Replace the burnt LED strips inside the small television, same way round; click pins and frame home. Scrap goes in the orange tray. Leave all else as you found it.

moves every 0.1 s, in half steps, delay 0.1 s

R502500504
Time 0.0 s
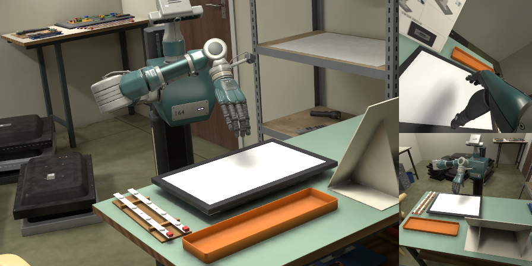C519 R510650701500600501531501405096t515488623i521606624m504606625r487607622l472604602e423621712

R502496504
R502490504e500492500
R501478502e500480500
R501468502e500470500
R501460502e500462500
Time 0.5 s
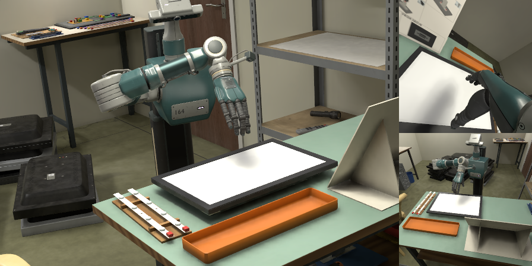C519 R510647701500600501532501405096t515488623i521606624m504606625r487607622l472604602e423618712

R502452504e500456500
R502444504e500452500
R502446504e500452500
R501450502e500452500
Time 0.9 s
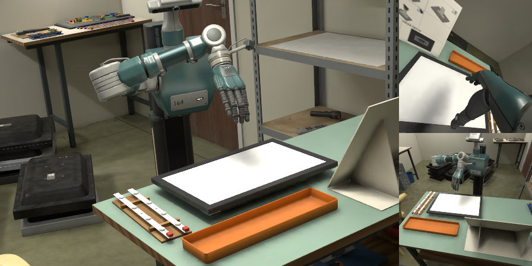C519 R510637701500600501532501405096t515488623i521606624m504606625r487607622l472604602e423608712

R501450502e500452500
R501450502e500454500
R502454504e500456500
R502456504e500458500
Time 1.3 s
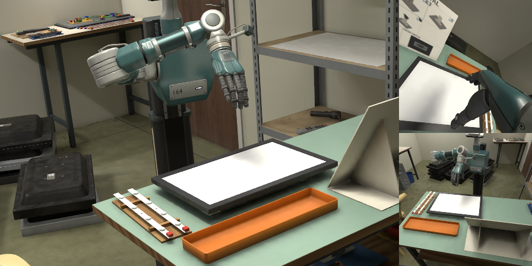C519 R510627701500600501532501405096t515488623i521606624m504606625r487607622l472604602e423598712

R502458504e500460500
R502458504e500460500
R502460504e500460500
R503460503e500460500
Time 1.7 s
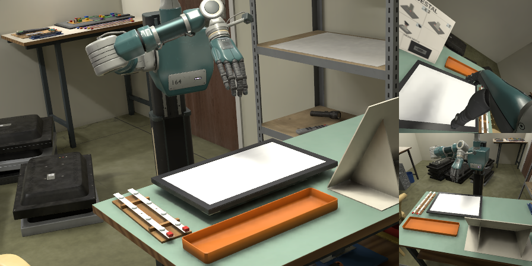C519 R510619701500600501532501405096t515488623i521606624m504606625r487607622l472604602e423590712

R503460501e500462500
R501460502e499464498
R501458502e499460498
R502454504e499456498
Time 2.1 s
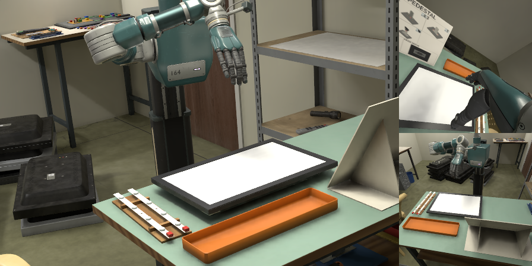C519 R510611701500600501532501405096t515488623i521606624m504606625r487607622l472604602e423582712

R502450504e500452500
R502452504e500454500
R502454504e498456501
R502458504e500462500
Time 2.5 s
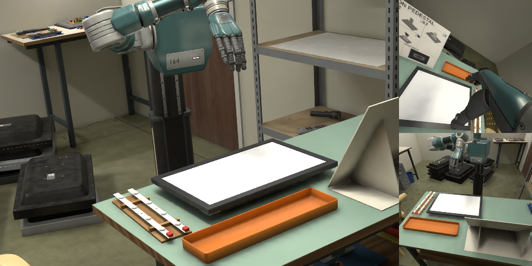C519 R510601701500600501532501405096t515488623i521606624m504606625r487607622l472604602e423572712

R502460504e500464500
R502464504e499466498
R502466504e497464499
R502472504e497466499
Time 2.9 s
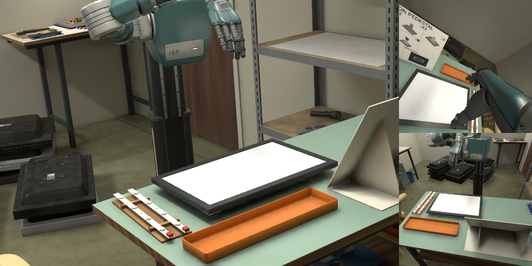C519 R510593701500600501532501405096t515488623i521606624m504606625r487607622l472604602e423564712

R502480504e497478499
hold
hold
hold
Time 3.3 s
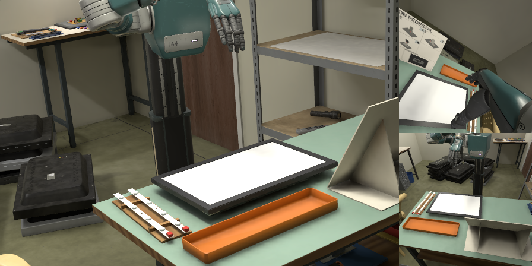C519 R510590701500600501532501405096t515488623i521606624m504606625r487607622l472604602e423562712

hold
hold
B498502502
B490507507
B479514515
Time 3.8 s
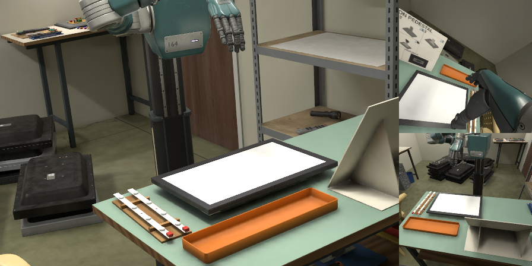C519 R511590701500600501532501405096t515488623i521606624m504606625r487607622l472604602e424561713

B466521523
B456527529
B449532534
B444535538
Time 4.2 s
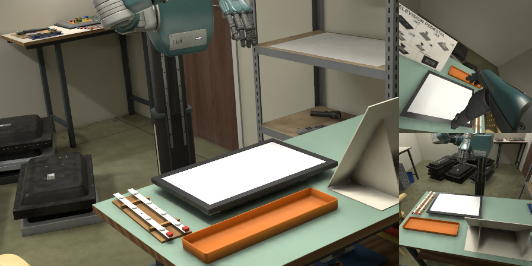C519 R525590726500600501539501408096t515488623i521606624m504606625r487607622l472604602e437561729

B442536540
B442535539
B446533537
B451530534
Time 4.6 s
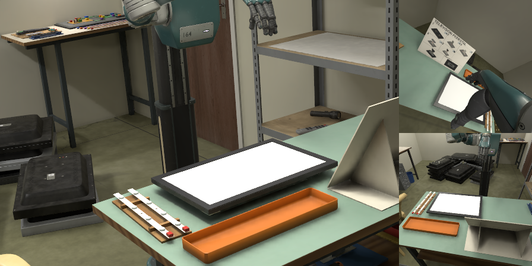C519 R539590756500600501548501412096t515488623i521606624m504606625r487607622l472604602e452561753

B458526529
B468520522
B479513515
B491506507
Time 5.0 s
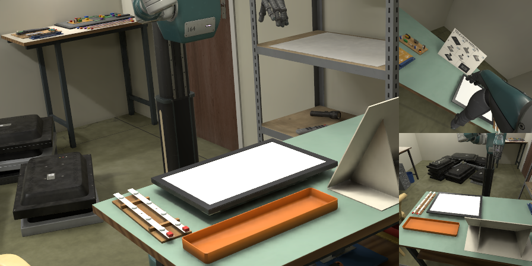C519 R548590781500600500555500416096t515488623i521606624m504606625r487607622l472604602e460562769

hold
R498500496
hold
hold
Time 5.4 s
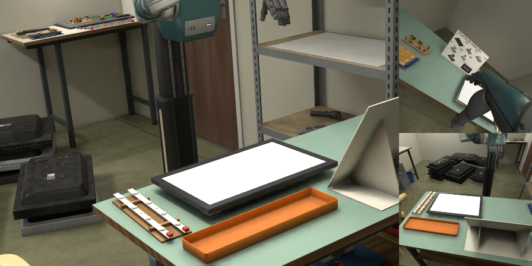C519 R548591780500600501555501417096t515488623i521606624m504606625r487607622l472604602e461562769

hold
hold
hold
hold
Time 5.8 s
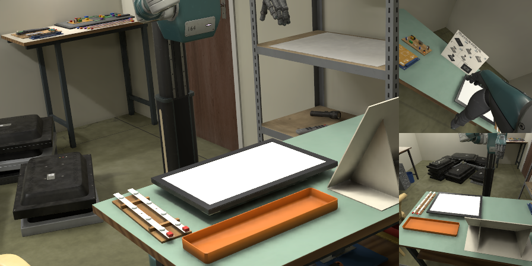C519 R548590782500600501555501417096t515488623i521606624m504606625r487607622l472604602e461561770

R508504488498514501500t500502501i500498501m500498500r500498500l500499501
R515508474497530499500t500507501i500493501m500492500r500492500l500495503
R527516456497546499500t500511501i500489501m500488500r500488500l500492504
R533520443496558500500t500512500i500487500m500488500r500488500l501492504e547474519
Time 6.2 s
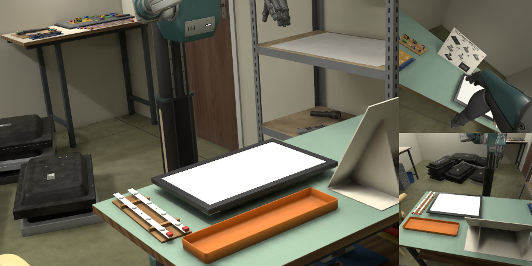C519 R551592776500600500539500408088t515495624i521598626m504599625r488599622l472599605e465561771

R533524434496566500500t500512500i500489500m500488500r500488500l501492504e553454530
R530522431495568498500t500512500i500489500m500488500r500488500l500492503e558454535
R523528434499570498500t500514500i500488500m500488500r500488500l500491502e561480531
R514532436501570497500t500513500i500489500m500488500r500488500l500488501e563504526
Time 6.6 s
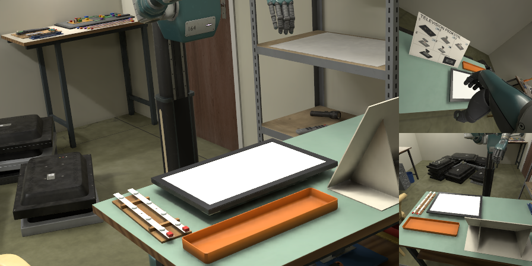C519 R557597762500600498493498400057t515511624i521582626m504583625r488583622l472588609e477554777

R505536439503570497500t500511500i500488500m500488500r500488500l500488500e556522520
R496540443507568495500t500509500i500489500m500489500r500489500l500489500e547518519
R487544447508568492500t500507500i500494500m500495500r500495500l500491500e541522515
R479544450510568492500t500502500i500497500m500496500r500497500l500495500
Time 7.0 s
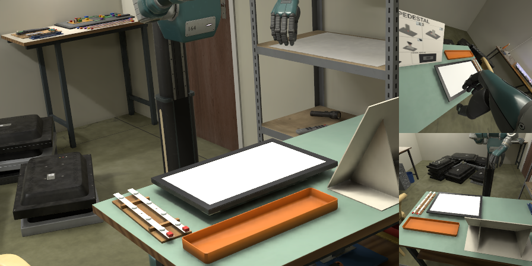C519 R558604751502600502452502412033t515522624i521570626m504570625r488570622l472575609e486557781

R470550454511568489500m500499500l500497500
R463554457511566485500t500506498i500495499m500497499
R451556460509566481500t500502500i500499500m500499500
R441558466510564476500t500506499i500497499m500498499
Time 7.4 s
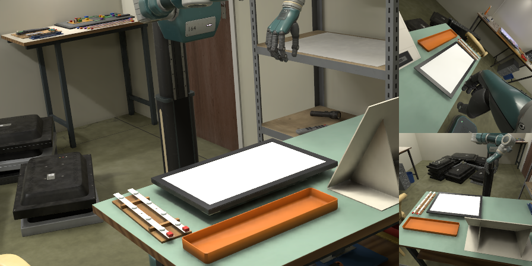C519 R552615741513599506418514444025t515527624i521566625m504568625r488569622l472571609e486565779

R431562470508564473500t501512497i500494498m500496499
R425566475507562471500t500498500i500502500m500501500
R420568479504562468500t500494502m500502501
R417570483501560467500t499492502
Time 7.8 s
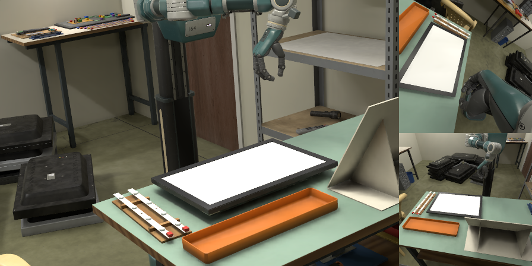C519 R539628735533594501407533485020t516531623i521565624m504566625r488569622l472570609e468574769

R412572487497560467500
R407574491494560466500
R401576496489558463500e351558501
R395578498482556462500e345558517
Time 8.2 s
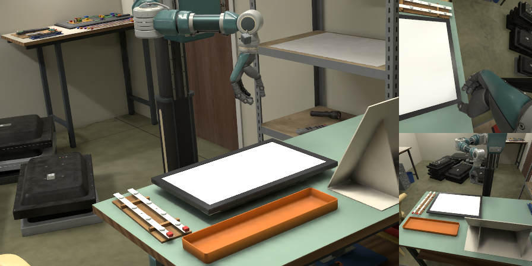C519 R521642730551584480419555522027t515526624i521568625m504568625r488569622l472570609e439585766

R390582500478554462500e344546532
R389584503477554464500e360542543
R391582504477554464500e374534552
R399582503477552464500e394524553
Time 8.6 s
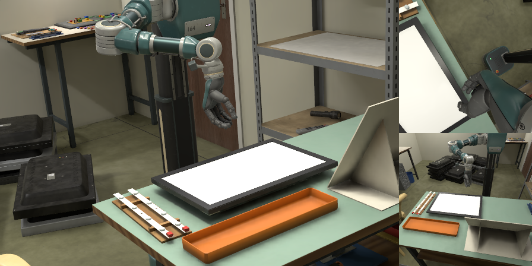C519 R496660728556561444452579538027t515525624i521568625m504568625r488569622l472570609e410593774

R427582491481542471500e435524538
R460578477487530479500
R492560471494516490500
R509540475
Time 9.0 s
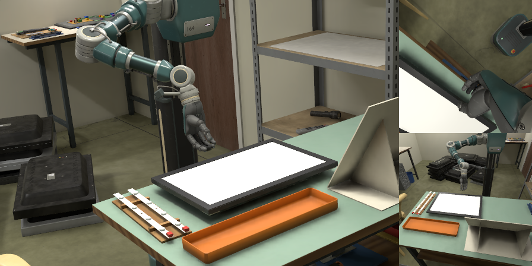C519 R486675723549546426474589538027t515525624i521568625m504568625r488569622l472570609e403599778

R512518486
R504506498500500500500
R499498503
hold
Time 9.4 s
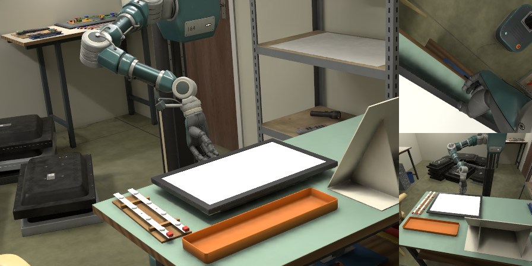C519 R487678721549545426475589538027t515525624i521568625m504568625r488569622l472570609e405600777

hold
hold
hold
hold
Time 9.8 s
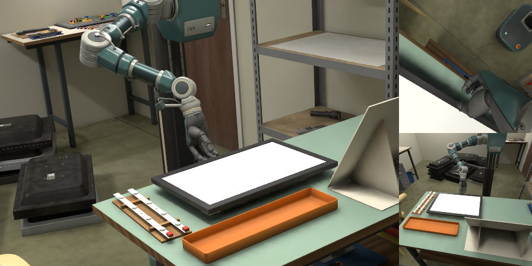C519 R487678721549546426475589538027t515525624i521568625m504568625r488569622l472570609e405600777

hold
hold
R502496506
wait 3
R504500490
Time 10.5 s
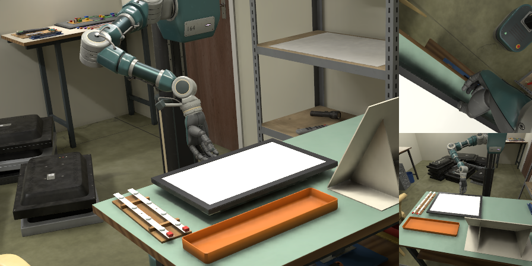C519 R487677722549546426475589538027t515525624i521568625m504568625r488569622l472570609e405600777

R510500476
R515500468
R513500469500502500500
R513500473
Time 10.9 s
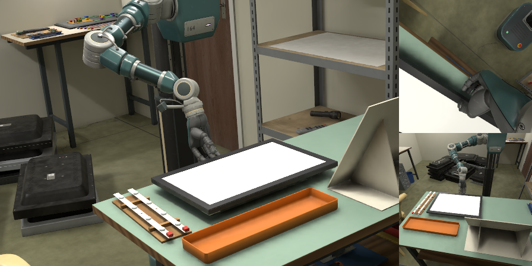C519 R490678715549546426475589538027t515525624i521568625m504568625r488569622l472570609e409601776

R509500479
R506498489
hold
hold
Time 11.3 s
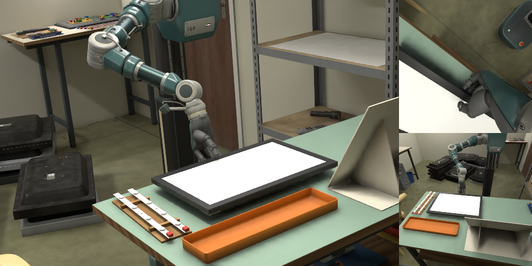C519 R491678712549546426475589538028t515525624i521568625m504568625r488569622l472570609e411601775

hold
R501496502494500496500t500505500i500496500m500495500l500495500
R503492501489500494500
R501490502482500488500t500505500i500501500m500494500l500494500
R501490502477500486500t500504500i500501500m500500499l500494500
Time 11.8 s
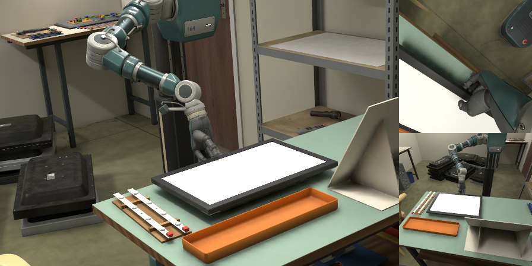C519 R491677712550539423479592532022t515530624i521568626m504566626r487570622l472566610e409602776

R502492504473500483500t500504500l500494500
R503494501476500484500t500504500m500500499l501493499
R504494500481500486500t500504500r500498499l501491499e489510509
R504492498487500490500t500504500
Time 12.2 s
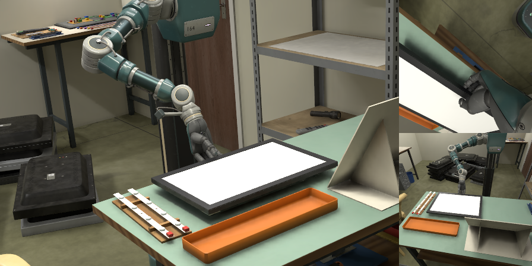C519 R490677713554521419488598517019t515535624i521570626m504567626r487571622l472563610e405605779

R506492498487502490500t500504500l501492499
R510490498484502487500t500503500r500499500l501492499e491534519
R514488498481500486500t500503500l501492499e486568538
R524486501484498487500t500503500e488596555
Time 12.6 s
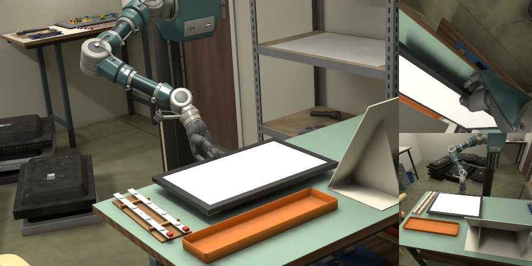C519 R492675713556508418495600506015t515539624i521570626m504568626r487573622l472555610e403612783

R518486501487500490500t500504500l501498500e496608564
R496490500491504493500t500500499i500497499r500498499l500505500e497606577
R491490499491504493500t501513494i499489497m500493497r501496499l500509500e506598578
R493490499491502493500t504530483i499478493m501488495r501493498l500508500e520590574
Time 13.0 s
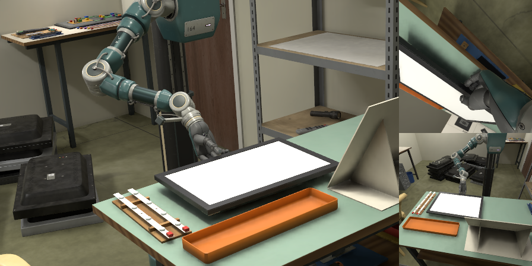C519 R493675712556501417500600501011t516544623i521571626m504568626r487575622l473558609e402632797

R491490499491502493500t507542470i499469488m501483493r501491498e529586575
R487492499486504493500t507536471i499469487m501483493r500491498e550598594
R485492500480506489500t507535472i499470488l500503500e565598605
R487490501476506484500e567578593
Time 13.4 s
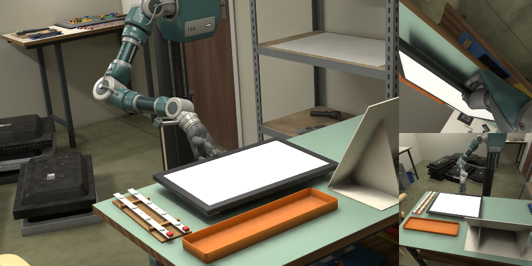C519 R492674712556490418506600492000t517551620i526566625m505567625r487571622l474559608e411651815

R492490501473504483500i494473489e552550567
R496490502472502484500t504537470m499486495r500494499l497502501e539532547
R499488503472502484500e532524536
R503486503472502486500t507538469m501484493r501494499l500501501e528518525
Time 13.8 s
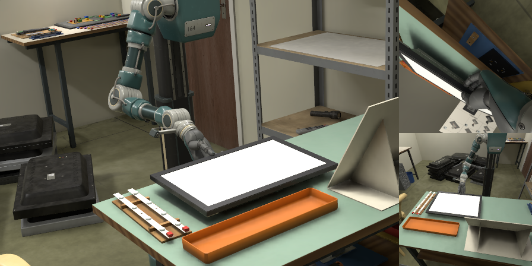C519 R490673712552471420516596476001t515550621i523566624m503566625r487568621l472558608e418659827

R505488502474500485500i497473489m502483493l501503501e522512517
R505492502480500489500e514506507
Rt508540467i497472489l501505501e506502500
R504496500i497475490l500504501
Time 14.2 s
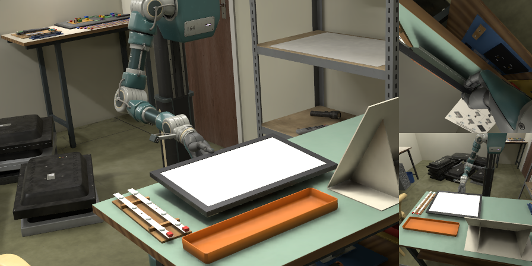C519 R490672713551462423521592468001t516549621i518564624m504566625r488565621l473557608e421660829

hold
hold
R504494500502502499500
R504494500514502507500e510502498
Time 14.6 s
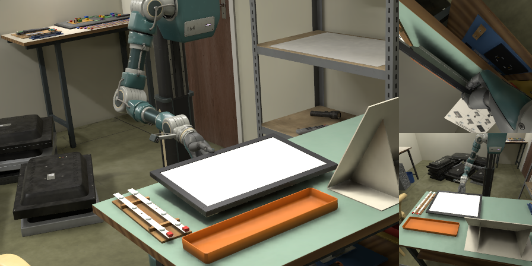C519 R490672713552466422518594471000t516549621i516564623m504566624r488565621l473557608e421660829

R504490500522502510500
R503486501524502512500t508540467i504476491r500496499l501502501
R503494501527502513500
R501498502528502514500
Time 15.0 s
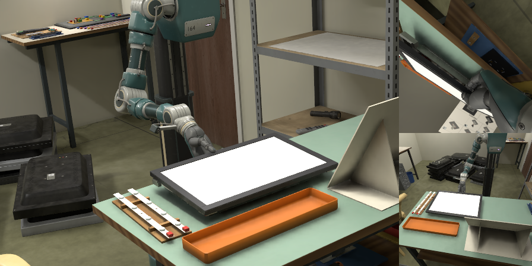C519 R491671712555485418508599487000t516550621i516564624m504564624r487567622l473559608e422659826

R501498502528502516500t508540466m500486494l500501501
R500496500529502518500
R500496500531502517500t508539468i504473489r501493498
R501496502531502517500
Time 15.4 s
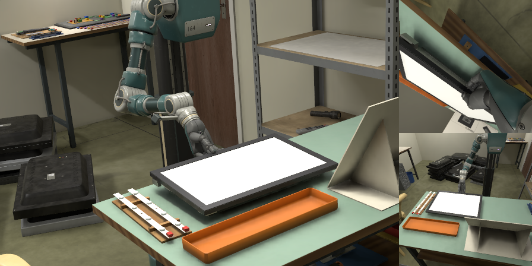C519 R491671712556504417497600503000t515551620i515567625m503564624r487569623l472560608e422657819

R501496502531504517500t508538468i504470487r501491497
R501496502531504517500
R499496503522504510500
R499500503510504504500t507538469i497470487r500489496l498499500
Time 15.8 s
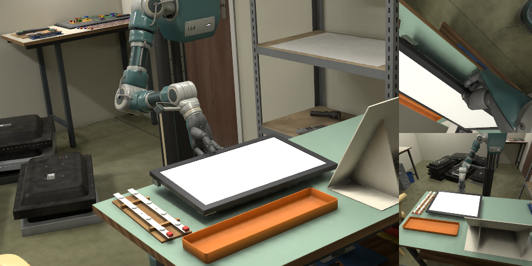C519 R491671712555523420487597519001t516550620i524568626m504565626r488570623l474561608e425654811

R498504505496504495500
R498504505485504489500
R498506505479504485500
R498504505475504482500e499520546
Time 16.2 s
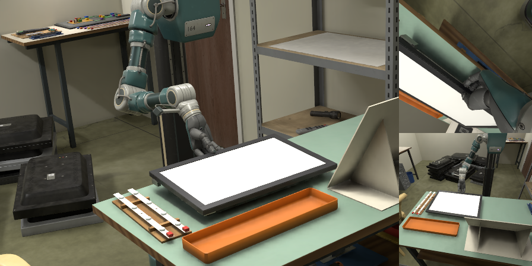C519 R491672712556508417495600507000t516550620i524567625m504564625r487569623l473561608e423656816

R497502503475504482500e510524550
R497502503473502483500t507538470i496473489
R498500501473502483500
R499502503473504481500t507538469r501492497l499501501
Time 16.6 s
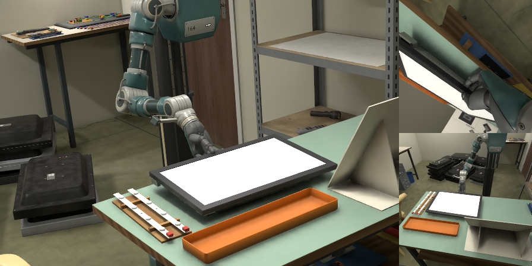C519 R491672712556486418507599488000t516550620i522564624m503564625r487567622l473559608e423660825

R501500502473504481500e516512534
R502500504473502481500e519512531
R501498502473502481500t508540468i498476490r501495499l499503502
R501498502473502481500e504504509
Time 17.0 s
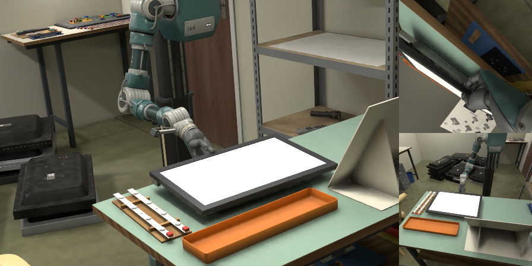C519 R491672713553467422518594473000t516549621i522564624m503565625r488565621l473557608e424661830

R500496500481502486500t508541467l499506502
hold
hold
hold
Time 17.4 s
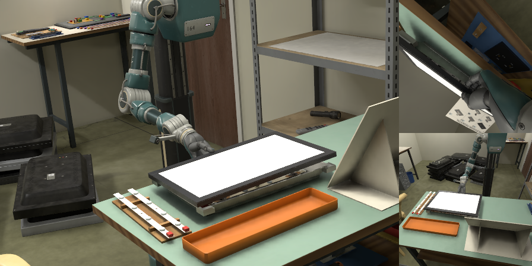C519 R490672713550460423523592467000t516549621i521564624m503565625r488566621l472558608e425662831

Rt508540467r500516500l502514500
Rr501518501l502521501
Rr502519500l503521500
Rm501483493r501519498l504521498
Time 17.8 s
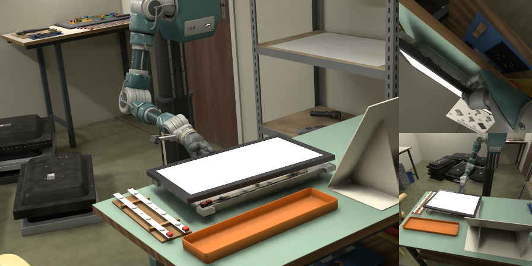C519 R490671713550459423523591466000t515550621i521564624m503566625r488577622l474576609e425662831

R503498503496500500500r501520499l503513498
R503500501r500523499l502505500
Rm502485494r499523498l500501501
Rr498524498l499502501
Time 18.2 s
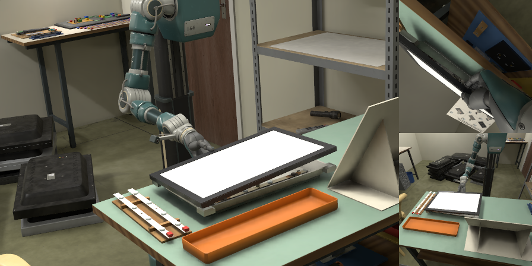C519 R490670713550458424524591465000t516549621i521564624m503565625r489584621l476587608e424662831

hold
hold
hold
hold
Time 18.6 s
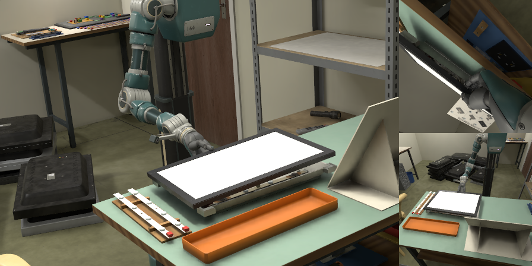C519 R490670713549458424524591465000t516549621i522564624m504565625r488586622l475589609e424661831

hold
hold
R503510503
R503500503
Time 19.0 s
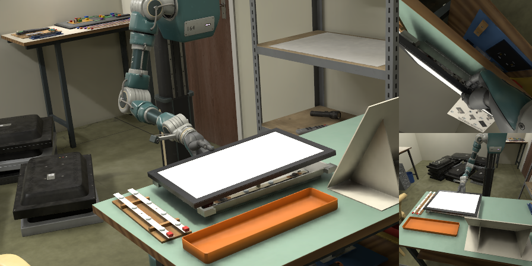C519 R490670712549457424524590465000t516549621i522564624m504565625r488586622l475589609e425662831

R503480503497500503500
R503462503495500504500e518508512
R503448503e522508510
R503444501494500500500r501484500l500501499e518504506
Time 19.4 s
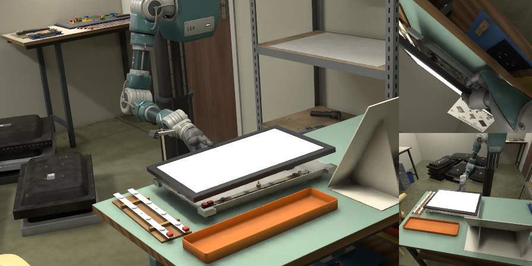C519 R490664713550458424522591465000t516549621i522564624m504565625r487604620l476589609e427663833

R503448501494500500500r501480502e508500499
R502464504494502500500e501500497
Re497500497
hold
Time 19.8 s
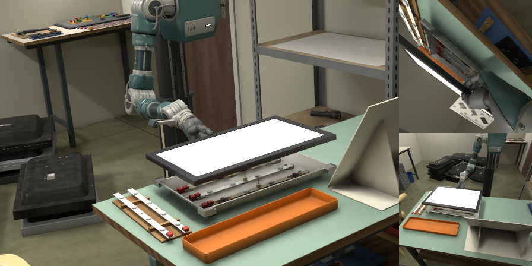C519 R491657712550457425521590463000t517549621i522564624m504565625r488585622l475590608e429663833

hold
R502496504497500497500
hold
hold
hold
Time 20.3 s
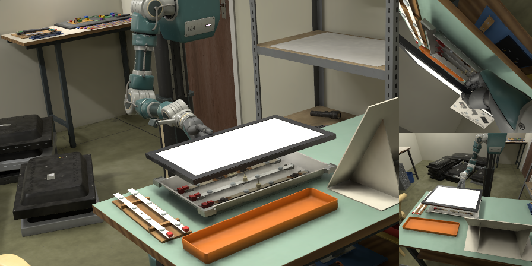C519 R490657712550457425522590462000t516549621i522564624m504565625r488585622l475590608e429663833

B499503500
B497512500
R502496504 B494526500
B490541500
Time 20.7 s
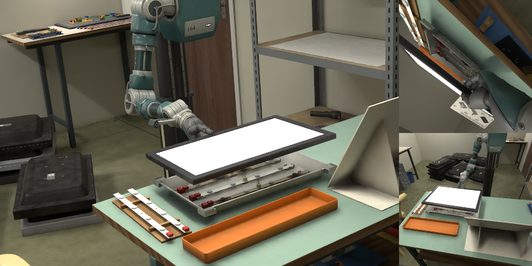C519 R492658714550457425522590462000t516549621i522564624m504565625r488585622l475590608e432663837

B487553501
B485561501
B484564500
B484564500
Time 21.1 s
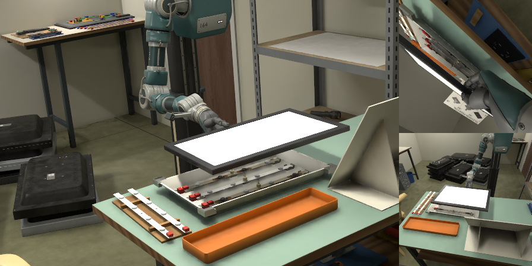C519 R510657734550457425522590462000t517549621i522564624m504565625r488585622l475590608e448663854

B485560500
B486553500
B489543500
B492531500
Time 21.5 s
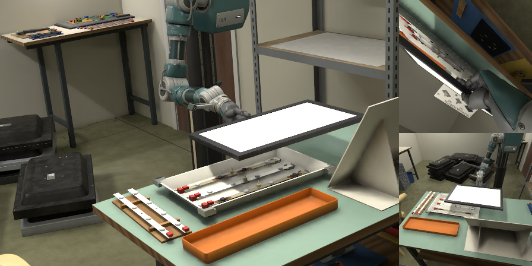C519 R525657751550457425522590462000t517549621i522564624m504565625r488585622l475590608e463663871

B496517500
hold
hold
hold
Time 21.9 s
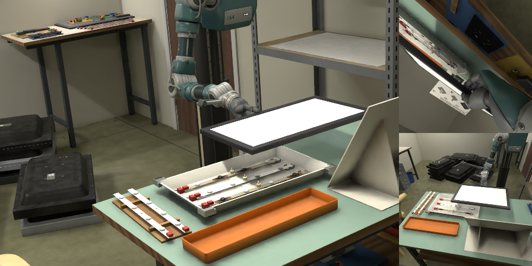C519 R528657754550457425522590462000t517549621i522564624m504565625r488585622l475590608e466663874

hold
R505494507496498500500
hold
hold
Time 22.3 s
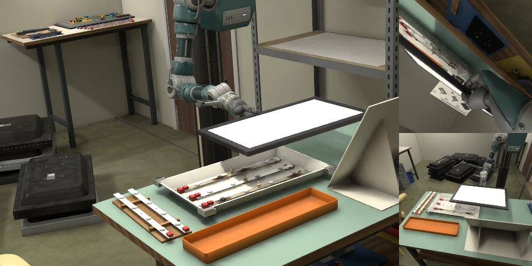C519 R528657754551456426522590462000t517549621i522564624m504565625r488585622l475590608e465663874

R499498503
hold
hold
R516502522498498501500e520508518
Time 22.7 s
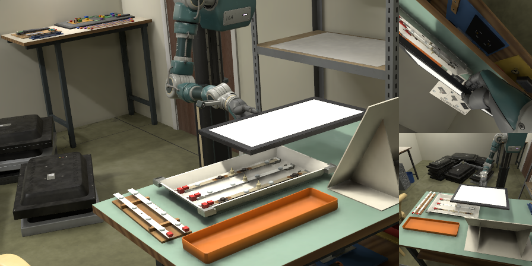C519 R528657754551456426522590462000t516549621i522564624m504565625r488585622l475590608e465663874

R534510540496498502500
R552518563497496503500
R560518571495496504500
R562520576495494504500
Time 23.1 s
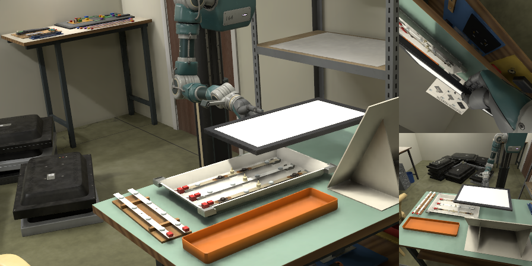C519 R536661764554458427520590462000t516549621i522564624m504565625r488585622l475590608e473666884

R565522577495494504500
R565522577495496504500
R565522577496496506500e537500558
R560520572496494506500e536496556
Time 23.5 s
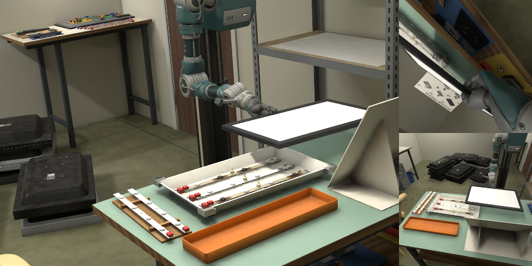C519 R549666780558459430517591461000t517549621i522564624m504565625r488585622l475590608e482666897

R555518566e539492553
R543514551496496502500
R531510537
R515504520
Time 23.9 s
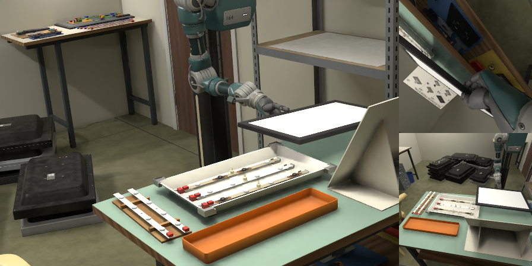C519 R558669790561460432515591461000t517549621i521564624m504565625r488585622l475590608e488665906

hold
hold
hold
hold
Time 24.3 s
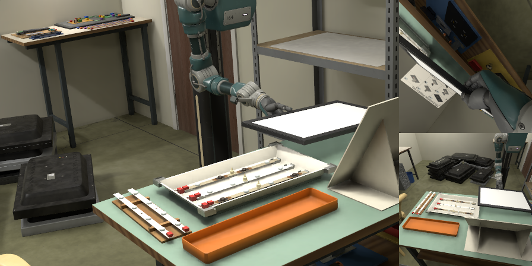C519 R559670791561460432516591461000t517549621i521564624m504565625r488585622l475590608e488665907

R502514504500504500500
R503530503501506502500
R504534505500506500500
R503526503
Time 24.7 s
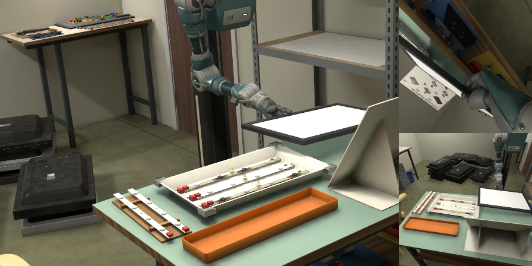C519 R559675791560462430513591462000t517549621i521564624m504565625r488585622l475590608e491664908

R502520504499502498500
R502518504
hold
hold
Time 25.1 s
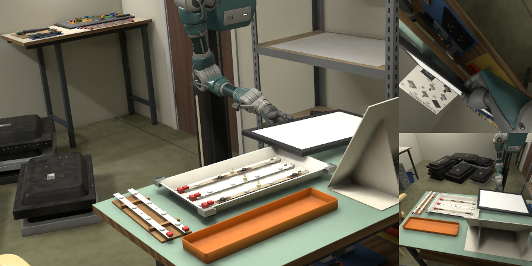C519 R559679791559462429513592462000t517549621i521564624m504565625r488585622l475590608e491664908

hold
R502500504500500500500t503523486i499487496m501492497
Rt500499500i500499500m500499500
Ri500501500m500501500r500501500
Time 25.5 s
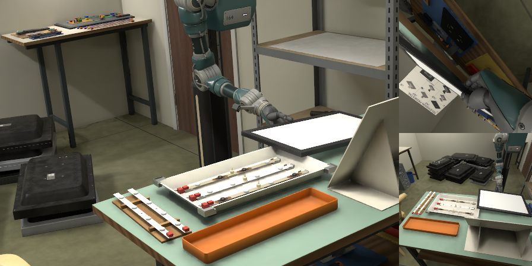C519 R560679792559463429513592463003t517547622i522565625m504565625r488585622l475590608e492664908

Rt500499500i500502500m500502500r500502500l500501500
R501500502t500499499i500502500m500503500r500503500l500502500
Rt500498500i500502500m500503500r500503500l500504499
Rt499483501i500509500m500508500r500508500l499506498
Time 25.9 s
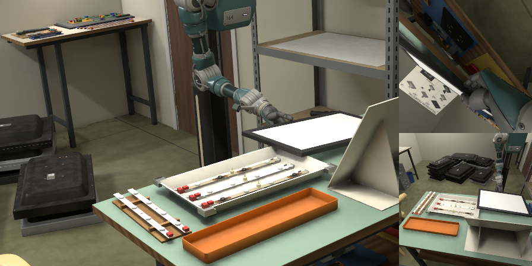C519 R560679792559462429513592462009t516545622i522568625m504569625r488588622l475593607e491664908

Rt499475502i499517500m500513500r499513500l498509496
Rt499476502i499518500m500512500r499512500
Rt499485501i500508500m500506500r499505500l499503499
Rt500492501i500499500m500499500r500499500l499500500
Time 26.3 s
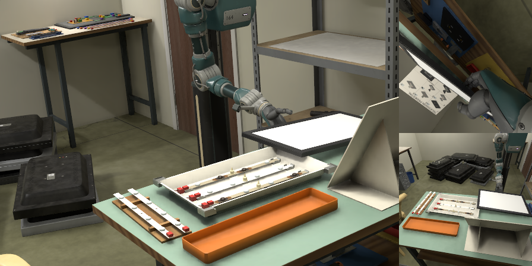C519 R560679791559462429513592462050t515519624i521585625m504581625r487600622l473600605e491664908

Ri500494500m500497500r500497500l499499501
Rt500498500i500494500m500497500r500496500l499497501
R501502502i500495500r500496500l500497502
R501506502r500496500l500497501
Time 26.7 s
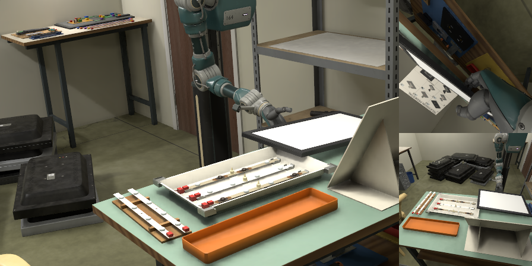C519 R560679791559462429513592462048t515516624i521579625m504578625r487596622l473595607e491664908

R501508502r500496500l500498501
R502508504r500495500l500497501
R502508504r500495500l500496502
R502510504r500495500l500496501
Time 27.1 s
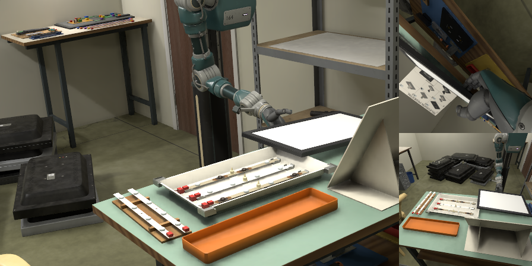C519 R560681791559462429513592462047t515516624i521577625m504578625r488590622l473592608e491664907

R501510502r500496500l500496501
R494506511r500496500
R484502528r500496500l500497500
R473500546r500496500
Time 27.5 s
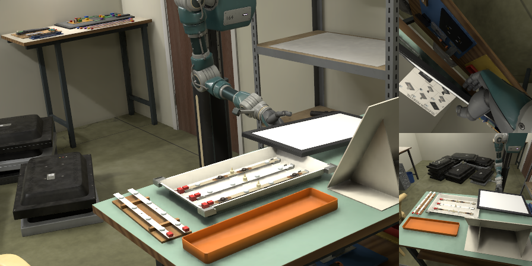C519 R558683793559462429513592462047t515516624i521577625m504578625r488585622l473587609e489664909

R473498546r500495500l500497500
R482498529r500495500l500495500
Rl500495500
hold
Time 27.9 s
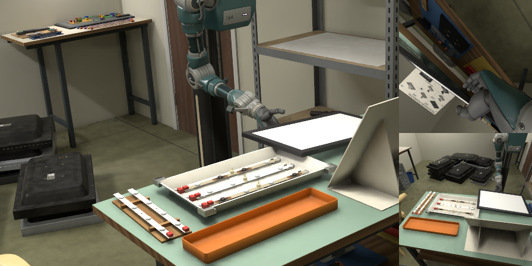C519 R554683799559462429513592462047t515516624i521577625m504578625r488579622l473581609e485663914

hold
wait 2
Rt500497501i500504501m500496498r500498499
Rt500489502i498514502m500480488r500485494l501494500
Rt500479500i496522500m501468468r501466476l504475492
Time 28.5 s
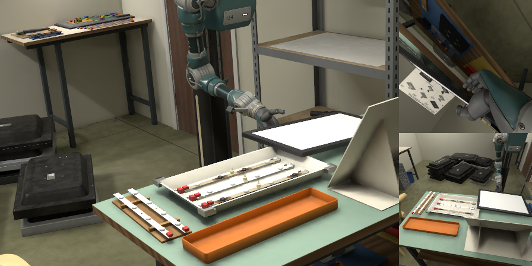C519 R554683799559462429513592462049t515514625i521580626m504575624r488577621l473580609e485663914

Rt500477498i495522497m502474459r502465458l507460472
Rt500483497m502487468r499479457l504469458
Rr500496473l502487465
Rm500499494r500500488l500498482
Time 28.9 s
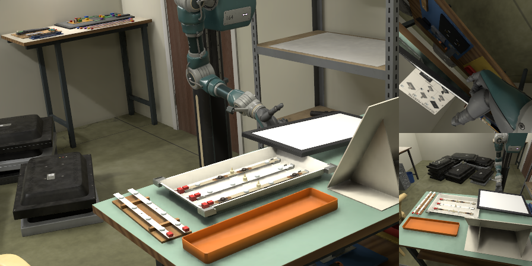C519 R554683799559462429513592462070t515489623i516605624m506543580r489539575l478539574e485663914

Rm500500495r501500495l501500495
Rl501500498
Rl501500498
Rr500501499
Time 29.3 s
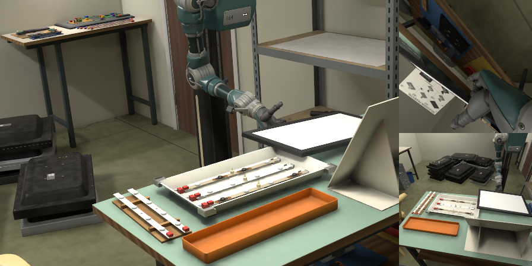C519 R554683799559462429513592462072t515488623i516605624m506543574r490540567l479539563e485663914

Rl500500498
R494494500t500510502i499489502l500501497
R478480494t500516501i499483499
R460466488t500515499i500484496e463502494
R447456483t500511493i500488488e450504488
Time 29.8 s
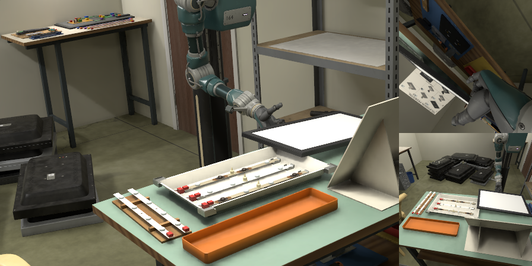C519 R550679798559462429513592462049t515502624i515588623m506543574r490541566l478539559e481664914

R443452483t500511486i501488484e444502486
R440450481t501510485i501490488
R443448483t501510489i501490495
R445452482t501512495i501490500e467498494
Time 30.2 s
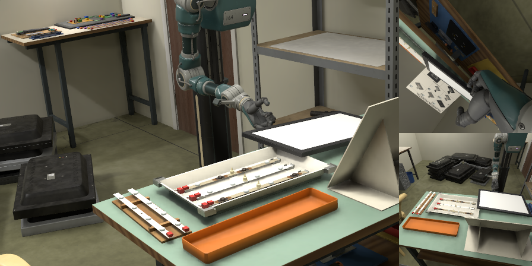C519 R538670794559463429513592462028t516516608i516574608m506543574r490541566l478539559e471664911

R451458486t501510498i501495500e476498495
R463468489t501510500i501495500
R478480494498500501500t500502498i501494497m500500499r500500499
R492490497t500494500i500498500m500501500r500499500
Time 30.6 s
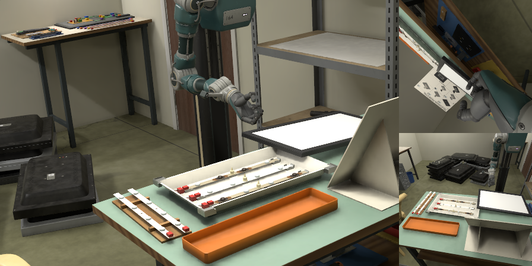C519 R531663791559462429513592462013t517527607i518567608m506543574r490541566l478539559e466663910

Rt500498500i500499500
Rt501502500i500500501m500500501
Rt500504500
Rt500504500r500501500
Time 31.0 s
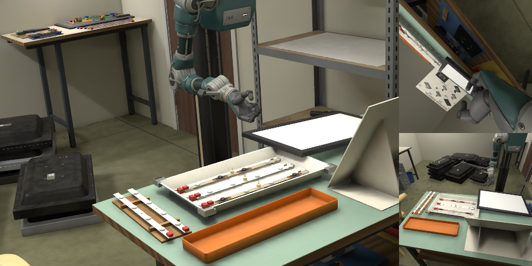C519 R530663790559462429513592462013t517526606i518565608m506543574r490540566l478539559e466663909

Rt501510497i502490496m500500498r500501498l501500499
R501500502t500501500i499500500m500501500r500501500l501500500
Rt500500501i499502501
Ri499505502m500500501r500500501
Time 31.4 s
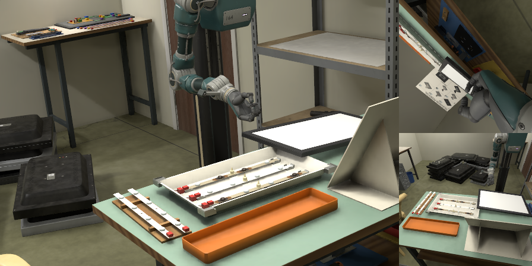C519 R530663790559462429513592462006t518531605i518561606m506544574r490541566l479539559e466663909

R501500502
hold
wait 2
R503496503499500498500
R508490503499500492500
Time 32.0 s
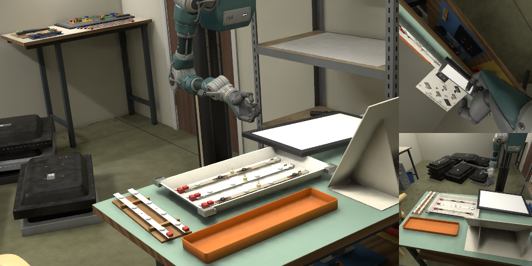C519 R530663790559462429513591462009t517530607i518564608m506544574r490540566l479539559e466663909

R517478504500498485500
R526466504500498474500
R533452506501496465500
R536442509501494456500
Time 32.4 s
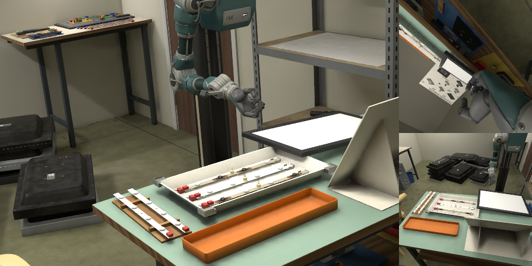C519 R535656791553453430529588463009t517530607i518564608m506544574r490540566l479539559e467664908

R539432510502492447500e493502479
R540424514507492439500e494502476
R542416517510490431500e498504475
R539412521513488423500
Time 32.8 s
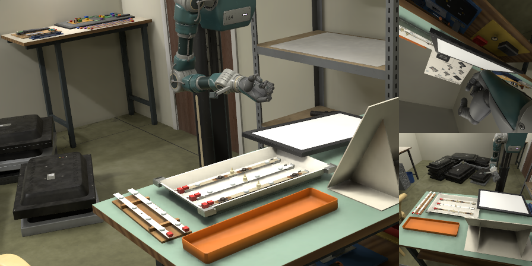C519 R542641793534438429564570469009t517530607i518564608m506544574r490540566l479539559e468664904

R534412520517484417500
R531414522522480413500
R527422523530478410500
R525430524536476405500e500502463
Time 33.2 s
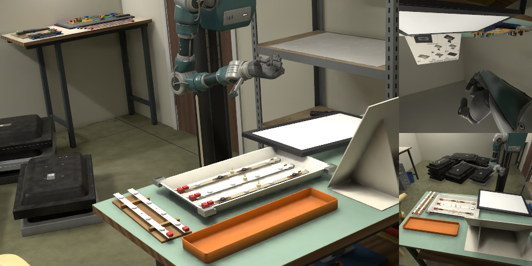C519 R547622797501442418598516490009t517530607i518564608m506544574r490540566l479539559e469665899

R525440524543472404500e498502458
R524456522549468404500e493500453
R529470523556466405500e499500455
R537486526562464409500e500500452
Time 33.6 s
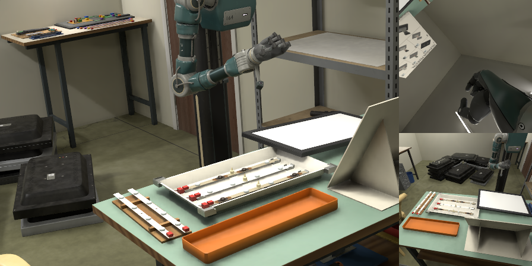C519 R551616800493474404591459504009t517530607i518564608m506544574r490540566l479539559e470666891

R549496529569462415500e501498445
R559506534570460423500e501494430
R569510536569460437500e496484402
R571520535566464455500e488472373
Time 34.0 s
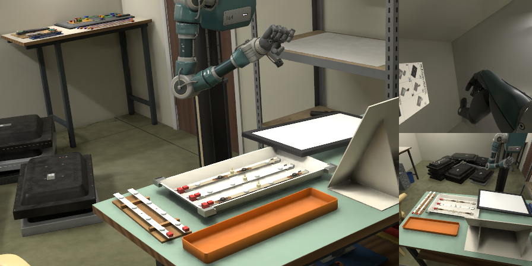C519 R564618806518521404557418493009t517530607i518564608m506544574r490540566l479539559e470664877

R565530531560468473500e486454356
R557544528560472484500e490444361
R551558529563476491500e495438374
R543566530565482495500e502434389
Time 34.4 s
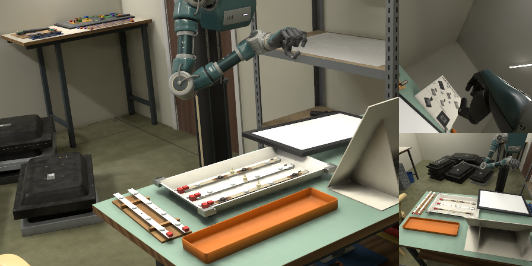C519 R576628813540554426549419467009t517530607i518564608m506544574r490540566l479539559e469654850

R529570529565488501500e503432403
R512572523564496504500e501430415
R494572518560504510500e501430424
R478570509554512515500e498430432
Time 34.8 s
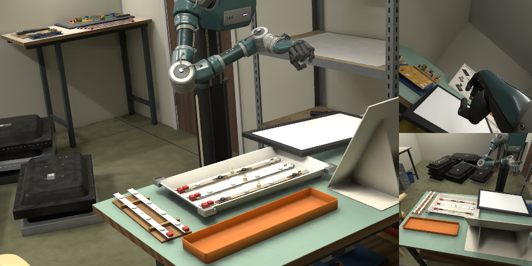C519 R579644818540581457551441437009t517530607i518564608m506544574r490540566l479539559e470641832

R464564502549518519500e497430441
R453558496543524519500e494432448
R446550490538528519500e492434456
R441542488532530519500e491438463
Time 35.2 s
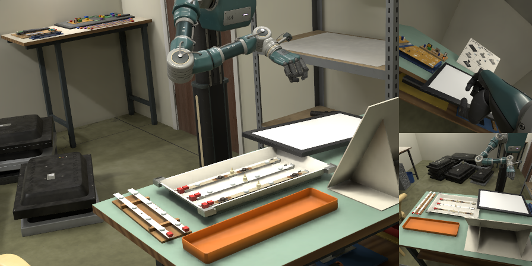C519 R570657817524595479544470416009t517530607i518564608m506544574r490540566l479539559e468627822

R438532487526532520500e491444469
R439526489521530519500e492452475
R445518488518528516500e492458480
R450514490514526514500e491462484
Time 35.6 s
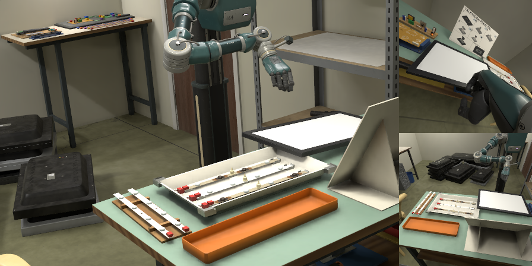C519 R555663814508599492525490404009t517530607i518564608m506544574r490540566l479539559e467618816

R458508492510522513500e493468488
R467506494506516510500e494476492
R477504497505512507500e496484495
R487502499
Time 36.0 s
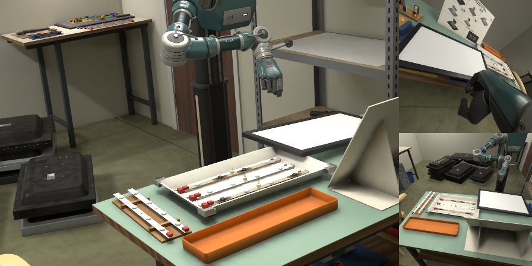C519 R549665813502600496515496401009t517530607i518564608m506544574r490540566l479539559e465612814

R494498502501502502500
R500498504
hold
hold
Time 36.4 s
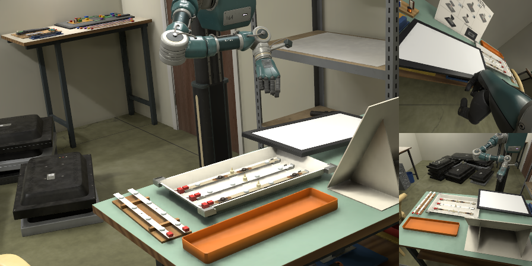C519 R548664813501600497515496401009t517530607i518564608m506544574r490540566l479539559e465612814

hold
B500499500
B501496501
B502492503
B503487505
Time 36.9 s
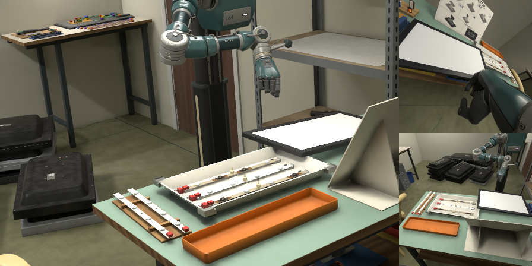C519 R548664812501600496515496401009t517530607i518564608m506544574r490540566l479539559e465612813

B504482506
B506478508
B507474509
B508471511
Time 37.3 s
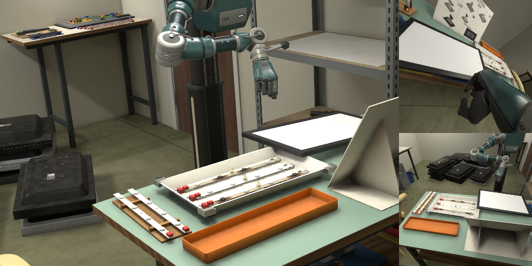C519 R544664805501600497517496402009t517530607i518564608m506544574r490540566l479539559e461612806

B508467512
B509463513
B510459514
B511456516
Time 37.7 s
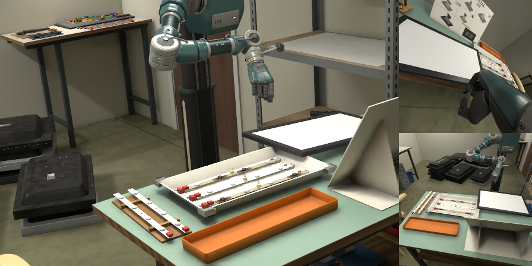C519 R539664797501600497520496402009t517530607i518564608m506544574r490540566l479539559e456612793

B512453517
B513451518
B514448518
B514446519
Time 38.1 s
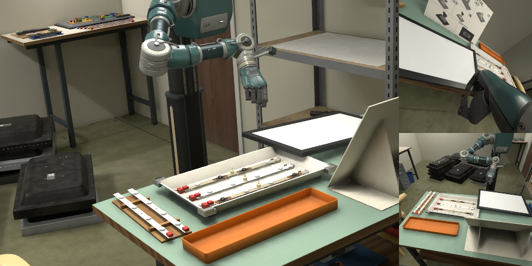C519 R531664781501600497526496403009t517530607i518564608m506544574r490540566l479539559e449612775

B514444520
B514443521
B515442521
B516441521
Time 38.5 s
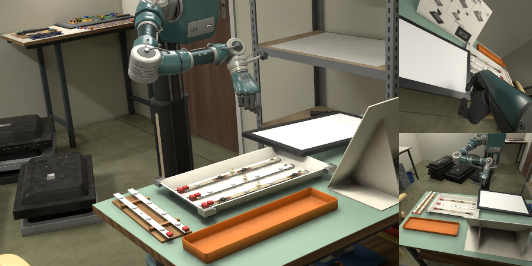C519 R524664767501600497531496405009t517530607i518564608m506544574r490540566l479539559e442612755

B516441521
B516441522
B515441522
B515441521
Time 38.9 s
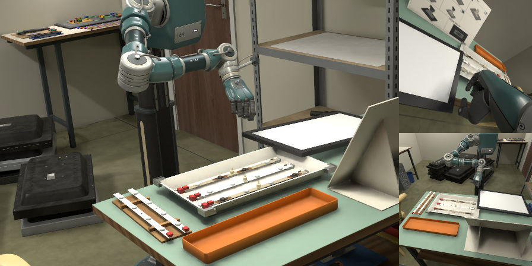C519 R518664749502600497537496407009t517530607i518564608m506544574r490540566l479539559e437612732

B515442520
B515443520
B515444520
B514446520
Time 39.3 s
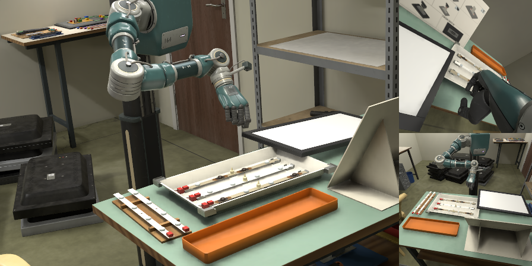C519 R513664732502600497542496409009t517530607i518564608m506544574r490540566l479539559e433612710

B513449519
B512451517
B512454516
B511457515
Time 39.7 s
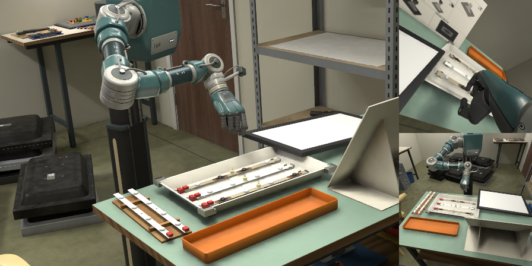C519 R509664717502600497546496411009t517530607i518564608m506544574r490540566l479539559e430612691

B510460515
B509463513
B508467512
B507471510
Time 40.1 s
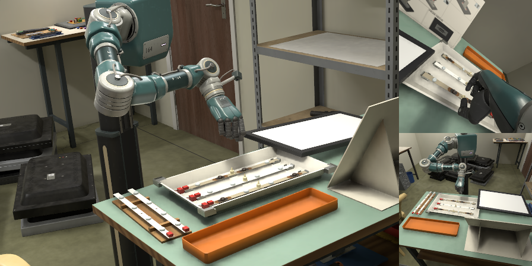C519 R506664704502600497550497413009t517530607i518564608m506544574r490540566l479539559e429612677

B506475509
B506479508
B505484506
B503488504
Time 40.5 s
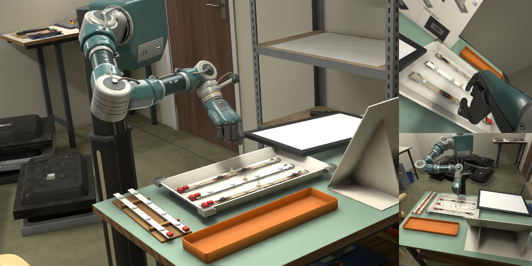C519 R505664698502600497552496414009t517530607i518564608m506544574r490540566l479539559e429612668

B501493502
hold
hold
hold
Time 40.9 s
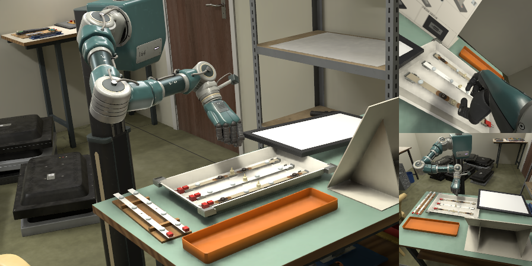C519 R505664697502600497552496415009t517530607i518564608m506544574r490540566l479539559e428612666

hold
hold
hold
hold
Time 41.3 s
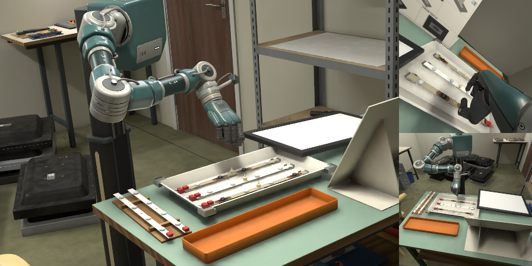C519 R505664697502600497552496415009t517530607i518564608m506544574r490540566l479539559e428612666

hold
R496526500
R493552494
R490560491
R492544492500502500500
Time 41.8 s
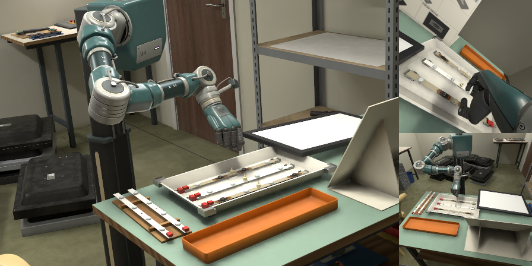C519 R504672696502600497552497415009t517530607i518564608m506544574r490540566l479539559e426615667

R495526498
hold
hold
hold
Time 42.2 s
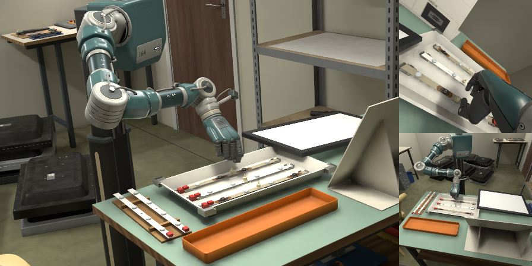C519 R503676695502600497551497414009t517530607i518564608m506544574r490540566l479539559e425616668

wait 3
R500520504
R502542504e502512506
R500550504
R501536502
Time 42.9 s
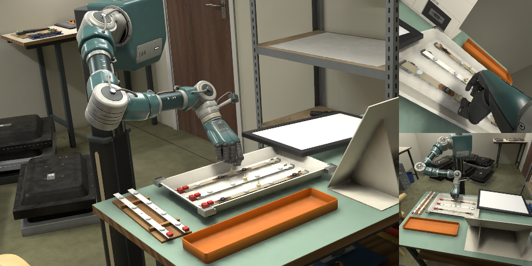C519 R503682695502600497551497414009t517530607i518564608m506544574r490540566l479539559e425618668

R499520503
hold
hold
hold
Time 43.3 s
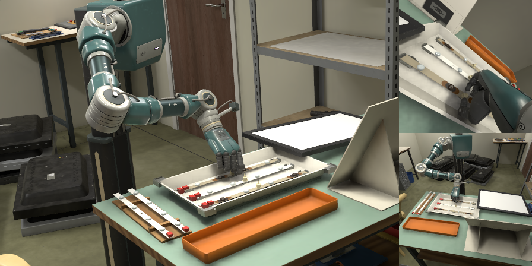C519 R503685695502600497551497414009t517530607i518564608m506544574r490540566l479539559e425620669

Rt500505500i500495500
hold
Ri501495500
Rt500497500i501495500
Ri501495500
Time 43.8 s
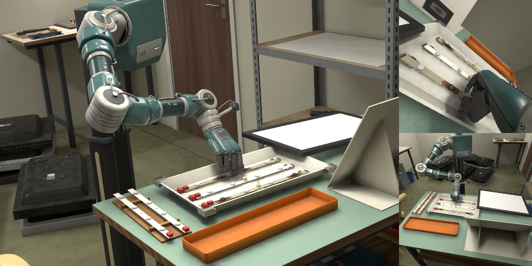C519 R503685695502600497551497414003t517533607i519558608m506544574r490540566l479539559e425620669

Ri500497500
Rt500502499i500499499m500500499r500500499
Rm500500497r500500497l500500498
Rt500504499i500498499
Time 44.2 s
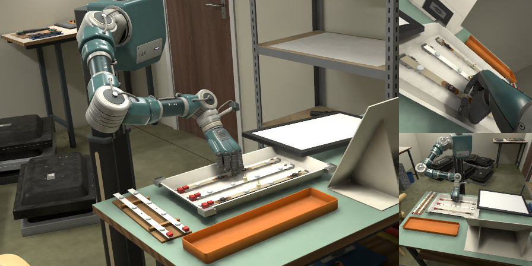C519 R503685695502600497551497414003t517532606i519557608m506544573r490540565l479539559e425620669

Rm500500497r500500497l500500497
R500500504m500500497r500500497
R500502504r500501498l500501498
R499504503r500501498
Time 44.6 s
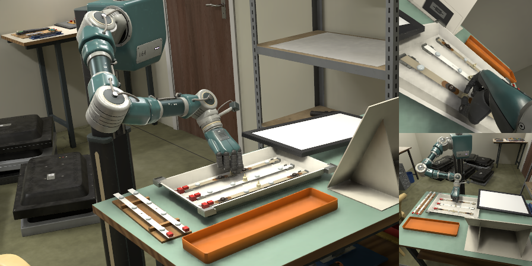C519 R503685695502600497551497414002t517534606i518557608m507544569r490541561l478540555e425620669

R499508503m500500499
R499510503
R499512503
R499510503
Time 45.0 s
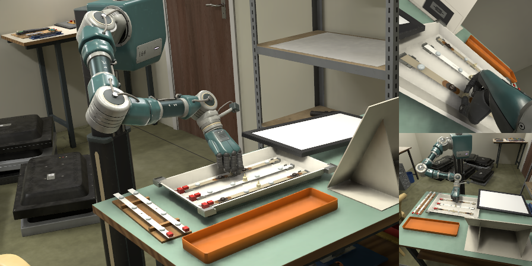C519 R504686695502600497551496414001t517534606i518557608m507544568r490541561l478540555e425620669

hold
hold
Rt501507497i502491495
Rt502516491i504483489
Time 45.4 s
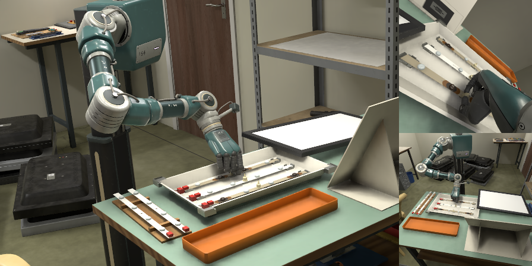C519 R504686695502600497551496414001t517534606i519557608m507544568r490541561l478540555e425620669

R499502503t504525484i506476481m500500498r500501498l500500498
R499496503t504526483i506475480m500500497r500501497l500501498
R499492503m500500497l500501498
R499488503t504525483i506476480m500500497r500501498l500501498
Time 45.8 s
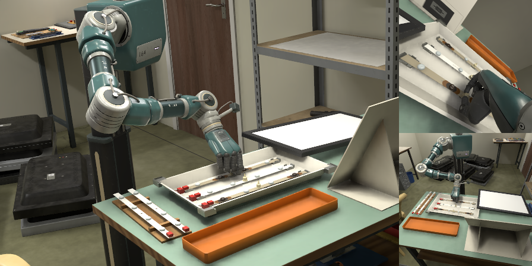C519 R504686695502600497551497414000t517535606i518557608m507544566r490542558l478541553e425620669

R499484503t503521487i505478484r500501498l500501498
R499482503t504523484i506477481m500501498
R499482503t504525481i506475478
R497486503t504526480i506475476
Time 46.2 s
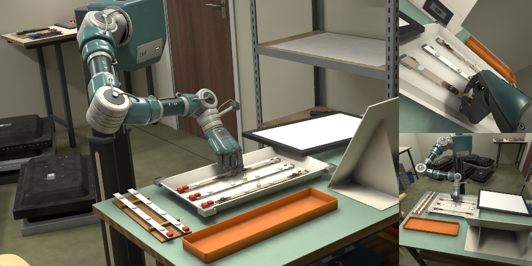C519 R503683695502600497551496414001t517535607i518556609m507545563r490543556l478542551e425619669

R499496503t504523484i506477480m500501499r499501499
Rt503519488i505480484m500501498r499501498l500500498
Rt502515491i504484488
Rt501512493i503486490l500500499
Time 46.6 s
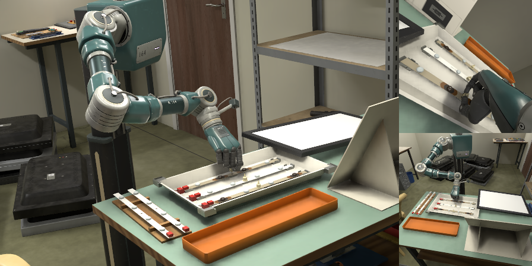C519 R504683695502600497551497414001t518535607i518556609m507546561r489544555l477542550e425619669

Rm500500501l501500501
hold
Rr500500501
R498500505
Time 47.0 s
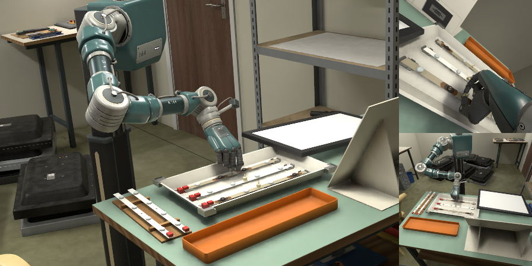C519 R503683695502600497551497414002t517534607i519556609m507546562r489544555l478542550e425619669

hold
hold
hold
R498472501t501511494i502488491
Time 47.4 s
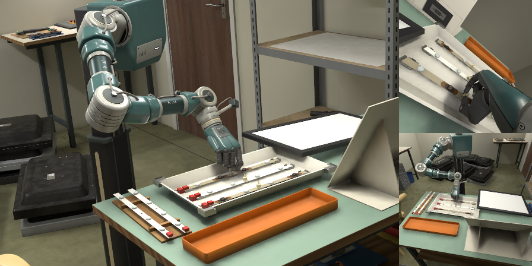C519 R503683696502600497551497414002t517534607i519556609m507546562r490544556l478542550e425619669

R493448494498494501500t501508496i501490493e487468484
R468446470500474500500t501506497i501492494e438442470
R440466445500454500500t501505498i502493495e379422464
R417482426501440502500
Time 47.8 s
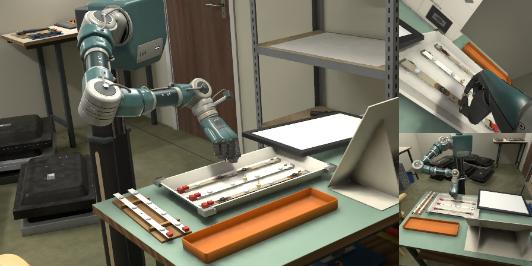C519 R498674690502600497564497424002t517534606i519556608m507546562r490544556l478542550e413610664

R414490423501434502500t500504498i501494496
R417496424500432500500t501504498
R423496428500434500500t501505498i501493495
R436496440500444500500
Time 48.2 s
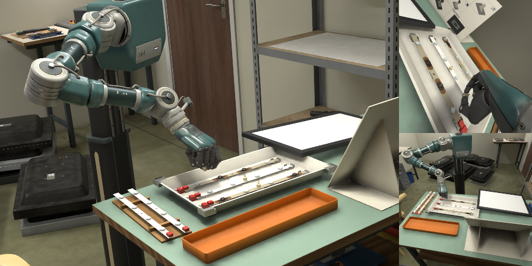C519 R481673674502600499592498460002t518534606i519556608m507546562r490544556l478542550e384593665

R450496452502456499500
R458498461502462499500t501506497i502492495
R461498462500464500500t500506497
R462500466497464499500i501493496
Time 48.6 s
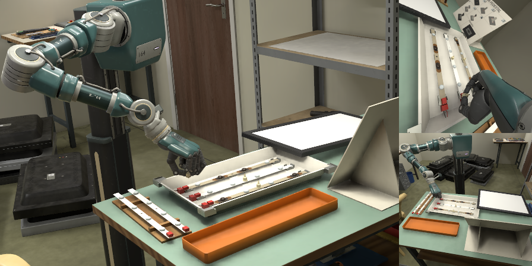C519 R471672663502600500600498490002t518534607i520556608m507546562r490544556l478542550e374586668

R463500468499466498500
R464500470500466500500
R463498468500464500500t500502499i501495497
R459498463500458500500i501496497m500499502r500499501l501499501
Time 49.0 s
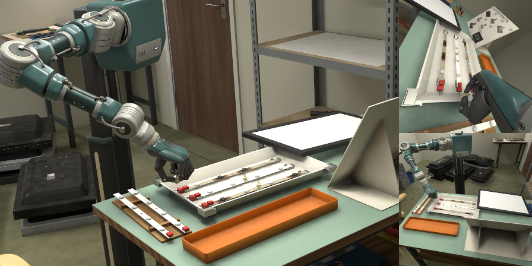C519 R464673657503600500599497511002t517534607i519556608m507546562r490544556l478542550e371585670

R455498458500454500500m500499503r500499502l501499502
R451502455500450500500m500499503r500499503l501499503
R451510455500450500500m500499502
R462520466501460497500
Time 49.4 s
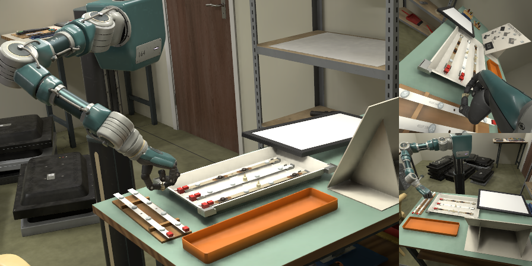C519 R454673647502600501591497542002t517534606i519556608m507544565r490542559l479541553e372585669

R480530484
R493528499500494500500
R500514504
hold
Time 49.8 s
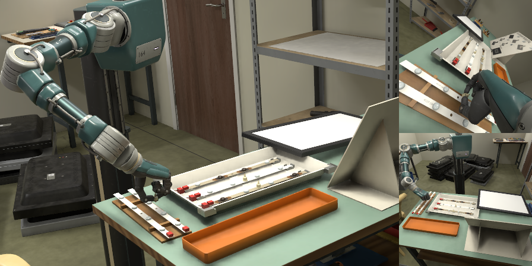C519 R452678645503600502586496550001t517534606i519556608m507544566r490542559l479541553e375587668

R500500504498500501500i501495497r500500499
Rm500501500l500500499
Rm500501499
Rt501503499r500500499
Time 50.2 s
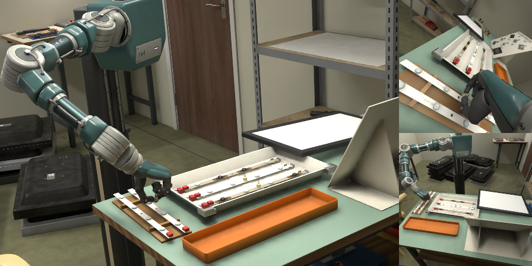C519 R452679645503600502586497551002t517534606i519556608m507544565r490542558l478541553e375587668

hold
hold
Rt500503499
hold
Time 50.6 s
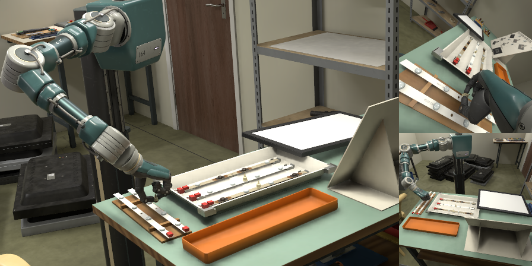C519 R452679645503600502586497551002t518534607i519556608m507545565r490542558l478541552e375587668

R496506506
R494512507i501494497m500500499r500500499l500501499
R494514507
R500510504m500500499r500501499
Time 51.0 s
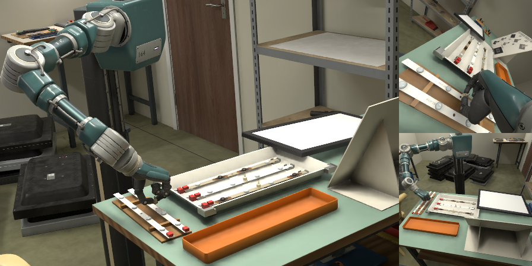C519 R451681645503600502586497550002t518534607i519556608m507545564r490542557l478542552e375588668

R502508504t500504498m500500499r500501499e510502494
R503506503e514500492
R505502502
R503504503
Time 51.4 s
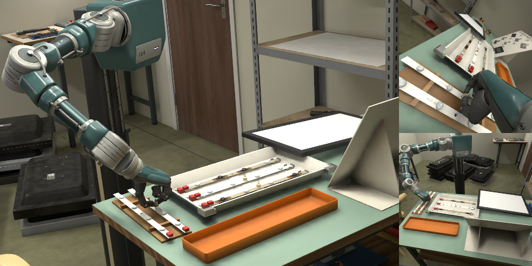C519 R452682646503600502586497551002t517534607i519556608m507545563r490543556l478542551e377588667

R501506502
R499506503
R499504503
hold
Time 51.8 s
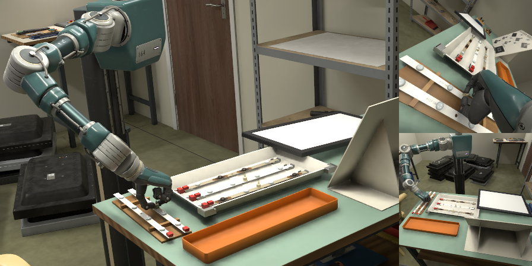C519 R452684645503600502586497551002t517534607i519556608m507545563r490543556l478542551e378588667

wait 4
R502496504
hold
hold
hold
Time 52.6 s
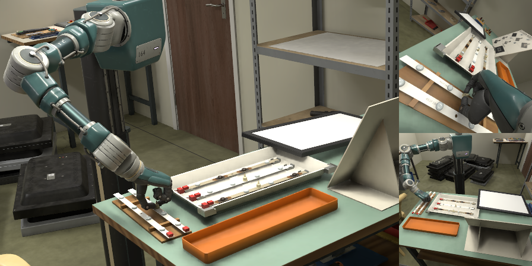C519 R452684646503600502586497550002t517534607i519556608m507545563r490543556l478542551e378588667

Rt500502499i500497498
Rt500499500i500499500
Ri500501500
Rt500498500i500502500
Rt500498500i500503500
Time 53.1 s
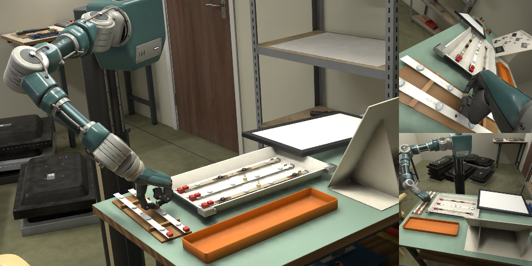C519 R452684646503600502586497550003t517533607i518557608m507545563r490543556l478542551e378588667

Rt500497500i500503500
Rt500496500i499507500m500499504r500498503l501498502
Rt500498500m500499507r500499504l500499503
Rm500499507r500498506l501498505
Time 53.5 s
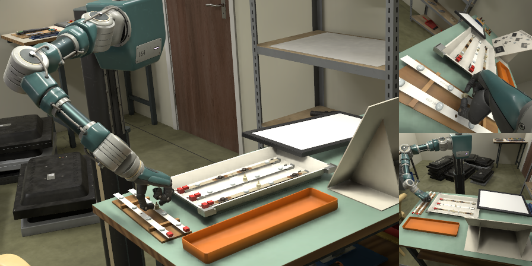C519 R452684646503600502586497550011t517528607i518564608m507544567r490542559l478540553e378588667

Rm500500506r500500504l500499503
Rm500500504r500500503
R499496503r500500502l500500502
R499490503r500500502
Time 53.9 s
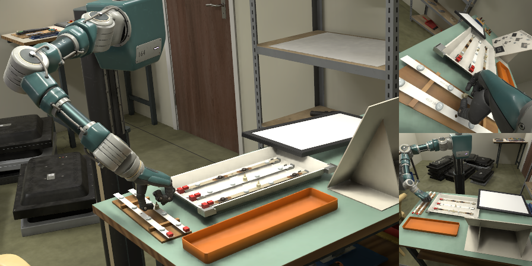C519 R452684646503600502586497550011t517528607i517565608m507543573r490541563l478539556e378588667

R499482503m499500501
R499470503r500499501l501500502
R499460503m500500501r500499501
R500456504
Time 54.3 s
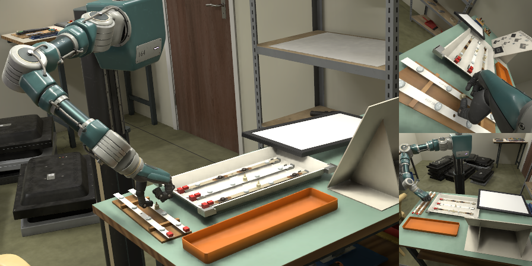C519 R452679645503600501586497550011t517528607i518565608m506543574r490541565l479539559e375587668

R502458504
R502468504
hold
R499496503
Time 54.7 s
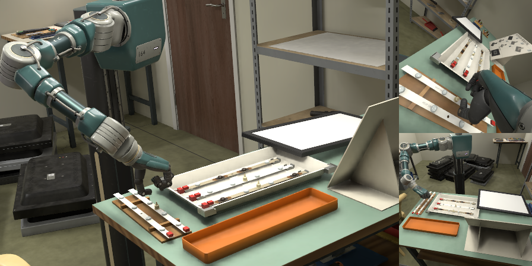C519 R452672646503600501586497550011t517528607i518565608m506543574r490540566l479539560e373585669

hold
hold
R514498518501512502500t500503500i500497500
R529498533499528503500t500505500i500494500
R541498546497542503500i501494500
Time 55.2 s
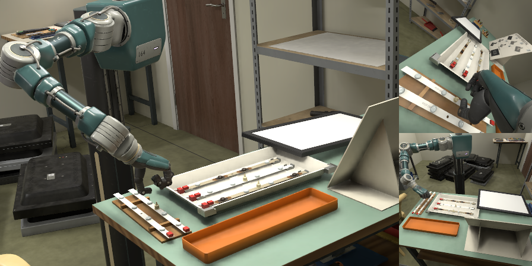C519 R455672648502600501590498543007t517531607i518563608m506543574r490540566l479539560e372585669

R546498553498548505500i501494500
R548498554500548504500t500502500
R547498550499544503500
R543498545499540503500t500502499i500499499
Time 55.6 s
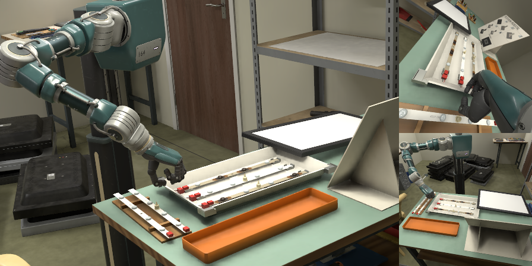C519 R463672657499600500599501516001t517534607i519557609m506543574r490540566l479539560e372585669

R540498544499538503500t500499499i500499499
R540498544499540503500t500499500i500500499
R543498545501542502500
R545498546502542504500t500502499i500498499m500500499l500500499
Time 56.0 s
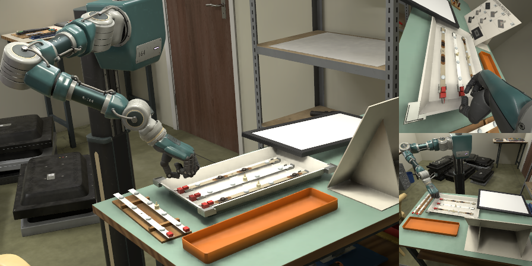C519 R472672666497600501599503486001t517534606i519557607m506543574r490540566l479539560e376587667

R551500550502546504500t501505498i501495498m500500497r500500497l500500497
R563500563500558504500t501506497i501494497
R576500573502568504500t500499501i500502501m500500501r500500501l500500501
R582498578502572504500t500499502r500500502l500500502
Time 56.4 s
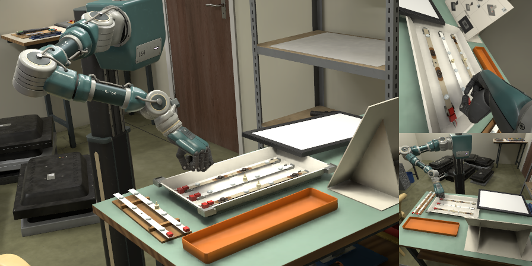C519 R484673678495600503586506450000t518538604i519553606m507543572r490540564l479539557e392595663

R581500579503570503500i499504502r500500502
R575502575504564505500r500500501
R560508562503552503500
R535520537502532504500
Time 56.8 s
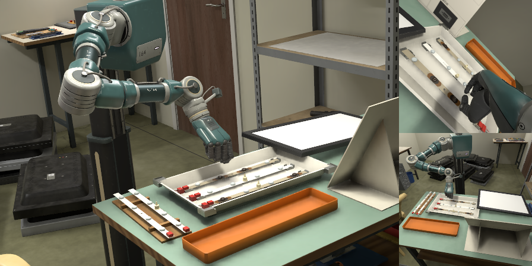C519 R498673691495600508560510421000t518537606i519557608m507543574r490540566l478539559e419608664

R511526517501516502500e534516510
R502518504e510504502
hold
hold
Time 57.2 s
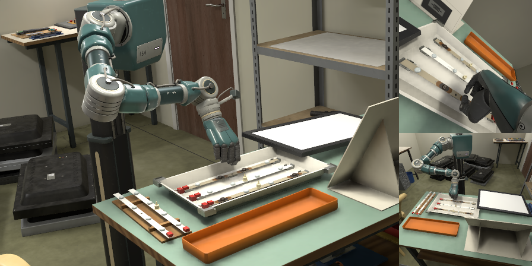C519 R501677695495599509551511415000t518537607i519557608m507543574r490540566l478539559e424611665

R500498504
hold
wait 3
R501518502
R500534500
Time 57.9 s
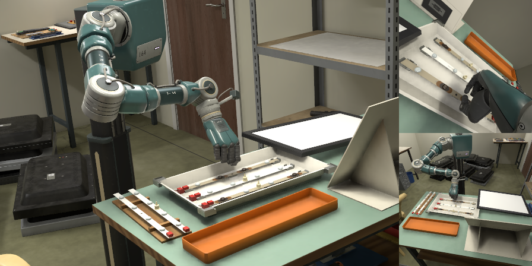C519 R501678695495599509551511415000t518537607i519557608m507543574r490540566l478539559e424611665

R500542500
R500534500
R501528502
R499522503
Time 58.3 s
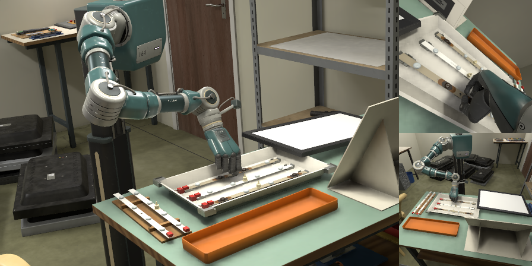C519 R501685694494599509551511415000t518537607i519557608m507543574r490540566l478539559e424615667

hold
R498506505
Ri500501502
Rt499500500
Ri499502502
R498502505t499492502i498509502
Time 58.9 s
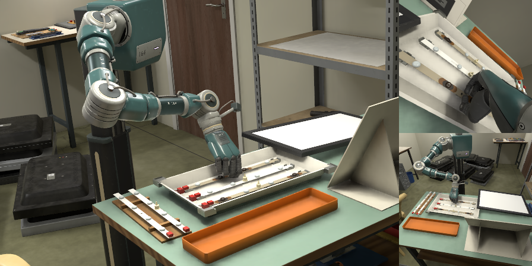C519 R502686694495599509551510415000t517537606i519556606m507543574r490540566l478539559e424615667

R498494505t500488502i498514502
R499490503t500487502i497514502
Rt500494499i499505500
R499498503t500501499i500498500
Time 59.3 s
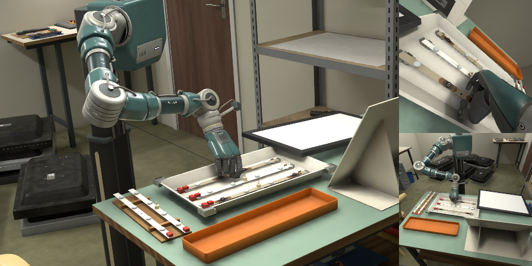C519 R501685694495599509551511415016t517525607i517569608m507543574r490540566l478539559e424615667

R499504503
R499508503i500497500
R499508503
hold
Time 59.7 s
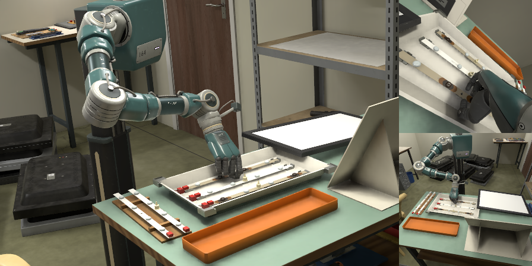C519 R501687694495599509551511415012t517528607i517566608m507543574r490540566l478539559e424615667

R500502504t500501499
hold
hold
Rt501500500
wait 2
Rt500504500i501494499
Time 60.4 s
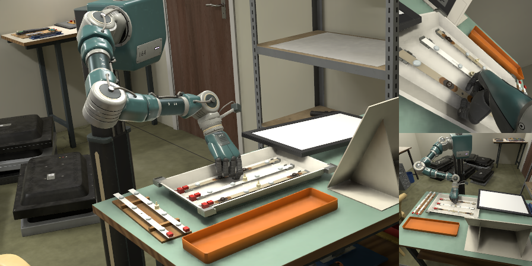C519 R501687694495599509551511415010t518529606i517565608m507543574r490540566l478539559e424616667

hold
Rt500504500i501495500
Ri501495500
Rt500497500i500495500
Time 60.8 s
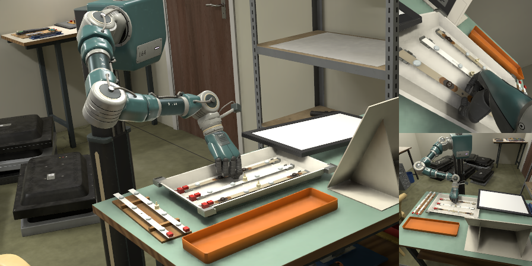C519 R501687694495599509551511415004t518532607i519559608m507543574r490540566l478539559e424616667

Rt500499499i500499499
Rt500502498i500498498m500500498r500500498l501500499
Rt500504498m500500497r500500497l501500497
R499498503t500504499i500497499m500500497r500500497
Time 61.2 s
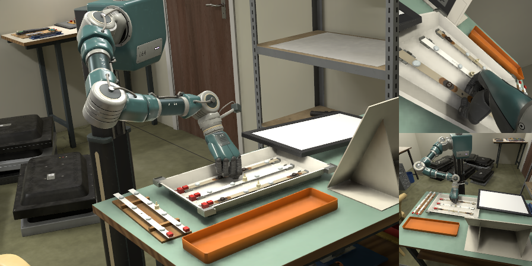C519 R501687694495599509551511415004t518532606i518559608m507543572r490540564l479539558e424616667

R499494503i501496498m500500497r500500497l500500498
R500490500i501495498m500500497r500500497l500500498
R501486502t500503498m500500497r500500497l500500498
R499482503t500503499i501495498m500500497r500500497l501501498e502486495
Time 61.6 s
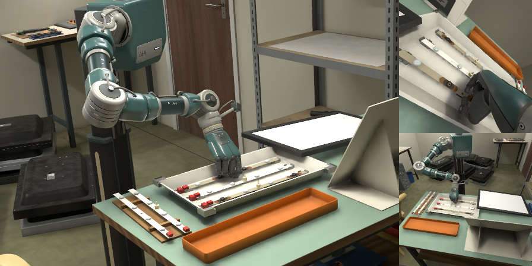C519 R501685694495599509551511415003t518533606i518559608m507543568r490540560l479540555e424615667

R499476503
R501470502m500501498r500501498l500501498
R499464503
R499458503
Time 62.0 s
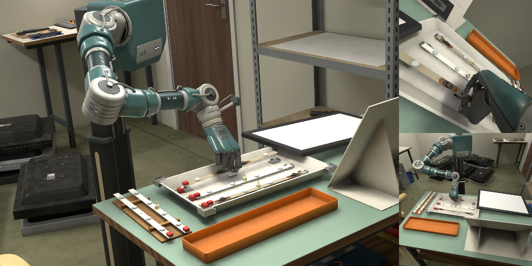C519 R501679694495599509551511415004t517533607i519558608m507544566r490541558l479541552e424612666

R499454503m500500499r499502499
R499464503
R499480503
hold
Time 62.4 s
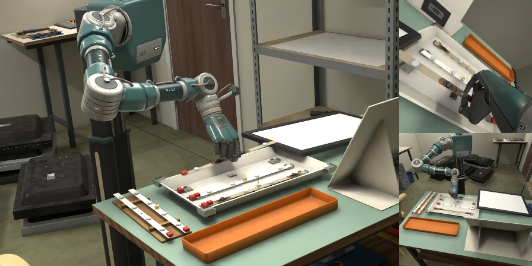C519 R501673694495599509551511415004t517533607i519558608m507544565r490542557l478541552e423610665

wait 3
R502500504
hold
hold
R499500503
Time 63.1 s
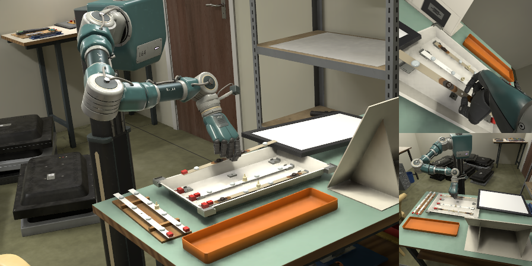C519 R501673694495599509551511415004t517533607i519558608m507544565r490542557l478541552e424610665

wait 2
R504500472497500499500
R511500439
R518500402496500500500e476472488
R522502380496498500500
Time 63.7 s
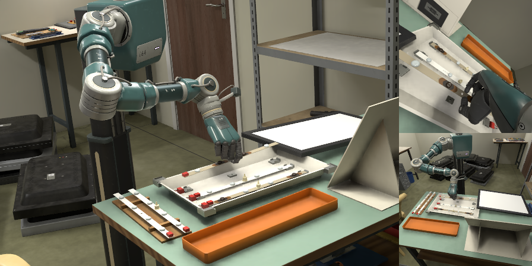C519 R503674683495600508551509415004t517533607i519558608m507544565r490542557l478541552e420607663

R525502366495498498500
R525500362494498496500
R524500360492498497500
R527500361493498499500
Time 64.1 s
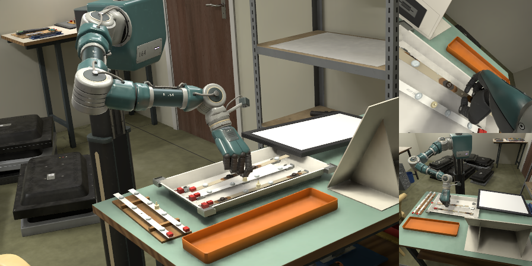C519 R508674659496600505552506415004t517533607i519558608m507544565r490542557l478541552e417604662

R527500361493498499500e523490499
R526500364e535492501
R524500371494500496500e538496504
R522500385494500496500
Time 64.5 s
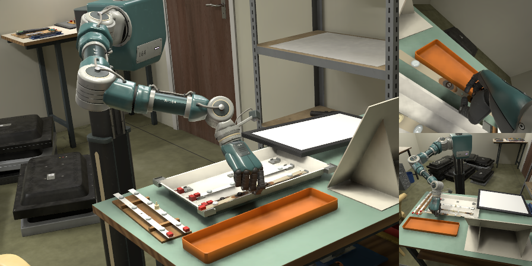C519 R514675627497600501553503415004t517533607i519558608m507544565r490542557l478541552e423602662

R516498413
R512498445496500500500
R508498477
R502498495
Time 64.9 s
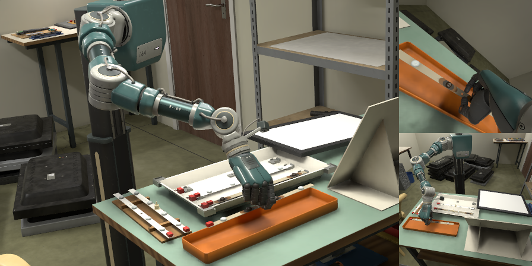C519 R517675613497600499554501416004t517533607i519558608m507544565r490542557l478541552e430603664

hold
hold
Rt501504497i500496498
hold
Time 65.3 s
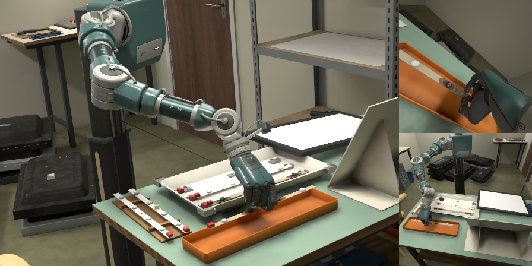C519 R517675613497600498553500415004t517533607i518558608m507544565r490542557l478541552e430603664

hold
hold
hold
hold
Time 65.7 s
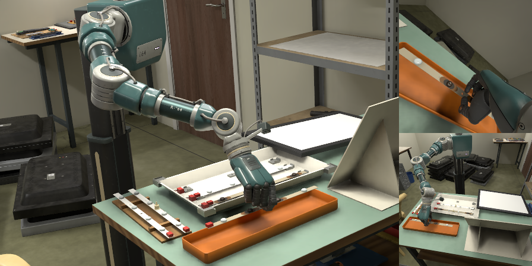C519 R517675613497600498553500415003t518533607i518558608m507544565r490542557l478541552e430603664

hold
R496518506500494500500
R494538507500492500500
R493548505500494500500
R497540503
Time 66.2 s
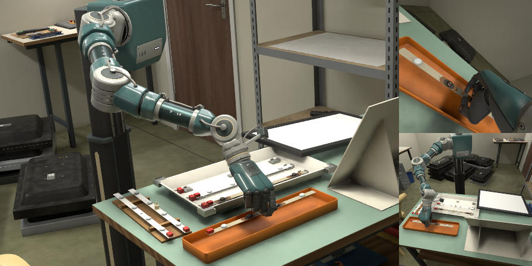C519 R516681613497600499557500418003t518533606i518558608m507544565r490542557l478541552e430606664

R499534503498498501500
R500528504
R500516504
hold
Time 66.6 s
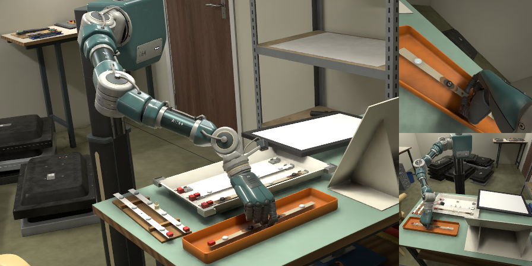C519 R516688613497600498557500418003t518533606i518558608m507544565r490542557l478541552e432609666

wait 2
Rt500502499i500498499
Rt499500500i500499500
Rt500499500i500501500
Rt501498500i500502500
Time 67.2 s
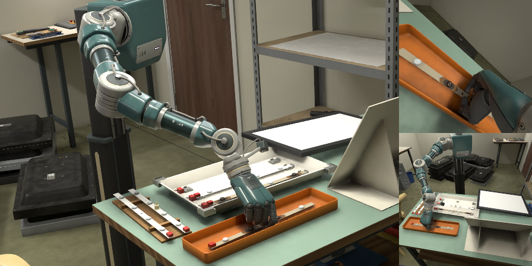C519 R516687613497600498557500418004t517533607i518559608m507544565r490542557l478541552e432609666

Rt501497500i500503500
Rt500496500i499505500m500500502r500499502l500500501
Rt499498500m500499505r500500503l500499504
Rm500500506r500500504
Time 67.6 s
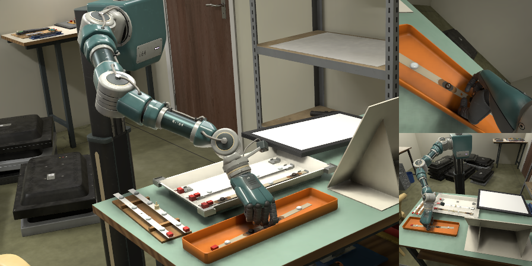C519 R516687613497600498557500418009t518529607i518563608m507544566r490542558l478541553e432609666

R497496503m500500505r500500503l500500502
R499490503l500500502
R499478503i500501500r500500502
R499462503m500500501l501499502
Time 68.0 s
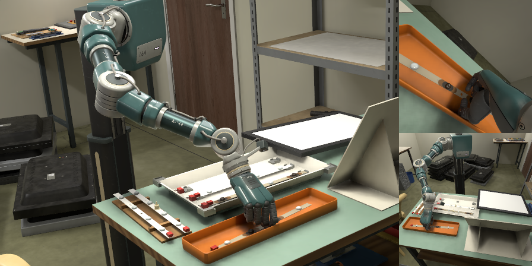C519 R516686613497600498557500418010t517529606i517564608m507544572r490542562l478540557e431608665

R497450503m500500502r500500502l501499502
R499442503l501500501e487470490
R500450504r500499501l500500501
R499472503r500499501
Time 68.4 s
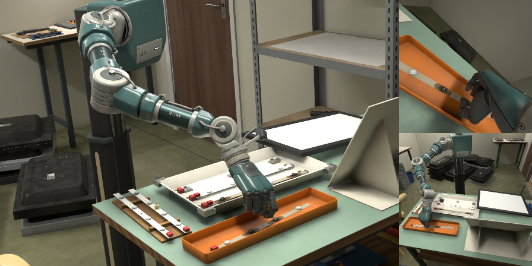C519 R516676613497600498557499418010t517529606i518565608m507544574r490542564l479539559e428603663

hold
Rr500499501
hold
R496498506500498500500t500503500i500497500
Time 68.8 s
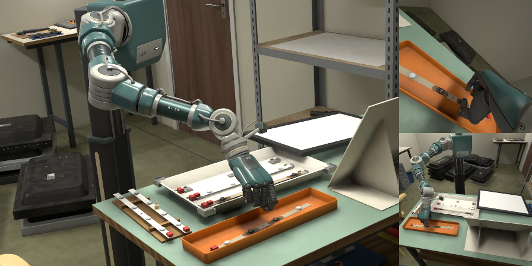C519 R516675613497600498557500418010t517529607i518565608m507544574r490540565l478539559e428603663

R479498511500488500500t500505500i500495500r500500501
R457498516503474501500i501495500
R431498522503458501500i501494500
R415498529503446503500
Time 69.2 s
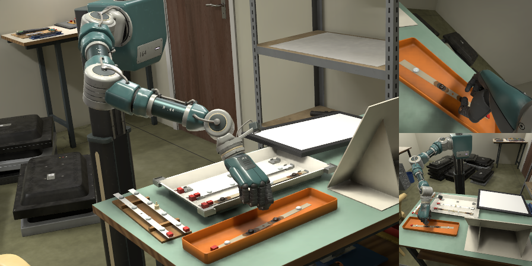C519 R509675616497600498570501429003t517534607i518559608m507544574r490540566l478539559e418601661

R402498536503438503500t500501500
R399496538505434502500t500502500
R394498537506434504500t501503500
R392498538504434505500t500500499i500498499r500500499l501500500
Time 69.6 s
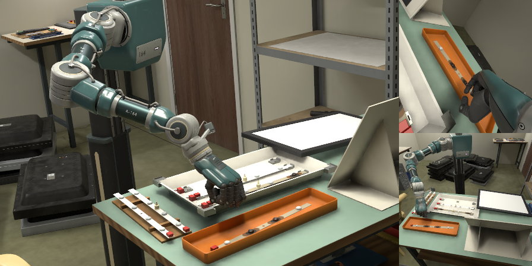C519 R488675622495600499594505465000t517536607i519557608m507544574r490540566l478539559e398597662

R391500539504434505500t500501500i500500499r500500499
R388500538503434503500i500501500r501500500
R388500538503434503500r500500501
R388500538502434506500
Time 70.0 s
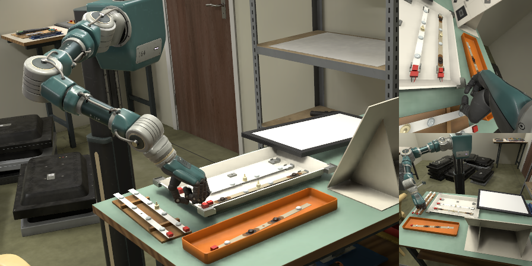C519 R469675628493600498600507504000t517537607i519557608m507544574r490540566l479539559e383592665

R396500537502438506500
R407500532502446504500
R430500525502460504500
R453500517502474504500
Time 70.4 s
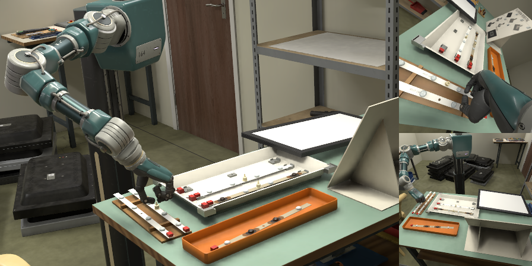C519 R447675634491599494589510545000t517537607i519557608m507544574r490540566l479539559e375588668

R479500511
R492500506500496500500
hold
hold
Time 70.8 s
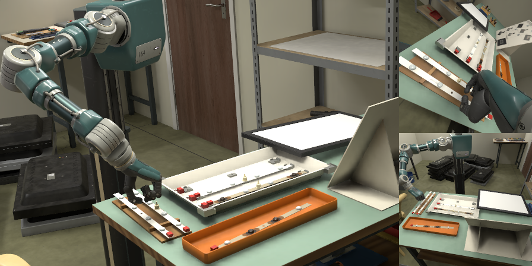C519 R444675635491599494586510550000t517537607i519557608m507544574r490540566l479539559e374587668

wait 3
R499516503
R499534503501500502500
R500542504
R502534504
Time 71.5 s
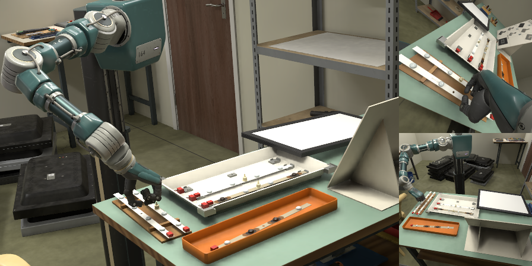C519 R444680635490599495586511550000t517537607i519557608m507544574r490540566l479539559e376590668

R500526504
R500520504
R499512503
hold
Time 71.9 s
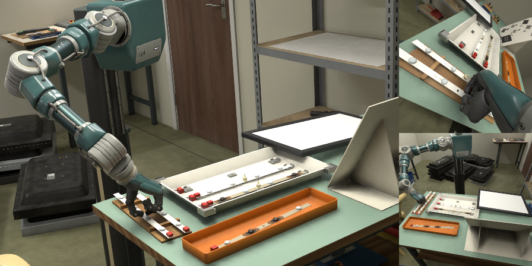C519 R444685635490599495586511550000t517537607i519556607m507544574r490540566l479539559e377592667

R499502503500500500500
hold
Ri499501502
R499498503
R498494501i499502502
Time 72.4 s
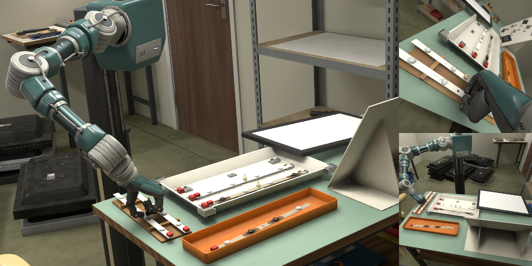C519 R444685635491599495586511550000t517537607i519556607m507544574r490540566l479539559e377592667

R498492501i499502502
hold
R500496504
Ri500500499
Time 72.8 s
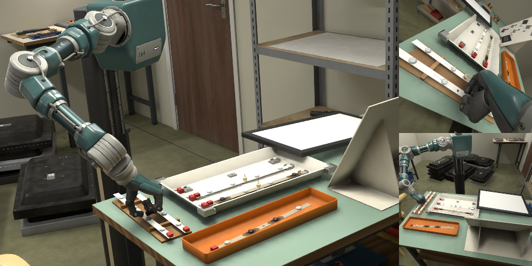C519 R444684635490599495586511550000t517537607i518557608m507544574r490540566l479539559e377591667

hold
Rt500498500i500502499
Rt500492500i499508500
Rt500491501
hold
Rt500498500
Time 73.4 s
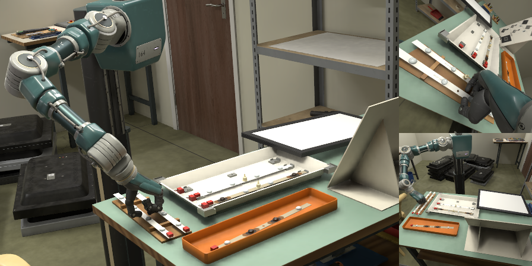C519 R444684635490599495586511550011t517529607i518565608m507544574r490540566l479539559e377591667

hold
Rt500500499
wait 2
R499502503
R499506503e507500497
R500508504
R502506504
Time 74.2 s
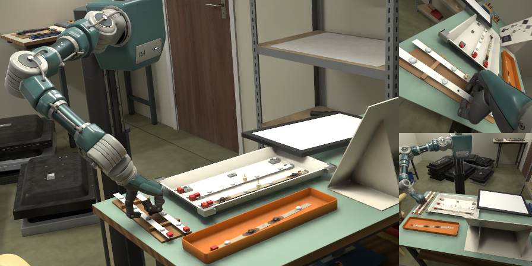C519 R444685635491599495586511550011t517528606i518565608m507544574r490540566l479539559e377591667

hold
hold
Ri500502500
hold
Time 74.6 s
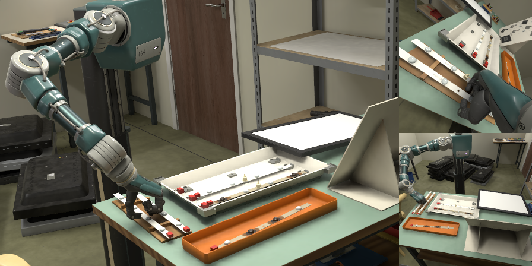C519 R444685635491600495586510550011t517528606i518564607m507544574r490540566l479539559e378591667

hold
R497494503i499502502
R497484503i499503502
R499472503
R500464504i500499500
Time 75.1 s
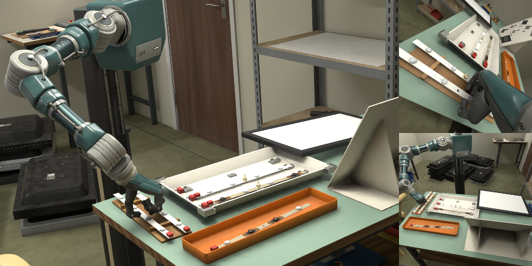C519 R444683635491599495586511550012t517528606i517567608m507544574r490540566l479539559e377590667

R500460504
R499462503i500499499
R501476502
R501490502
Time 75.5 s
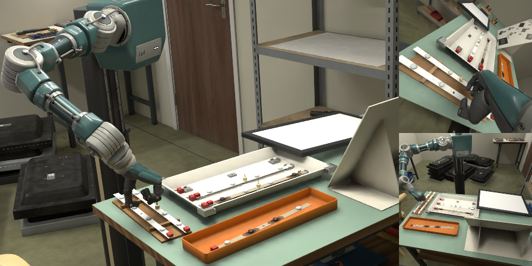C519 R444676635491599495586511550012t517528606i517566608m507544574r490540566l479539559e374588668

hold
R499498503
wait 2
R499512503503500492500t500505500i500495500
R499528503507502486500
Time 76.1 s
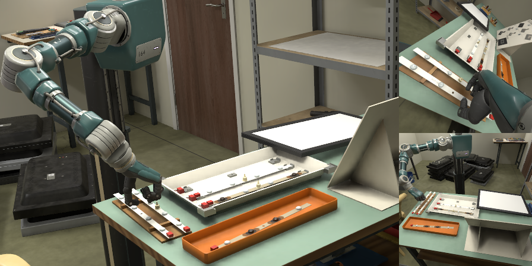C519 R444678635494600497586507550008t517531606i518563608m507544574r490540566l479539559e375588668

R499538503507502486500i500495500
R501536502504500490500i500495500
R499530503t500501500
R499522503501500497500t500502500i500497500
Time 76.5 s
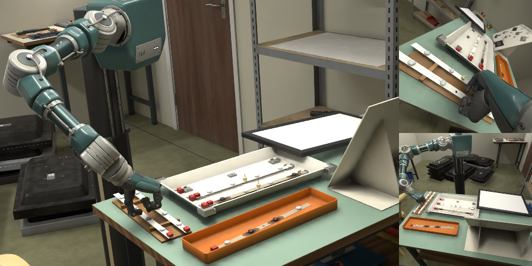C519 R444684635499600500587501550003t517533606i518558608m507544574r490540566l479539559e377591667

R500512504t500503500
Rt500501500
Rt500501499i500498499m500500499r500500499
Rt501502499i501496499m500500497r500500497l500500497
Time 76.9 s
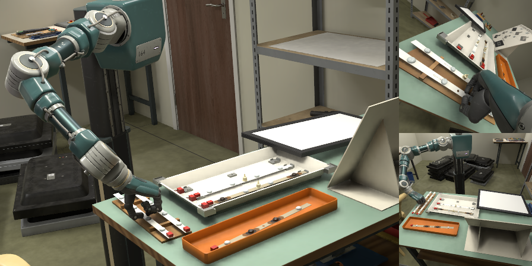C519 R445685635500600500587500550000t517536605i519556606m507544573r490540566l479539559e377592667

hold
R499498503m500500497r500500497
R499492503t500501500m500500497r500500497l501501498
R499488503t500502499m500500497r500500497l501501498
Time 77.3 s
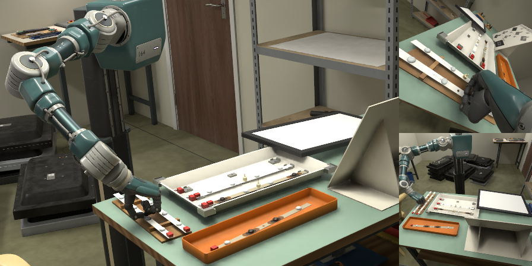C519 R445685635500600500587500550000t518538605i520553606m507544569r490540562l479539556e377592667

Rt500500501i499504502m499500505r500501503l500500502
Rl500499502
Rm500500502
Rm500500501r500500502l500500502
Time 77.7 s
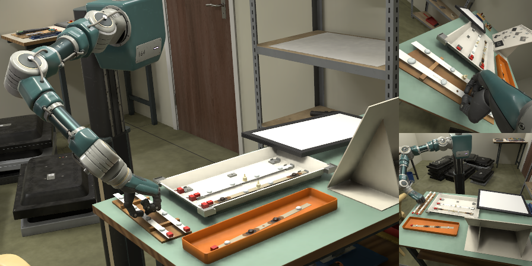C519 R445684635500600500587500550000t518538606i519557608m506544573r490541565l479539557e377591667

Rt500497501i500503500m500500501l500500502
Rt500491501i499508500
Ri499508500
hold
hold
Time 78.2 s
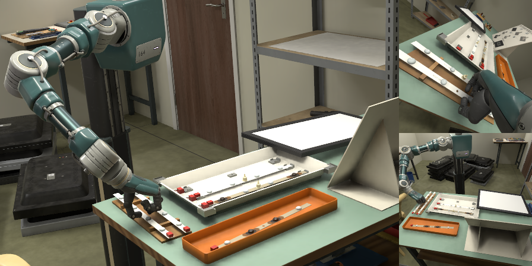C519 R445684635500600500587500550010t518529607i518565608m506544574r490541566l479539559e377591667

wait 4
R499502503
R499506503
R500508504
R500506504
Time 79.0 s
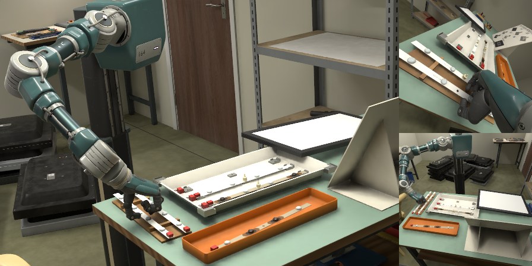C519 R445685635500600500587500550011t518529607i518565608m506544574r490541566l479539559e377592667

hold
hold
hold
Rt499506500i500495500
hold
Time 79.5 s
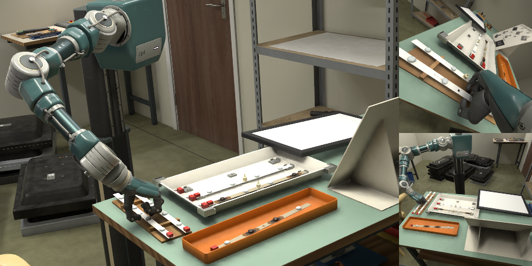C519 R444686635500600500587500550007t517532607i518563608m506544574r490541566l479539559e377592667

Ri501495500
Ri501495500
Rt500497499i500498499
Rt501500497i500497497m500500497r500500497l500500498
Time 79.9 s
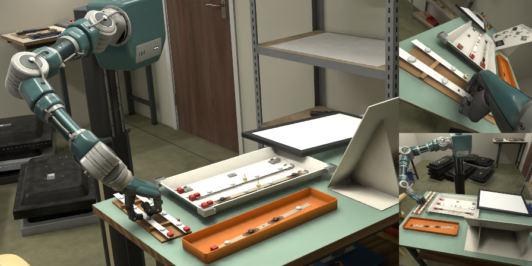C519 R445686635500600500587500550004t517532607i518560608m506543574r490541566l479539559e377592667

R499498503l501500497
R499494503t501503499i501496499m500500497r500500497
R499490503m500500497r500500497l501501498
R501486502m500500497r500500497l500500498
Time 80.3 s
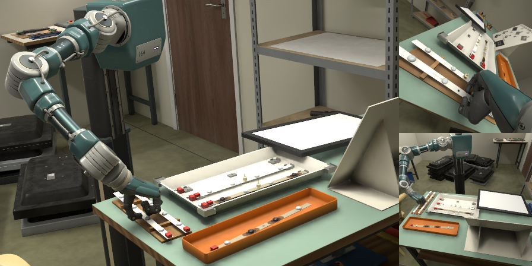C519 R444685635500600500587500550004t518533606i519559608m506544570r490541563l479539556e377592667

R502482504m500500497r500500497l500500498
R500476504t500504498i500496498m500500497r500500497l500500498
R499470503
R499462503m500501498r500501498l500501499
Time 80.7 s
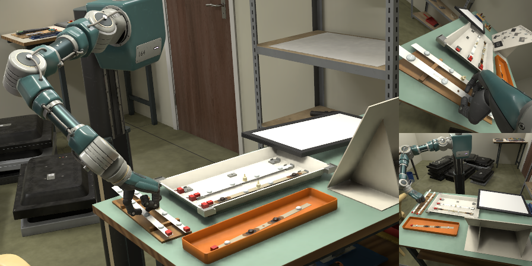C519 R444681635500600500587500550003t518533606i518558608m506544566r490540559l479540553e375590668

R501458502
R501454502
R499462503m500500499r499501499l500501499
hold
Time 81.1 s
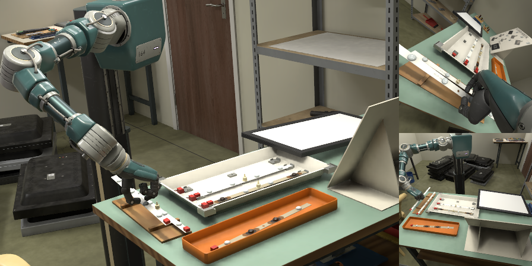C519 R444673635500600500587500550003t518533607i518558608m506545565r490542558l478541553e373586669

R500494504
hold
hold
R527496517499512503500
R552494532497528503500
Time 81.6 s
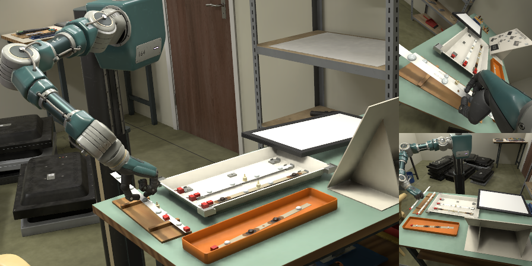C519 R446672636499600500588500547003t518533607i518558608m506544565r490542557l478541552e373586669

R576492547497540503500
R583492554497548503500
R582494557497550503500
R573494556497548503500
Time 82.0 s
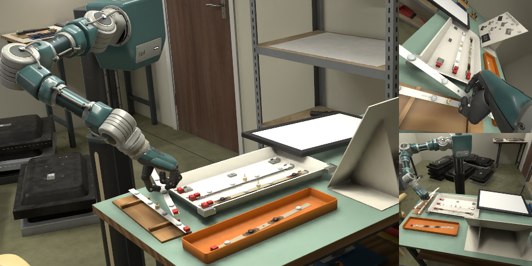C519 R462671645496600499598504518003t518533607i518558608m506544565r490542557l478541552e373587669

R564496556497544503500
R560498555499542503500
R556500557499544503500
R553500560499546503500
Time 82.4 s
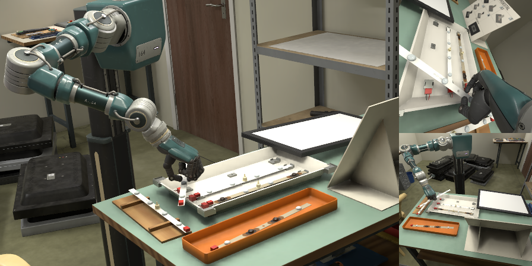C519 R474671656493600499599507489003t518533607i518558608m506544565r490542557l478541552e378590667

R555500564499550503500
R562502576500558504500
R569504588500566504500e591566484
R570506596499570503500
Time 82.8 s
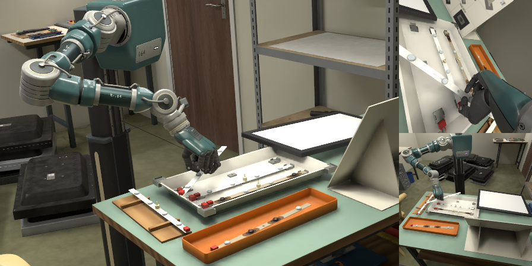C519 R486672671490600503587510452003t518533606i518558608m506544565r490542557l478541552e391600664

R564506597499570503500
R555510592500566504500
R544516579500556504500
R527526549499536503500
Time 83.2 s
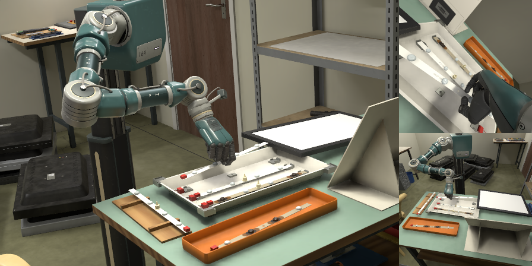C519 R498674689491599506558511419003t518533606i518558608m506544565r490542557l478541552e415617667

R509532522
R498524505
R497510503500500500500
hold
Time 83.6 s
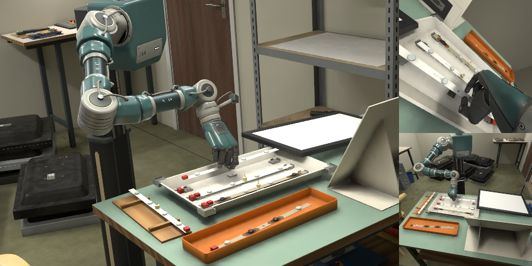C519 R499678692491599507552511416003t518533606i518558608m506544565r490542557l478541552e418621669

hold
hold
hold
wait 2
R499502503
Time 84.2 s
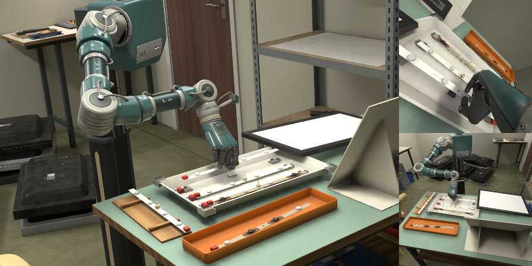C519 R499678692491599507552511416003t518533606i518558608m506544565r490542557l478541552e418621669

R499514503500502500500e499498498
R497528503
R498530505
R498528505
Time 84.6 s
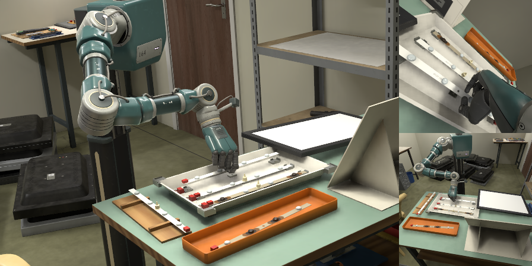C519 R499684692491599507552511415003t518533606i518558608m506544565r490542557l478541552e418622669

R499520503
R499518503
hold
hold
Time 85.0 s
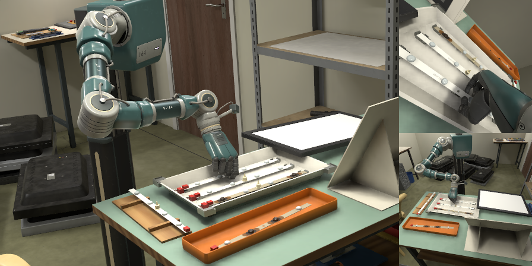C519 R499686692491599507552511415003t518533606i519558607m506544564r490542557l478541552e418623670

hold
Rt500503499i500498500m500500501r500500501l500500501
Rt500500499i500502500m500499504r500499504l501498502
Rt500496501i499506501m500500506l500499503
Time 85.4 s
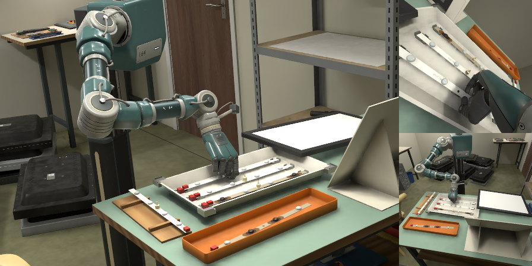C519 R499686692491599507552511415003t518533606i519558607m506544566r490542559l478541553e418623670

Rt500496500i499507501m500500504r500499507l501498505
Rt500496500m500500502
Rt500497500m500500502r500499503l501499504
Rm500500504r500500501
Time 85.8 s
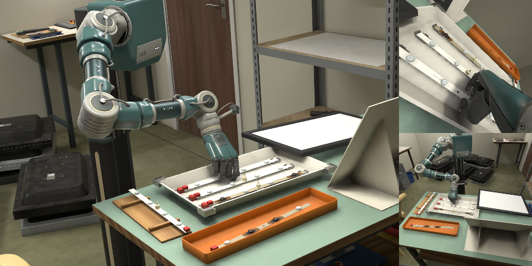C519 R499687692491599507552511415011t518528606i518565608m506544570r490540565l479539558e418623670

Rt499500500m500500504r500500501
Rt500501500m500500502
R501494502m500500501
R501484502
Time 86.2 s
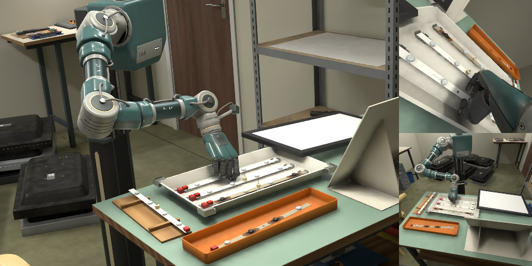C519 R499686692491599507552511415011t518528607i518565608m506544574r490540566l479539560e418623670

R499472503
R499462503
R499454503
R499460503
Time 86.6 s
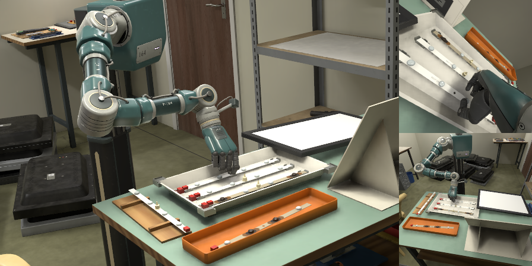C519 R499680692491599507552511415011t518529607i518565608m506544574r490540566l479539560e418621669

R499476503
hold
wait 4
R502500504
hold
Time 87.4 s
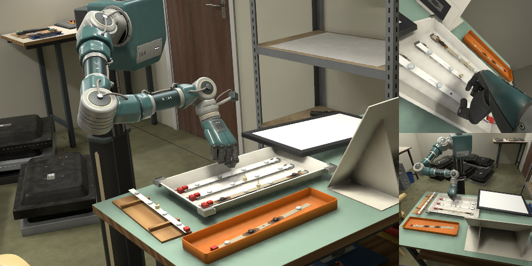C519 R499677692491599507552511415011t518529607i518565608m506544574r490540566l479539560e418620669

R501500502
hold
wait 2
R511488489499500498500t500501500
R525480472496500495500
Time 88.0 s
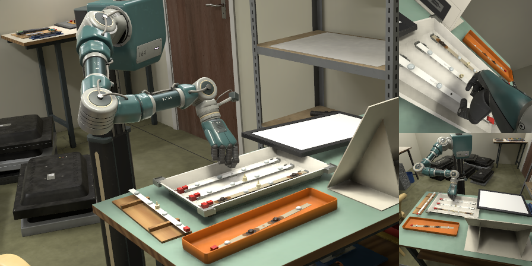C519 R499677692491599507552511415011t518529607i518565608m506544574r490540566l479539560e418620668

R551486444492500492500e517482493
R568498424490500491500
R575504415489502489500
R567506422491502489500
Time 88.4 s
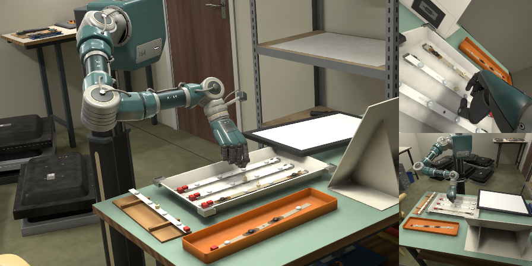C519 R512675677496600501552503414010t518529607i518565608m506544574r490540566l479539560e423618668

R550504443492500490500
R533500460494500492500
R516498482496500495500
hold
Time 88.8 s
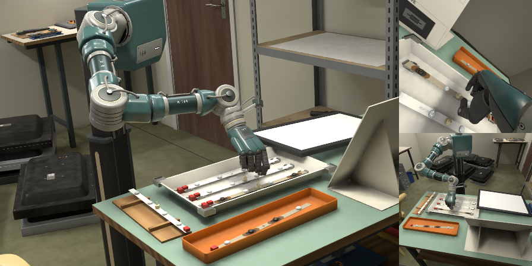C519 R520676667501600498552497414010t518529607i518565608m506544574r490540566l479539560e426618669

hold
hold
R499500503
hold
hold
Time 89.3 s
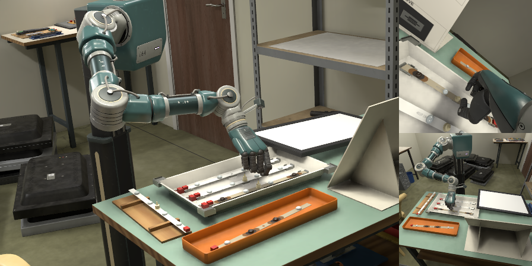C519 R520676667502600497552497414010t518529607i518565608m506544574r490540566l479539560e426618669

hold
R498520505
R498540505e502510506
R498546505
R499534503
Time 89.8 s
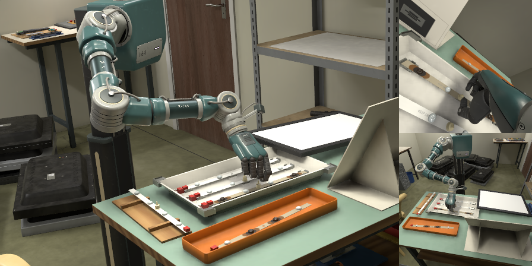C519 R520682668502600497551497414010t518529607i518565608m506544574r490540566l479539560e426620670

R499520503
R499506503
hold
hold
hold
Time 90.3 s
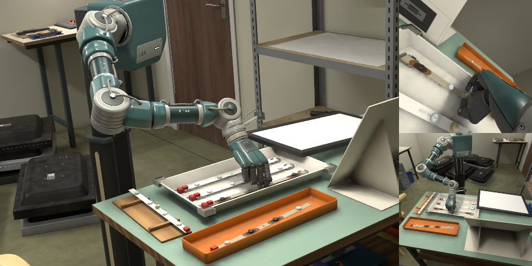C519 R520685668502600497552497414010t518529607i518565608m506544574r490540566l479539560e426621670

Rt500502500i500497500
Rt500504500i501495500
Rt500504500i501495500
Rt500503500i501495500
Rt500502500i500495500
Rt500502500i500495500
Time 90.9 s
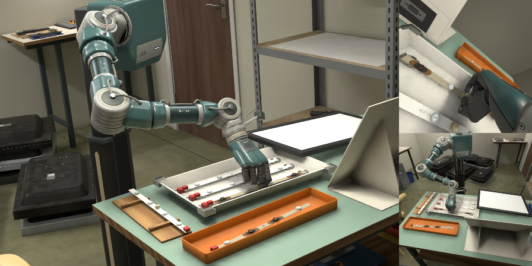C519 R520685668502600497552497414002t518534607i519558608m506544574r490540566l479539560e426621670

Rt500502500i500500499
Rt500499499i500498499r500500499
Rt500500498i500497498m500500497r500500497l500501498
R499502503i501496499
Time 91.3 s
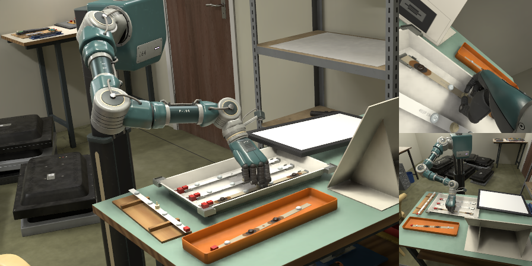C519 R520685668502600497552497414002t518534607i518558608m506544574r490540566l479539560e426621670

Rt500501499m500500497r500500497l501500497
R500506504m500500497r500500497l500500498
R500508504r500501498l500501498
R500512504m500500498r500501498
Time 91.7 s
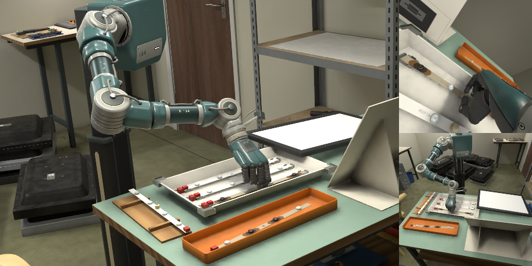C519 R520685668502600497551497414001t518534605i519557608m506544570r490540562l479539556e427621670

R497512503
hold
R497508503
hold
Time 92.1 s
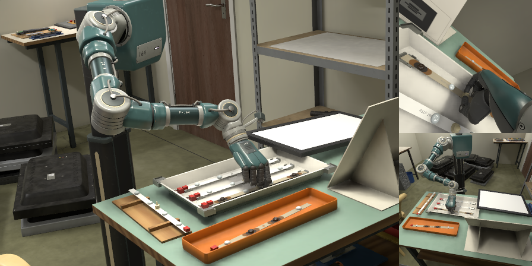C519 R520686668502600497552496414001t518535605i519557608m506544568r490541561l478540555e427622671

hold
Rt501507498i501491496
Rt502516492i503483489m500500499l501500499
R497502503t504525484i506476481m500500498r500501498l500500498
R497498503i506475480m500500497r500501497
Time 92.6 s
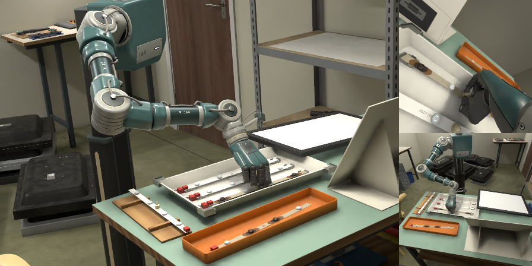C519 R520686668502600497552497414000t518535605i519557608m507544567r490542559l478540554e427622671

R497494503t504526483m500500497l500501498
R497490503m500500497r500501498l501501498
R499486503i507474478m500501498r500501498
R499484503i507473477l500501499
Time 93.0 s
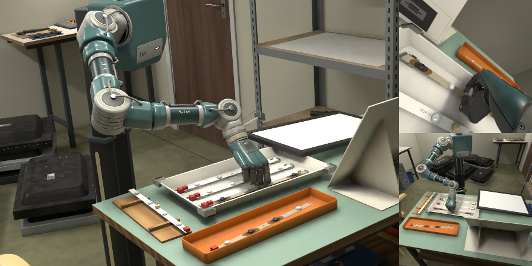C519 R520685668501600497552497414000t518537607i518558609m507544564r490543557l479541552e426622670

R499482503
R499480503
hold
R501500502t502522483i506474478m500500499l500500499
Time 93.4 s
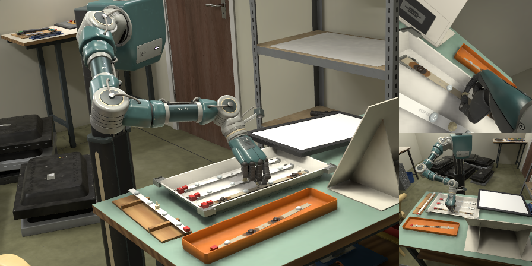C519 R519682668502600497551497414000t519537607i518558609m507545563r490543556l478542551e426621670

Rt502519486i506477482m500501498r499501498
Rt501515490i505480486m500501497l500501498
Rt500511493i503484489m500501498
R499486503t500508495i503488492m499500500
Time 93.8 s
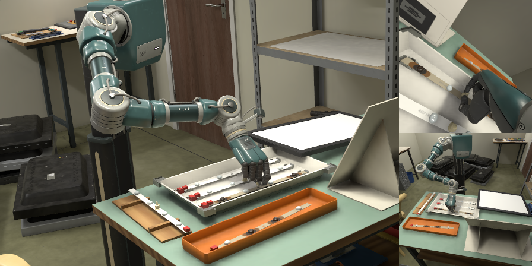C519 R520683668502600497552497414001t519535606i519557609m506546561r489544554l478543549e426621670

R497462503t499507496i502490493m500500501l501499501
R488448522t499506497i501491494r500500501
R467456557t500505497i502492495m500500501e485488491
R449474591e481498497
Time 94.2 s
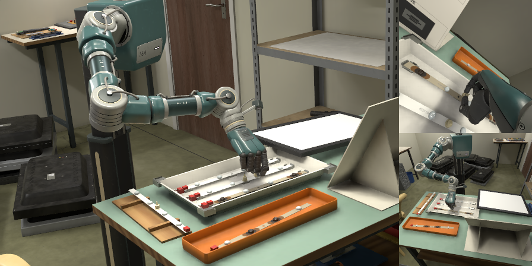C519 R516674675502600497552497414002t517534606i519556608m506546562r490544555l478542550e424618668

R440488607t501506497e484510502
R442500604t501507497i501491495e489520509
R449512591t501508497i500491494e492524512
R462522565t502508496i501490494
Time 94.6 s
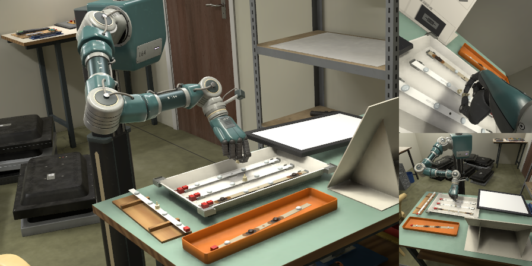C519 R504675694502600497552496414002t517534606i518556608m506546562r490544556l478542550e422622670

R481530534t501507497i501491495
R496526510t501504499i501494497
R501514502i499495497
Rm500499501
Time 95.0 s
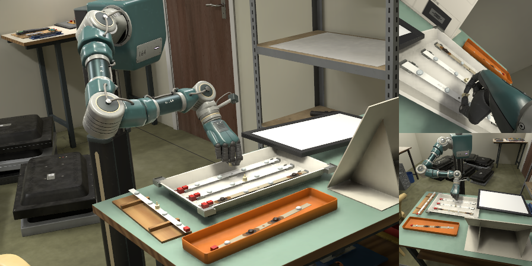C519 R503679696502600497552497414002t517534606i519556608m506546562r490544556l478542550e421624671

Rt501504498l500500501
Rr500499501
hold
R499500503
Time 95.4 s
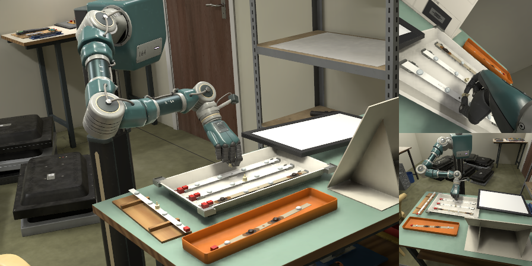C519 R503679696502600497552497414002t518534606i518556608m506545563r490543557l478542551e421624671

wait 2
R501510502t501506498i501493496
R501522502t501507497
R501524502r500501499
R499516503
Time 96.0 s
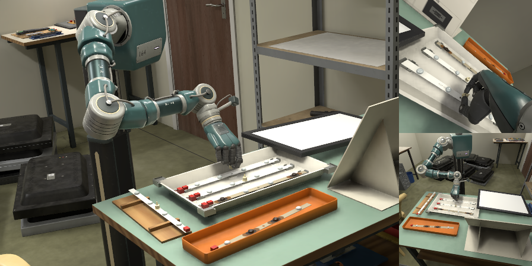C519 R503682696501600497552497414002t518534606i518556608m506545563r490543557l478542551e421626672

R499508503
R498504501
R500504500
R498506501
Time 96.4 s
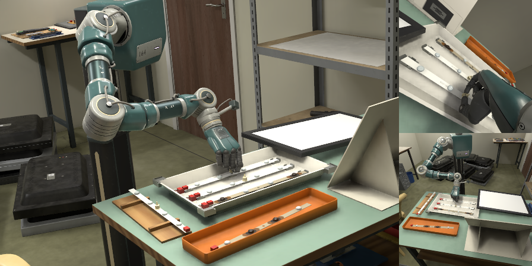C519 R503684695502600497552497414001t518534606i518556608m506545563r490543556l478542551e421626672

R499508503
R499510503i502492495
R500512504t501509496i502490494
R499516503t501511495i502489493
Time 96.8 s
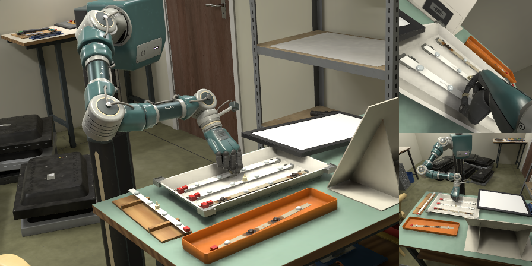C519 R503685695502600497552496414002t517534606i519556608m506545563r490543556l478542551e421627673

R499518503t502512494i503488492
R499522503t502513494i503486492
R499526503t502515493i503485491
R499524503t502515492
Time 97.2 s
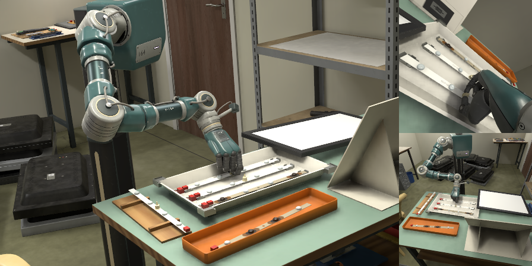C519 R503686695502600497552496414002t517534605i519557607m506545563r490543556l478542551e421627673

R499514503
R499500503t502515493e502494495
R499498503
hold
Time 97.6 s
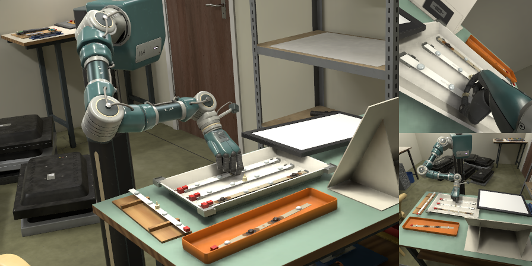C519 R503686695502600497552497414001t518534606i519556608m506545563r490543556l478542551e421627672

R499500503
hold
Rt501514493i502487492l501500499
R499498503t501513493m500500499
R499496503t501514492
Rt501513493
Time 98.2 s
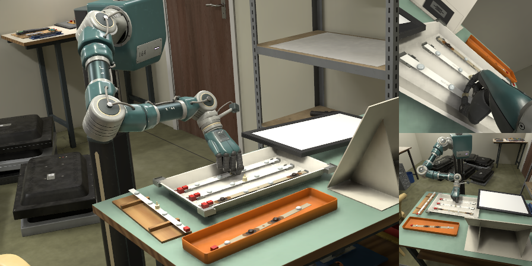C519 R503686695501600497552497414001t518534606i519556608m506545562r490543556l478542550e421627672

Rt501508496i501492495
Rt501509495i501491494
R499496503t502511494i502489493
Rt502513493i503488492
Rt501510494i502490494
R499498503t500503498i500497498
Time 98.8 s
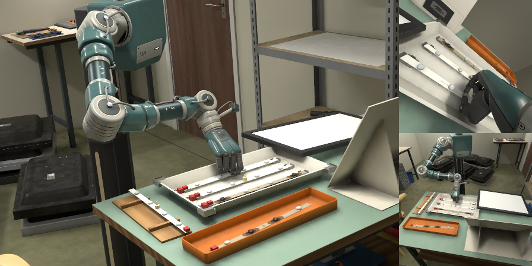C519 R503686695501600497552497414001t518534606i518556608m506545562r490543556l478542550e421626672

R499500503t500499500i500501500
Rt500498500
R499496503t500497500i500502500
R499486503t500497500i500502500
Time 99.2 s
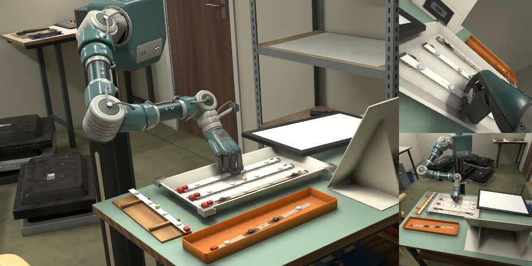C519 R503685695501600497552497414004t518532606i518558608m506545562r490543556l478542550e421626672

R501474502t500495500i499507499m500500502r500499501l500499501
R501464502t500498500m500499506r500499502l501497503
R499458503m500499509r500498506l500499504
R499460503i500501500m500499507r500499504l500499503
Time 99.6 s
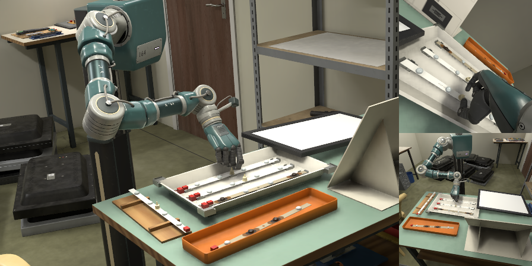C519 R503679695502600497552497414010t518529606i518565607m506544568r490542559l478540553e421625671

R499466503m500500505r500499507l500499505
R499480503r500499505
Rm500500502r500499503l501500504
Rm500500502r500500502l501500502
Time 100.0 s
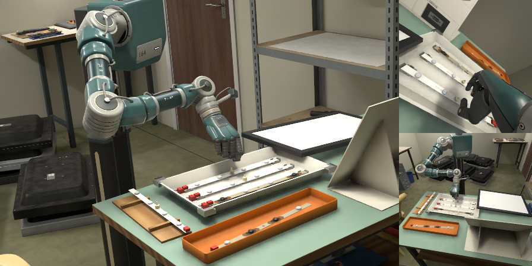C519 R503675695501600497552497414010t518529606i518565608m506543574r490540566l479539559e421623671

Rr500500501
hold
R507498491t500505500i501495500
R519498466e501484491
R533496434i500495500e499474487
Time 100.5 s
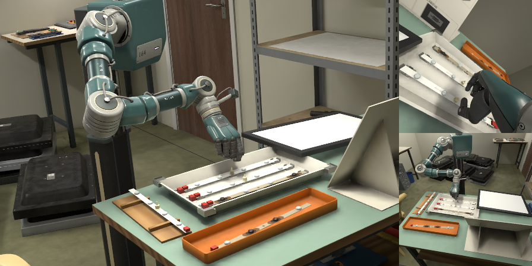C519 R506675691501600497552497414004t518533606i519561608m506543574r490540566l479539559e422622670

R546496407i500495500e501472487
R552494396497502499500t500501500e506476489
R551496399t500502500i500498500e511480491
R541502422497500497500t500503500
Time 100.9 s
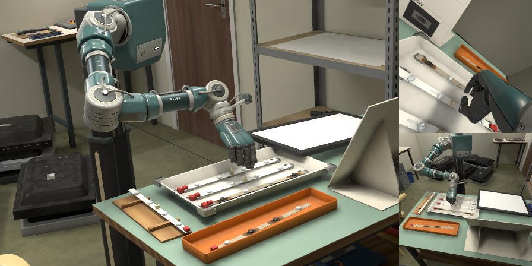C519 R515674672501600496551496414000t518535606i518557608m506543574r490540566l479539559e423617668

R521518457t500500499i500498499
R505524487t499500500i500499500
Rt500500499i500498499
Rt501504498i501496498m500500498r500500498l500501498
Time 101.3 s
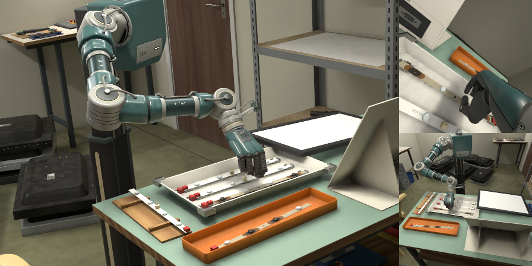C519 R518677666502600496551495414000t517536606i519556608m506543574r490540566l479539559e424618668

R502500504500500500500t501500500i500499500m500501500r500499500l500501500
Rt500500501i500502501m500500501r500500501l500500501
Rr500500501
R499498503
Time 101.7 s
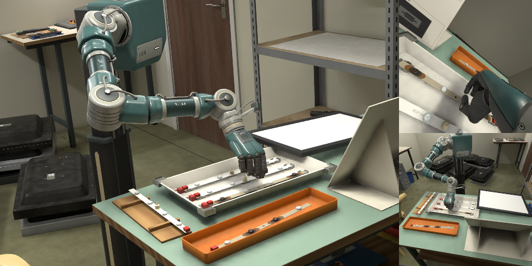C519 R518678666502600496551495414000t518537606i519557608m506543575r490540566l479539560e424618668

hold
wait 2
R497516503
R496532506
R496540506
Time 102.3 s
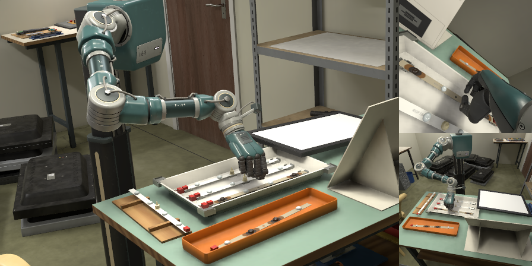C519 R517682667502600496551495414000t518537606i519557608m506543575r490540566l479539560e424619669

R498532505499500498500
R499524503
R499518503
R501510502
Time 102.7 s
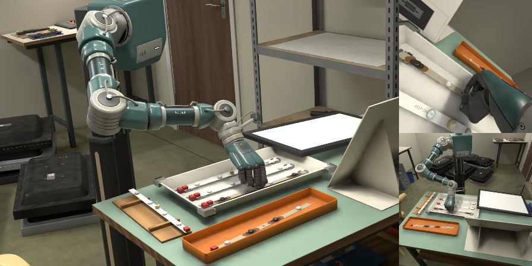C519 R517686667503600496551495414000t518537606i519557608m506543575r490540566l479539560e424622670

hold
R499504503t500500501i499500501
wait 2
R499496503t500492503i498508501
R499490503t500488501i498512500
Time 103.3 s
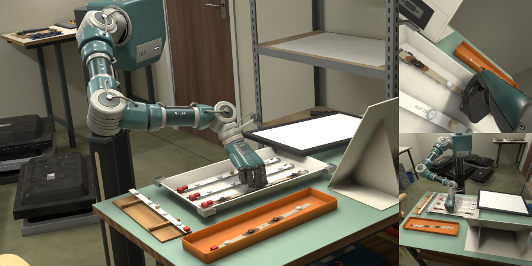C519 R518686667503600496551495414003t517534607i518561608m506543575r490540566l479539560e424622670

R499490503t500487501i498512500
Rt500495500i499504500
R499500503t500501499i500499500
R499504503i500497500
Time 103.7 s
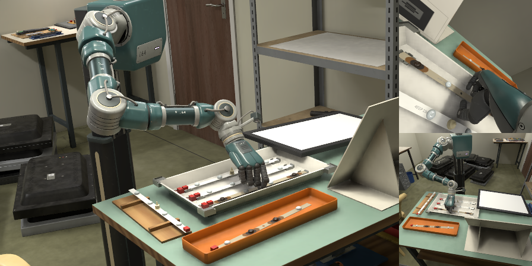C519 R517685667503600496551495414013t517527607i517567608m506543575r490540566l479539560e424622670

R499508503
R499506503t500501500i500499500
hold
hold
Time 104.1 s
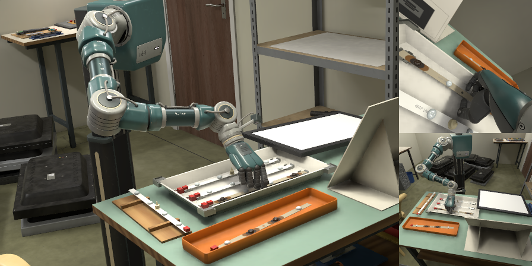C519 R517687667503600496551495414011t517528606i517566608m506543575r490540566l479539560e424622670

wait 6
Rt500504500i500495500
hold
Ri501495500
Rt500502500i501495500
Rt500502500i500497500
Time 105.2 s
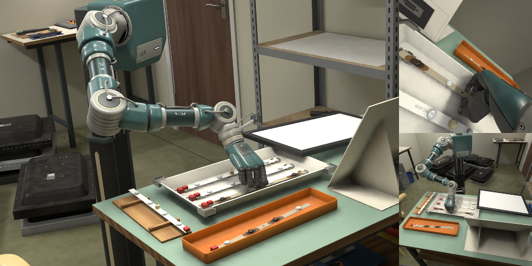C519 R517687667503600496551495414005t517532606i518561608m506543575r490540566l479539560e424622670

R499500503t500502500i500500499
R499500503t500501500i500499499
Rt501500499i501496498m500500499r500500499l500500499
Rt501501498i501494498m500500497r500500497l501500497
hold
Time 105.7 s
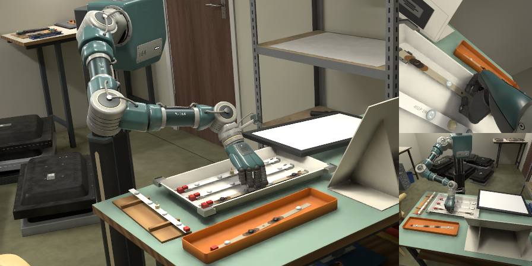C519 R517687666503600496551495414003t518533606i518559608m506543573r490540565l479539559e424622670

Rt500503498m500500497r500500497l501500497
R500494504m500500497r500500497
R499490503m500500497r500500497l500500498
R499486503t500503499m500500497r500500497l500500498
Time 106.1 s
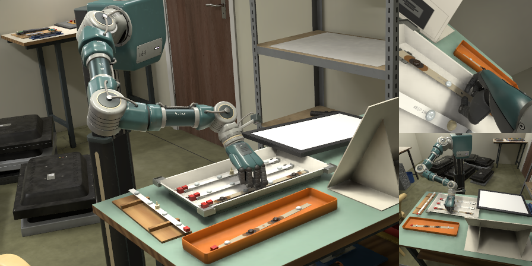C519 R517686667503600496551495414003t518533606i518559608m506543569r490540561l479539555e424622670

R499482503
R500476504m500500497r500501498l500501498e501486493
R499468503
R499464503
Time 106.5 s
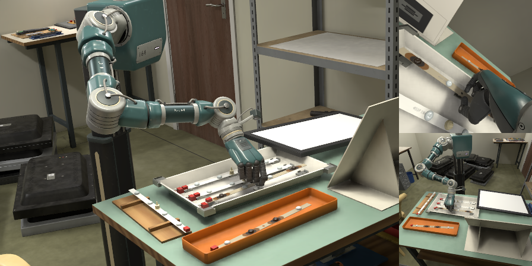C519 R517682667503600496551495414003t518533606i518559608m506543566r490540559l479540553e424619669

R501458502m500501499r499501499l500501499
R499454503
R499462503
Rr500501499
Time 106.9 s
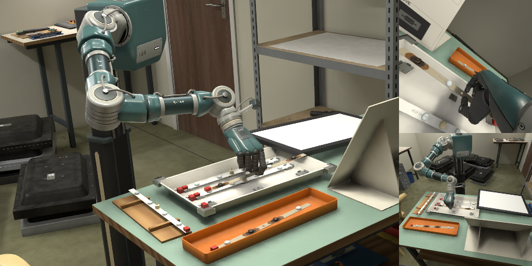C519 R517673667503600496551495414004t518533606i518559608m506544565r490541558l478541552e423617667

hold
hold
hold
R499498472499498503500
R498498438
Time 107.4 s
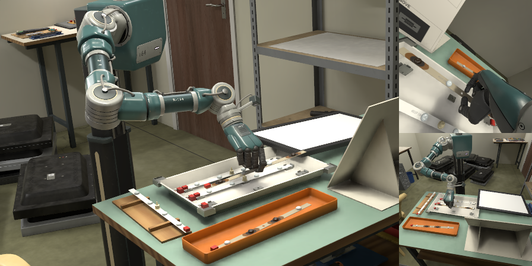C519 R517673667503600496551495414004t518533606i518559608m506544565r490542557l478541552e423616667

R495500398500498504500e486474486
R492502378502496506500
R494500362502496506500
R496500361500496504500
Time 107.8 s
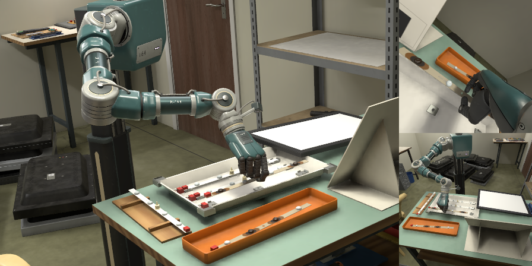C519 R517673645499600497553498416004t518533606i518559608m506544565r490542557l478541552e421612665

R496500370500496504500
R497498382500496504500
R497498410
R498498442498498501500e524490501
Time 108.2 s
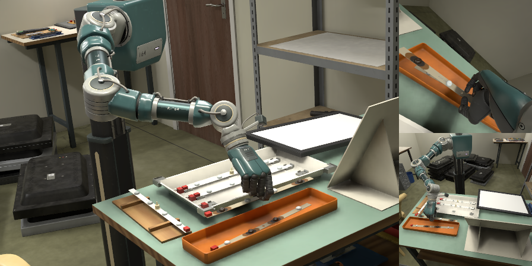C519 R516674617496600497556500417004t518533606i518559608m506544565r490542557l478541552e426610665

R498498475498498501500
hold
hold
hold
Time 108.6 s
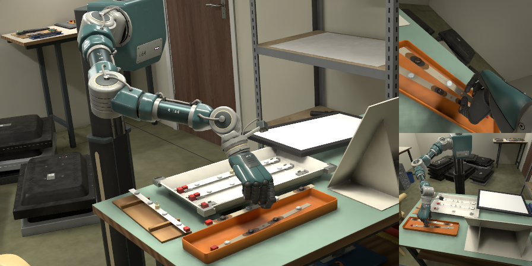C519 R516674613495600497557500418004t518533606i518559608m506544565r490542557l478541552e427608665

hold
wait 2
R500520504
R500540504
R500548504
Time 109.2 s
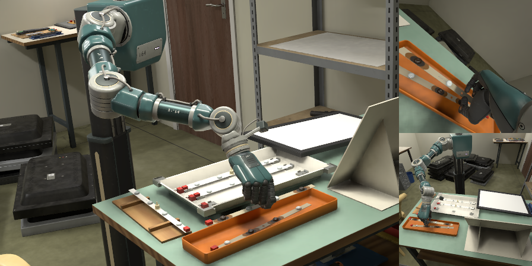C519 R516676613495600497556500417004t518533606i518559608m506544565r490542557l478541552e428610666

R499540503
R499534503
R497528503
R500516504
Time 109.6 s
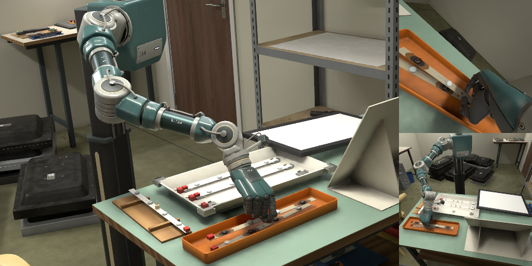C519 R516685613495600497556500417004t518533606i518559608m506544565r490542557l478541552e430614667

hold
R499498503
hold
hold
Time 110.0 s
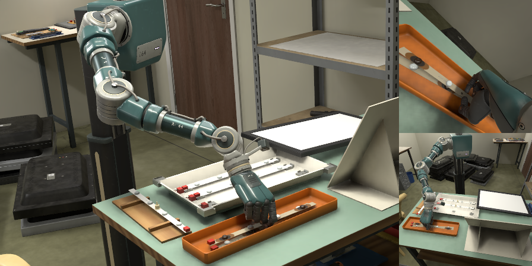C519 R516686613495600497556500417004t518533606i518559608m506544565r490542557l478541552e431614668

Rt500501500i501498499
Rt499500500i500499500
Rt500499500i500501500
Rt500498500i499502500
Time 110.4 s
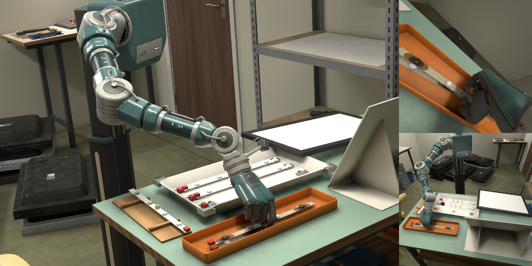C519 R516686613495600497556500417004t518533607i518559608m506544565r490542557l478541552e430614668

Rt500497500i499503500
Rt500497500i499505500m500500502r500500502l500500502
Rm500499505
Rm500500506r500499506l501497503
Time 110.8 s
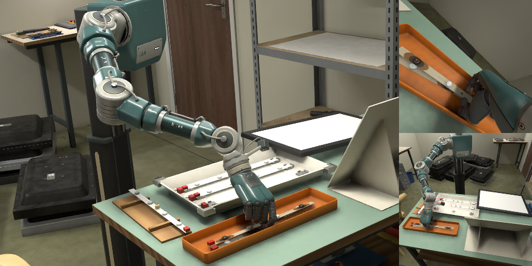C519 R516686613495600497556500417009t518530606i518563608m506544566r490542558l478541553e430614668

R500494504m500500506r500500504l501498503
R500488504m500500504r500500503l501499503
R499478503m500500502r500500502l500500502
R499464503m500500501r500500502l500500502
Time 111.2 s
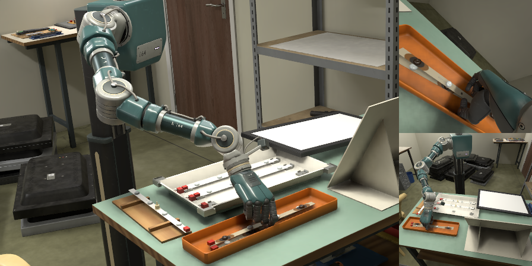C519 R516685613495600497556500417010t518529606i517565608m506543573r490541563l479539557e430613667

R499450503m500500501l500500502
R499442503r500499501
R499452503r500499501
R500472504r500499501
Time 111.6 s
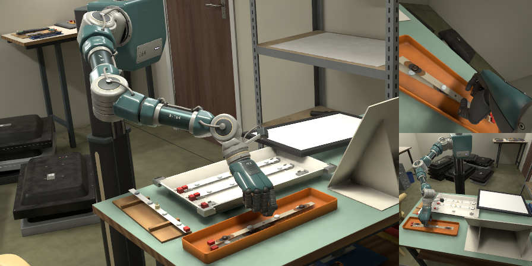C519 R516676613496600497556500417010t518529606i517565608m506543574r490541565l478539559e428610665

hold
hold
hold
R483498507500488500500t500505500i501494500
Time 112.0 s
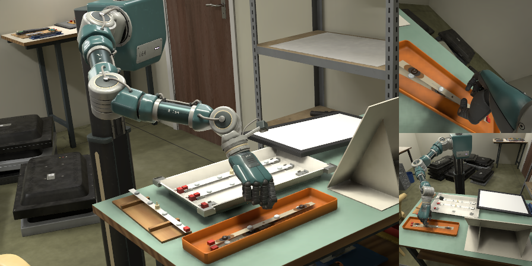C519 R516674613495600497556500417010t518529607i517565608m506543574r490540566l478539559e427609665

R464498513500474500500
R440498516500456500500i501494499e421482487
R427498522501446497500t500502500i500496499e408476488
R417500524501438497500
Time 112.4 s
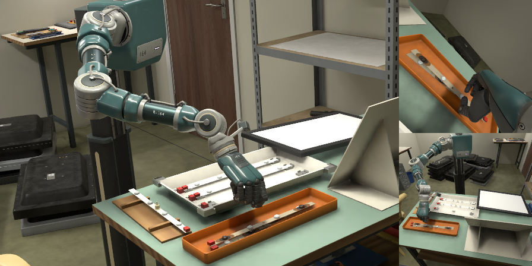C519 R506674616497600496576500435002t518534607i518558608m506543574r490540566l478539559e413606663

R413502530504434498500t500502500
R411500535504434498500t500503500
R408500538503434497500t500500499i500498499
R405502544503434497500t500500499i500499500
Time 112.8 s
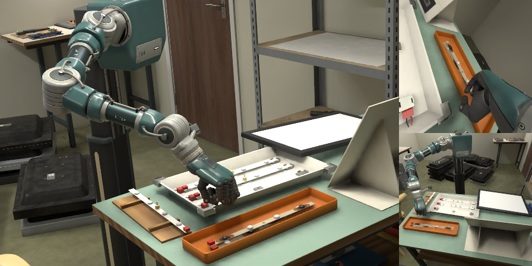C519 R485674622500600496598499480000t518536606i519556607m506543574r490540566l479539559e395601663

R404502546503434497500t500500499
R404502555503432497500t500503499i500497499m500500498r500501498l500500498
R402502560505434496500t500500501i500499500m500500501r500500501l500500501
R407502562505438496500t500501501i500501500m500500501r500500501
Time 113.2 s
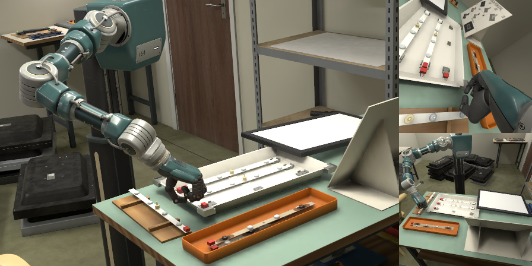C519 R469675631503600498598498520000t518537605i519555607m506543573r490540565l478539558e381596666

R418504558505446496500t500500501
R439504545506460498500
R457502533504474500500
R479500517503486501500
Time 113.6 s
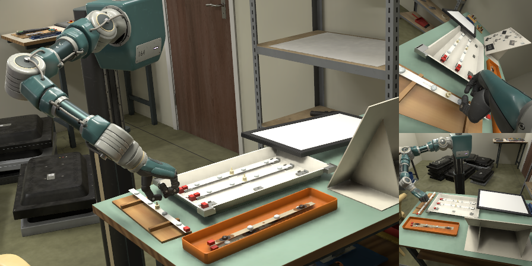C519 R455675641505600502587495548000t518537607i519557607m506543574r490540566l478539560e375592668

hold
hold
R499498503500500500500
hold
hold
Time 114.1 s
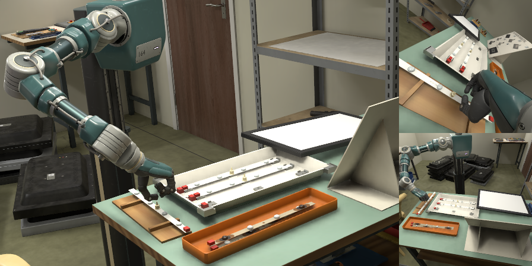C519 R454675641505600503587495550000t518537607i519557607m506543574r490540566l478539560e375592668

hold
R500518504
R499536503
R499544503
R499536503
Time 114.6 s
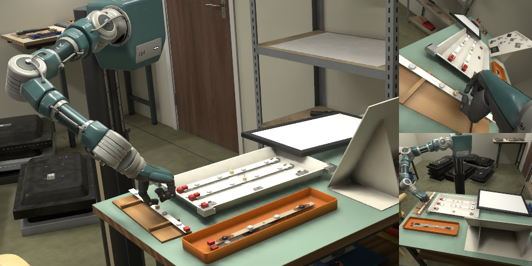C519 R454682641505600503587495549000t518537607i519557607m506543574r490540566l478539560e377595668

R500526504
R500520504
hold
R500504504
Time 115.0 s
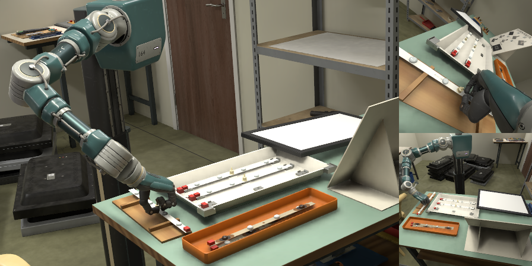C519 R454685641505600502587495549000t518538606i519556607m506543574r490540566l478539560e378597668

hold
Rt500499501i500501501
hold
R500500504
R500494504i499501502
R500490504t500498502
Rt500499501
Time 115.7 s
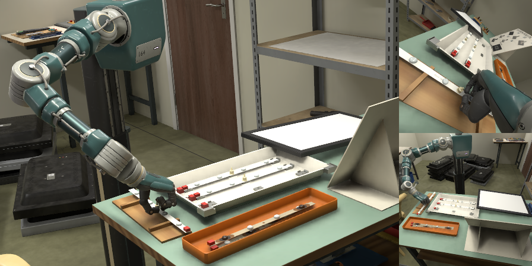C519 R454684641505600503587495549000t518537607i518557609m506543574r490540566l478539560e378597668

hold
Rt500501499i500499499
hold
Rt500498500i500502499
Rt500492500i499508499
Rt500491501i499508500
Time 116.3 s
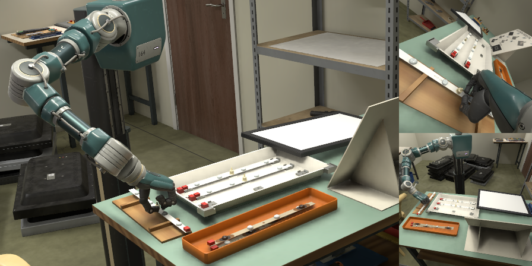C519 R454684641505600503587495550002t518534607i518560608m506543574r490540566l478539560e377597668

hold
Rt500498500
Ri500501500
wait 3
R499502503
R499506503
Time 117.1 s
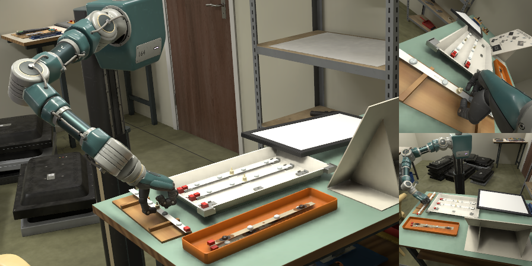C519 R454684641505600502587495550011t518529607i518566608m506543574r490540566l478539560e377597668

R501508502e507502497
R501506502
R501502502
hold
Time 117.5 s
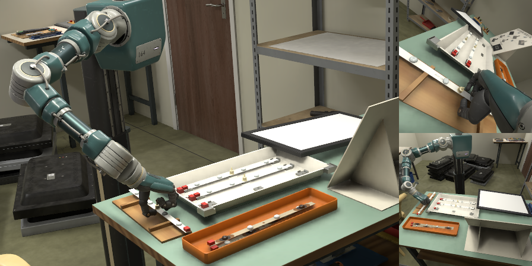C519 R454686641505600503587495549011t518529607i518566608m506543574r490540566l478539560e378597668

hold
hold
Rt500505500i501495500
hold
Ri500495500
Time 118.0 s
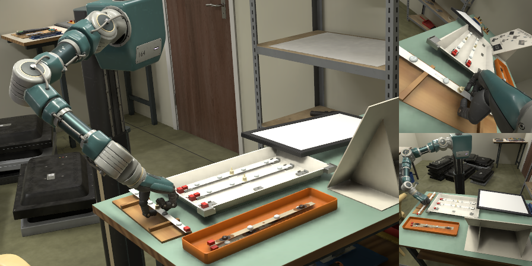C519 R454686641505600503587495549007t518531607i518563608m506543574r490540566l478539560e378597668

Ri500495500
Rt500497499i500499499
Rt500500498i500497498m500500498r500500498l501500498
Rt500502498m500500497r500500497
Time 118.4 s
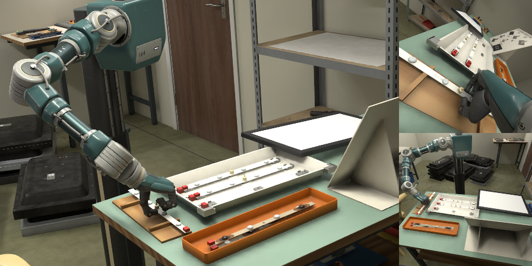C519 R454686641505600503587495549005t518532606i518559607m507543573r490540565l479539559e378597668

Rt500503499i500496499m500500497r500500497l501500497
Rt500503499m500500497r500500497
R500494504i501496499m500500497r500500497l501500497
R500492504i501496498m500500497r500500497
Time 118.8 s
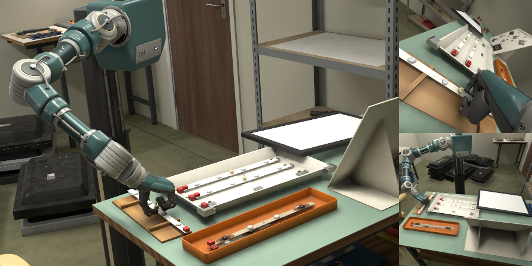C519 R454686641504600503587495549003t518533606i518559608m507543570r490540562l479539556e378597668

R501486502t500502499m500500497r500500497l500500498
R501480502
R499474503m500500497r500501498l500501498
R499470503
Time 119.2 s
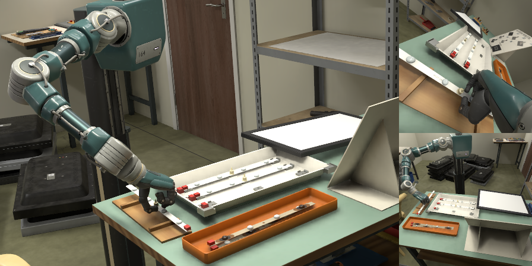C519 R454682641505600502587495549003t518533606i519559608m507544566r490540559l479539554e377595668

R499464503
R499458503m500501499r499501499l500501499
R499454503
R500462504
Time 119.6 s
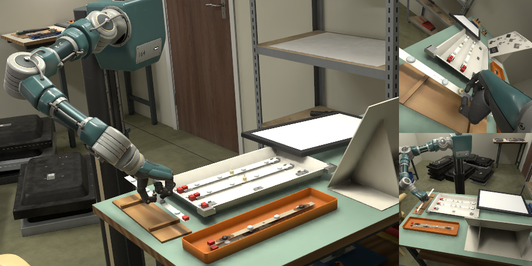C519 R454675641505600502587495550003t518533606i519559608m507544564r490541558l479541552e375591668

hold
R499494503
hold
hold
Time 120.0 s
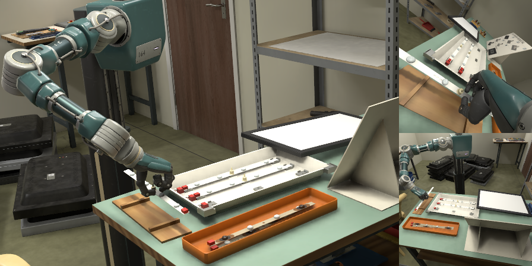C519 R454672641505600503587495549003t518533606i519559608m507544564r490542558l478541552e374590668

hold
R520498511500514500500
R541500520500530500500
R564502530498546501500
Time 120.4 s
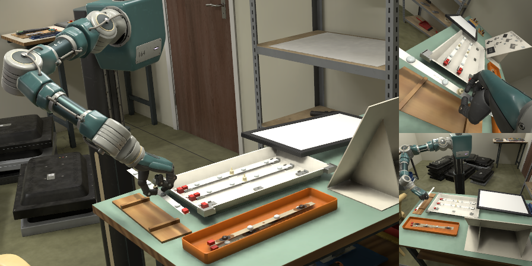C519 R458672642505600502591495541003t518533606i519559608m507544564r490542558l478541552e374590668

R577502533498556501500
R577498535497554499500
R567498531497548499500
R559498527497544499500
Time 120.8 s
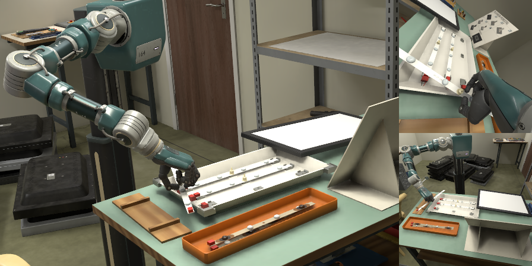C519 R472673648504600499600496507003t518533606i519559608m507544564r490542558l478541552e376592668

R556498526499542498500
R556498526499542498500
R556500526500542500500
R561500527498546501500e539562499
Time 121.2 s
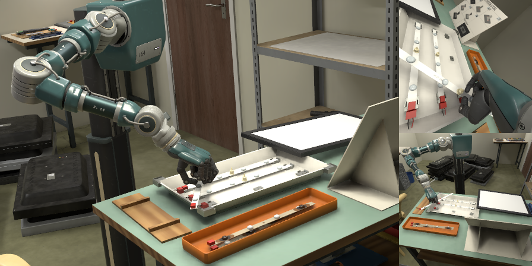C519 R485673654504600498597495475003t518533606i519559608m507544564r490542558l478541552e382597666

R575500529498556501500e556590505
R588502535498566501500e584604509
R598500537497572499500
R598498537496572500500
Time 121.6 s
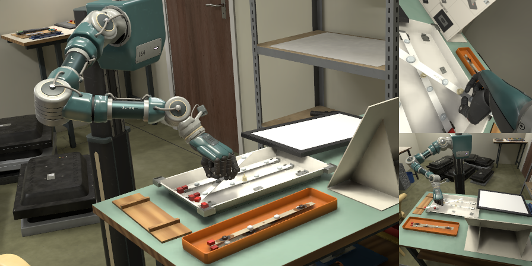C519 R503674660503600495576495435003t518533606i519559608m507544564r490542558l478541552e397616668

R591500536496566502500
R577504535498556501500
R549516525498538501500
R522526512498520501500
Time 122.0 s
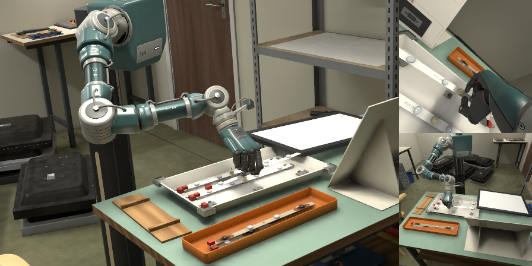C519 R517675666501600494552495415003t518533606i519559608m507544564r490542558l478541552e421630675

R503522503
hold
hold
hold
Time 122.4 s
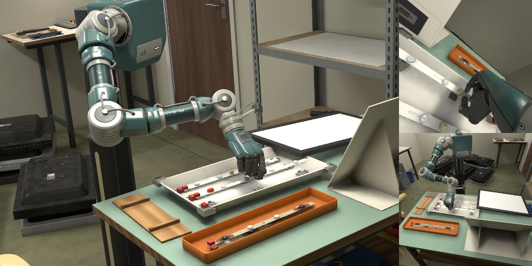C519 R517678666500600494549494413003t518533606i519559608m507544564r490542558l478541552e422632676

hold
hold
hold
R500514504
R500528506
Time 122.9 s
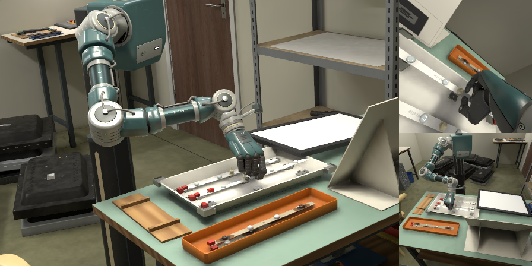C519 R517680666500600494549495413003t518533606i519559608m507544564r490542558l478541552e422632676

R501534508499500503500
R500526504e503502503
R500522504
R499516503
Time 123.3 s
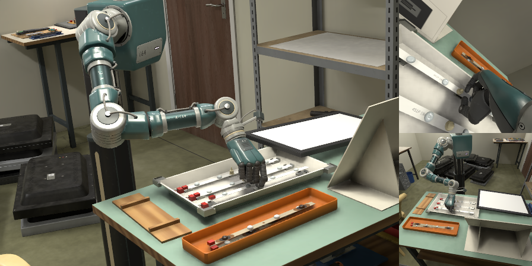C519 R517685666499600493549495413003t518533606i519559608m507544564r490542558l478541552e423633678

R499510503
hold
hold
Ri500497498r500501500
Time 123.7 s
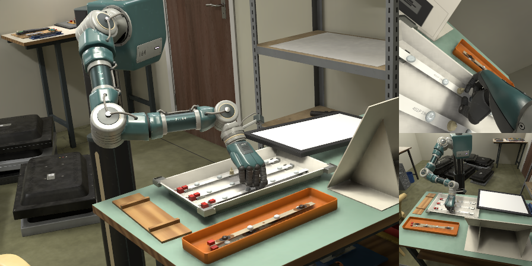C519 R517686666499600493549495413003t518533606i519559608m507544564r490542558l478541552e423634678

Rt500501500i500499500r500501500
Rt500499500i500501500r500499500
Rt500498500r500499500
Rt500497500i500502500
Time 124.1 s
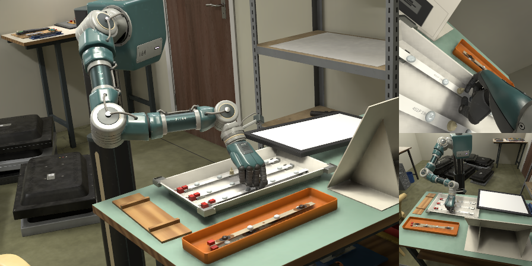C519 R517686666499600493549495413005t517532606i518560608m507544564r490541558l478541552e423634678

Rt500497500i500503500
Ri499505500m500499504r500500503l500499503
Rm500499507r500500504
Rt500499500m500499507
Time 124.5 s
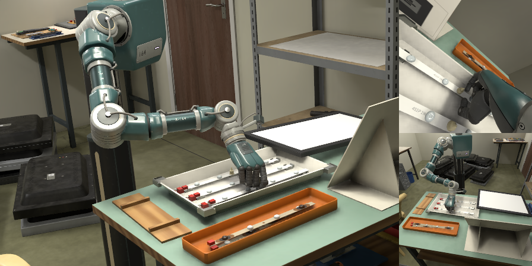C519 R517686666499600493549495413009t517530606i518564608m507543568r490541560l478540554e423634678

Rm500500505r500500502l501498503
Rm500500503r500500502l501498503
R499494503r500500502
R499488503m500500501r500500502l500500502
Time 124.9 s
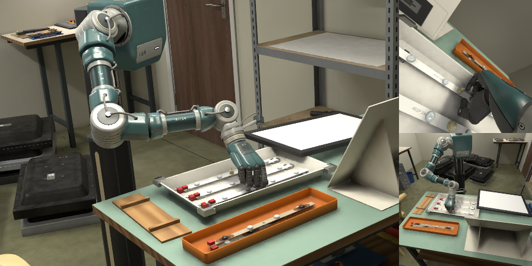C519 R517686666499600493549495413010t518529606i517565608m507543573r490541563l479538558e423634678

R499478503r500500502
R499468503r500500502l500501501
R501458502
R501452502r500499501
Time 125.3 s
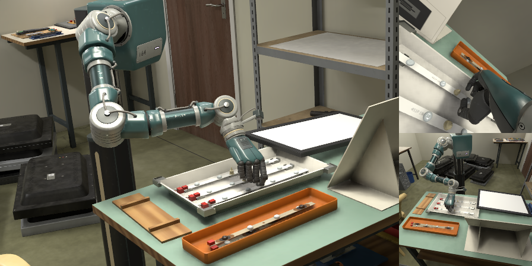C519 R517679666499600493549494413010t518529606i517565608m507543574r490541565l478539559e423632677

R502466504
hold
hold
R499498503
hold
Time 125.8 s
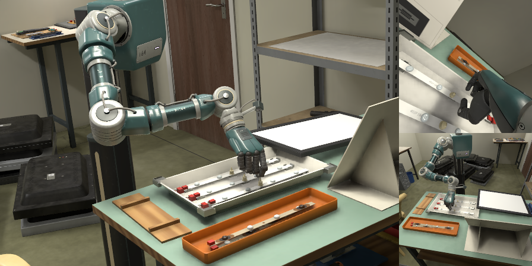C519 R517676667499600493549495413010t518529606i517565608m507543574r490540566l478539559e423631676

R504498505502498499500t500501500i500499500
R514496512503496497500
R520492518505496496500
R520492518505496496500
R514494512
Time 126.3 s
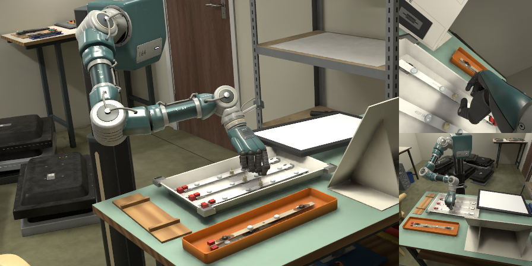C519 R521675669501600496551496414009t518530606i518564608m507543574r490540566l478539559e425632677

hold
hold
hold
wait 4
R501514502
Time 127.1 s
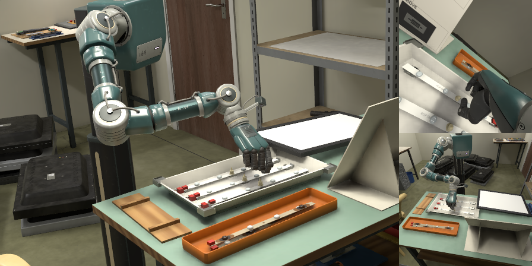C519 R521675669502600497552496415009t518530606i518564608m507543574r490540566l478539559e425632677

R500530500
R499536503
R499530503e496504502
R499524503
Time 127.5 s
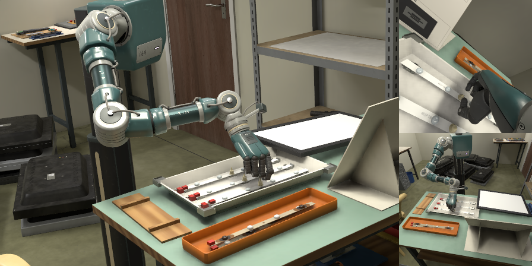C519 R521681669502600497552496415009t518530606i518564608m507543574r490540566l478539559e425633678

R500520500
R499512503
R500504504
hold
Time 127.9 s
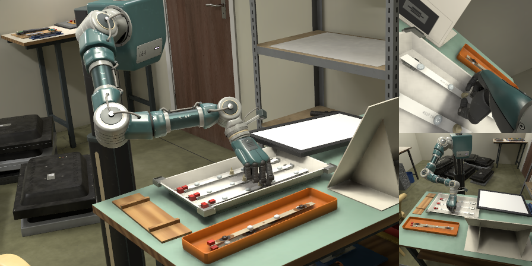C519 R521684669502600497552496414009t518530606i518564608m507543574r490540566l478539559e425634678

hold
Rt500504500i501495500
hold
Ri501495500
Rt500502500i500495500
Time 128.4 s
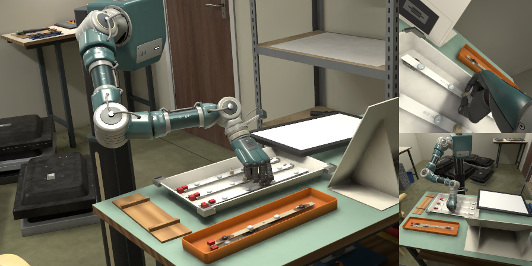C519 R521684669502600497552496414003t518533606i519560608m507543574r490540566l478539559e425634678

Rt500502500i500495500
Rt500498500i500499499
Rt500501499i500498498m500500499r500501498l501500499
Rm500500497r500500497l501500497
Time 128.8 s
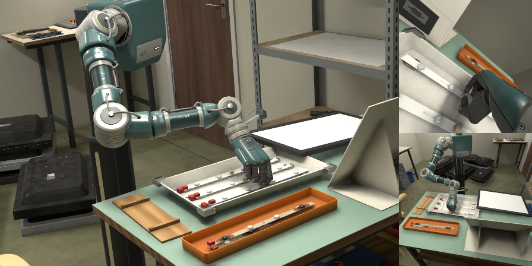C519 R521684669502600497552496415002t517533606i518557607m507543573r490540565l479539558e425634678

Rt500504498i500498499r500500497
Rt500503499i500497499m500500497r500500497l500500497
Rm500500497r500500497l500501498
Rm500500497
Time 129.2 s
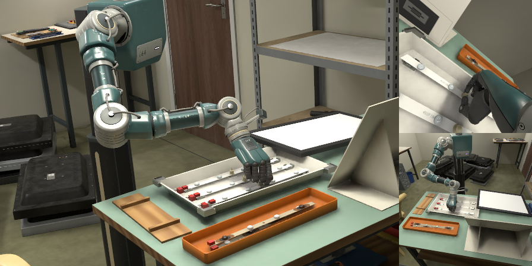C519 R521684669502600497552496414001t517534606i518557608m507543569r490540561l479540555e425634678

Rm500500497r500501498l500501499
Rt501504498i501495498m500501498
Rt501509496i502491496
Rt502514492i503487492m500501499r500501498l500501499
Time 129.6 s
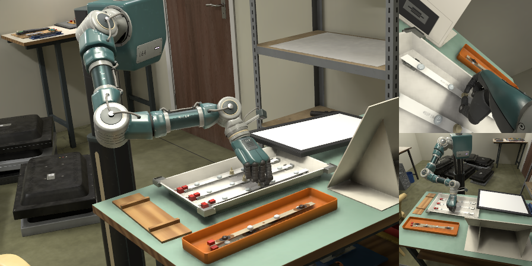C519 R521684669502600497552496414001t518534606i519557608m507544566r490541560l478540554e425634678

R496498502t502515492i503486491m500501498l500501498
R493498499t502515492i503485491m500501497r500501498
R490498496t501514493i503486492r500501498l500501498
R490498496t500509496i502490495m500500498
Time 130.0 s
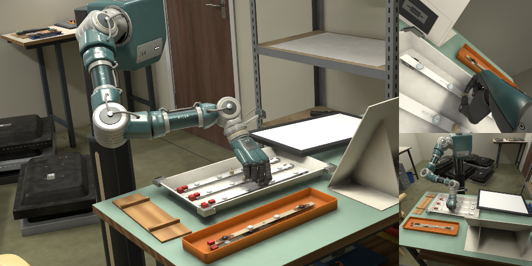C519 R520684668502600497552496415001t518535606i518556608m507545564r490542557l478542552e424634678

R493500499t500507497i502492496r499501498
R497502503
R500506504i501492495
R500510504t501508496i501491494
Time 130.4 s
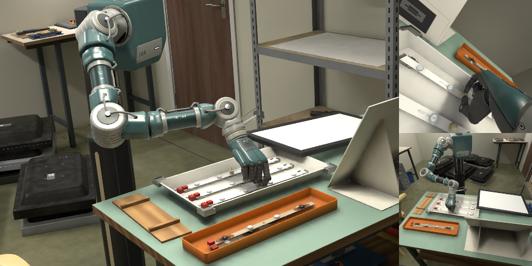C519 R520684668502600496552496414001t518535606i518557608m507545563r490543556l478542551e423633678

R500516504t501510495i502489493
R498518505t501511495i502488493
R498520505t501513494i501486492
R498520505t502514493i497486491
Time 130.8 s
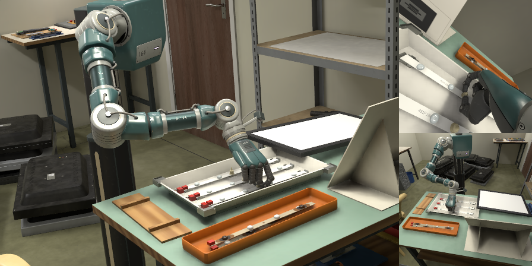C519 R520685668502600496552496414000t516535605i525555608m507545563r490543556l478542551e423634678

R498522505t504515493
R495522504i500485490
R494512502
R494500502
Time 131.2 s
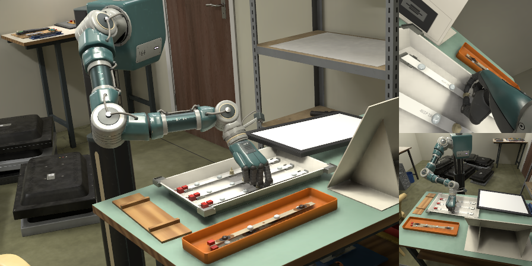C519 R520686668503600496552495415001t514535605i519557608m507545563r490543556l478542551e423634679

R494498502
hold
R495498504500500500500
hold
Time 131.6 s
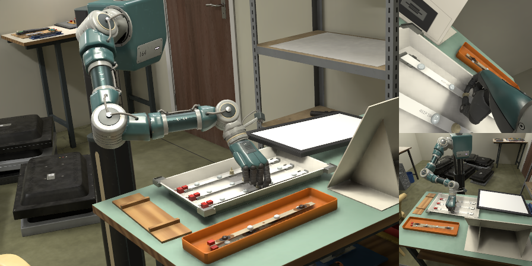C519 R520686668502600497552496415001t517535606i518557608m507545563r490543556l478542551e423634678

Rt502515491
hold
R497496503
R497494503
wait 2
R497496503t501508496i502491495
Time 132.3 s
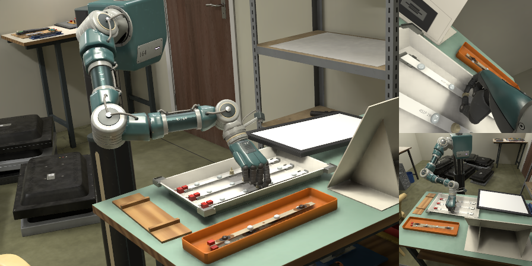C519 R520686668502600497552496415001t517535606i519557609m507545563r490543556l478542551e423634678

R497498503t500499500i500499500
Ri500501500
R497496503t500498500i499502500
R499486503t500498500i500502500
R498474501t500497500i500502499
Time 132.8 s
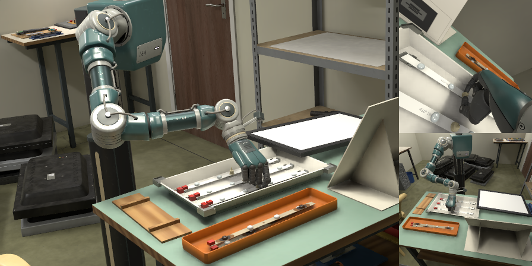C519 R519684668502600497552496415005t516533606i518560609m507545563r490543556l478542551e423634678

R499462503t500496500i499506498m500499504r500499504l501498502
R499458503t501497500i500505499m500499506l500499503
R501458502i500503500m500500506r500498507l501498505e504482488
R501464502m499500506
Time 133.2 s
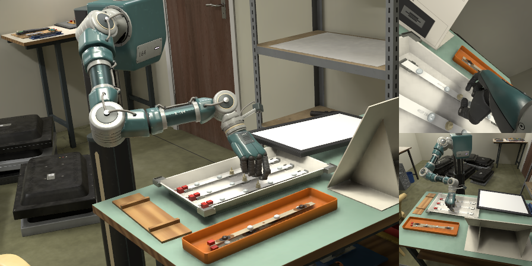C519 R519676668502600497552496415010t517529606i518565608m507544569r490541562l478540555e423632676

Rm499500505r500501503l500500502
R499492503m500499504r500500502l500500502
Ri500499500r500500502
Rr500499502
Rm500500501l501500501
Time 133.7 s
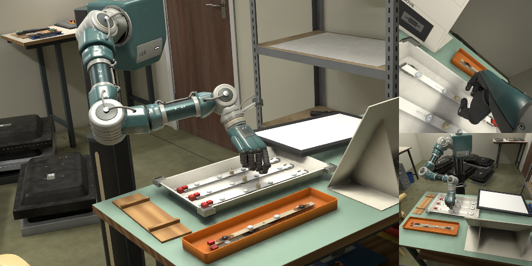C519 R519675668502600497552496415009t517529606i518564608m507543574r490541565l478540558e423630676

R502488504
R500470504r500500501l501500501
R499452503
R499444503
R499446503
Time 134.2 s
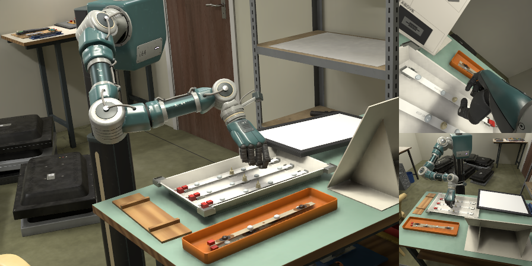C519 R519668668502600497552496415010t517529606i518564608m506543574r490541566l479540559e424628674

R499456503
R499474503
hold
hold
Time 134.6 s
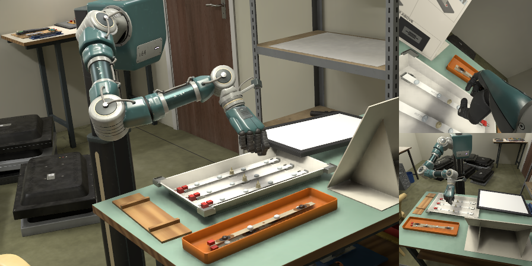C519 R519661668502600497552496415010t517529606i518564608m506543574r490541566l479540559e425627673

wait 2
Rt500497505i499504506m500500504r500499501
Rt501487514i499517515m499502520r500496511l501498506
Rt501473517i501532516m498523541r498512540l501500525
Rt500468512i503534508m498555544r496540553l497522545
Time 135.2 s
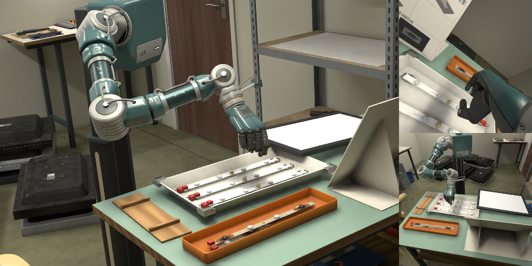C519 R519661668502600497552496415024t518521617i516577620m506543589r490537574l480538563e425627673

Rt499474503i504521500m499553527r498565539l492558538
Rt497485498i503509498m500536508r500548515l492557518
Rm500517500r501525500l496540496
Rr500512498l500516494
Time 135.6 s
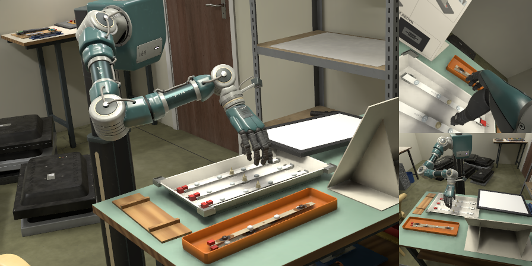C519 R519661668502600497552496415096t516490623i521605624m504600626r488598623l472593608e425627673

Rl501507496
Rl500504498
hold
hold
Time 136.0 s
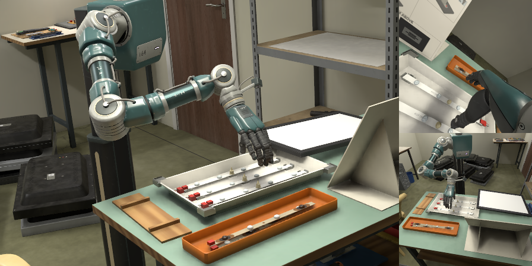C519 R519661668502600497552496415096t515488623i521606624m504606625r487607622l472604602e425627673

B500501500
B499506500
B497516500
B494529500
B492541500
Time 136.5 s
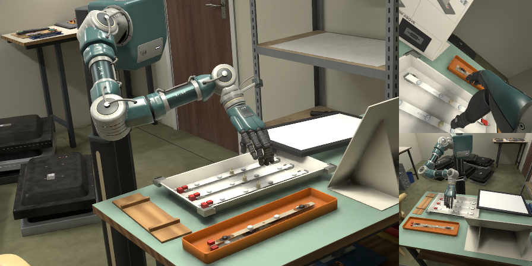C519 R522661675502600497552497415096t515488623i521606624m504606625r487607622l472604602e427627678

B490551500
B489559500
B488564500
B487568500
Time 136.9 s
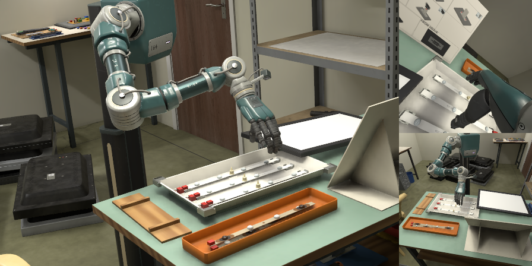C519 R530661695502600497552496415096t515488623i521606624m504606625r487607622l472604602e436627700

B487569500
B487568500
B488565500
B489560500
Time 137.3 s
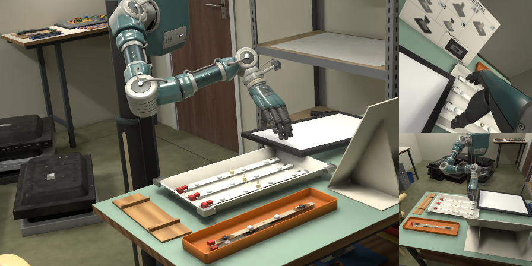C519 R541661721502600497552496415096t515488623i521606624m504606625r487607622l472604602e446627726

B490552500
B492543500
B494532500
B496521500
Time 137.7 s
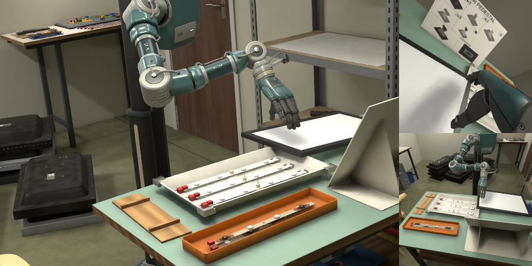C519 R548661738502600497552496415096t515488623i521606624m504606625r487607622l472604602e453627743

hold
hold
hold
hold
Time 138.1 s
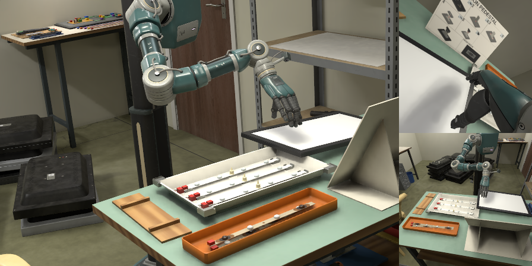C519 R549661739502600497552497415096t515488623i521606624m504606625r487607622l472604602e454627745

hold
hold
hold
hold
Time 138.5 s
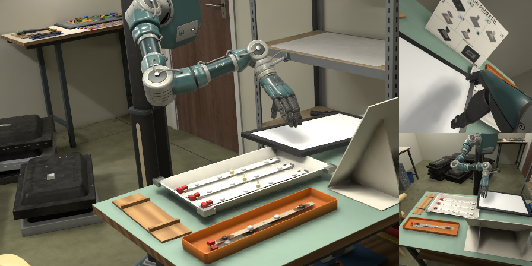C519 R549661740502600497552496415096t515488623i521606624m504606625r487607622l472604602e455627745

hold
R499498503
hold
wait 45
R501500519501486502500t500509502i500492502m500497500r500497500l500498501
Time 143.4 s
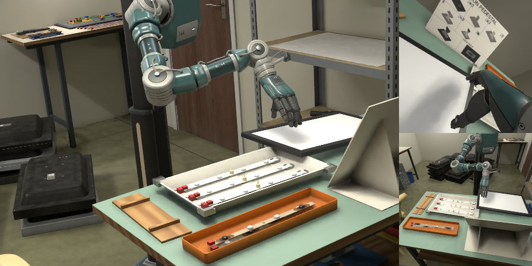C519 R549661740502600497552496415096t515488623i521606624m504606625r487607622l472604602e455627745

R503500538502470504500t500514502i500486502m500492500r500491500l500494503
R504498561502452506500t500516501i500484501m500488500r500488500l501492504
R505498576505440507500t500512500i500489500m500488500r500489500
R507498584506434508500t500511500i500490500m500488500r500489500l500495502
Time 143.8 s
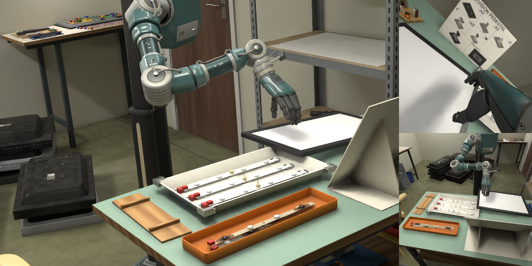C519 R550661749500600499571499429075t515504625i521590626m504596625r487596622l472598606e453626744

R507498586506430508500t500512500i500488500m500488500r500489500l500493503
R507498584506430508500t500508500i500490500m500488500r500488500l500491502
R506500582505430511500t500505500i500496500m500490500r500489500l500490502
R506500578502430514500i500498500m500495500r500495500l500492500e533482495
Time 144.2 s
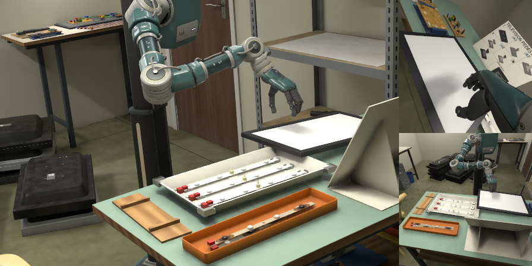C519 R551661765493600501595507470049t515516625i521578626m504581625r487582622l473588609e455624744

R507500575499432518500t500503500i500497500m500499500r500497500l500493500
R506500571498432520500t501515497i500490498m500497499
R505502569497432523500t500501500i500498500m500499500
R503502566494432522500i500503500m500499500
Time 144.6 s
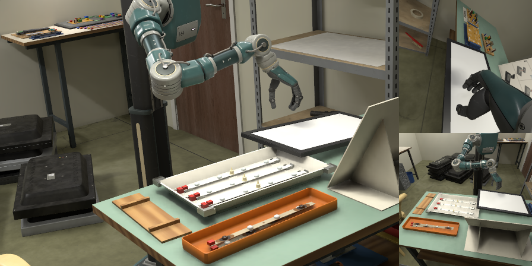C519 R551661779481598494596520518035t516524623i521571625m504576625r487577622l472579609e465621745

R503502564490434524500t499493501
R500502558486434523500
R501504556483436522500
R500504552479436522500t500499500
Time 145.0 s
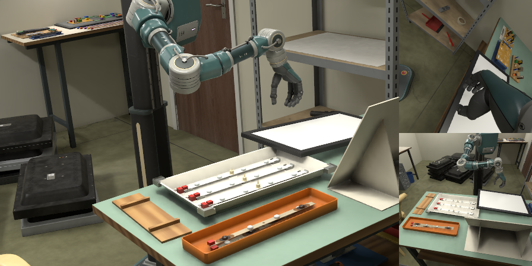C519 R552661791473593475574537556043t515518624i521576625m504576625r487577622l472579609e480618749

R499506550474438522500
R498506546472438520500
R495508541468440517500
R493506535465440515500
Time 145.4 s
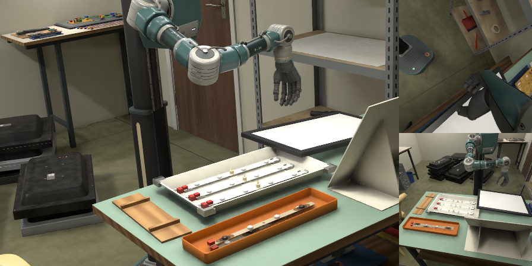C519 R552662799477582448538557573044t515518624i521576625m504576625r487577622l472579609e494614758

R492508534462442512500
R491508530460444508500
R489510526458444502500
R486512519456446499500
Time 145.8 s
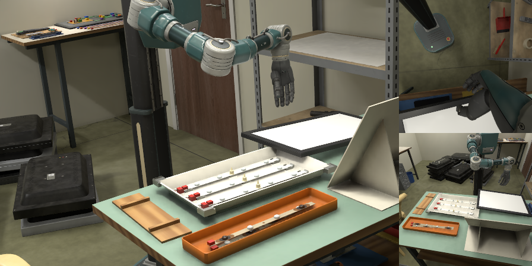C519 R551663804498563422505578563044t515518624i521576625m504576625r487577622l472579609e503611765

R485512515455446495500
R486512512454446493500
R488514507453448491500e525480524
R492520501457452490500
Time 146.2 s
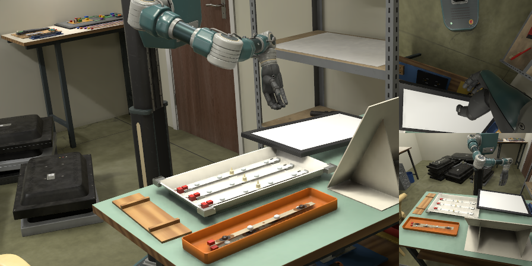C519 R550665806537531412489595529044t515518624i521576625m504576625r487577622l472579609e509608770

R497526493464458491500
R505530485479474496500
R511528480491490499500
R509520485
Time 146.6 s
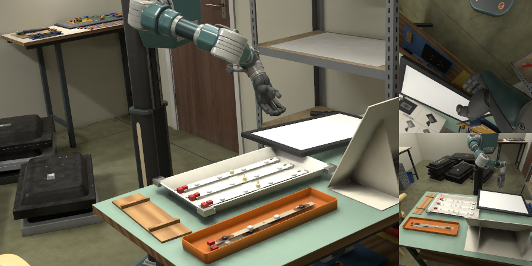C519 R551670803555514418489599509044t515518624i521576625m504576625r487577622l472579609e510607772

R502508495500500500500
R499500503
hold
hold
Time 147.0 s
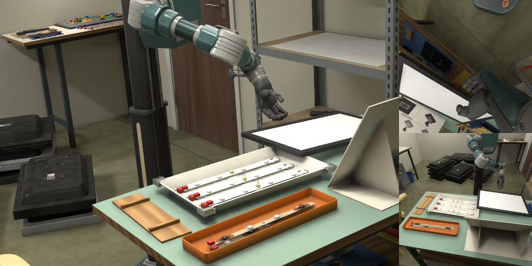C519 R552671802555514418489599509044t515518624i521576625m504576625r487577622l472579609e510607772

hold
hold
R504520494492500497500
R508540484485500495500
R513554473481500495500
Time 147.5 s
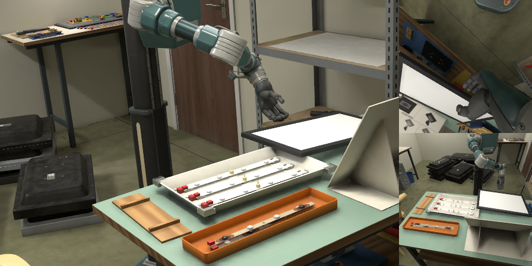C519 R553676800555507417491600503044t515517624i521576625m504576625r487577622l472579609e510609774

R519548468481500495500
R523534462488500496500e493522503
R526514459e482516484
R525502457e483504475
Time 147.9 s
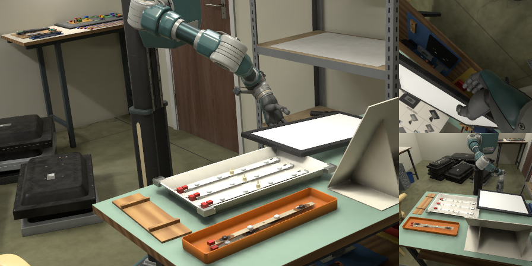C519 R557682793555500416493600495044t515517624i521576625m504576625r487577622l472579609e509614774

R526500459500500500500e487498479
R525498466e486502482
R520498474e482510484
R509500485e486510488
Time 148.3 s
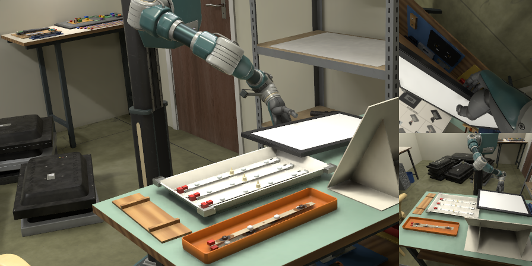C519 R563682785555500416493600496044t515517624i521576625m504576625r487577622l472579609e506614770

hold
hold
hold
Rt500505500i500495500m500495500r500495500l500495500
hold
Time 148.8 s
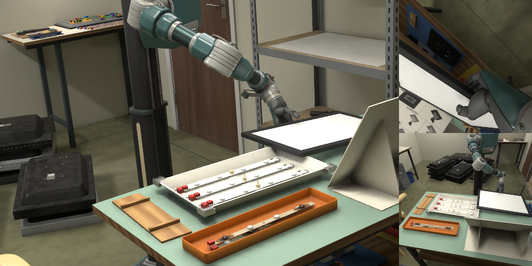C519 R563682784555500416493600496042t515518624i521575625m504575625r487576622l472578609e505615770

Rt500505500m500495500r500495500l500495500
Rt500504500i500496500m500495500r500494500l500495500
Rt500504500i500496500m500495500r500494500l500495500
Rt500504500i500496500m500495500r500494500l500495500
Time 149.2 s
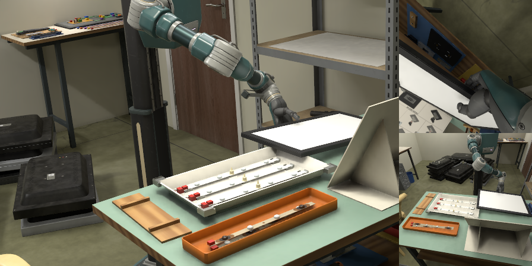C519 R563682784555500416493600496031t515524624i521570625m504569625r487569622l472572609e505615770

Rt500504500i500496500m500495500r500494500l500495500
Rt500504500i500496500m500495500r500494500l500495500
Rt500505500i500496500m500495500r500494500l500495500
Rt500505500i500496500m500495500r500494500l500495500
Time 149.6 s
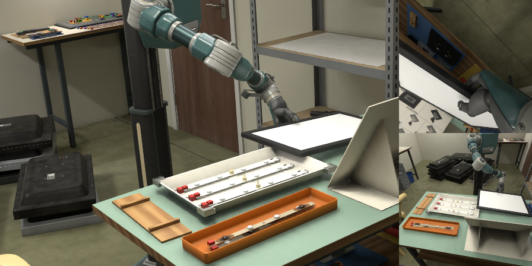C519 R563682784555500416493600496020t515528625i521565625m504563625r487562622l472565609e505615770

Rt500505500i500496500m500495500r500494500l500495500
Rt500505500i500495500m500495500r500494500l500495500
Rt500505500i500495500m500495500r500494500l501494500
Rt500505500i500495500m500495500l501494500
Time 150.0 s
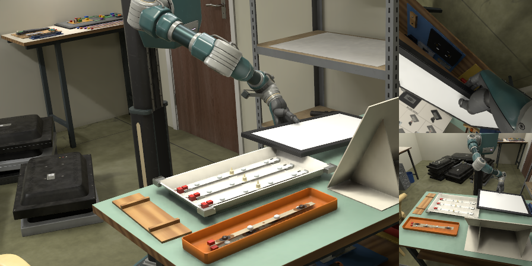C519 R563682784555500416493600496008t515535625i521559625m504556625r487554622l472559609e505615770

Rt500505500i500495500m500495500l500495500
Rt500505500i500495500
Rt500501500i500495500r500499499l500500499
Rt502521491i499491496m500495497r501496498l501498499
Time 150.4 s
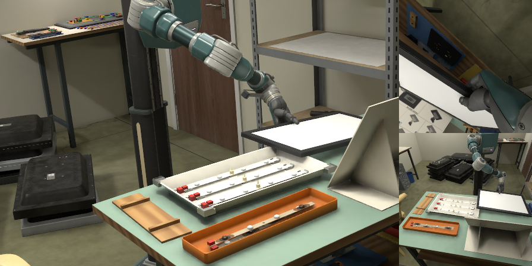C519 R563682784555500416493600495000t515538625i521553626m504552626r487552622l472554609e505615770

Rt505540476i499481489m501489493r501494497
Rt509550462i498474483m501484490r501492496
R499494503496500500500t509549464l501498499
R498484505488498498500i499475485r502492496l501497499
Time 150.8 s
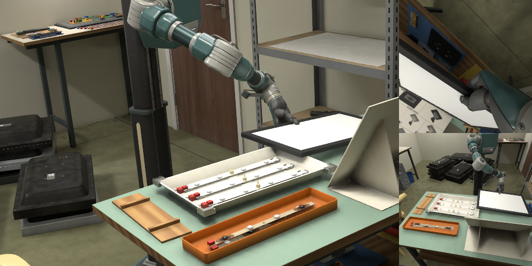C519 R563682784555500416492600495000t516541624i520551624m505551625r487551622l472553609e505615770

R498470505486498497500
R498454505488498498500t508547465l500499500
R498440505492500497500r501493497
R499428503
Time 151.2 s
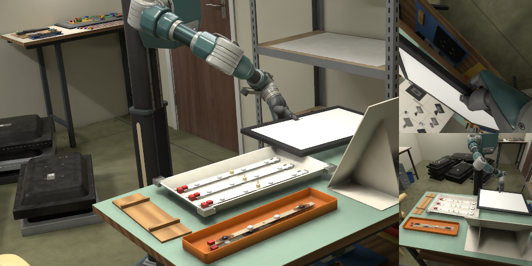C519 R562673785556493418493599486000t517542623i521553625m505551625r488549621l473551608e507612770

R499430503500500494500i498472483r500496498
R499440503
R499462503
R499482503
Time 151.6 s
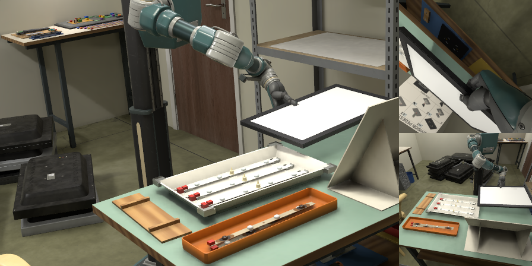C519 R562662785556492418495599487000t517542623i521553625m505551625r488548620l473551608e507606767

hold
hold
hold
hold
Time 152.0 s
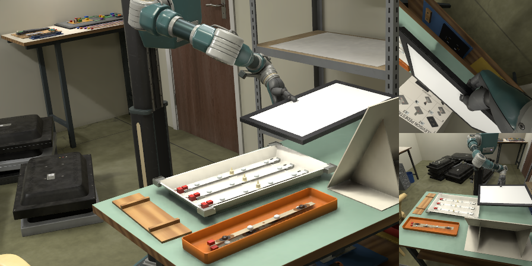C519 R562661785556492418495599487000t517542623i521553625m505551625r488548620l473551608e507605766

R481498480497502497500
R460496456t506546466
R442494433497502499500
R434494425498502501500e445474436
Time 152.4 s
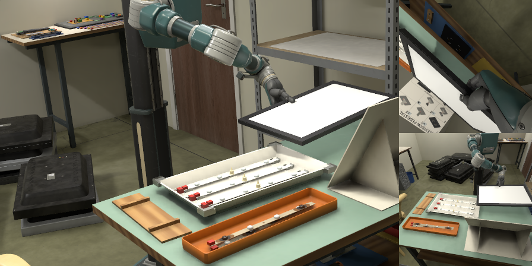C519 R556661777555491417495599487000t517542623i521553625m505551625r488548620l473551608e501604759

R430496421
R433494422496502500500
R431494423496504500500
R434494424
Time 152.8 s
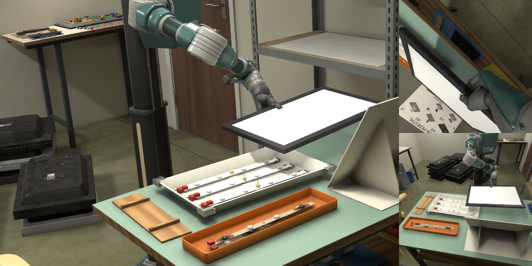C519 R544660763555491417494599486000t517542623i521553625m505551625r488548620l473551608e488598747

R433494422496504502500
R431496423
R431494423e397484456
R432496424497502499500t505546466r501497499e380500461
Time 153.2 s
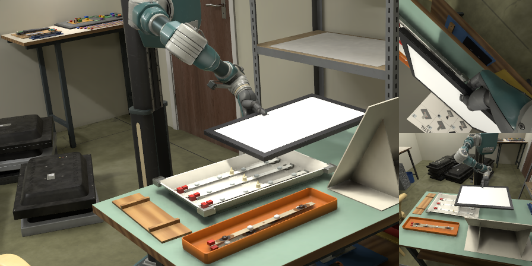C519 R530660746553492416492599485000t517542623i521553625m505551625r488548620l473551608e470594737

R431494423e370502469
R431494423496504502500e370504480
R434492424
R434494424e384488498
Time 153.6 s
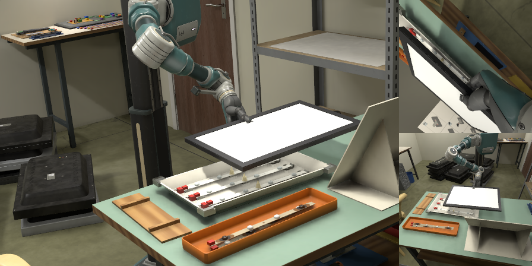C519 R516659730551492415491598485000t517542623i521553625m505551625r488548621l473551608e445594732

R434494424496502500500e385486504
R431496423
R432496424496502502500
R439500430
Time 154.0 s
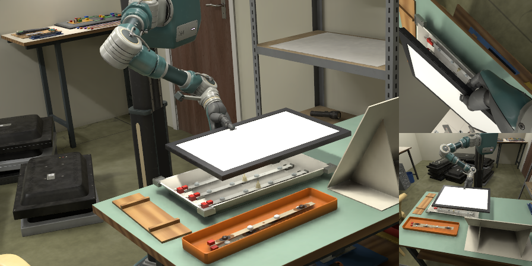C519 R503658713551491414490598484000t517542623i521553625m505551625r488548621l473551608e423590734

R459516454
R481528480
R497524499
Rt504546466m501484490
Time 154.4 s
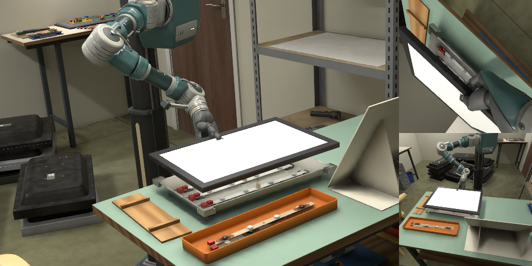C519 R495662705550491414489598484000t517542623i521553625m505551625r488548621l473551608e419590735

hold
hold
hold
hold
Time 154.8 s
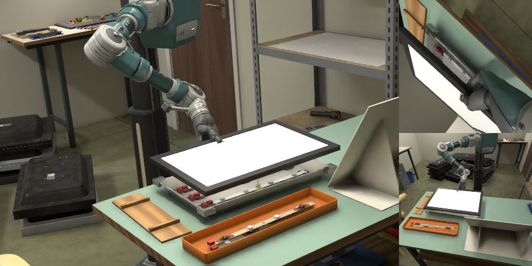C519 R495663705550491414489598484000t516542623i520553625m504551624r488548621l473551608e419590735

hold
R500498500503502503500
R501500497509502505500
R500500496511502506500
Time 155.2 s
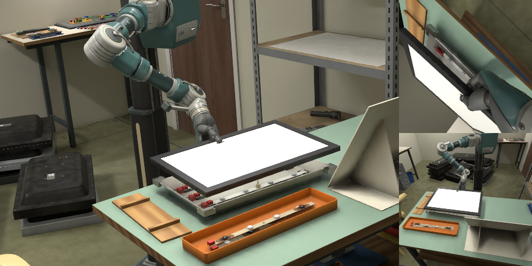C519 R496663704550497413486598488000t516542623i520553625m503551624r488548621l473551608e419590735

R500502496511502506500
R501500497509502505500
hold
R500498504500500500500
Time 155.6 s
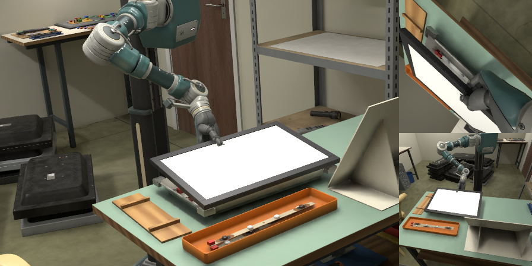C519 R496664703549504413483598494000t516542623i520553625m503551624r488548621l473551608e418589735

R500498504
hold
hold
R501506502t504546467i498471482r500498499
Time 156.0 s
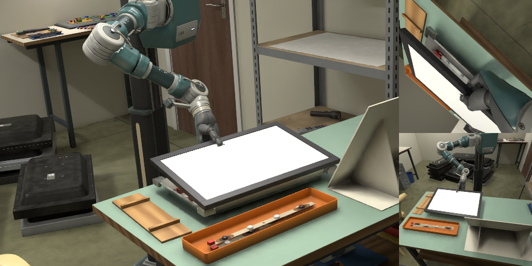C519 R496664703549504413483598495000t516542623i520553625m503551624r488548621l473551608e418589735

R499516503
R498522505
R496520506
R495510509
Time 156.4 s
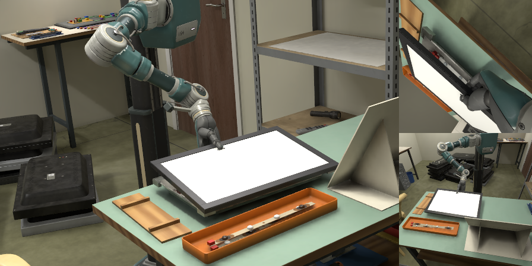C519 R495668704549504413483598495000t516542623i521553625m503551624r488549621l473551608e420590734

R494502511
hold
hold
R497494508504500500500t502537478i498478488m502488493r500498500
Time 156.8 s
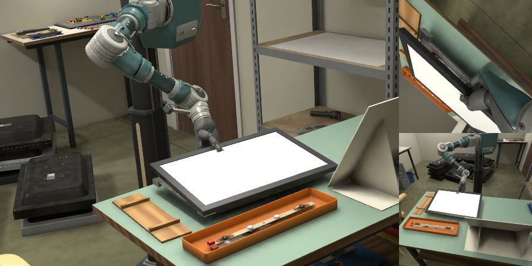C519 R495669704549504413483598495000t516542623i521553625m503551624r488549621l473551608e420590734

R498492510510500498500t499514495i500492497m501496498r500499500
R496488510512500497500t500499500i500501500m500501500r500501500
R496490510510500498500l500502500
R494490511510500498500t500499499i499502500m500502500r500502499l500503500
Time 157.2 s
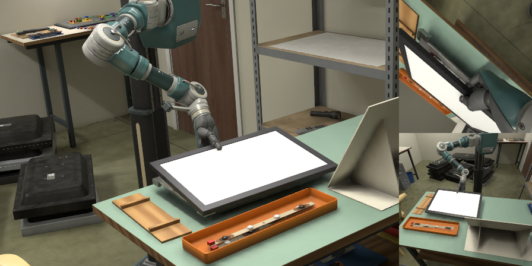C519 R495668705549510413483599502000t516540624i521555625m502553625r488550622l473551608e417589735

R496490510512500497500t500499499i500502499r500502499l500503500
R496490506512500497500t500494499i500505499m501505499r500506499l499507500
R496492506513500499500t499488500i500512500m501512499r500513500l499512501
R495496509516500502500t499488501i500513501m501516499r500518500l499512501
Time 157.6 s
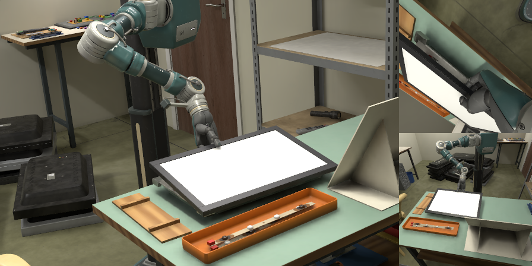C519 R494667706549518414484598511017t516531623i521564625m503562624r487561621l472563609e413587736

R494500511520500502500i500508501m501512500r500513500l500510500
R495504513526500504500i500502500m501504501r500504500l500509500
R493508514528500506500i500499500m500498501r500499501l501507499
R495514513526500506500
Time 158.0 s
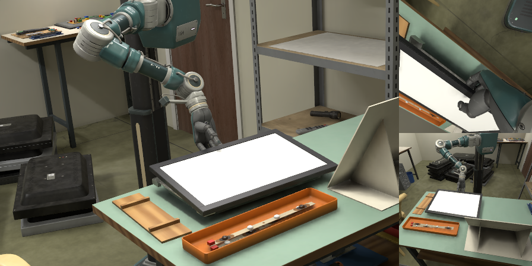C519 R493668708548532418482595526028t515526624i521569625m504570625r487569621l472575609e410585737

R496518510520500507500i500499500l501500500
R497522508513500505500i500498500l500497500
R497522508508500503500l500495501
R497524508505500502500i500498500r500499499
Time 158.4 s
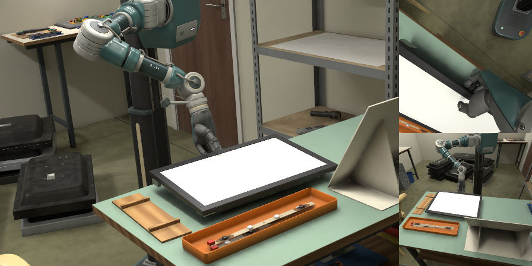C519 R492674709546542422478591537027t515526624i521568626m504568625r487569622l473572609e411586737

R497524508505500502500r500498499
R494522511503500503500
R492518516503500503500
R484510528
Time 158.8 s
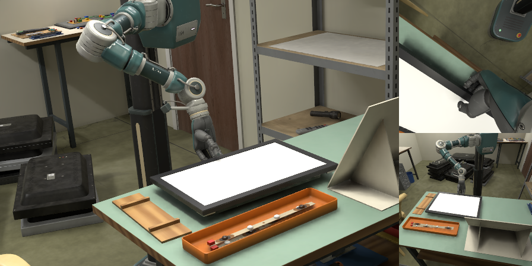C519 R491678711546545423477589539027t515526624i521567626m504568625r487568621l473571610e413587736

R480500536
R479494537i500501500r500501500
R481494532
R489498520
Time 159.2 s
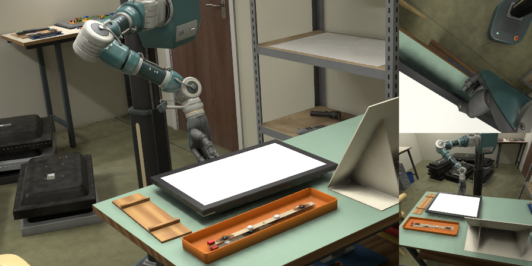C519 R487678717545545423477589539027t515526624i521568626m504568625r487568621l473571610e410586737

R496498510
hold
hold
hold
R498470501509500505500t500502500i500497500m500497500r500498500l500497500
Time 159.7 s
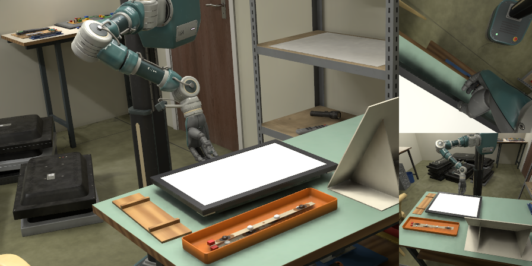C519 R487678718545546423477589539027t515526624i521568626m504568625r487568621l473571610e409586738

R501440497517500510500t500504500i500494500m500495500r500496500l500495500
R507418491523500514500m500495500l500495500
R515422479529500518500t500503500i500494500m500495500r500496500l500495500
R534446451532500519500t500503500i500494500m500495500r500496500l500494500
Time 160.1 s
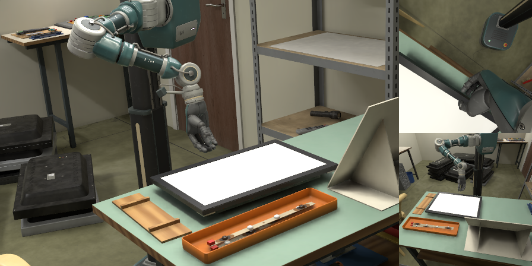C519 R488664715539563434467577554016t515530624i521561626m504561625r487564621l473564610e406583739

R550476427534500520500t500503500i500494500m500495500r500496500l500494500
R561496412535500522500t500503500i500494500m500495500r500496500l500494500
R563500411534500520500t500504500i500494500m500495500r500496500l500494500
R558500420531500517500i500494499m500495500r500496500l500494500
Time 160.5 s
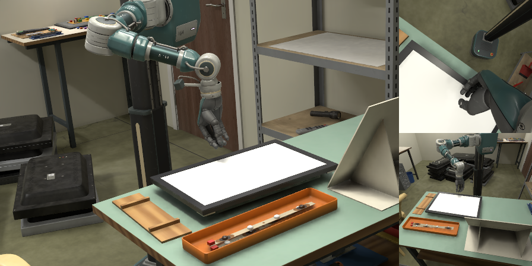C519 R498663700530581449458559569007t516533624i521554626m504556625r487559621l473557610e425583733

R550500427528502516500t499504500i500496499m500495500r500496500e634490483
R540502436524502516500t499504501r500496500
R535500444518500512500t500504500r500496500
R528512458515500511500t500505500r500496500
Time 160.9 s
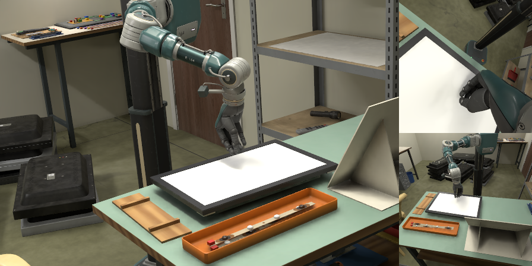C519 R508664687521591465453541578000t515538625i521551625m504551625r487554621l473553610e451583731

R523514462512502508500t501507498i500497499m500498499
R515524479509502505500t503523490i499488495m501494497r500498500
R504532494t504530485i498483493m501492496
R496532502t503520491i498488495m500495497
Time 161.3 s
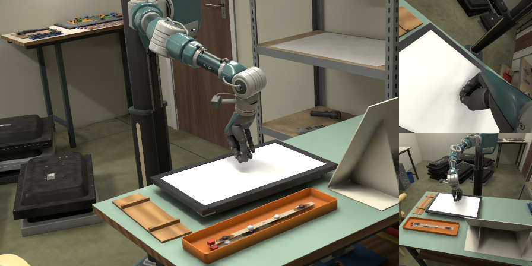C519 R511670682517594472452533581000t515545623i522551626m504549624r487551621l473553610e467591735

R494526502t501509496i498493497m500498499
R497522503t501499500i500498499m500501500
R498520505t501498500
R499520507i500498499
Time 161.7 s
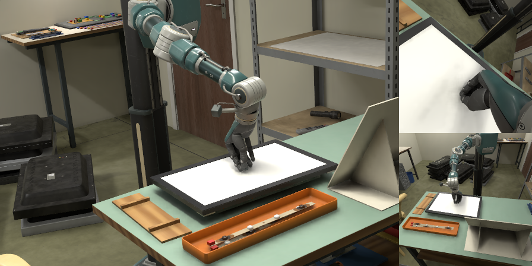C519 R511674682517594471452534581000t514541623i522550625m504550624r487551621l473553610e469594736

R498522505
R499528503
R501532502t501503499m500500501
R502532499i501504502
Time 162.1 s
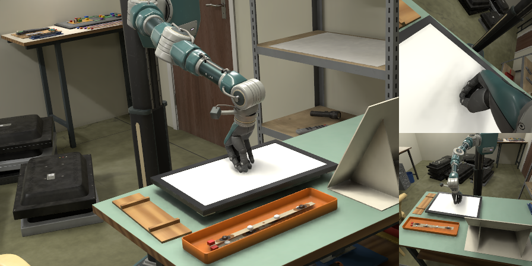C519 R510676683517594471453534581000t513538624i521545623m504547623r487551621l473553610e471597737

hold
Ri501506503
hold
Rt501505498
R506514498t501501499i502511504m500506503r500504501l499503500
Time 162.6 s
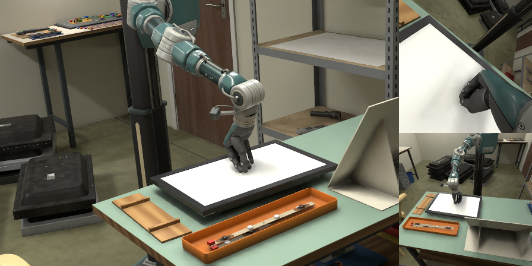C519 R510676683518594471453534581000t513536624i521544623m504546623r487551621l473553610e471597738

R506490498t501488501i504524506m499514503r500512502l497515502
R504464498t501473500i504535504m499531503r500529501l498526502e479468487
R500440504t501471500i502535502m500533501r500530499l500524500e470456486
R490424522i499531498m500522499l501516498e451442481
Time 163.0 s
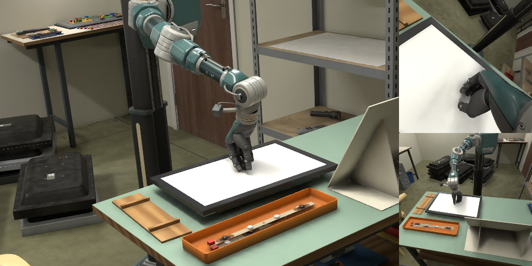C519 R512670682517594471452533581046t514514624i524575628m504574627r487577623l471577612e467591735

R475420543t500492500i497514498m500511499r500509499l502511497
R460428564i498505499
R454436577t501501500i499499500m500502500
R453442585500500500500i500498500l500501500
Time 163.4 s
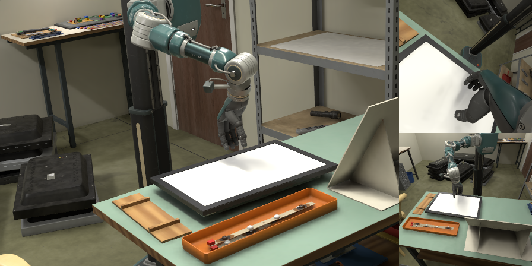C519 R504656692518594470452534581065t514506624i521588626m504585625r487586622l473588609e447580731

R455446584
R459452573i500499500
R471464555t500501500i500499500
R482478536e474490504
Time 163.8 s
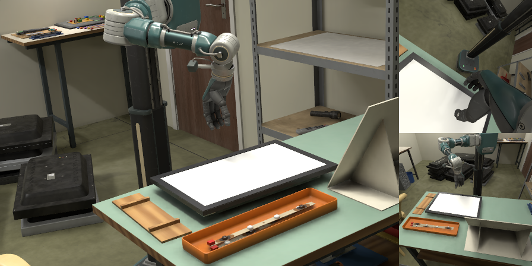C519 R496646706518594470452535581064t515507624i521586626m504585625r487586622l473588609e431577732

hold
hold
hold
hold
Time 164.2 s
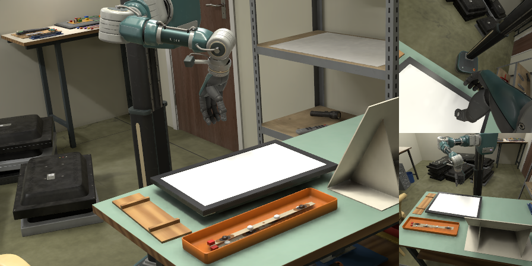C519 R496645708517594471452534581063t515508624i521586626m504585625r487586622l473588609e429575732

hold
hold
hold
hold
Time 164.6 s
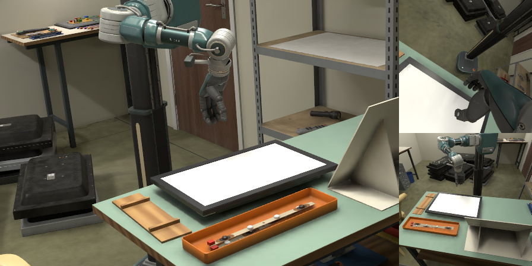C519 R495645708517594471452534581063t515508624i521586626m504585625r487586622l473588609e429575732

hold
hold
hold
hold
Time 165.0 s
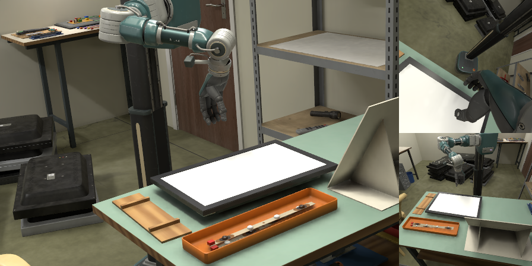C519 R496645708517594471452534581063t515508624i521586626m504585625r487586622l473588609e429575732

done
